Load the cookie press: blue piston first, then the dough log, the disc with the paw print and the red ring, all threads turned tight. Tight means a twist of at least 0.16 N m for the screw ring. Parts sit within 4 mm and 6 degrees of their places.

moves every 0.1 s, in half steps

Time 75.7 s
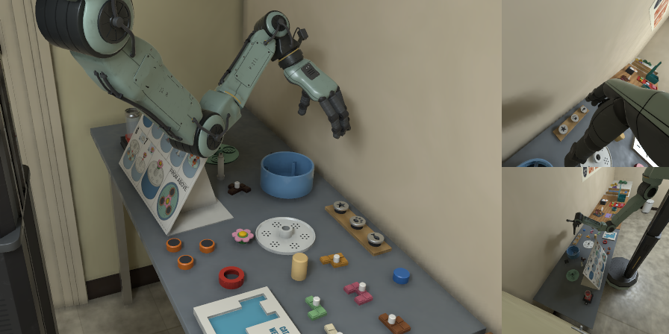C529 R555652584517597517572500431115t519487648i527625649m505626650r484626645e480636528

hold
Rm500498500
Ri497500500m500477498r500488501
Ri495500500m501448482r500451492
Ri493500499m502436455r502430465
Rm502455450r503441438
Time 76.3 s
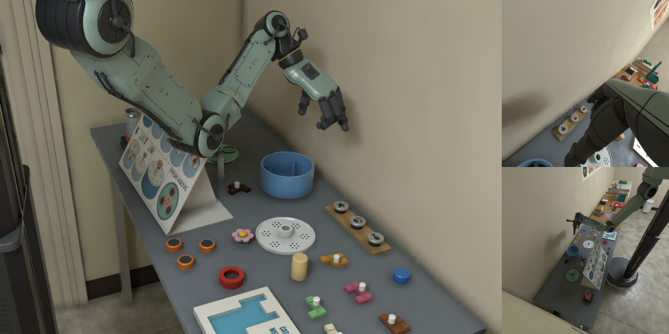C529 R555652584517597517572500431086t519487647i521622649m506562618r484562623e480636528

Rm502481465r503473446
Rr501495471
Rm500498492r500500491
Ri500501500m500500494
R503504490t500503501i500497500m500500496r500500499
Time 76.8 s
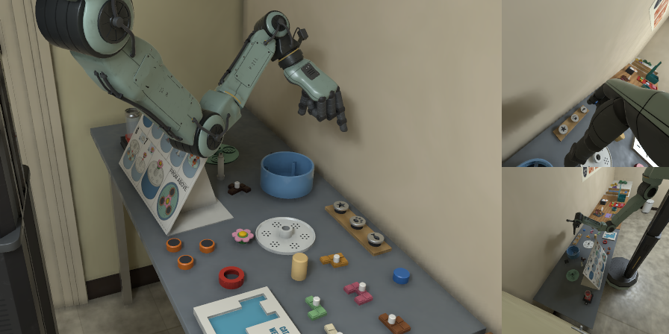C529 R555652584517597517572500431081t520487648i520621650m508552590r487548580e480636528

R511512477503500496500t500507501i500493500
R519524460507500495500t500510501i500491500
R528534443509498493500t500511500i500491500
R534542428509498491500t500510500i500490500
R537546420511498489500t500510500i500490500
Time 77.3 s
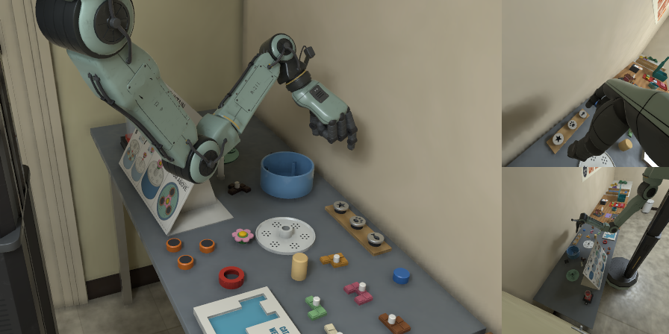C529 R563661569522595524573500431058t520502649i520605650m508552590r487548580e478645515

R537550416512498487500t500510500i500489500
R537550416512498487500t500511500i500489500
R537550418511500489500t500511500i500495500
R537550416511500489500t500499500
R535550416512500487500t500507499i500490499m500500499r500501499
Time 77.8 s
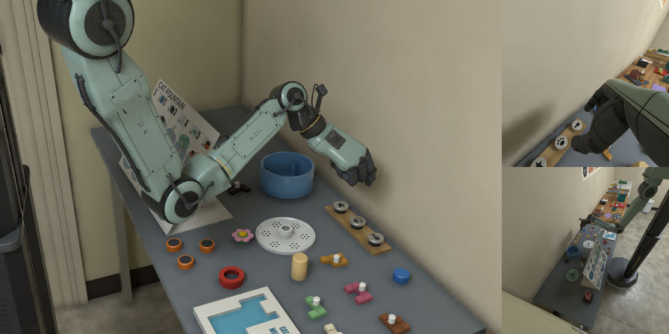C529 R573675547531588535574500433041t520514649i520595650m508552589r486548580e470656494

R535550416512498487500t499500500i500498500m500500501r500501500
R535550416511498489500t500504500m500500501
R535550414511500489500t500502500m500500501r500500501
R535552416512500487500
R535554416512500487500
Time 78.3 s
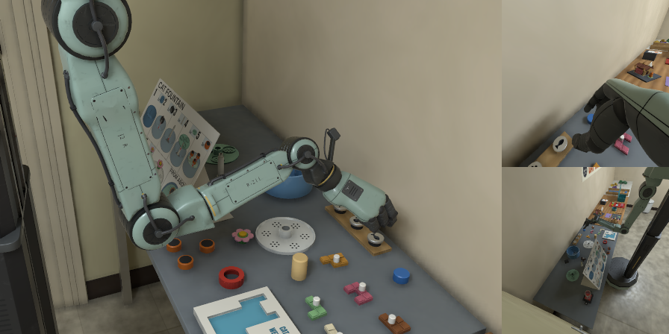C529 R583688524539580545575500434035t520519648i520593650m508552590r487549580e460660479

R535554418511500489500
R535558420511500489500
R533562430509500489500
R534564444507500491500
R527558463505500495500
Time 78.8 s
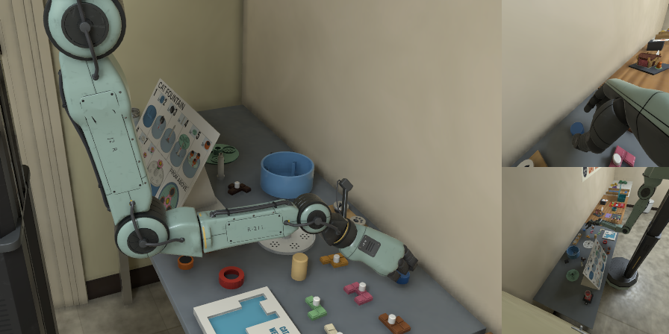C529 R593705505545572553576500435035t520519648i520593650m508552590r487549580e458661474

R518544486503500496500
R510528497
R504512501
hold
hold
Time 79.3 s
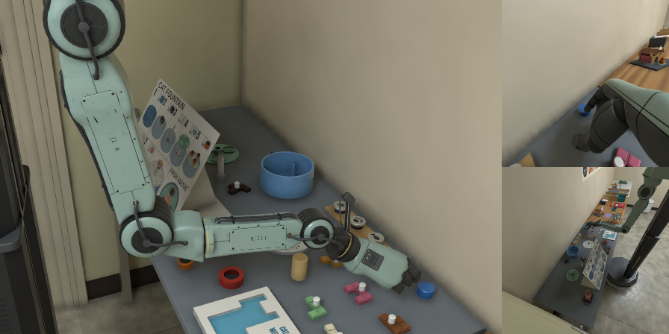C529 R595709504546571554576500435035t520519648i520593650m508552590r487549580e460661474

hold
R502498498
R507490493500502500500
R514482482500506500500
R526476467500508500500
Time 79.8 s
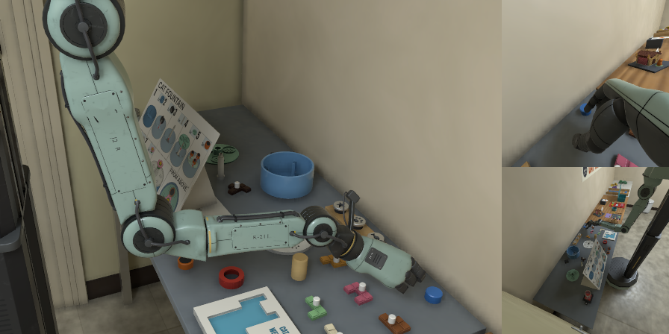C529 R597707501547571552574500433035t520519648i520593650m508552590r487549580e461660474

R536478456500510500500
R544494453500510500500
R544514459500510500500
R534522474500508500500
R521524491
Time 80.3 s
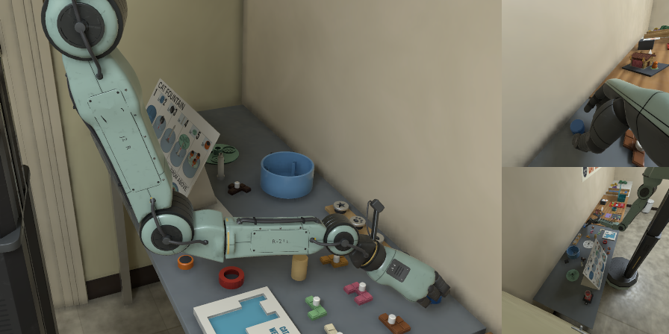C529 R608708491551571549569500427035t520519648i520593650m508552590r487549580e470658473

R508514499
R502504500
hold
hold
R506508503
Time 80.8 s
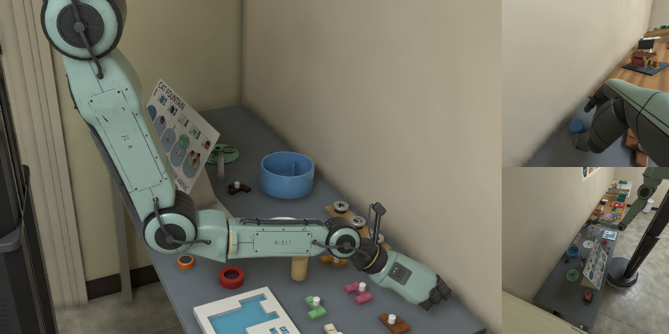C529 R608710491551571548569500427035t520519648i520593650m508552590r487549580e472658474

R511518506
R517526510
R519530513t500501500i500498500
R515526510t500505500i500495500
R511518508
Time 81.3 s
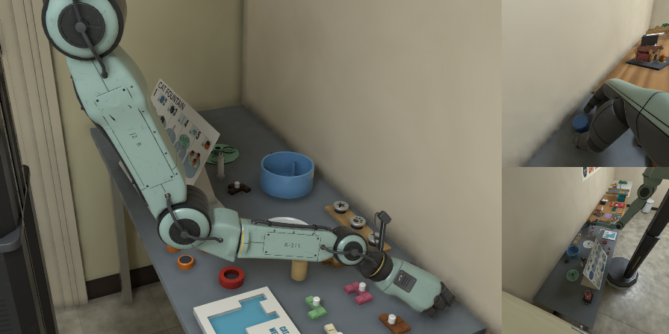C529 R613717494551571549569500427031t520521648i520590650m508552590r487549580e478656475

R505508505t500504500i500495500
Rt500503500i500495500
Rt500503500i500495500
Rt500504500i500495500
Rt500504500i500495500
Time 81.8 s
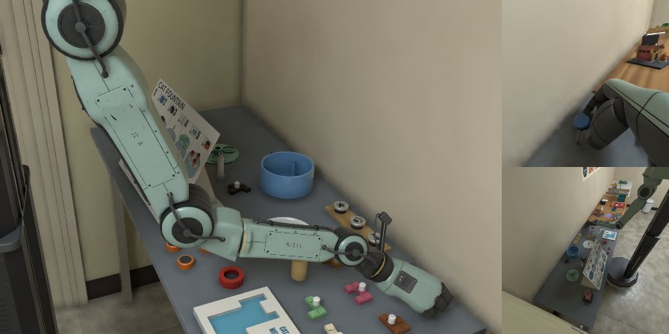C529 R613717494551571548569500427022t520527648i520583650m508552590r487549580e479655475

Rt499504500i500495500
Rt499504500i500494500
Rt500502500i500496499m500500499r500500499
Rt501506499i501493498m500500497r500500497
Rt501510498i501490497m500499496r500500496
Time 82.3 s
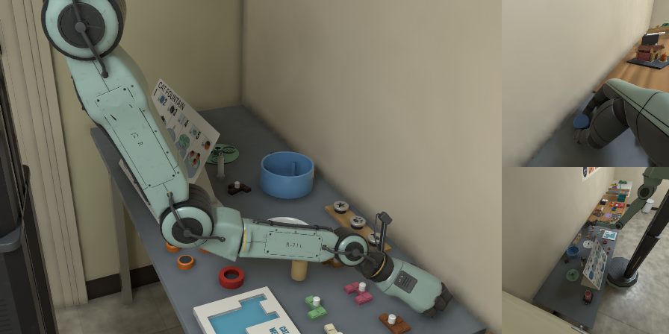C529 R613717494551571548569500427020t520528649i520580650m508552588r487549578e479655475

R500498500i501491498m500500496
R498486500t501512498i502490498m500500496r500500497
R496468499500502500500m500500496r500500497
R490446499500506500500t501511498m500500496r500500497
R482430498500512500500m500500496r500501497
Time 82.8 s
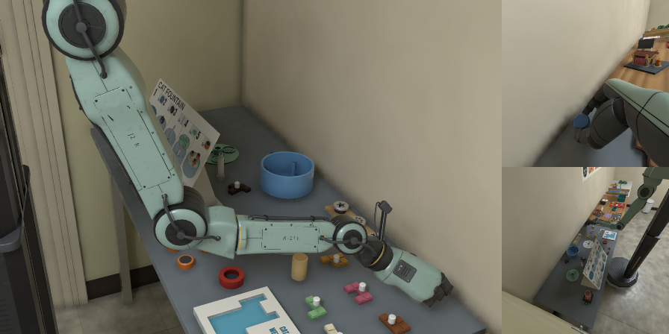C529 R612708494553571547566500425018t520529649i521580650m508552582r487549573e476657475

R472418496500518500500m500500496r500501497
R464412497500524500500
R464406499500528500500m500501497r500501497
R468404500500530500500
R472404500500530500500
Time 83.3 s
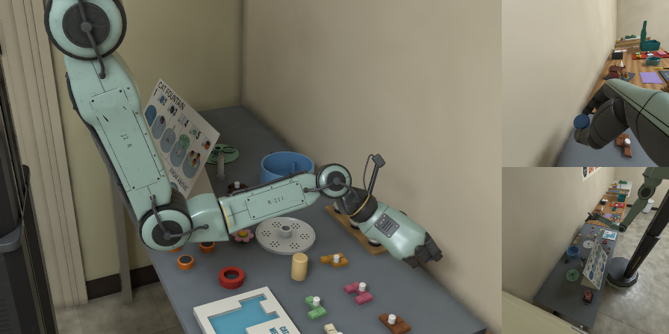C529 R603683493563571532545500411019t520529649i521580650m508553577r486551569e468659477

R471406502500530500500m500501499r500501498
R471404502500530500500
R471402502500530500500
R473402503500530500500
R473406503500530500500
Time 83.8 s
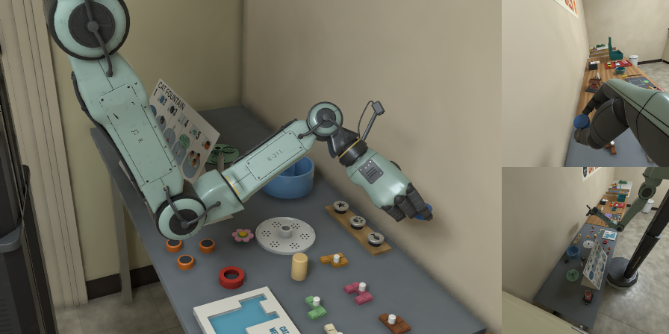C529 R595656492570570513518500402019t520529649i521580650m508554576r486552567e474657483

R475412503500528500500
R480420501500524502500
R486438502500518502500
R490456503498514500500
R496478499
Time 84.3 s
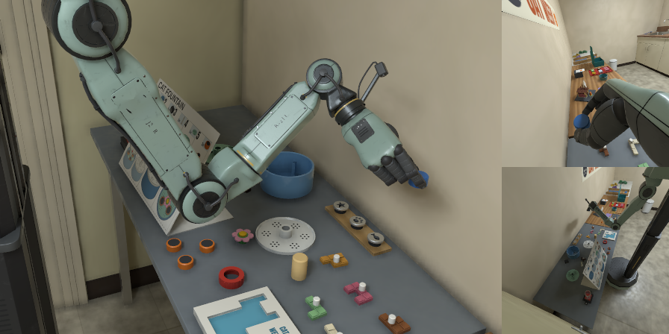C529 R590640492571570501501500400019t520529649i521580650m508554576r486552567e483652490

R500494500
hold
hold
hold
B499500503
Rt502511498 B497500508
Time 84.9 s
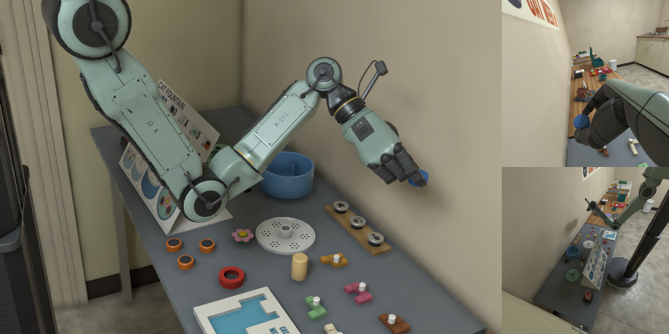C529 R590640493571570500501500400019t520529649i521580650m508554576r486552567e483652491

B496500514
R498498500 B494500519
B492500525
B490500530
R498498502 B489500535
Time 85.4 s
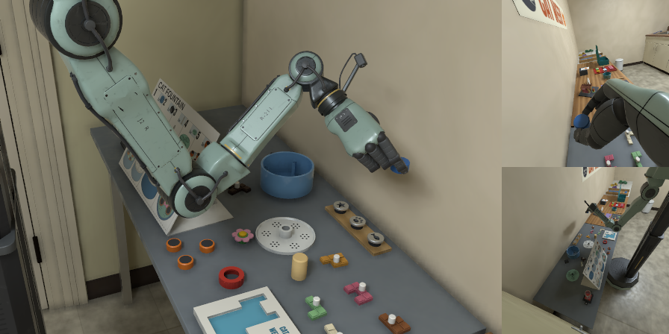C529 R583639505571570506509500400019t520529649i521580650m508554576r486552567e477652494

B488500540
B486499545
B485499548
B483499551
R500500500 B482499555
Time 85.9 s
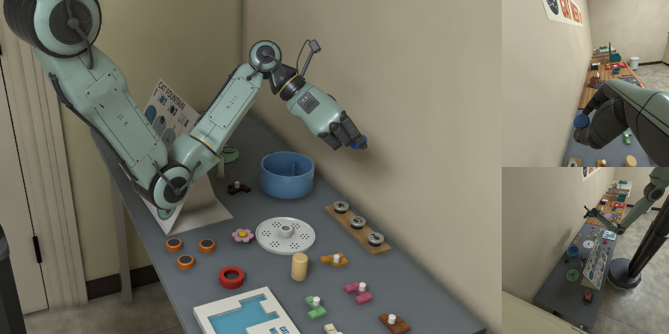C529 R564639532568570520528500404019t520529649i521580650m508554576r486552567e464652501

B481499558
B481499561
R498500500 B480499563
B479499565
B478499567
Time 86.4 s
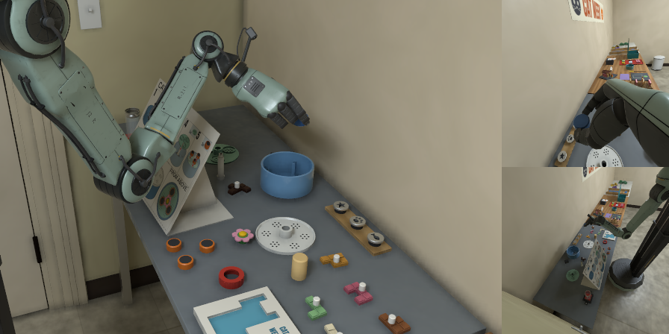C529 R537640558562570534548500412019t520529649i521580650m508554576r486552567e444652505

B478498568
R500498500 B478498569
B478498568
B479498566
B479498566
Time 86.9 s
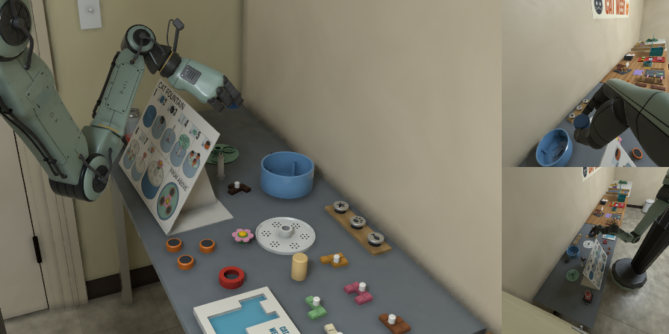C529 R492639581550570551572500430019t520529649i521580650m508554576r486552567e421651504

B479498565
B479498563
B480498560
R500500498500498502500 B481499558
B482499555
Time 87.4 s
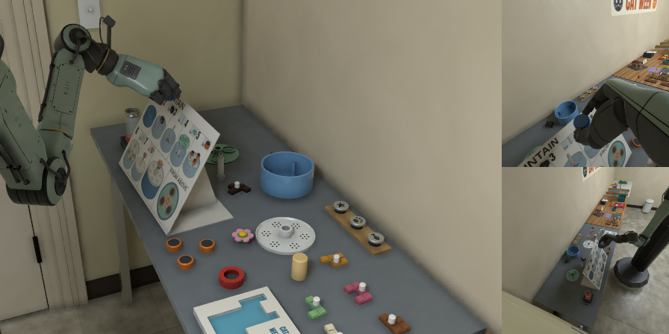C529 R453639589536571561586500450019t520529649i521580650m508554576r486552567e402652498

B483499553
R502500500 B485499550
B486499546
B487499541
B488499536
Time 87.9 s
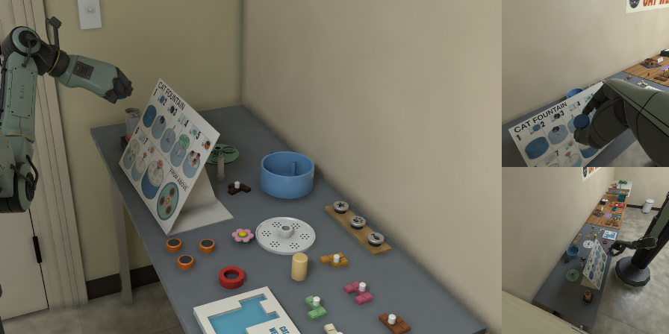C529 R425639590525571566594500465019t520529649i521580650m508554576r486552567e388652490

B490499531
B492499526
B494499521
B495499516
R504500501500502500500 B497499510
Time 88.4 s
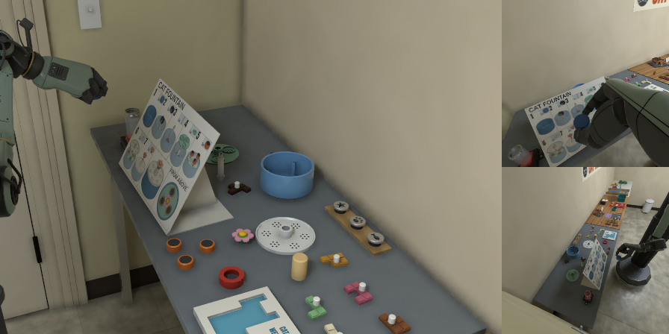C529 R409639588519571568596500474019t520529649i521580650m508554576r486552567e382652485

B499499505
B504499502
B512499501
B522499502
B531500506
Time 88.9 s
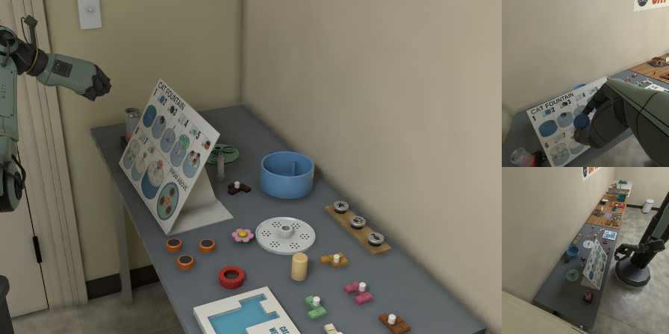C529 R410639594519571568596500472019t520529649i521580650m508554576r486552567e382651490

B539500508
B546500506
B551500505
B555500506
B558501506
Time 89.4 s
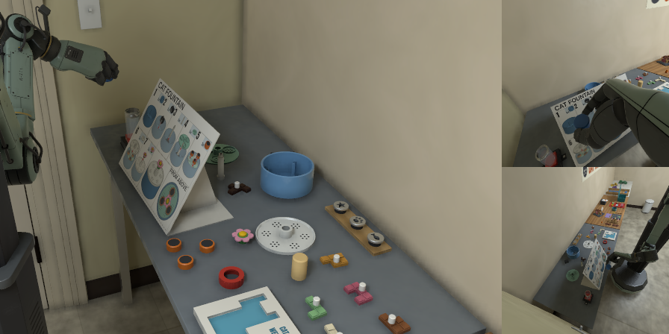C529 R410639622519571568596500473019t520529649i521580650m508554576r486552567e382651516

B559501505
B558501503
B555501502
B551501502
B545501502
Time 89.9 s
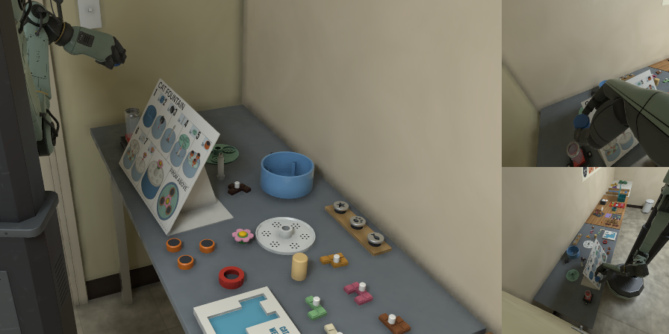C529 R408639653519571568596500474019t520529649i521580650m508554576r486552567e382651547

B538501501
B530501500
B521501499
B512501499
hold
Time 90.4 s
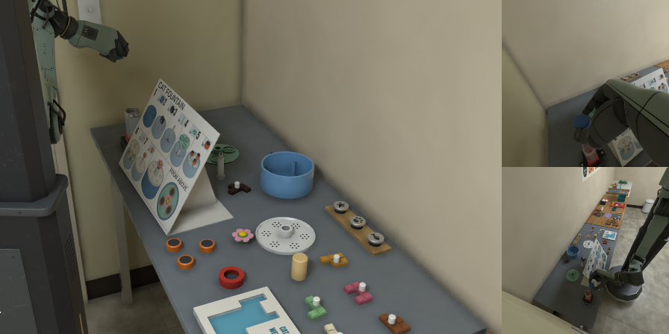C529 R408640666518571568597500474019t520529649i521580650m508554576r486552567e381651562

hold
hold
hold
hold
R500502502
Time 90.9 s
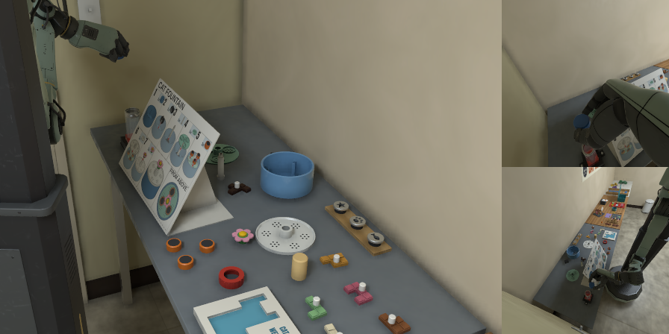C529 R408639665518571568597500474019t520529649i521580650m508554576r486552567e381651562

hold
hold
hold
hold
R502516502502504500500 B500500500
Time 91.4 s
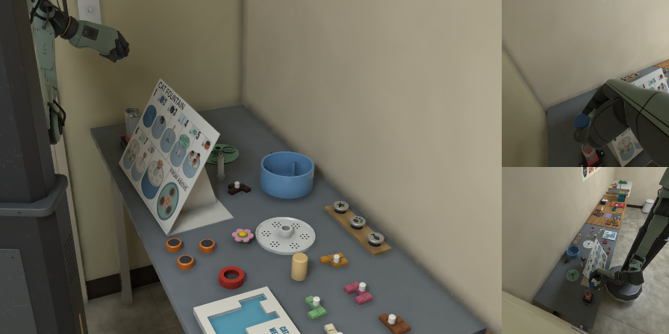C529 R408640665519571568596500473019t520529649i521580650m508554576r486552567e381651562

R504534503504506499500
R507552505506510497500
R509568507508514497500
R511582509510516497500
R511592509511518495500
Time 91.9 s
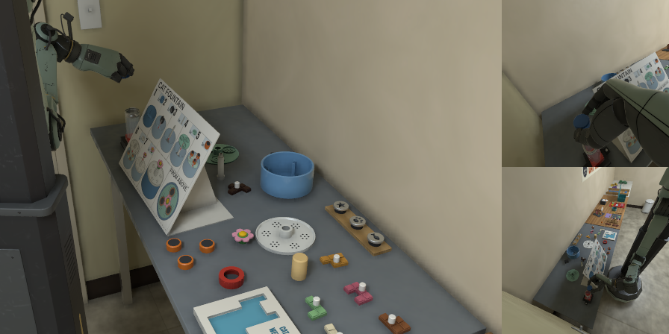C529 R411655667527566570593500463019t520529649i521580650m508554576r486552567e382654558

R511594508511518495500t502511498i500490498
R509592507511516495500
R507580507508512497500
R505566505506508497500
R504548503
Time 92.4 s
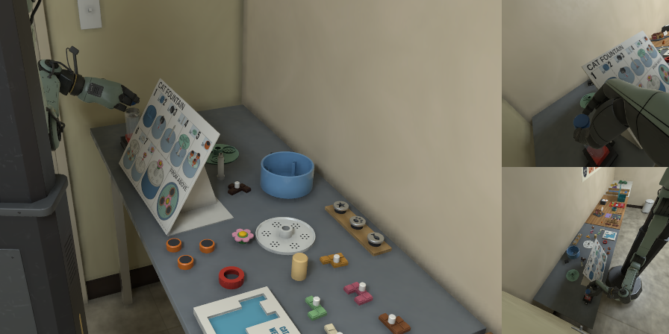C529 R414680669540557571587500451019t521529649i520580650m508554576r486552567e382654558

R502532500500502500500
R500516498
hold
hold
hold
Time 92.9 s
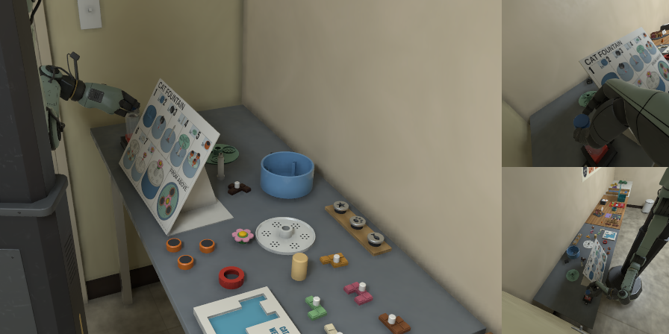C529 R414683669541557571587500450019t521529649i520580650m508554576r486552567e382653558

R500508500
R500514500
R500516500
R500514500
R500510498498500502500
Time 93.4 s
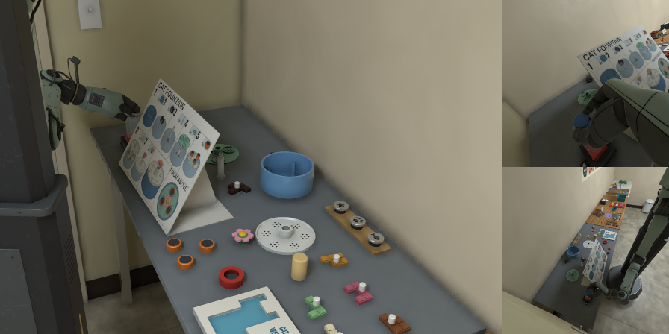C529 R414686669541557571587500450019t521529649i520580650m508554576r486552567e382653558

R498504498496500503500t500510497i502489497
R502498502485500508500
R503496504476500513500t500508498i501492498
R501496504483500510500t500503500i500498500
Rt500500501i499501500
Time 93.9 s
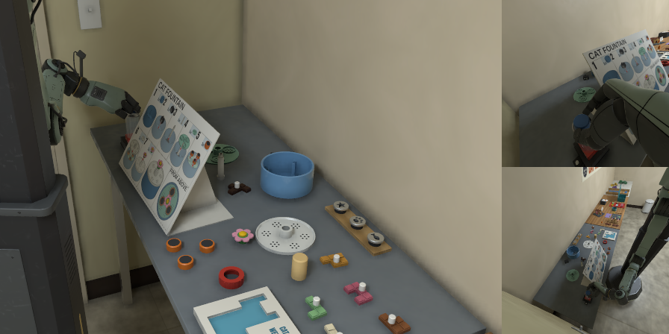C529 R414686669536569563587500450021t521528649i520581650m508554576r486552567e382652562

R500500500498500502500i500501500
Rt501500500i500501500
Rt501499499i500501500
Rt500497499i499503500
Rt499494500i499509500m500499504r500499504
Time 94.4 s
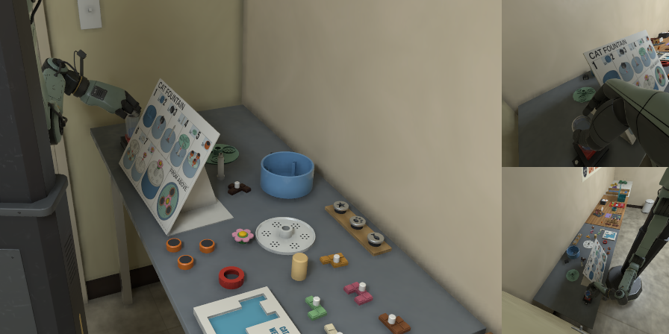C529 R414687669536570562587500450024t521526648i520584650m508554576r486552567e382652562

Rt499496500i499510499m500500507r500499506
Rt499499500i500505499m500500507r500499506
R500492500i501500500m500500507r500499506
R500476498t499497500i500501500m500499506r500499506
R503454494m500499505r500498505
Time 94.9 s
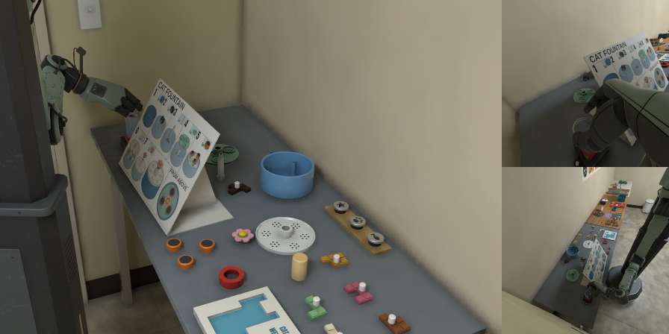C529 R414684669536570562587500450030t520523649i520590650m508553587r487549577e382652562

R504434482500502500500r500499503
R508420467500504498500
R515420447500506498500
R523428432502508500500
R532438424502508500500
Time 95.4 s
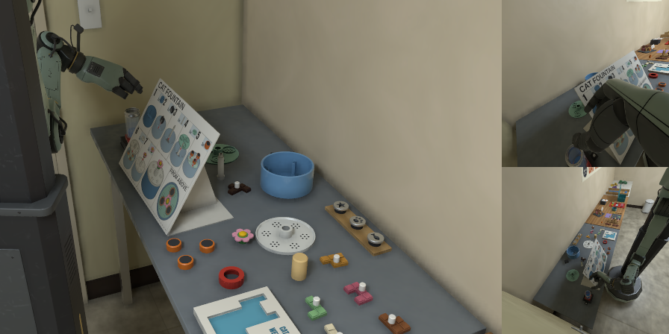C529 R417664658538569561585501447033t520520649i519592650m508552589r487548579e383654556

R541448417500510498500
R549458416500510498500
R557464417500510498500
R565468420500510498500
R569472422500510498500
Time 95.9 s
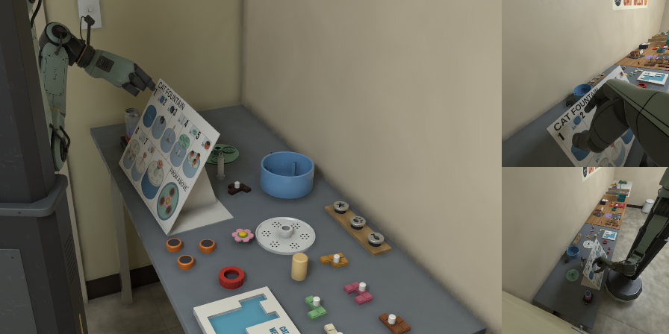C529 R433651633543569559580501440033t520520649i519592650m508552589r487548579e388659543

R571476422500508498500
R572480425500508498500
R574480425500510498500
R576482425501510496500
R576484427501508496500
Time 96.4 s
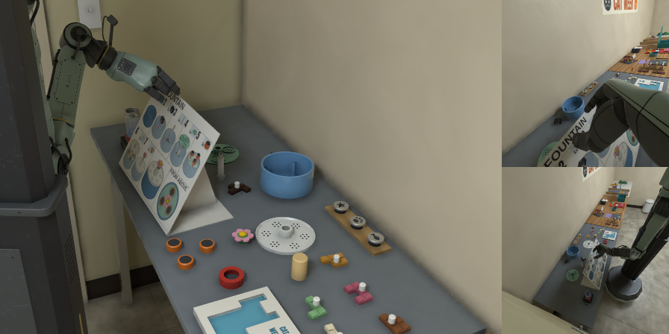C529 R454646612547568556576500435033t520520649i519592650m508552589r487548579e392661530

R576486427500508498500
R578488426500508498500
R576490425500508498500
R577492423500510498500
R576494425500510498500
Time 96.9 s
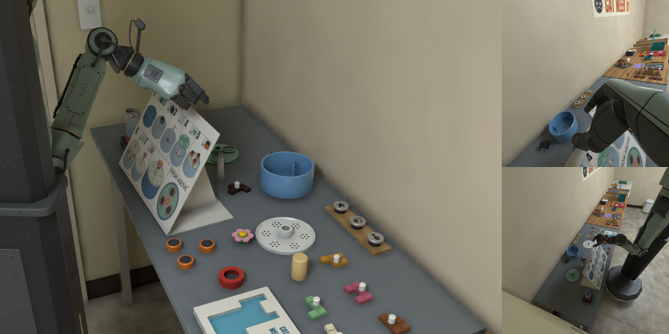C529 R475642591551567553572501430033t520520649i519592650m508553589r487548579e392662521

R577498423500508498500
R575502423500508498500
R575506423500510498500
R573512423500510498500
R571518421498508498500
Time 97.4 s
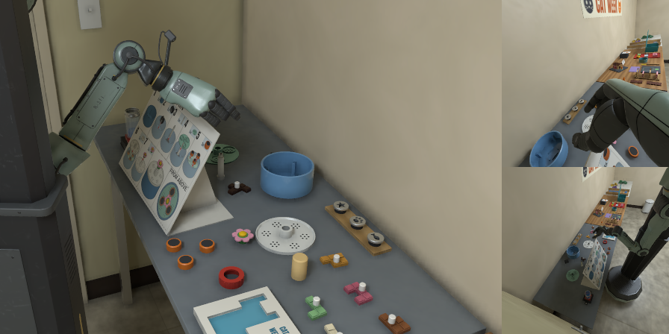C529 R495644569555567550567501426033t520520649i519592650m508553589r487548579e390662518

R567524418498508498500
R563530417500508498500
R559538417500508498500
R555544418500508498500
R549552420500508498500
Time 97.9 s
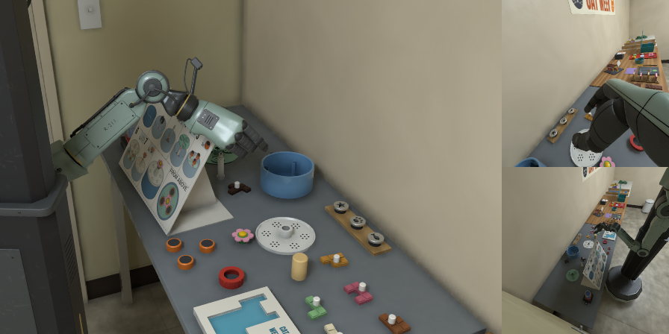C529 R510652549558566548563500423033t520520649i519592650m508553589r487548579e387662517

R545560419500508498500
R541564421500508498500
R536568422500508498500
R532572424500508498500
R530576425500508498500
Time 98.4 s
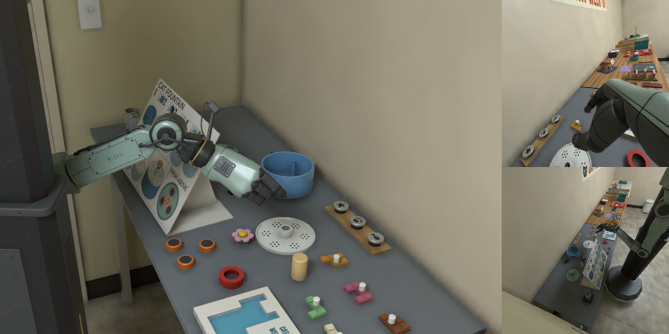C529 R521669527561565545559500419033t520520649i519592650m508553589r487548579e384662518

R530578427
R529582431500506500500
R528584439500506500500
R529582451500506498500
R527574465
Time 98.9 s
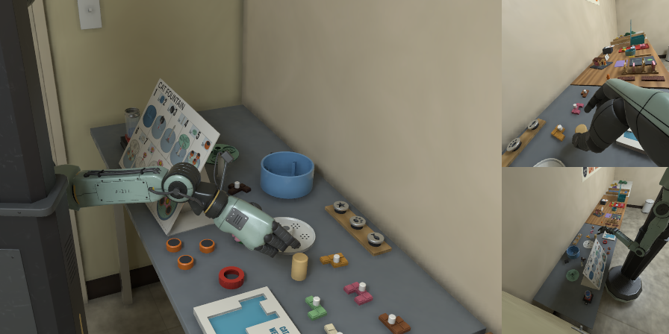C529 R530693509564564543555500417033t520520649i519592650m508553589r487548579e388662518

R520562484
R513540496
R504520501
hold
hold
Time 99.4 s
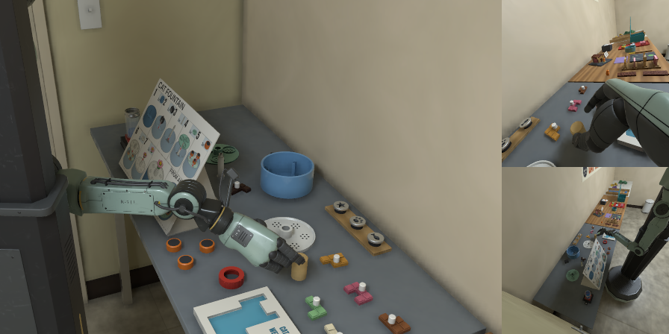C529 R533700508564564542555500416033t520520649i519592650m508553589r487548579e391662518

R507510505
R515522508
R521530511
R521534513t499502500i500499500
R517530512t499506500i500496500
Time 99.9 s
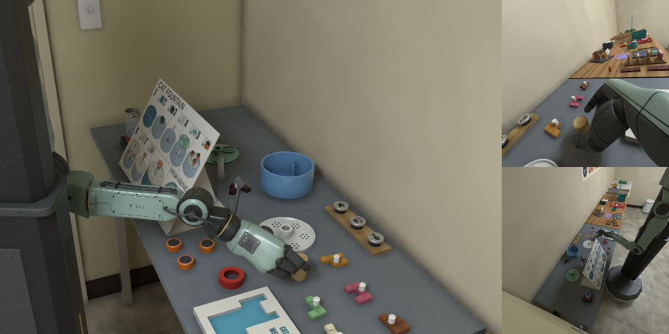C529 R537707510564564542555500416032t519521649i519592650m508553589r487548579e396662518

R513520510t500505500
R507510505t500505500i500496500
Rt500504500i500496500
Ri500496500
Rt500504500i500496500
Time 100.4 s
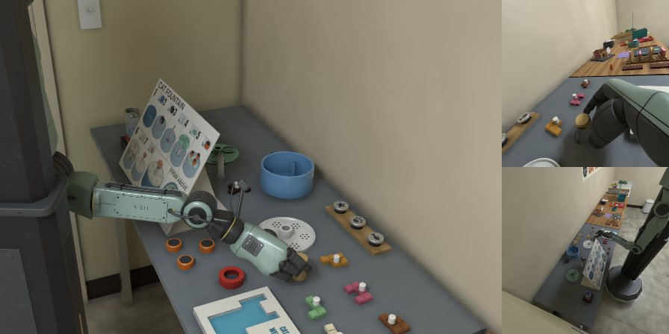C529 R538709511564564542555500416022t519528649i520586650m508552589r487548579e398662518

Rt500504500i500496500
Rt500504500i500496500
Rt500504500i500496500
Rt500501500i500499500
Rt500504499i500497499m500500498r500500498
Rm500500496r500500496
R500496500t501505499i501495499
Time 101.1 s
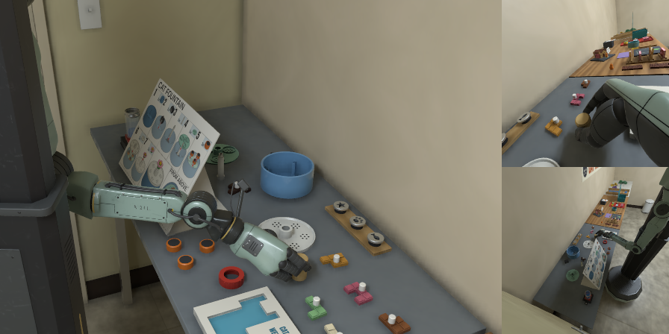C529 R538709511564564542555500416017t519532649i520583650m508553586r487549577e398662518

R498482502t500504499m500500496r500500496
R497464506m500500496r500501497
R493444519
R487428535500498500500m500500498r500501498
R484420548500496500500
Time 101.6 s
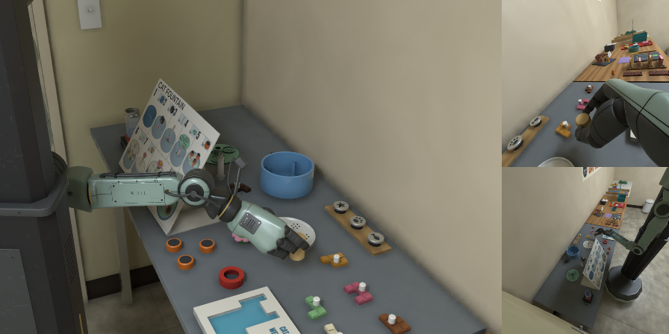C529 R536695517564564542555500417016t519532648i520582650m508553582r487550572e395662518

R480420560500494500500
R475424569500492500500
R472428573500492500500
R472430575500492500500
R470434575500490500500
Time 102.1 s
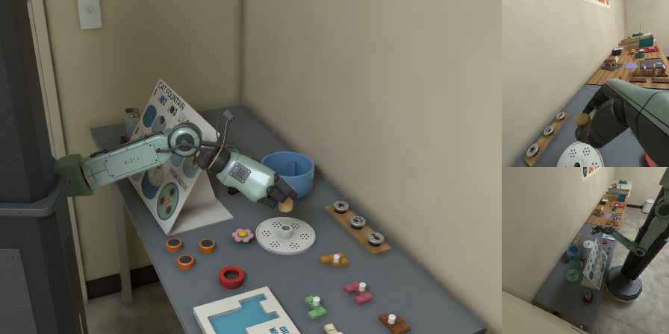C529 R529675536561564546560499420016t519532648i520581650m508553581r487550572e391662518

R468436576500490500500
R466434578502492500500
R464436576502492500500t502504500
R462438576500490500500
R458440577500490500500
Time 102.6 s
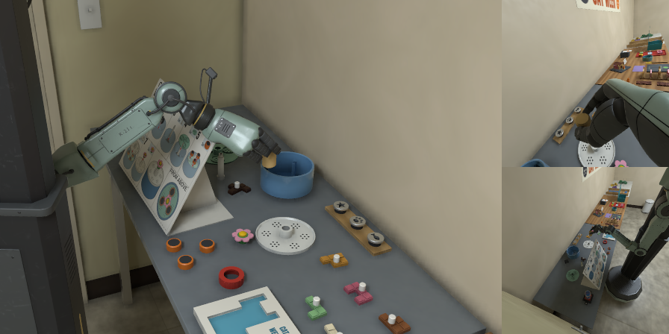C529 R518657557558564550565499424015t520533649i520581650m508553581r487550572e392662519

R454444577502492500500
R448446576502492500500
R444450575500490500500
R440454575500490502500
R436456572500490502500
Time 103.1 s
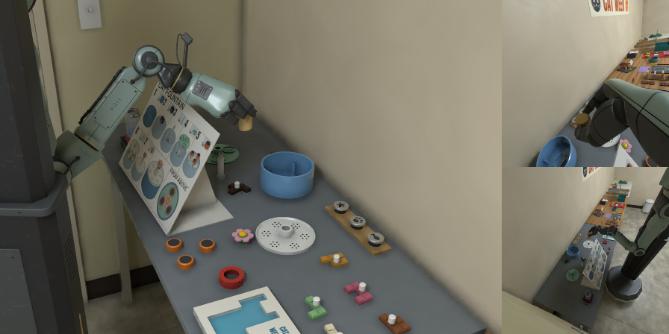C529 R505644576555564553570500428015t521533649i520581650m508553581r487550572e396662522

R432462572500490500500
R428466571502492500500
R426470571502492500500
R424474569500490500500t499503499
R422480569500490502500
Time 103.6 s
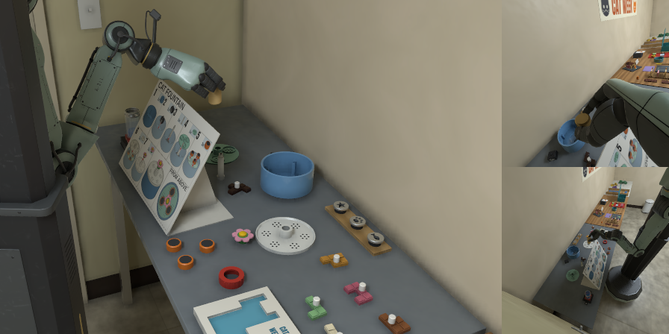C529 R482635597551564557575499434015t520533649i520581650m508553581r487550572e397661528

R420482568500492502500
R419488568500492500500
R419494568500490500500
R417498568500490502500
R419504568500490502500
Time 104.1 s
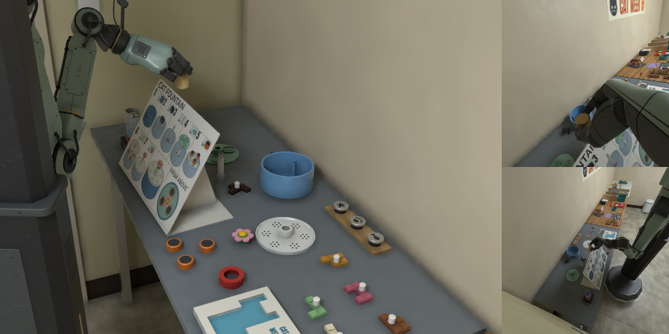C529 R459632615547564561580500439015t519533649i520581650m508553581r487550572e395660537

R420510568500492500500
R420514570500492500500
R422520571500490502500
R424528571500490502500
R428534571500492500500
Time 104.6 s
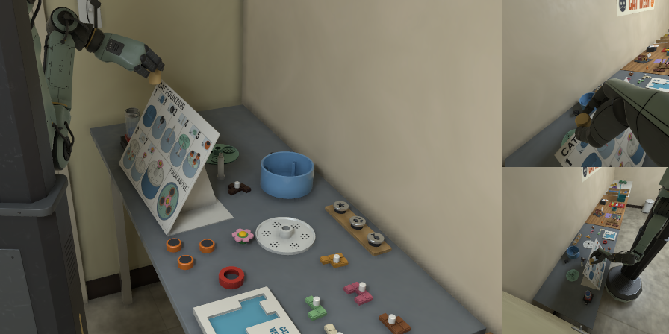C529 R440637633543564563583500445015t519533649i520581650m508553581r487550572e390658545

R432538572500492500500
R438544573502492502500
R442550575502492502500
R448554576500490500500t501504500
R454558575500490500500
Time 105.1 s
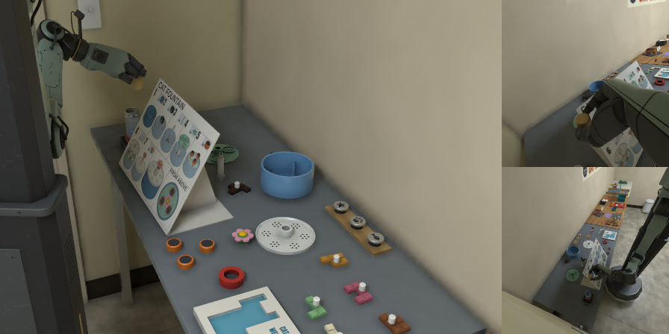C529 R422652655538564567587499451015t520533649i520581650m508553581r487550572e385656553

R458566571500492502500
R465572566500494502500
R473572551500494502500
R483568536
R491556521500496500500
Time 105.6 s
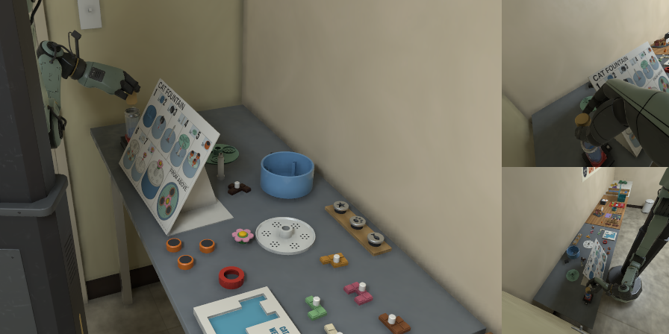C529 R414671670536564568589500454015t520533649i520581650m508553581r487550572e382653559

R497540510
R500520502
hold
hold
R500504500
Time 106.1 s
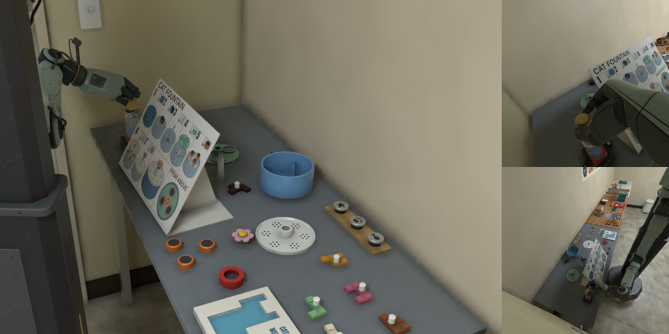C529 R414675670535564568589500455015t520534649i520581650m508553581r487550572e382653559

R500510500
R500514500
R500516500
R500522500
R500528500
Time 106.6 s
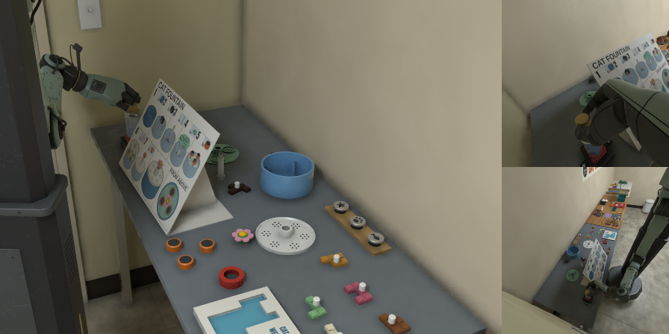C529 R414680670535564568589500455015t520534649i520581650m508553581r487550572e382653559

R500530500
R500530498
R500524498
R500516500t501503499i500497500
Rt500501500i500499500
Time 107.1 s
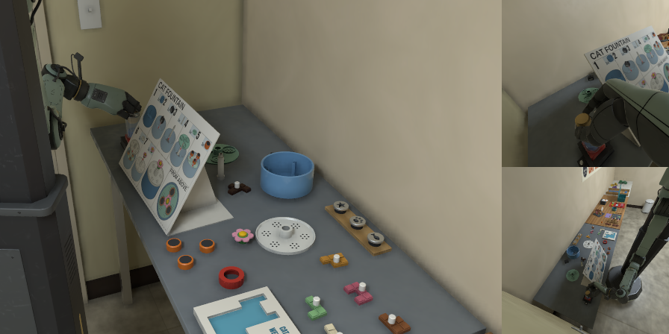C529 R414686670535564568589500455015t520534649i520582650m508553581r487550572e382653559

Rt500499500i500500499
Ri500501500
Rt500499500i500501500
Rt500499500i500501500
Rt500495500i500504500m500500502r500499502
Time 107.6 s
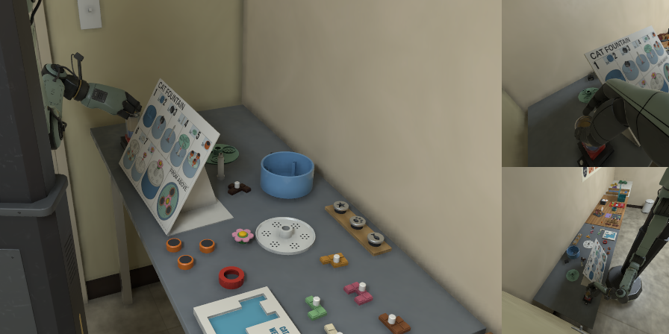C529 R414686670535564568589500455017t520532649i520583649m508553581r487550572e382653559

Rt500492499i500507500m500500505r500499505
Ri500505500m500500506r500499506
Rt499498500i499500500m500500505
R500486500t499497500i499502500r500500503
R500466498t500495500i500505500m500500502
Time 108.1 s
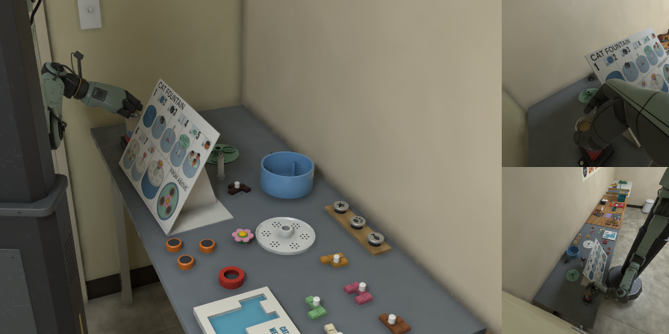C529 R414685670535564568589500455027t519525649i519588650m508552588r487549578e382653559

R503442496i500505500
R505422495i500502500
R512408487
R521402479498502502500
R532406468498504502500
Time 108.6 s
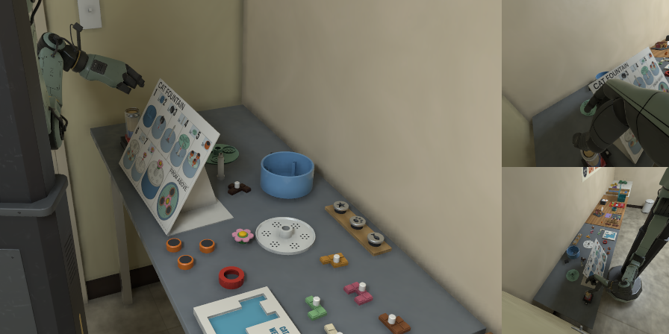C529 R417660666534565567589500454033t520520648i520592650m508552589r487549579e383653559

R544414459498504502500
R557430451496504499500
R570444445496504499500
R578458442496506501500
R582468440498506502500
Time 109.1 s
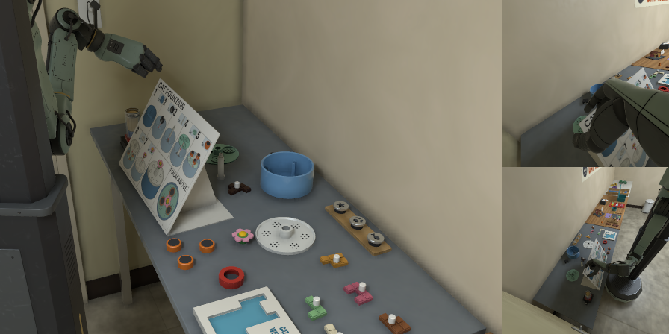C529 R435644651535568564587500451033t520520648i520592650m508552589r487549579e389655556

R586482441498506502500
R588490443496504499500
R590498445496504499500
R590504445498506502500
R590510443498506502500
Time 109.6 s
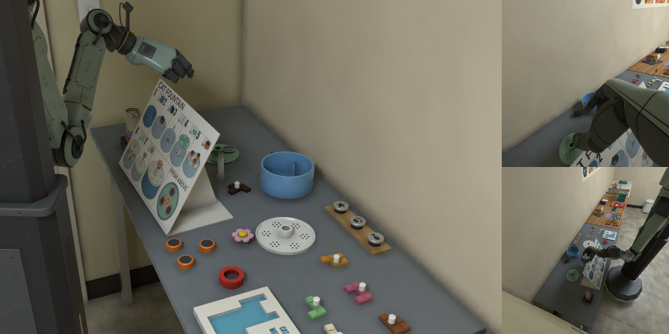C529 R460643635536571561585501448033t520520648i520592650m508552589r487549579e396657548

R588512443498504500500
R588516443498504500500
R586520443498506500500
R586522443498506500500
R586526443498504500500
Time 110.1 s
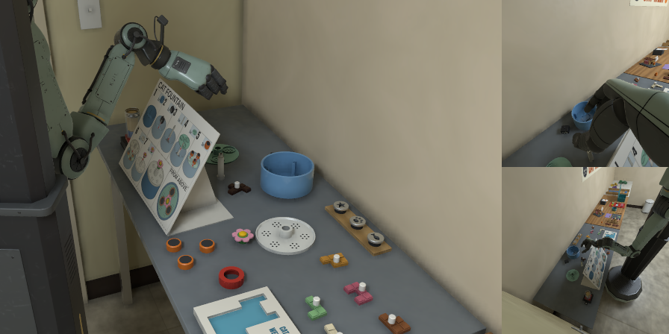C529 R484648619537572558584501445033t520520648i520592650m508552589r487549579e401659539

R586528443498504500500
R584528442498506500500
R584530442498506500500
R584532442498506500500
R582534442
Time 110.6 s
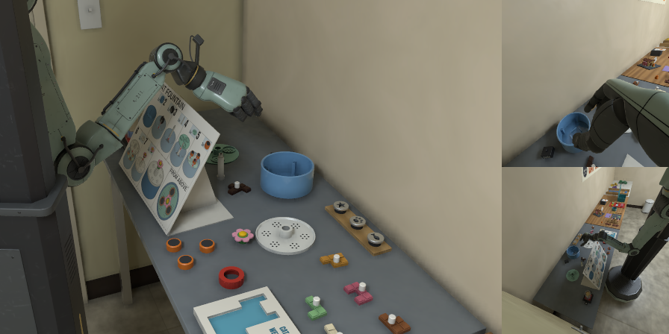C529 R508656602539574555582500442033t520520648i520592650m508552589r487549579e405660533

R582534444500504500500
R582536442500506500500
R580538442498506498500
R580542442498506498500
R580542442500506500500
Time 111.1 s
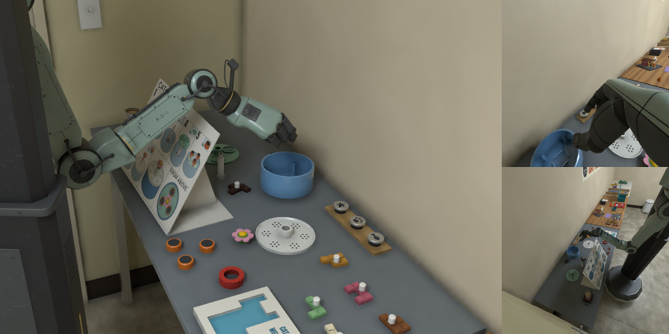C529 R531667586541574554579500439033t520520648i520592650m508552589r487549579e411659531

R578542444500506500500
R576546443500506498500
R578550444500506498500
R576550445500506498500
R573552447500506498500
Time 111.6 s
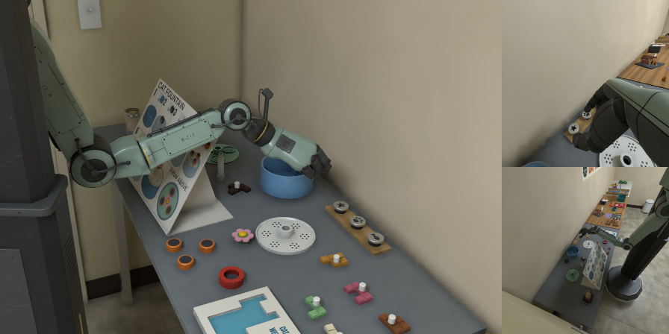C529 R552680570544573552577500436033t520520648i520592650m508552589r487549579e421657529

R573556447500506498500
R573560451500508498500
R570564455500508498500
R563564464500506498500
R556566475
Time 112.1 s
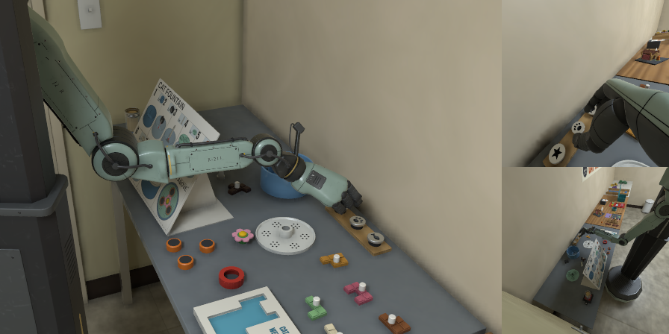C529 R571697557547572551573500432033t520520648i520592650m508552589r487549579e434652528

R540558487500504500500
R524546499
R509528505
R501510504
R500500502
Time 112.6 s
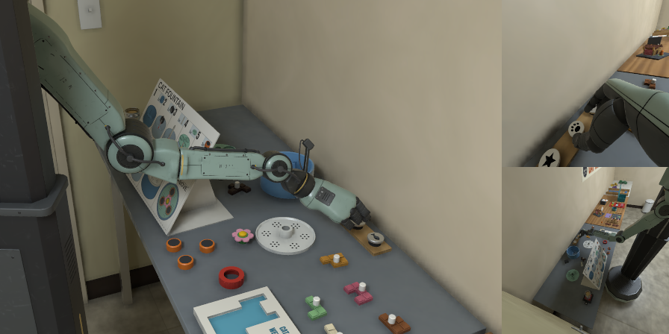C529 R576705556548572550572500431033t520520648i520592650m508552589r487549579e443647529

hold
hold
R503508504
R509518509
R514528514
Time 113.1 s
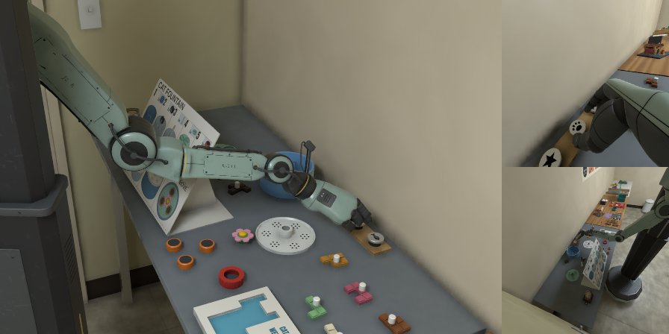C529 R578708558548572550572500431033t520520648i520592650m508552589r487549579e445646530

R518536518t500501500
R516532516t500505500i500497500
R511524511i500496500
R505514507t500504500i500496500
Rt500503500i500496500
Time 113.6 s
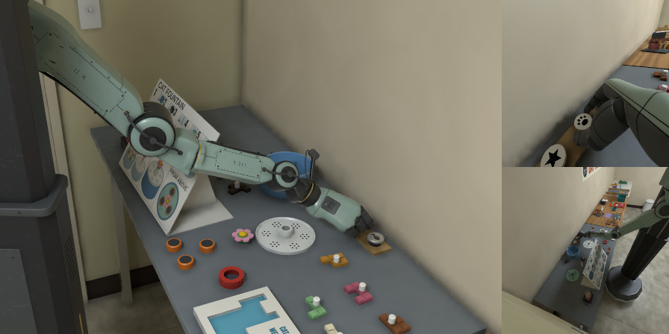C529 R581715561548572550572500431027t520525648i520588650m508552589r487549579e454639533

Rt500503500i500496500
Rt500503500i500496500
Rt500503500i500496500
Rt499500500i500499500
Rt500504499i501496499m500500498r500500498
Rm500499496r500500496
Rt500505499
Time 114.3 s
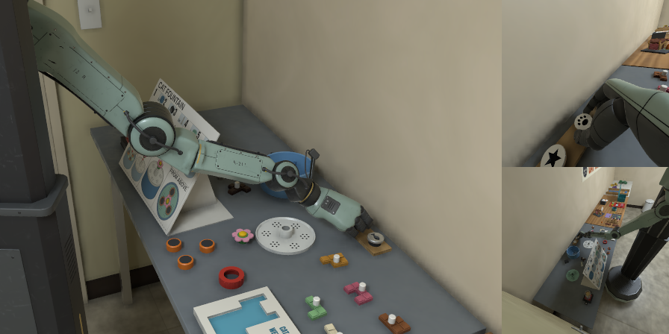C529 R581715561548572550572500431023t520527648i520585650m508552588r487549578e454638533

Ri500496500m500500496r500500497
Rm500500496r500500497
R498488500r500501497
R496470501m500501497r500501497
R492454503
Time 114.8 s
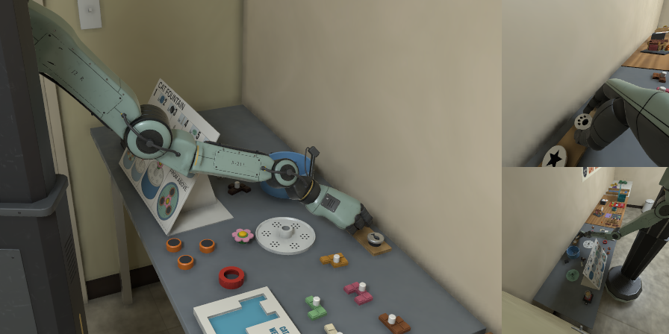C529 R580712561548572550572500431022t519528648i520585650m508552582r487550572e451641533

R485444506502498498500
R479442509502496498500
R468440512502494498500
R459436517502492498500
R451434522502492498500
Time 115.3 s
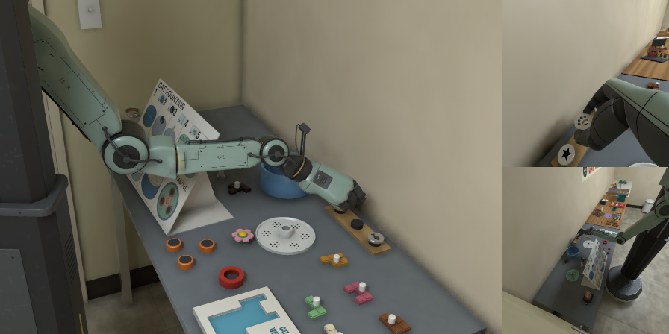C529 R573695564546571553575500434022t519528648i520585650m508553581r487550571e438649530

R440432528502490498500
R431432533502490498500
R427434537502490498500
R426438541504492499500
R426444545504492497500
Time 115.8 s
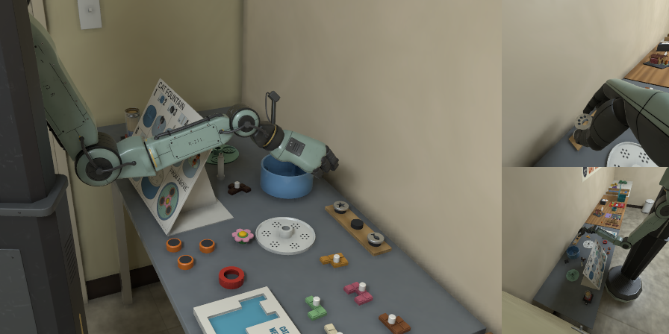C529 R554677573543569558580500440022t519528648i520585650m508553581r487550571e423656529

R423448548504492497500
R421452552504494499500
R420454554504494499500t501504500m500500499
R420456554504494499500
R420460554504496499500
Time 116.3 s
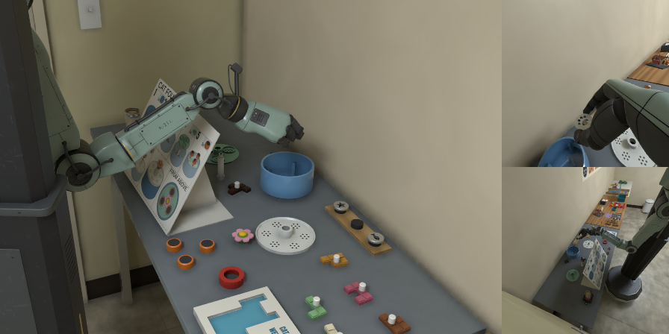C529 R531663588542566562583500444023t520528649i520585650m508553580r487550571e410660529

R420464556504496499500t501505499i500495499
R418464558504496497500
R418466558504496497500
R418468560504496499500
R418470560504496499500
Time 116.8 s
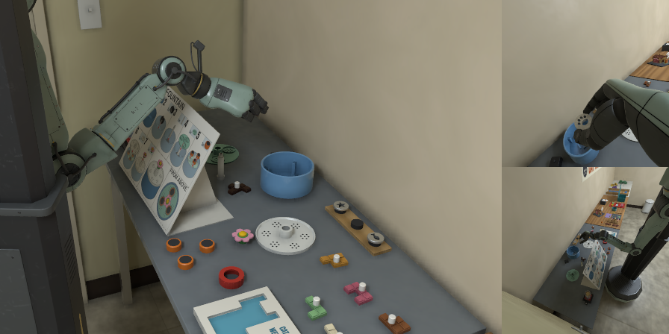C529 R511654602542563565584499446022t520528648i520585650m508553580r487550571e402661528

R416470560504496499500
R416472560506496499500
R416476560506496499500
R414478559504496499500
R414478559504496497500
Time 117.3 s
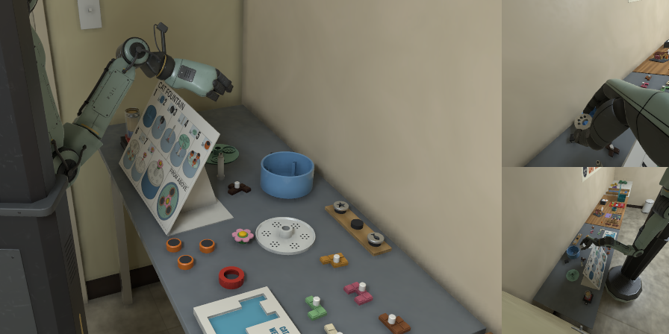C529 R485645619541559569586500449022t520528648i520585650m508553580r487550571e398661530

R414480559
R414484559504498499500
R411488561506496499500
R409492561504496499500
R409496561504496499500
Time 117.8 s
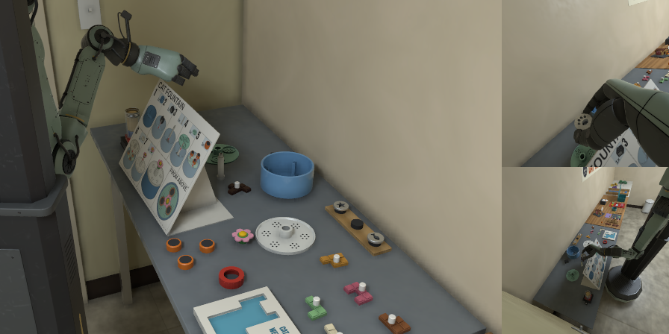C529 R460641635541556572587500451022t520528648i520585650m508553580r487550571e394660537

R409504561504496497500
R411510561504498497500
R413516561504498499500
R415526562504496499500
R418536560504496499500
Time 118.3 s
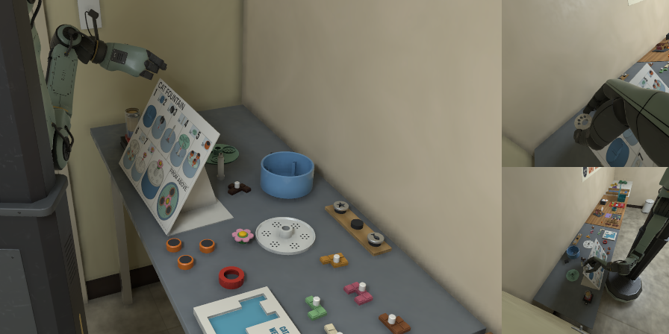C529 R436644652541552575588499452022t520528648i520585650m508553580r487550571e389658545

R424546559504496501500
R432558556504496501500
R441570551
R450582544502496500500
R463590536
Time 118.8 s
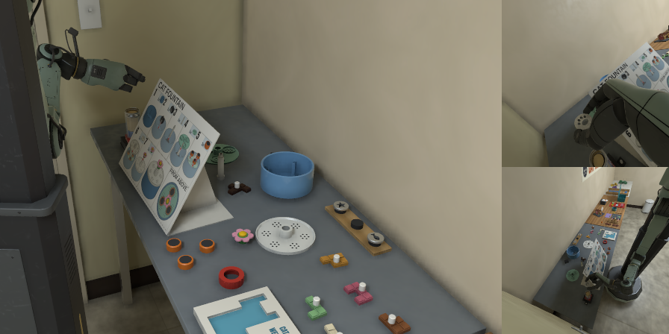C529 R418662667540549577589500454022t520528648i520585650m508553580r487550571e384656553

R475594523500498500500
R484588512
R493574505
R498552502
R500532500
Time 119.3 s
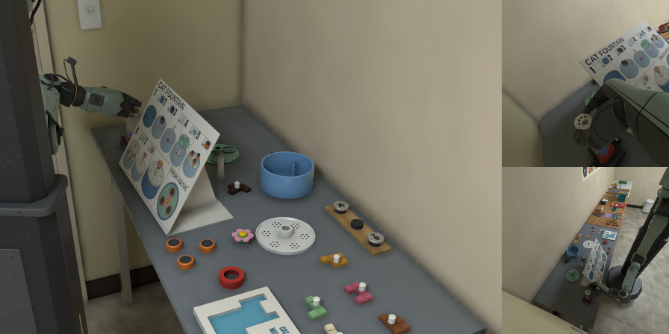C529 R414683671540548578589500454022t520528648i520585650m508553580r487550571e382655555

hold
hold
hold
R502504498
R504510499
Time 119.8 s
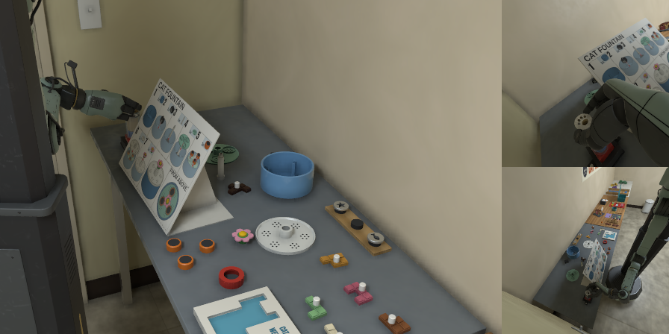C529 R414685670540549578589500455022t520528648i520585650m508553580r487550571e382655555

R502510500
R500508500
R499506496
R497502494
R499500496491500505500
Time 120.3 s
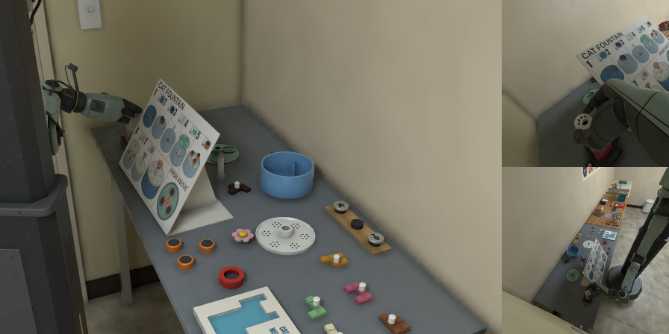C529 R414687670540549578589500455022t520528648i520585650m508553580r487550571e382655554

R502500502485500508500t499504499
R501502504489500505500t499501500i500499500
R500504502t499500500i500501500
R500506500t500499500
Ri500501500
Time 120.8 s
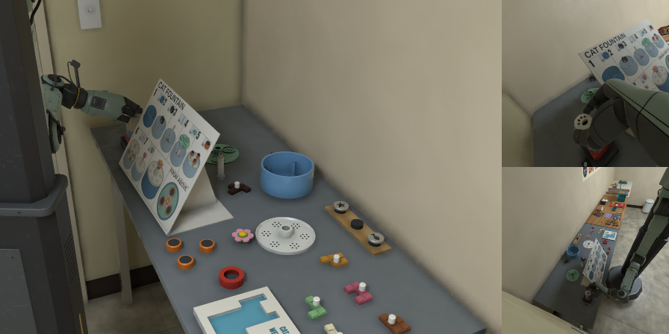C529 R414688670538555574589500455024t521527649i520586650m508553580r487550571e382654556

R500504500t499499500i500501500
Rt499497500i500503500
Rt498495500i500504500
Ri500504500
R500498500t499499500i499500500
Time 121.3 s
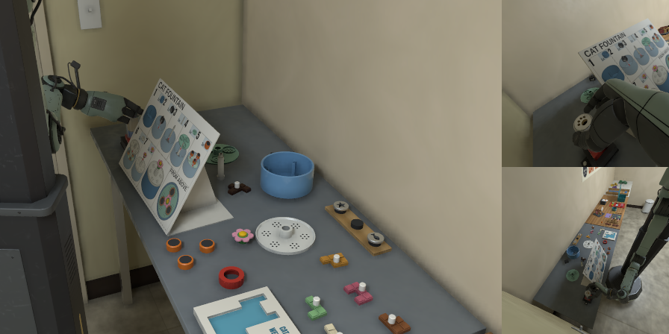C529 R414688670538556574589500455031t520522649i520591650m508553580r487550571e382654556

R500486500t500497500i500502500m500499504r500499504
R498468500500498502500t500494500i500505500m500500507r500499506
R495446495496496501500t499491500i500509500m499500507r500499506
R491426489494496503500t499490500i500510500m499500505r500500504
R493414479489494505500m500500503
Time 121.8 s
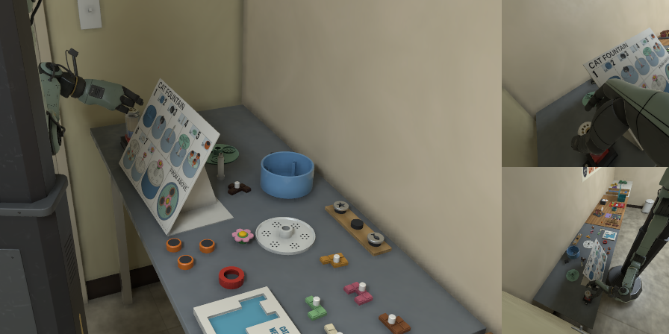C529 R413677669535558573590500457044t519513649i519599650m508552587r487548578e383655554

R498410469485490506500m500500502
R515412460485488506500r500500501
R535420450485488506500
R552430442483488506500
R564440440483488504500
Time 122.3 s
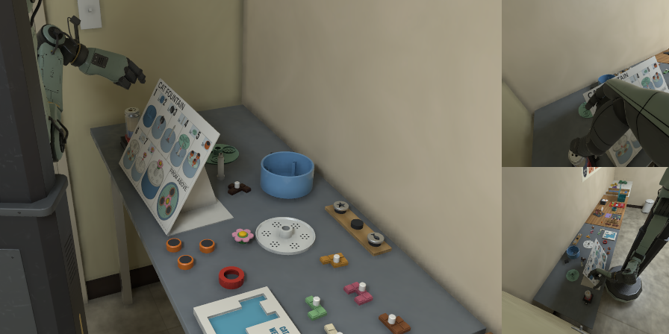C529 R418654656523571567595501467049t519509649i519602650m508552589r487549580e386657550

R571452437486488502500
R575462437486488502500
R577468437486488502500
R577474435486490502500
R577478433486490502500
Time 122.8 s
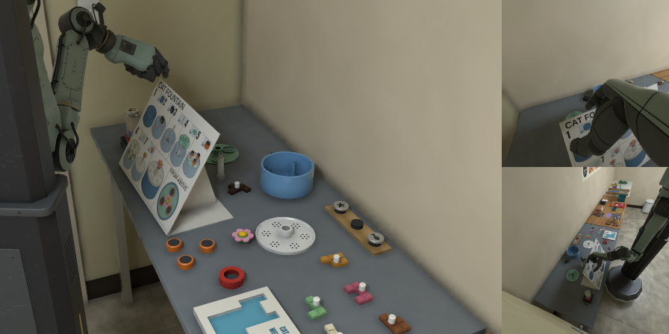C529 R436645640513579560598500478049t519509649i519602650m508552589r487549580e394659544

R579484434486490502500
R577488433486488502500
R576490431486488500500
R574494427486490500500
R572496425486490500500
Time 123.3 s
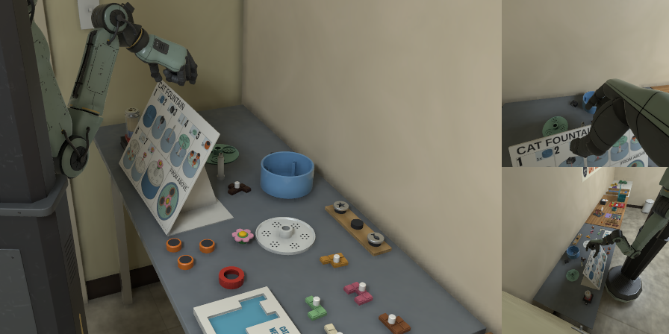C529 R459641618504587548600501491049t519509649i519602650m508552589r487549580e402659540

R568498424484490500500
R565500422484490498500
R561502419486488498500
R558506415486490500500
R554508412486490498500
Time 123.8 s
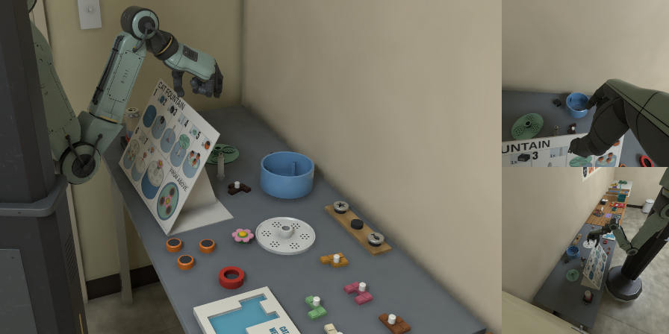C529 R477642595499593536600500502049t519509649i519602650m508552589r487549580e409659535

R550510412486490498500
R544514411486490498500
R540520408488490498500
R534524408488490498500
R530528407488490498500
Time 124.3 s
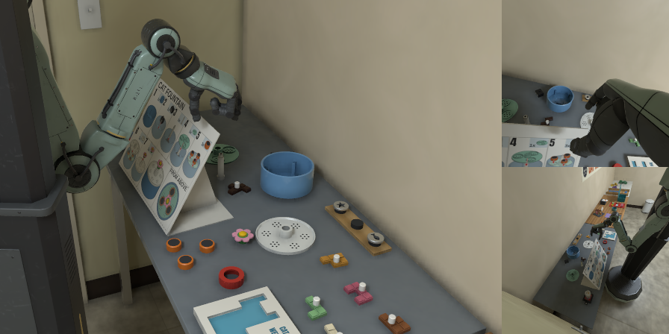C529 R489647569496597525599500513049t519509649i519602650m508552589r487549580e411660526

R526534409488492498500
R522538410488492496500
R518544412488492496500
R515550413488492496500
R513554415488492496500
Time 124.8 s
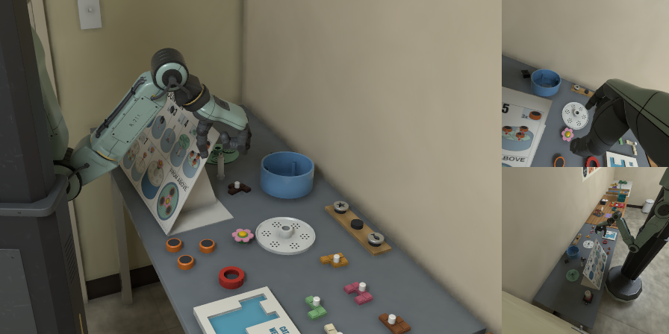C529 R495659543497599515598500522049t519509649i519602650m508552589r487549580e405661519

R513558417488492496500
R512564421490494499500
R512568425490494497500
R511574429490494497500
R511578435490494497500
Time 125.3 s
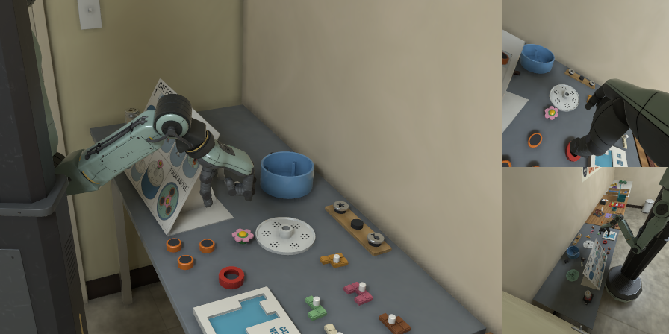C529 R498677521498600506596500529049t519509649i519602650m508552589r487549580e398662517

R509584443492494497500
R508590451492496497500
R507590463494498497500
R505586476496498497500
R502572488
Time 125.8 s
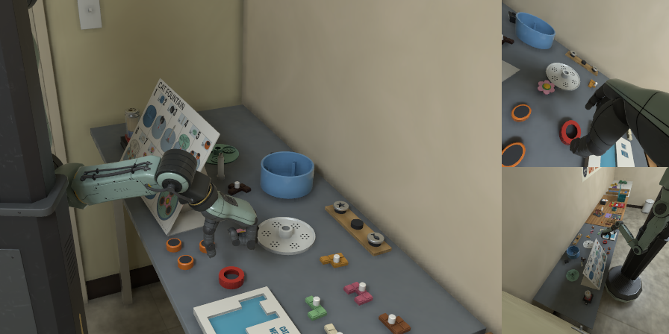C529 R500701508500600501594500533049t519509649i519602650m508552589r487549580e393662517

R501554494
R500532498498500500500
hold
hold
hold
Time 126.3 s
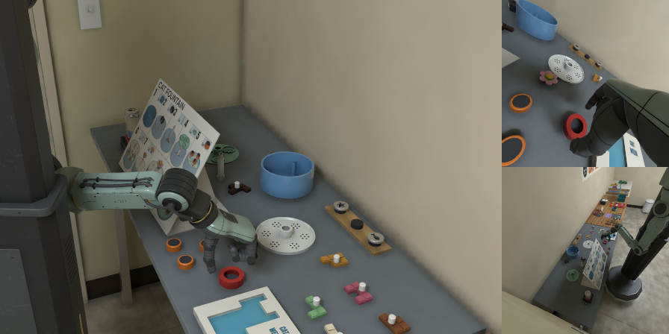C529 R500709507500600500594500533049t519509649i519602650m508552589r487549580e392662518

hold
R500510500
R500522500
R500530500
R500532500t500503500i500499500
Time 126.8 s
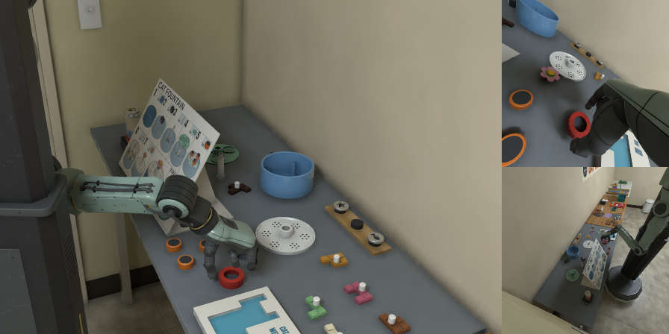C529 R500714507500600500594500533049t519509649i519602650m508552589r487549580e392662518

R500528500t500506500i500495500
R500520500
R500510500t500505500i500495500
Rt500504500i500495500
R500500500t500504500i500495500
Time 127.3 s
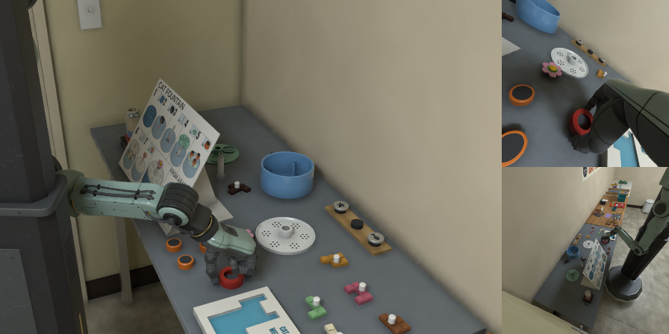C529 R500718507500600500594500533038t519517649i519595650m508552589r487549580e391662518

Rt500504500i500495500
Rt500504500i500495500
Rt500499500i500499500
Rt501505499i501494499m500500499r500500499
Rt501511499i501489499m500500496r500500496
Rt501516498i501485498
Rm500500496r500500496
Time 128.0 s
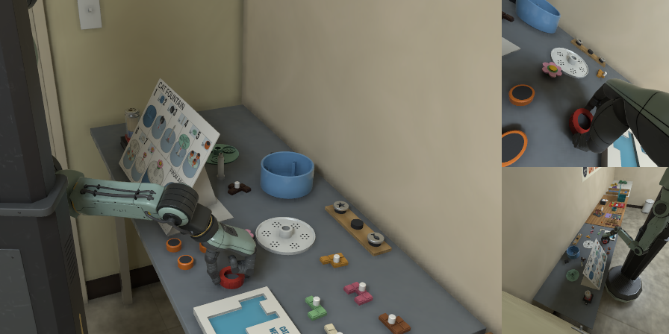C529 R500718507500600500594500533033t519520648i519591650m508552586r487549576e391662518

R498496500t501517498i502484497m500500496r500500497
R496484501m500500496r500500497
R489468505500496500500m500500496r500501497
R474454513500490500500m500500496r500501497
R457444523500484500500
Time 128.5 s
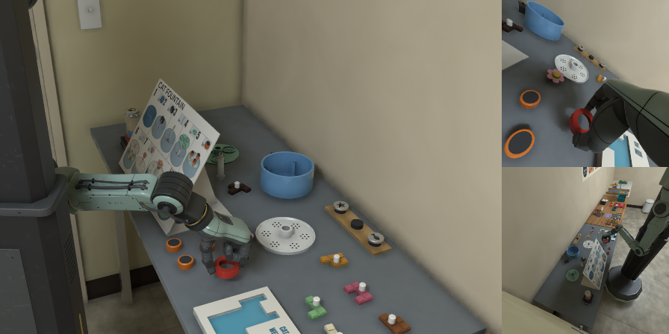C529 R496710509500600500592500538033t519520649i520590650m508553579r487550571e389662519

R439442532500478500500m500500497r500501497
R426444539500472500500
R420448544500470502500m500501498r500501498
R421452548500468502500
R422456554502468502500
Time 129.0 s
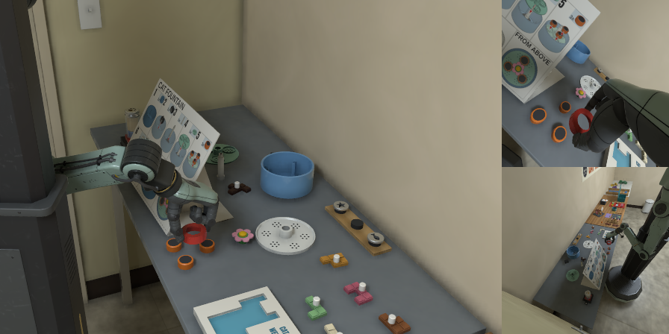C529 R478696520501600499581500559033t519520649i520590650m508553576r487551568e376661523

R424458559502468502500
R427462563502466502500
R430466570502466502500
R437470579502468502500
R445472584502468502500
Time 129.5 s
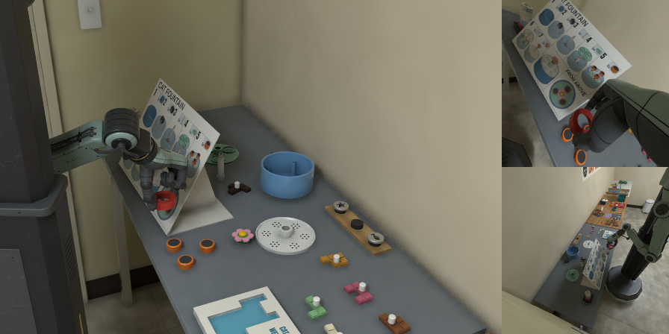C529 R457685541501600499557500582033t519520649i520590650m508554576r487551568e364658522

R451478584502470502500
R457482581502472502500
R463486580502474502500
R467486580502478500500
R469488581504478501500
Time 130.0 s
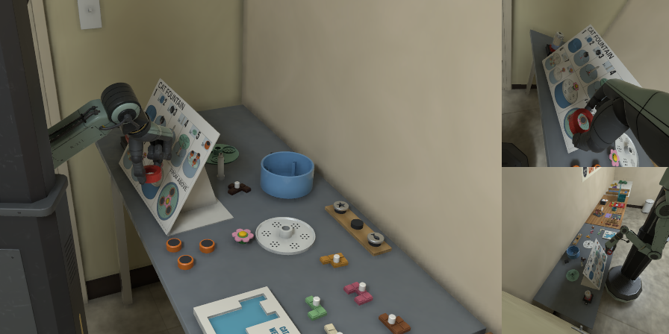C529 R447681561501600498537501593033t519520649i520590650m508554576r487551568e364658511

R469488581504478501500
R469488581502480500500
R467488584502480502500
R466488588502478502500
R464486592502478500500
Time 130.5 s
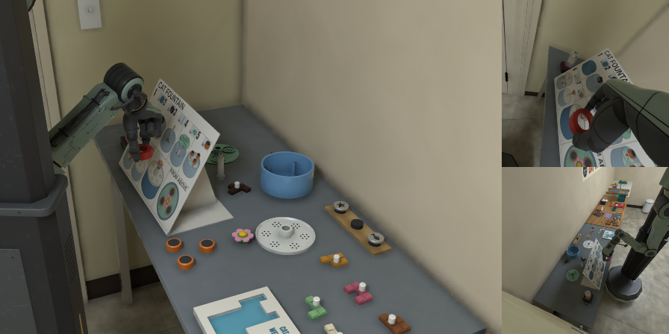C529 R438677583500600499518501598033t519520649i520590650m508554576r487551568e377660508

R463486596504478501500
R461488598504478503500
R461486600502478502500
R461486600502480500500
R461488600502480500500
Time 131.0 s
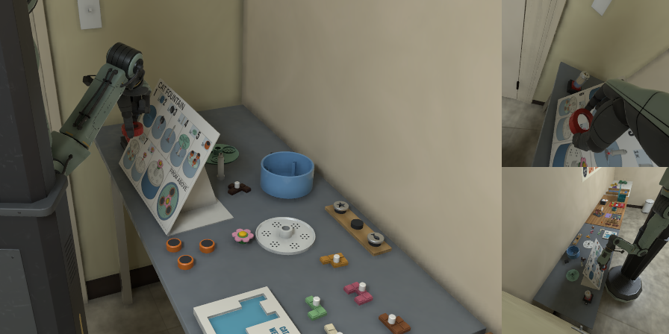C529 R426673612501600499496501600033t519520649i520590650m508554576r487551568e392662520

R461488600502480502500
R462488602502480502500
R464492602504478501500
R468494603504478501500
R472498603502480502500
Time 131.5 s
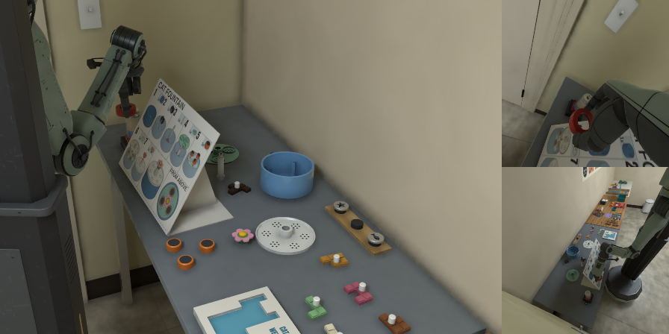C529 R417671640500600499476501597033t519520649i520590650m508554576r487551568e401659542

R476504606502480502500
R484512605502480500500
R492518604502480500500
R496528594504482501500
R500536577504486501500
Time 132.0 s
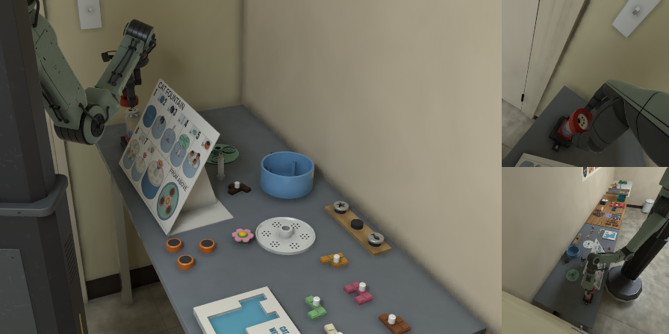C529 R414676665500600499460501592033t519520649i520590650m508554576r487551568e406650564

R501538551502492500500
R501534526502496500500
R501524510
hold
hold
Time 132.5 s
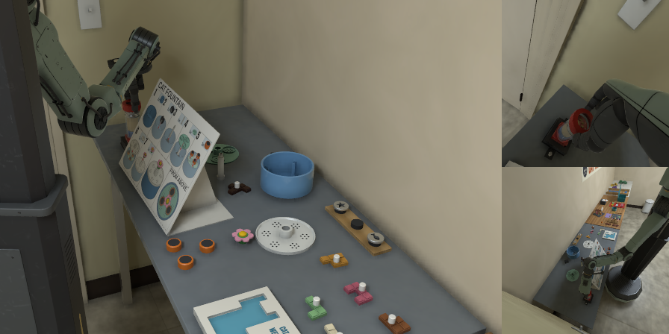C529 R415683672500600499456501590033t519520649i520590650m508554576r487551568e407647568

hold
R498506502
R498510502
R500512500
R500512500
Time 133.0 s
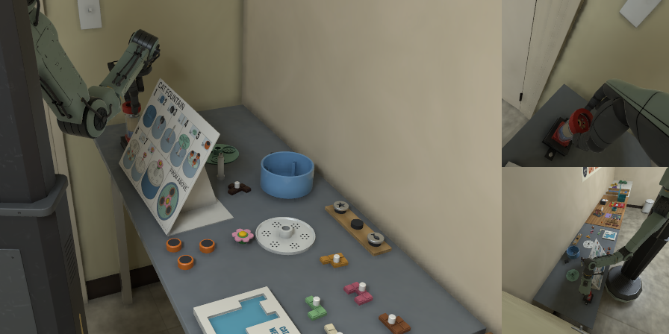C529 R415685672500600499456500590033t519520649i520590650m508554576r487551568e407648568

R500512500
R500514500
R500514500
R500512500500500500500
hold
hold
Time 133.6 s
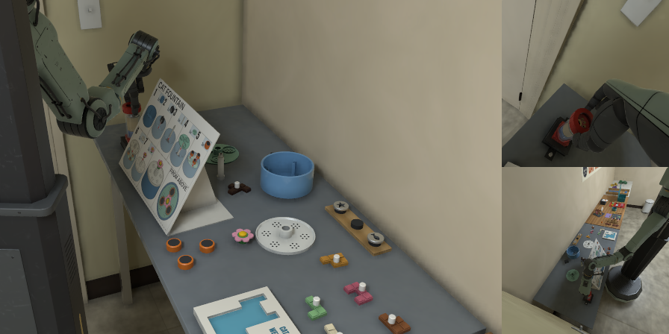C529 R414686672500600500456500590033t519520649i520590650m508554576r487551568e407648568

R500506498
R500500498
R500496500
R500492500
R500492498
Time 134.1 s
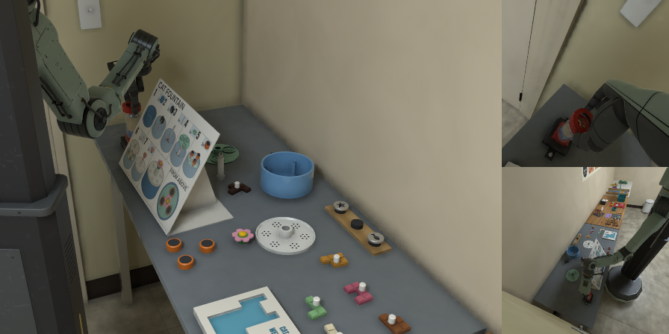C529 R414684672500600500456500590033t519520649i520590650m508554576r487551568e407648568

hold
R500506498
R500512500
R500512500
R500510500
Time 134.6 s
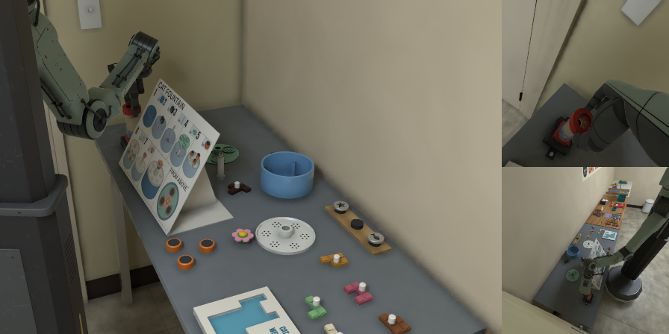C529 R415686672500600500456500590033t519520649i520590650m508554576r487551568e407648567

R500506500
hold
hold
R500502500500516500500
R500502500500532500500
R500502498500548498500
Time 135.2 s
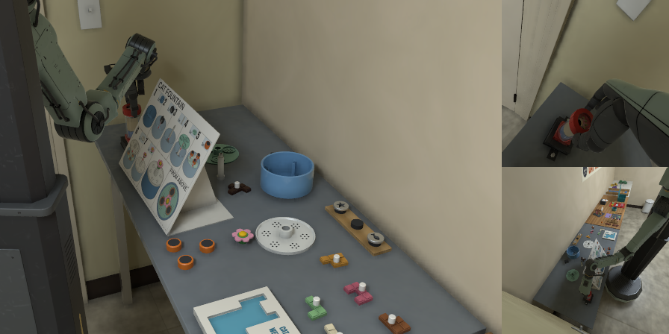C529 R415687672500600500467500594033t519520649i520590650m508554576r487551568e405650565

R500502498500562498500
R500502500500566500500
R500502500500566500500
R500502500500566498500
R500502500498564498500
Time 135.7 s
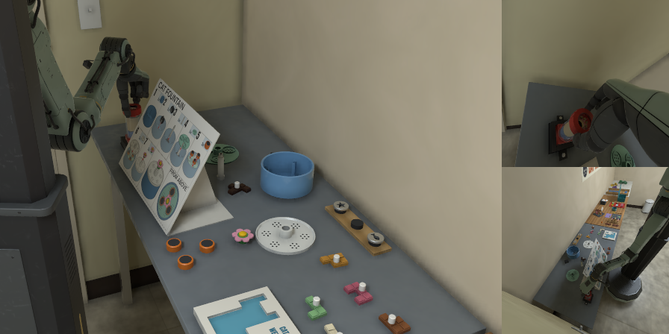C529 R415687672499600500521500598033t519520649i520590650m508554576r487551568e398653559

R500502500498566500500
R500502500500568500500
R500500500500566498500
R500500500498570498500
R500502500498574500500
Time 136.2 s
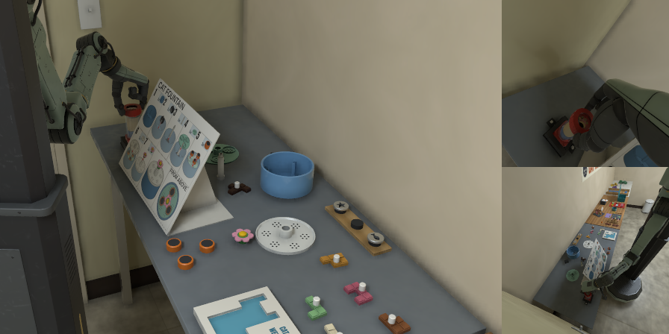C529 R415687671500600501580500560033t519520649i520590650m508554576r487551568e392650566

R500502500498576500500
R500500500498578500500
R500500500498578500500
R498500500498576500500
R500500500498568500500
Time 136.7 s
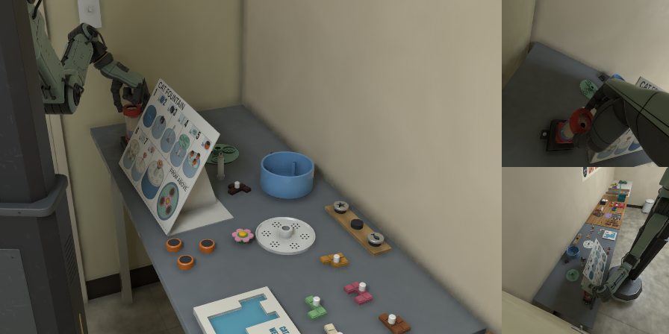C529 R415687671500600501600500491033t519520649i520590650m508554576r487551568e388638584

R500500500498562500500
R500500500500560502500
R500500500500552502500
R500500500500540500500t502513498i501488498r500501499
R500500500500522500500t501505500i501495500
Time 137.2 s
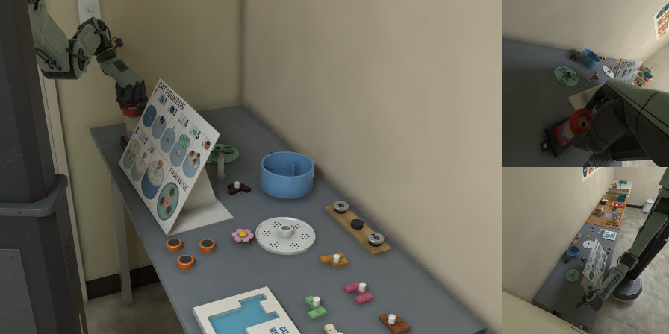C529 R415687671501600500582500443033t519520649i520590650m508554576r487551568e389621600

Rt500499500i500501500r500499500
Rr500499501
R500500500500498502500i500501500
R500500502500486502500t500499500
R500500502500470500500t500498500i500502500
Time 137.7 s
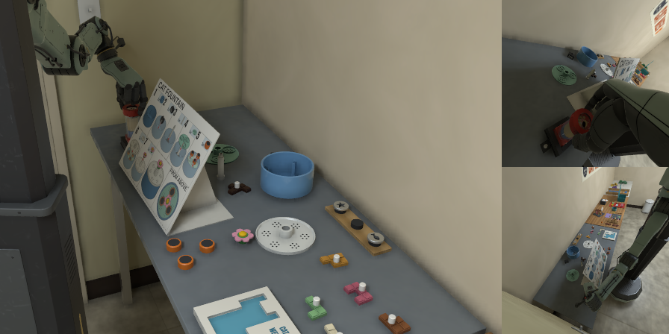C529 R415687671500600500583500444036t519518649i520593650m508554576r487551568e389622599

R500498500500454498500t500494500i500506500m500499503r500499503
R498498498500444500500t501495500i500507500m500500507r500499506
R500500498500440500500t501497500i500504500m500500507r500499506
R502502500500434500500m500500507r500499507
R500502502502426500500i500499500m500499506r500499505
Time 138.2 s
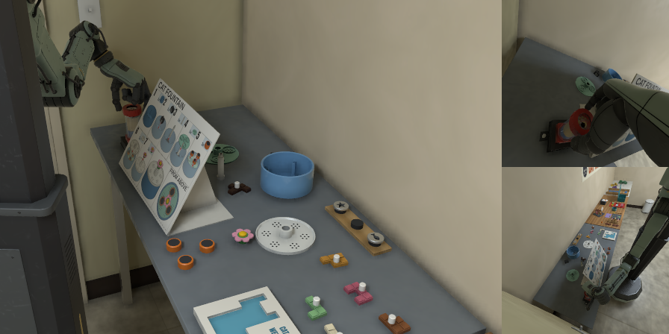C529 R415687672500600499600500494044t520513649i520599650m508553584r487549575e388638584

R500502500502424500500t500501500m500499505r500499504
R500500498502424498500m500500503
R500500500502424500500
R500500500500426500500
R500502500500428500500
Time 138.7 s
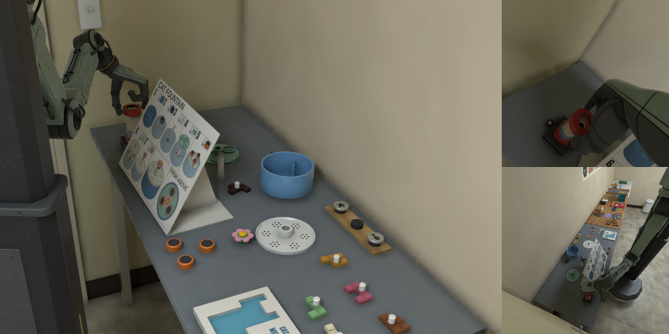C529 R415687672501600499578500562043t520513649i520599650m508552589r487548579e392650566

R500502502502432502500
R500500502502432502500
R500500500500434502500
R500502500500434502500
R500502502502434502500
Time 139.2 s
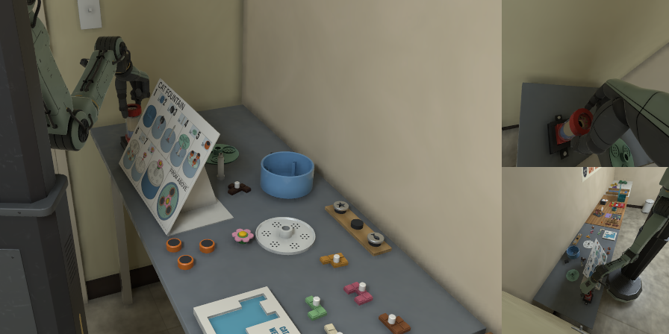C529 R415687672501600499530500595043t520514649i520599650m508552589r487548579e398653560

R500500502502434502500
R500500500500434502500
R500500500500438502500
R500500500500448502500
R500500500498462502500t500502500i500498500
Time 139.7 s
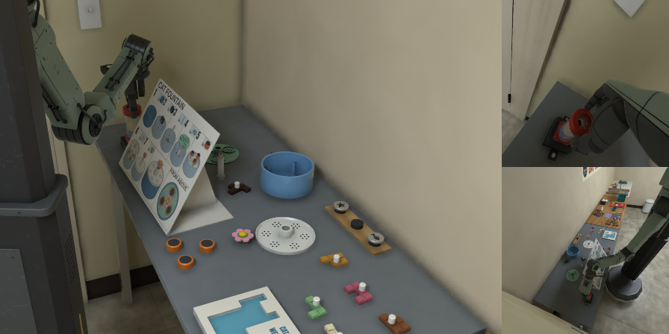C529 R415687672501600501466500594043t520514649i520599650m508552589r487548579e405650565

R500500500498482502500t500505500i500495500
hold
Rt500504500i500495500
R500500502500500500500t500504500i500495500
R500500502t500504500i500495500
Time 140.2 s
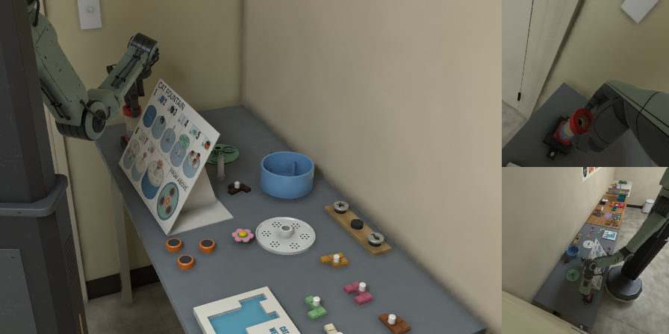C529 R415687672500600500458500591035t520518649i520592650m508552589r487548579e406648567

Rt500502500i500498500
R500500500500504500500t500508499i500493499m500500498r500501498
R500500500500518500500t500514498i501487498m500500496r500500496
R500500500500534500500t501516498i502486498
R500500500500548500500t501517497i502484497m500500496r500500497
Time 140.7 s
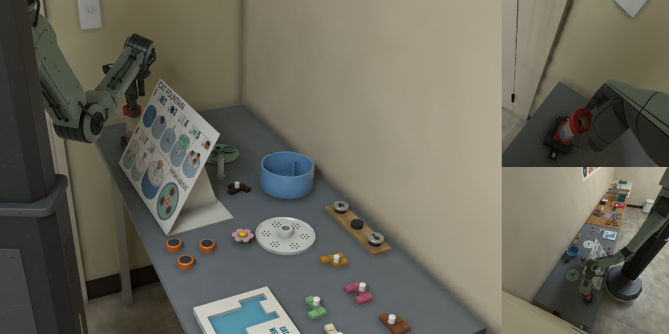C529 R415687672500600500467500594033t519520649i520591650m508553586r487549576e405650564

R500500500500560500500m500500496r500500497
R500500500500566498500m500500496r500500497
R498500500500566498500m500500496r500501497
R498500500500566498500m500500496r500501497
R500500500500566498500
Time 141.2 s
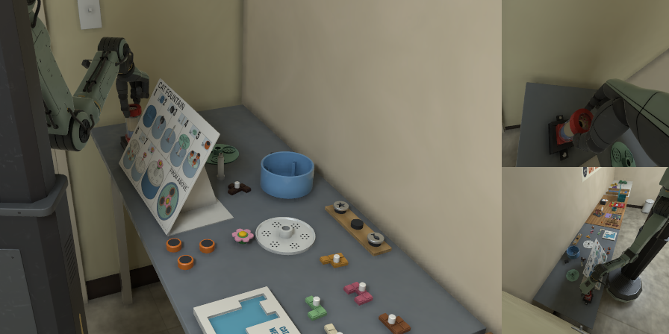C529 R415687672500600500531500595033t519520649i520590650m508553579r487549571e397653560

R500500500500566500500m500501497r500501497
R498500500500568500500
R498500500498568498500
R498500500498570498500m500501499r500502499
R498498500498574500500
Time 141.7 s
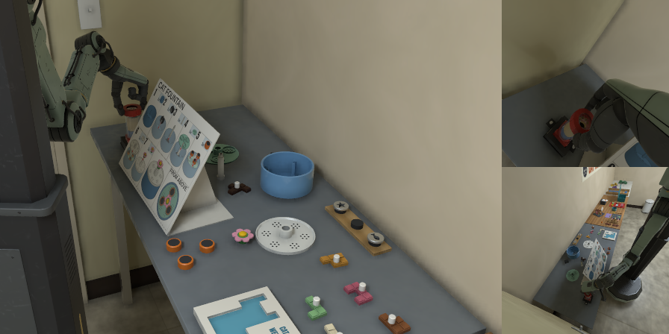C529 R415687672500600500579500562033t519520648i520591650m508554577r487550568e391650567

R498498500498576500500
R498500500498578500500
R498498500498578500500
R498498500498574500500
R498498500498564502500
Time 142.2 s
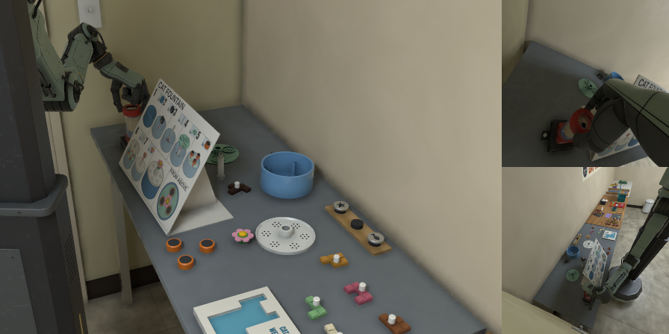C529 R415687672501600501599499487034t519520648i520591650m508555576r487552568e387637585

R498498500498560502500
R500498500498556502500t503516498
R500500500498548502500
R500500500500536502500t502511499i501489499
R498498500500520502500t499503500i500497500
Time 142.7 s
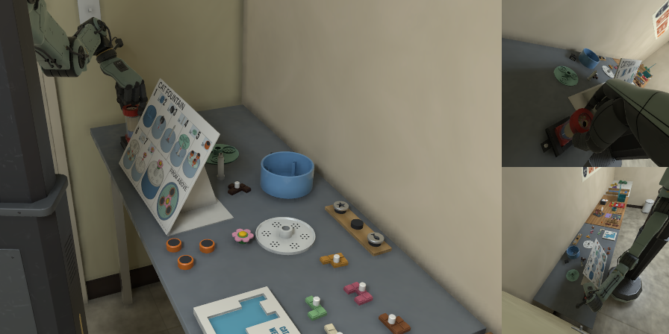C529 R415687672501600500582500442034t520520649i520591650m508555576r487552568e389621600

Rt499500500i500501500
Rt499499500
R500500500500496500500t500499500
R500500500500482500500t500499500i501500500
R498500500500466500500t500496500i500502500
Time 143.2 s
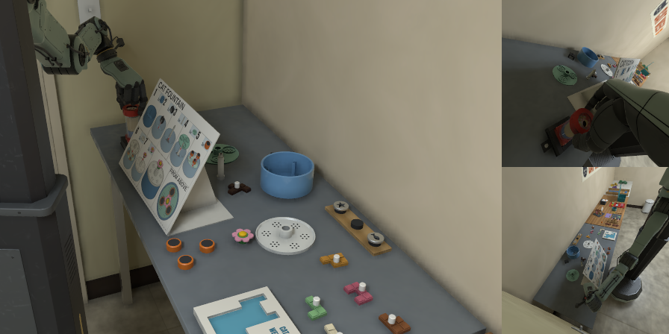C529 R415687672500600500583500445037t519519649i520594650m508555576r487552568e389622599

R500500500500452500500t500495500i500506500m500499504r500498504
R500500500500444500500i500506500m500500507r500499506
R500500498500442500500i500503500m500500507r500499506
R500502498500436500500t501499500m500500507r500499506
R502502500502428500500i500499500m500499506r500498505
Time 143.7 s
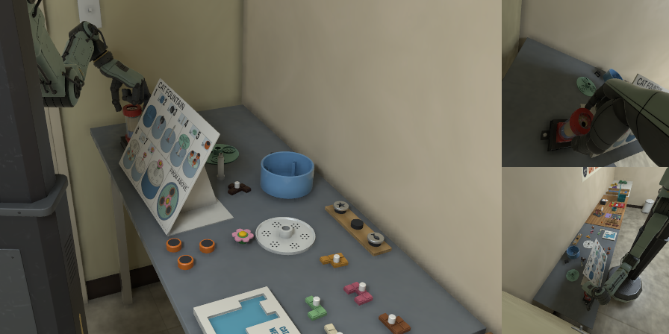C529 R414687672500600499600500495044t519514649i520599650m508554584r487550575e388638584

R500500500502422500500m500499505r500498504
R500500498502422498500m500499503r500499503
R500502498502426500500
R500502500500428500500
R502500502500430500500
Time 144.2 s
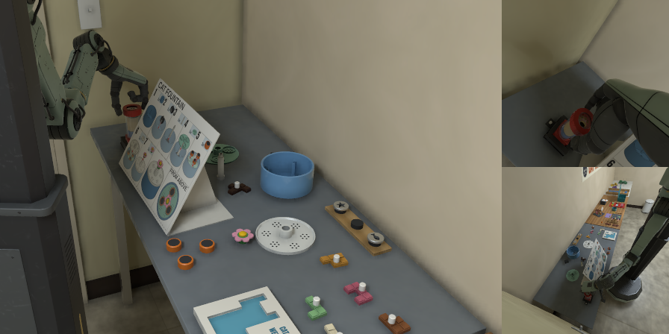C529 R415687672500600500582500558043t520514649i520599650m508552589r487548580e392650566

R500500500500432502500
R500502500502432502500
R500502500502434502500
R500502500500434502500
R500500500500434502500
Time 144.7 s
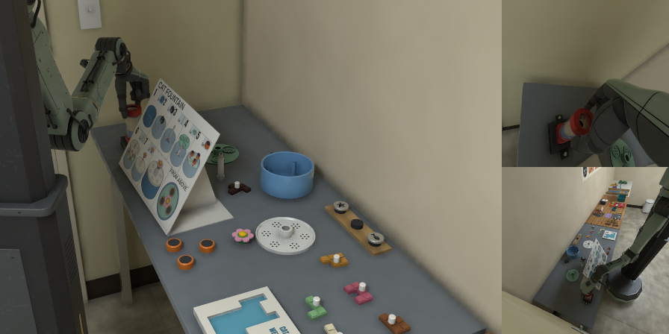C529 R414687672501600500523500597043t520514649i520599650m508552589r487548580e398653560

R502500502500436502500
R502500502500436502500
R500500500500438502500
R500500500500450502500
R500500500500464502500t500503500i500498500
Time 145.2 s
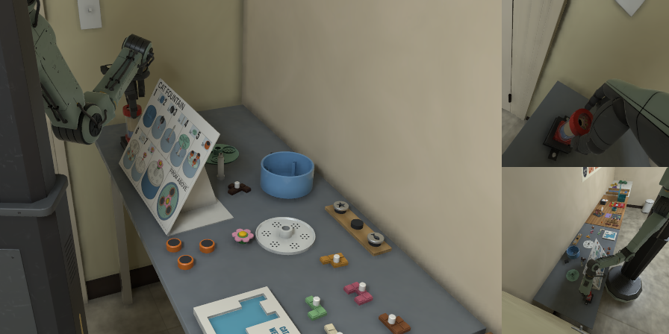C529 R415687672501600500466500594043t520514649i520599650m508552589r487548580e405650565

R500500500500482502500t500505500i500495500
hold
Rt500504500i500495500
Rt500504500i500495500
Rt500499500i500495500
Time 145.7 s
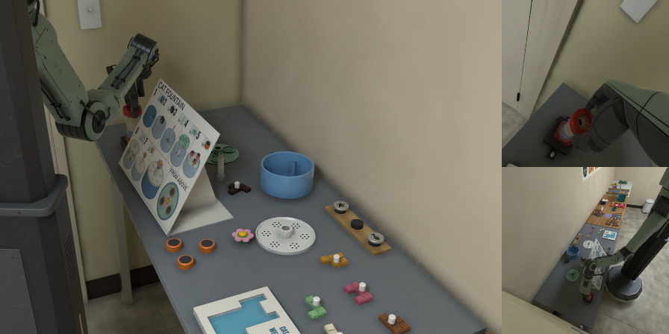C529 R415687672500600500459500591035t520518649i520593650m508552589r487548580e406649566

Rt500503500i500496500
R500500500500504500500t500510499i501491499m500500497r500500497
R500500500500518500500t501517498i502486498m500500496r500500496
R500502500500534500500
R500502500500552500500t501517497i501484497m500500496r500500496
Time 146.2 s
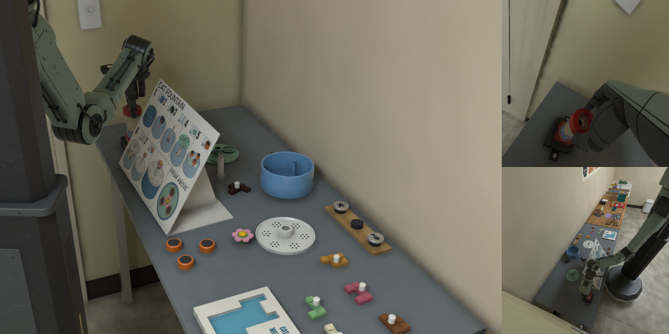C529 R415687672499600500477500597033t519520649i520591650m508552585r487548576e404650564

R500500500500562498500m500500496
R498500500500564498500m500500496r500500497
R498500500500566500500t502516498m500500496r500501497
R500500498500566500500
R500500500498566498500m500500497r500501497
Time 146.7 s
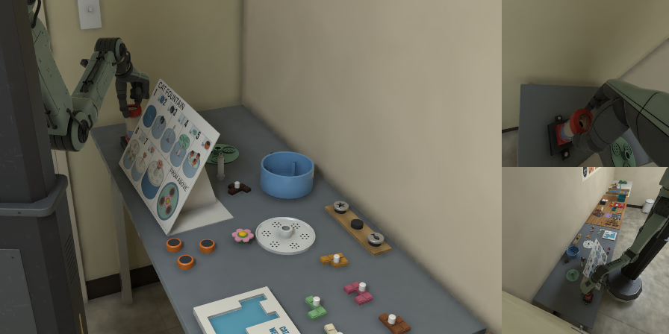C529 R415687672499600500533500594033t519520649i519591650m508553580r487549571e397653559

R498500500498566498500m500501497r500501497
R498500500500566500500
R498500500500568500500
R500500500498572500500m500501499r500502499
R498500500498574500500
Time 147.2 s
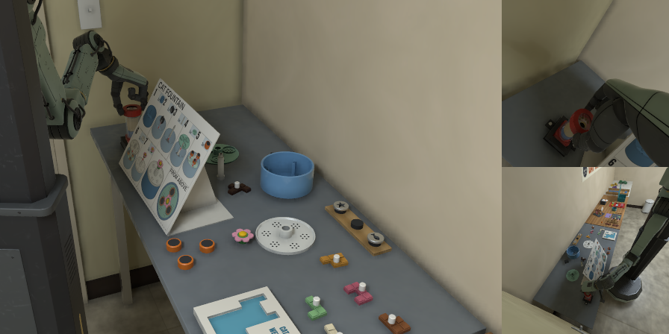C529 R415687672500600501587500548034t519520649i519591650m508554576r487551568e391649567

R498500500498576500500
R498500500498578500500
R498500500498578500500
R498498500498572500500
R498498500498564502500
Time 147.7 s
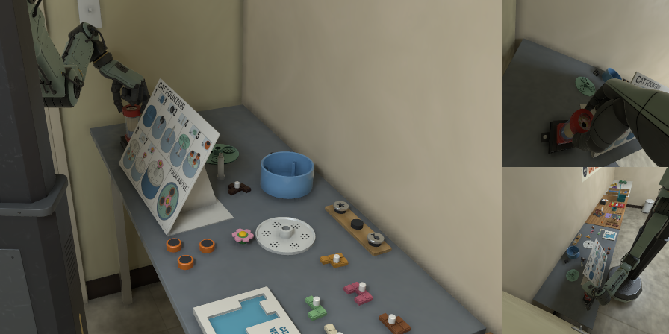C529 R415687672501600501598499480034t519520649i519591650m508554576r487552568e387637585

R498500500498560502500
R500500502498556502500
R500500502498546502500
R498500500500534502500t501511499i501490499
R498500500500518502500t500502500i500497500
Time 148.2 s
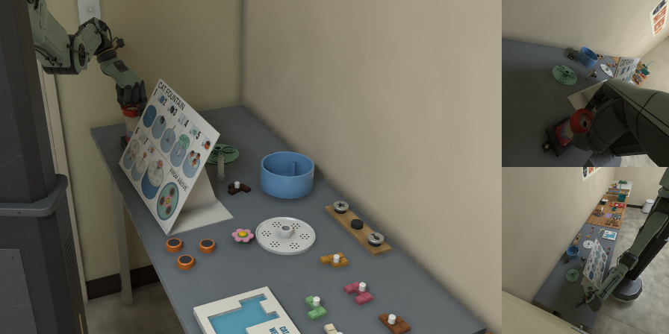C529 R415688672501600501580500441034t519520649i519592650m508554576r487552568e389620600

Rt500499500i500501500
hold
R498500500500494502500t500499500
R500500500500480500500t500499500i500499500
R500500500500466500500t500496500i500502500
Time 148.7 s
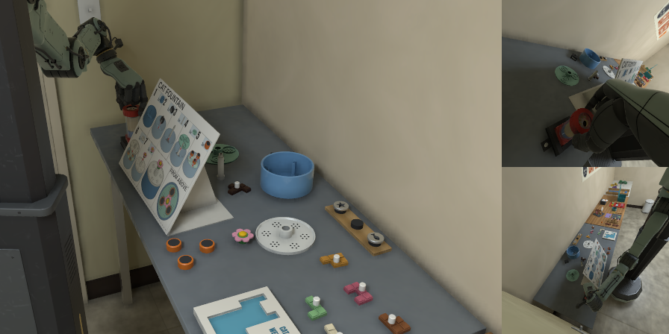C529 R415688672500600500586500449037t519518649i519594650m508554576r487552568e389622599

R498500500500452500500t500495500i500505500m500499505r500498504
R500500500500444500500i501506500m500498509r500497507
R500500498500440498500i500503500m500498509r500497508
R500500498502434500500m500500507r500499506
R500502498502428500500i500499500m500500505r500499505
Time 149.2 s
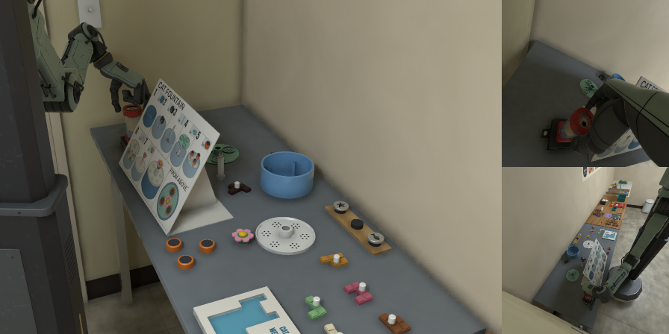C529 R414687672499600500600501504044t519513649i519599650m508552587r487549577e388639583

R502502498500424500500
R502500500500424500500r500500502
R500500500502424500500
R500502500502426500500
R500502500502430500500
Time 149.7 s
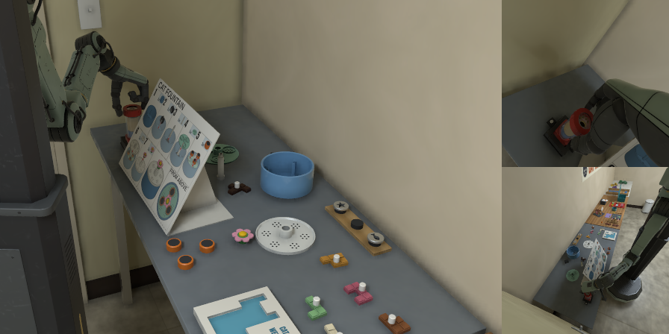C529 R415687672500600500572500569043t519513649i519599650m508552589r487549579e392650565

R500500500500432500500
R500502500500434502500
R502502500502436502500
R502502500502434502500
R500500502500434502500
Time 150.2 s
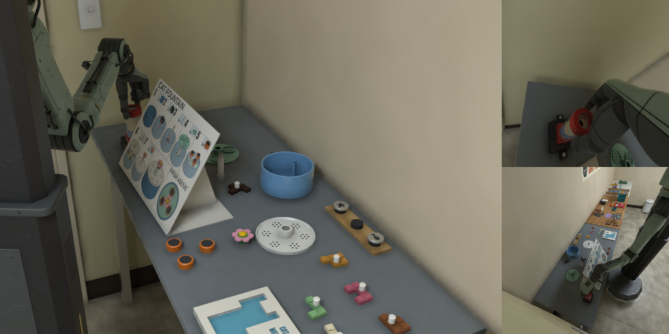C529 R415688672501600500516500599043t519513649i519599650m508552589r487549579e398653559

R500500502500436502500
R500500500500436502500
R500500500500440502500
R500500500500450502500
R502500500500466502500t500503500i500497500
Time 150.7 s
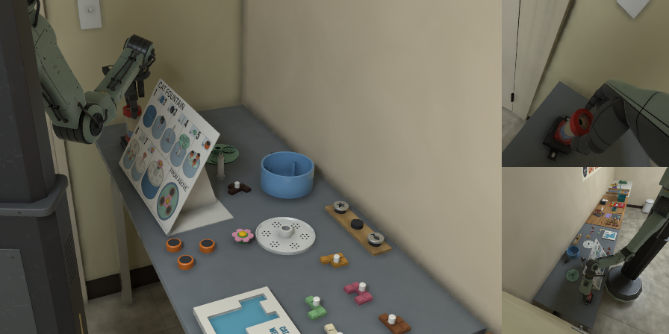C529 R415687672501600501463500593043t519513649i519599650m508552589r487549579e405650564

R500500500498484502500t500505500i500495500
Ri500495500
Rt500504500i500495500
Rt500504500i500495500
Rt500504500i500495500
Rt500501500i500498500
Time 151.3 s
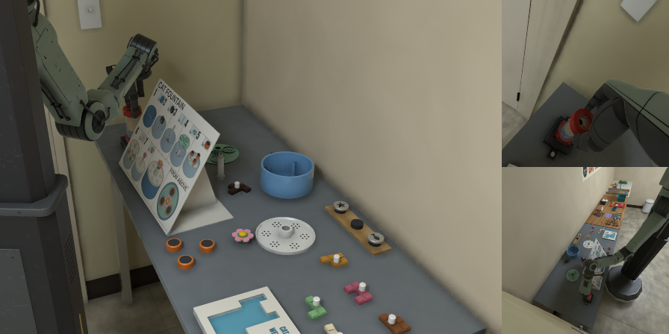C529 R415687672500600500459500591034t519519649i519592650m508552589r487549579e406649566

R500500500500506500500t501507499i501493499m500500498r500500498
R500502500500520500500t501513498i502487498m500500496r500500496
R500502500500536500500t501515498i502485498
R500500500500552500500t502516498i502484498m500500496r500500496
R500500500500562498500m500500496r500500497
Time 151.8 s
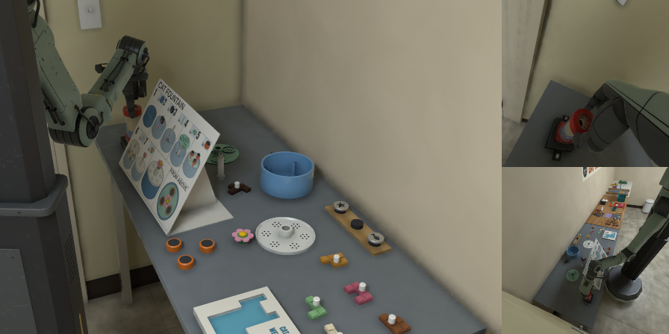C529 R415688672499600500491500600032t519520649i520591650m508552584r487549574e403651562

R500502500500566498500m500500496r500500497
R500502500500566498500i501484497m500500496r500501497
R498500498500566500500
R498500500500566500500m500500496r500501497
R500500500500566498500
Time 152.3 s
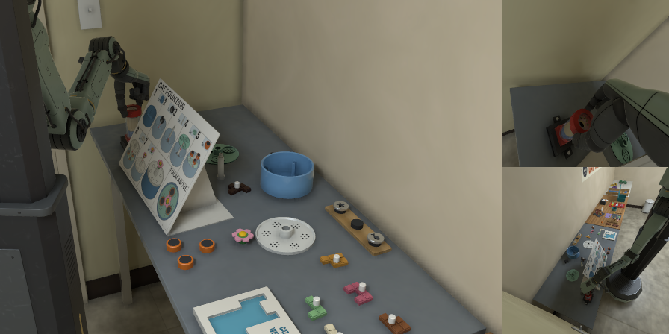C529 R415688672499600500552500585033t519520649i519590650m508552578r487550570e396653560

R500500500498566498500m500501497r500501497
R498500500498568500500
R498500500500572500500
R498500500498574498500
R498500500498574500500
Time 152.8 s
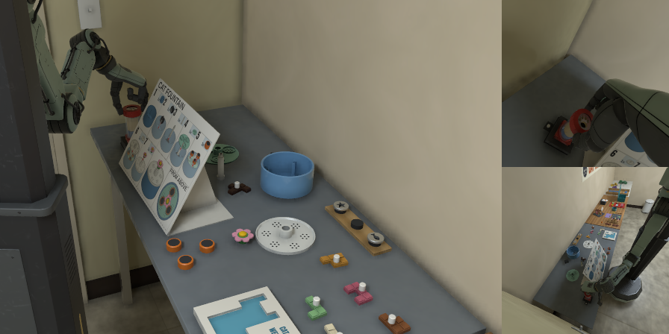C529 R415688672500600501594500533033t519520649i519590650m508553576r487551568e390647571

R498500500498576500500
R498500500498578500500
R500500500498572500500
R500500502498562500500
R498500502498558502500
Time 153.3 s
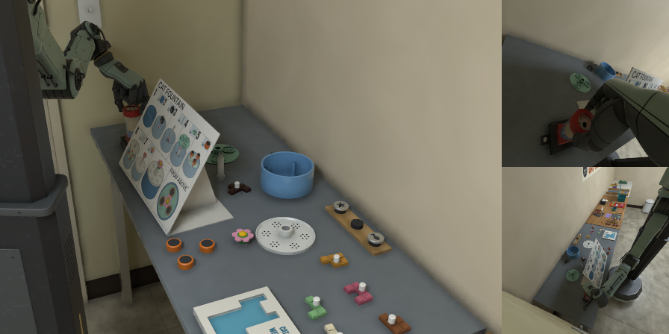C529 R415688672501600501595499468033t519520649i519591650m508553576r487551568e387633590

R498500500500554502500
R500500500500546502500
R500500500498534502500t500510499i501490499r500501500
R498500500t500502500i500498500r500501500
Rt500499500i500501500r500499500
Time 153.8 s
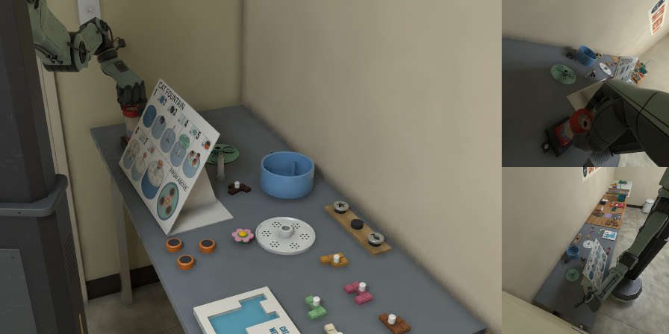C529 R415688672500600500580500440034t519520649i519592650m508553576r487551568e389619602

Rr500499500
R498500500500494500500t500499500i500500499
R500502502500480500500t500499500i500501500
R500502500500464500500t500496500i500503500
R500498498500452500500t500494500i500506500m500499506r500499505
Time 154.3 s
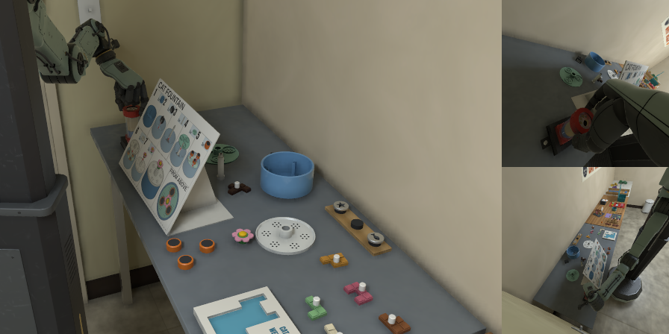C529 R415688672500600499590500457039t519517649i519596650m508553576r487550568e388625597

R500498498502444500500m500500507r500499506
R500500500502440500500t500498500m500501508r500499507
R500502500500432498500i501500500m500500507r500499507
R502502500500424498500m500499506
R500502498500422500500m500499504r500500504
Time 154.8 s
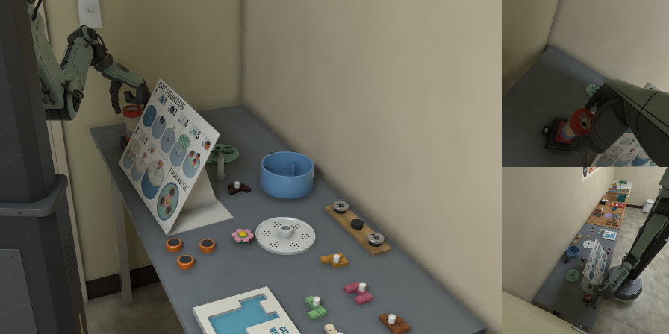C529 R414688672500600499599500514044t519513649i520599650m508553587r487548578e388642578

R500500498502424500500
R500500500502424500500r500500501
R500500500502428500500
R502502500502432502500
R502502500500432502500
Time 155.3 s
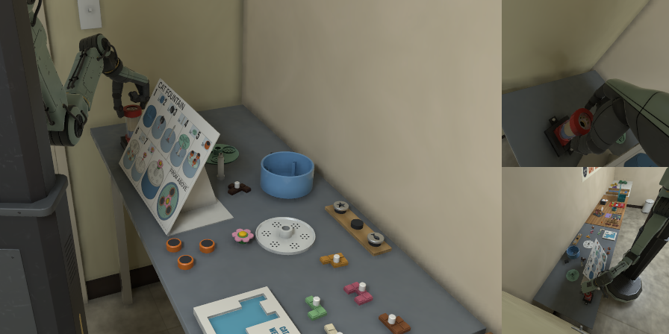C529 R415688672501600500566500575043t519513649i520599650m508552589r487549580e393652563

R500500500500434502500
R500500500502434502500
R500502502502434502500
R500502502500436502500
R502500502500436502500
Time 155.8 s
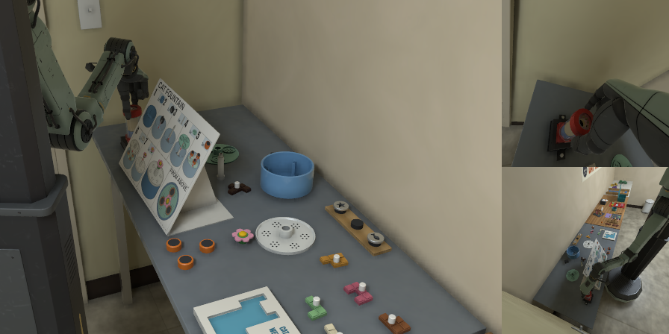C529 R414688672501600500502500600043t519513649i520599650m508552589r487549580e399653560

R502500500500436502500
R500500500500442502500
R500500502500454502500
R500500500500470502500t500503500i499496500
Rt500505500i499495500
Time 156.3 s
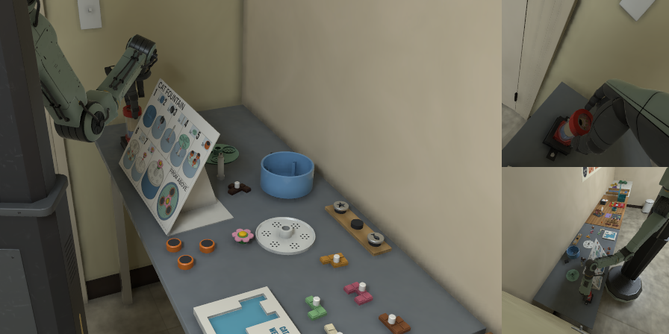C529 R415688672500600501461500592041t519515649i519597650m508552589r487549580e406649565

Ri500495500
R500500500498500500500t500504500i500495500
Rt500504500i500495500
Rt500499500i500495500
R500500500t501503499i501497500
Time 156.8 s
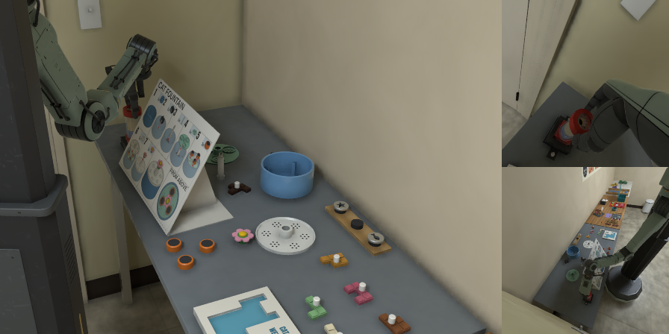C529 R415688672500600500461500592036t519517649i519591650m508552589r487549580e406649566

R500500500502508500500t501512498i501490499m500500498r500500497
R500500498502522500500t501522497i502482497m500500496r500500496
R500500498500540500500t502526495i503476495
R500500500498556500500m500500496r500500497
R498500500500564500500t502526495i503474494m500500496r500500497
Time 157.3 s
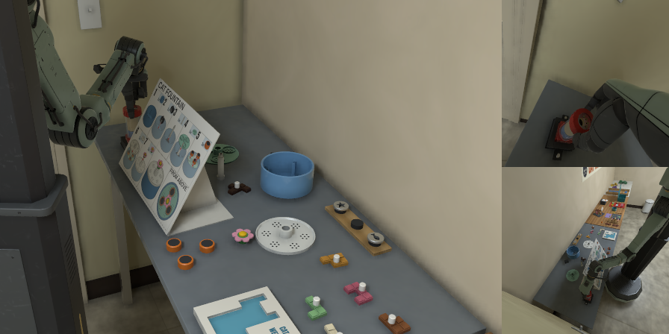C529 R415688672500600500495500600032t519521648i520591650m508552584r487549575e402651562

R498500500500564500500m500500496r500500497
R500500500500564498500m500500496r500500497
R500500500500564498500i504474494m500500496r500501497
R498500500500564498500
R500500500498566500500m500501497r500501497
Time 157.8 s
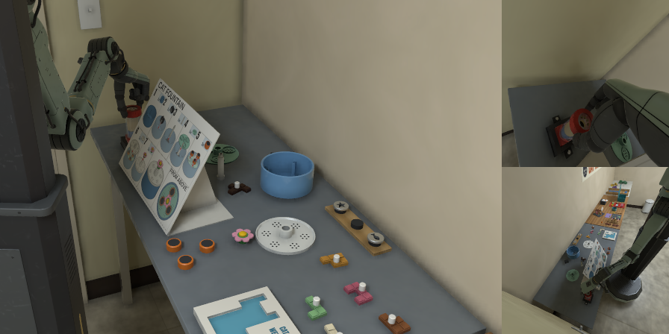C529 R415688672500600500554500584032t519520649i519591650m508552578r487550571e395653560

R500500500498566500500
R498500500498568498500
R498500500500572498500m500501499r500502498
R498500500500576500500
R498500502498578500500
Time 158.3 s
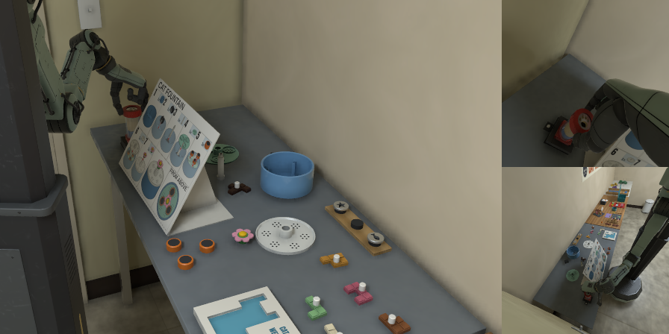C529 R415688672500600501595500530033t519520649i519591650m508554576r487552567e390647571

R498500502498578500500
R498500500498576500500
R498500500498572502500
R498500500498562502500
R498500500498548502500t508526495
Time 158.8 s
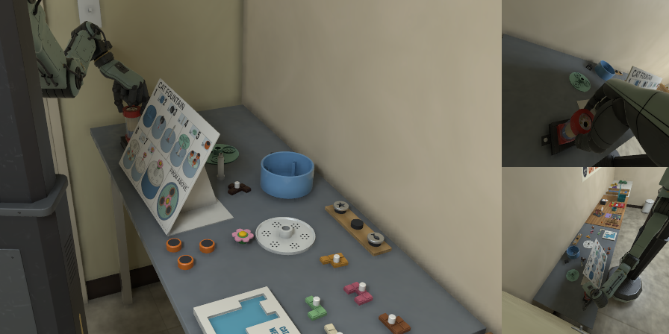C529 R415688672501600501594500467033t513521648i521591650m508554576r487552567e388632590

R498500498498530502500
R498500498498514502500t513526495
hold
hold
Rt510518498i501482497
R498498500500500502500t502505500i500495500
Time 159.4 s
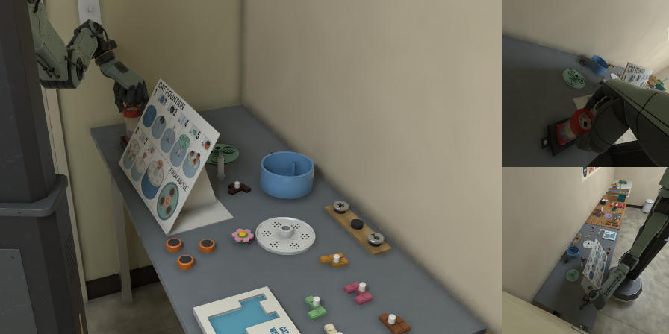C529 R415688672500600500591500459033t513521648i521591650m508554576r487552567e388628595

Rt499500500i500501500
R498500500500500500500t499499500
hold
R498498498500498500500t500499500i500499500
R500482498t500497500i500502500
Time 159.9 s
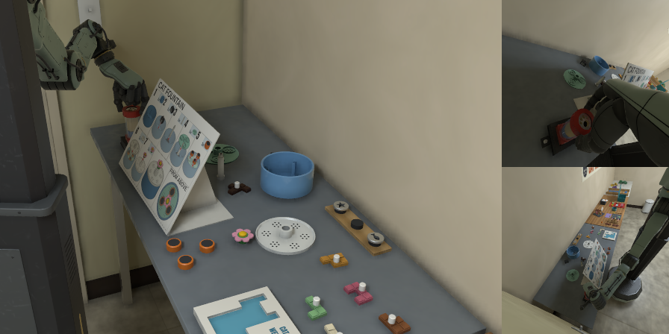C529 R415688672500600500592500461036t512519648i521594650m508554576r487552567e388628594

R500466498t503492500i500507500m500499504r500498504
R498456498506494499500t505490500i499512500m500499507r500498506
R497456492511486495500t505490500i498511500m500500507r500499507
R498458486515482494500t504494500i499505500m500500507r500499507
R497460479517480494500m500499506r500499506
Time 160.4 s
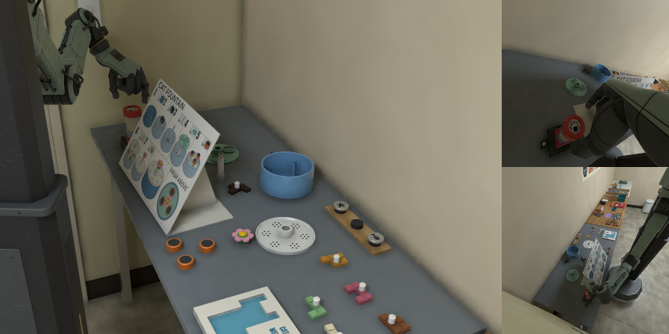C529 R414675670503599510596500470054t518507648i520606650m508553585r487549576e387635587

R497462473519478494500m500499505r500499504
R496466469521478495500
R497466463521478497500m500500502r500500501
R495466459521476497500
R495466459523476497500
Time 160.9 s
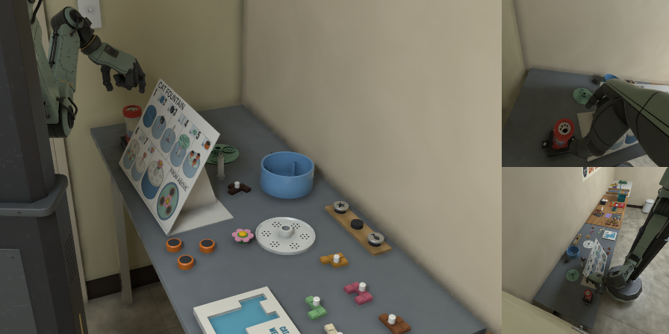C529 R413665661502595530600500492054t519506648i520606650m508552590r487549579e387649568

R496470465518482498500
R498476471512488500500
R498486484504492499500
hold
R500500500500500500500
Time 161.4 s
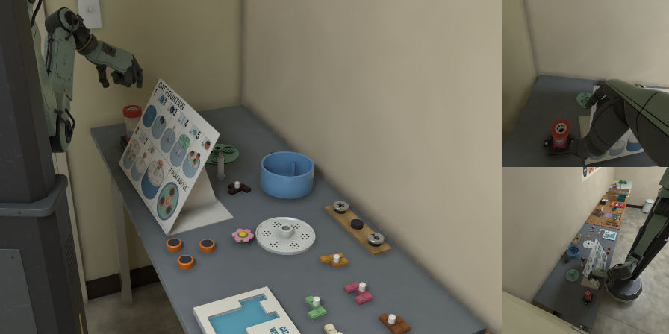C529 R412661656500593537600500501054t519506648i520606650m508552590r487549579e388654558

hold
hold
hold
hold
hold
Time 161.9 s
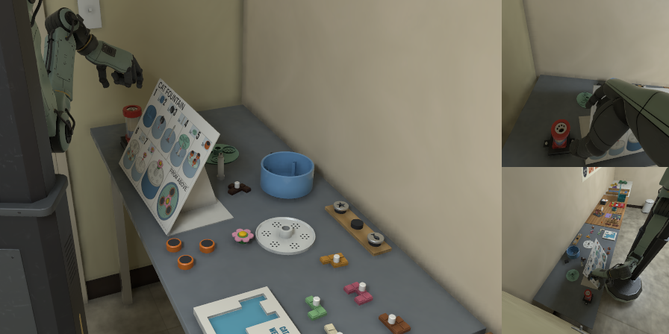C529 R412661656500593537600500500054t519506648i520606650m508552590r487549579e388654558

hold
hold
hold
hold
hold
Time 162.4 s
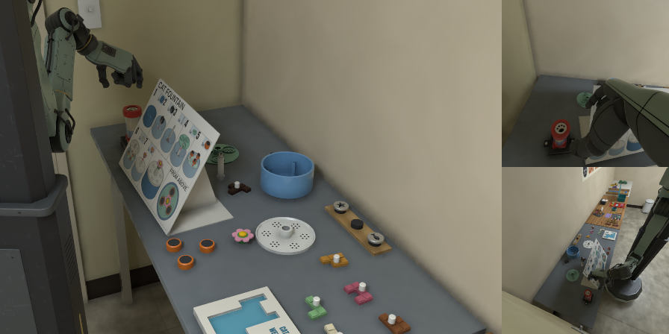C529 R412661656500593537600500500054t519506648i520606650m508552590r487549579e388654558

done
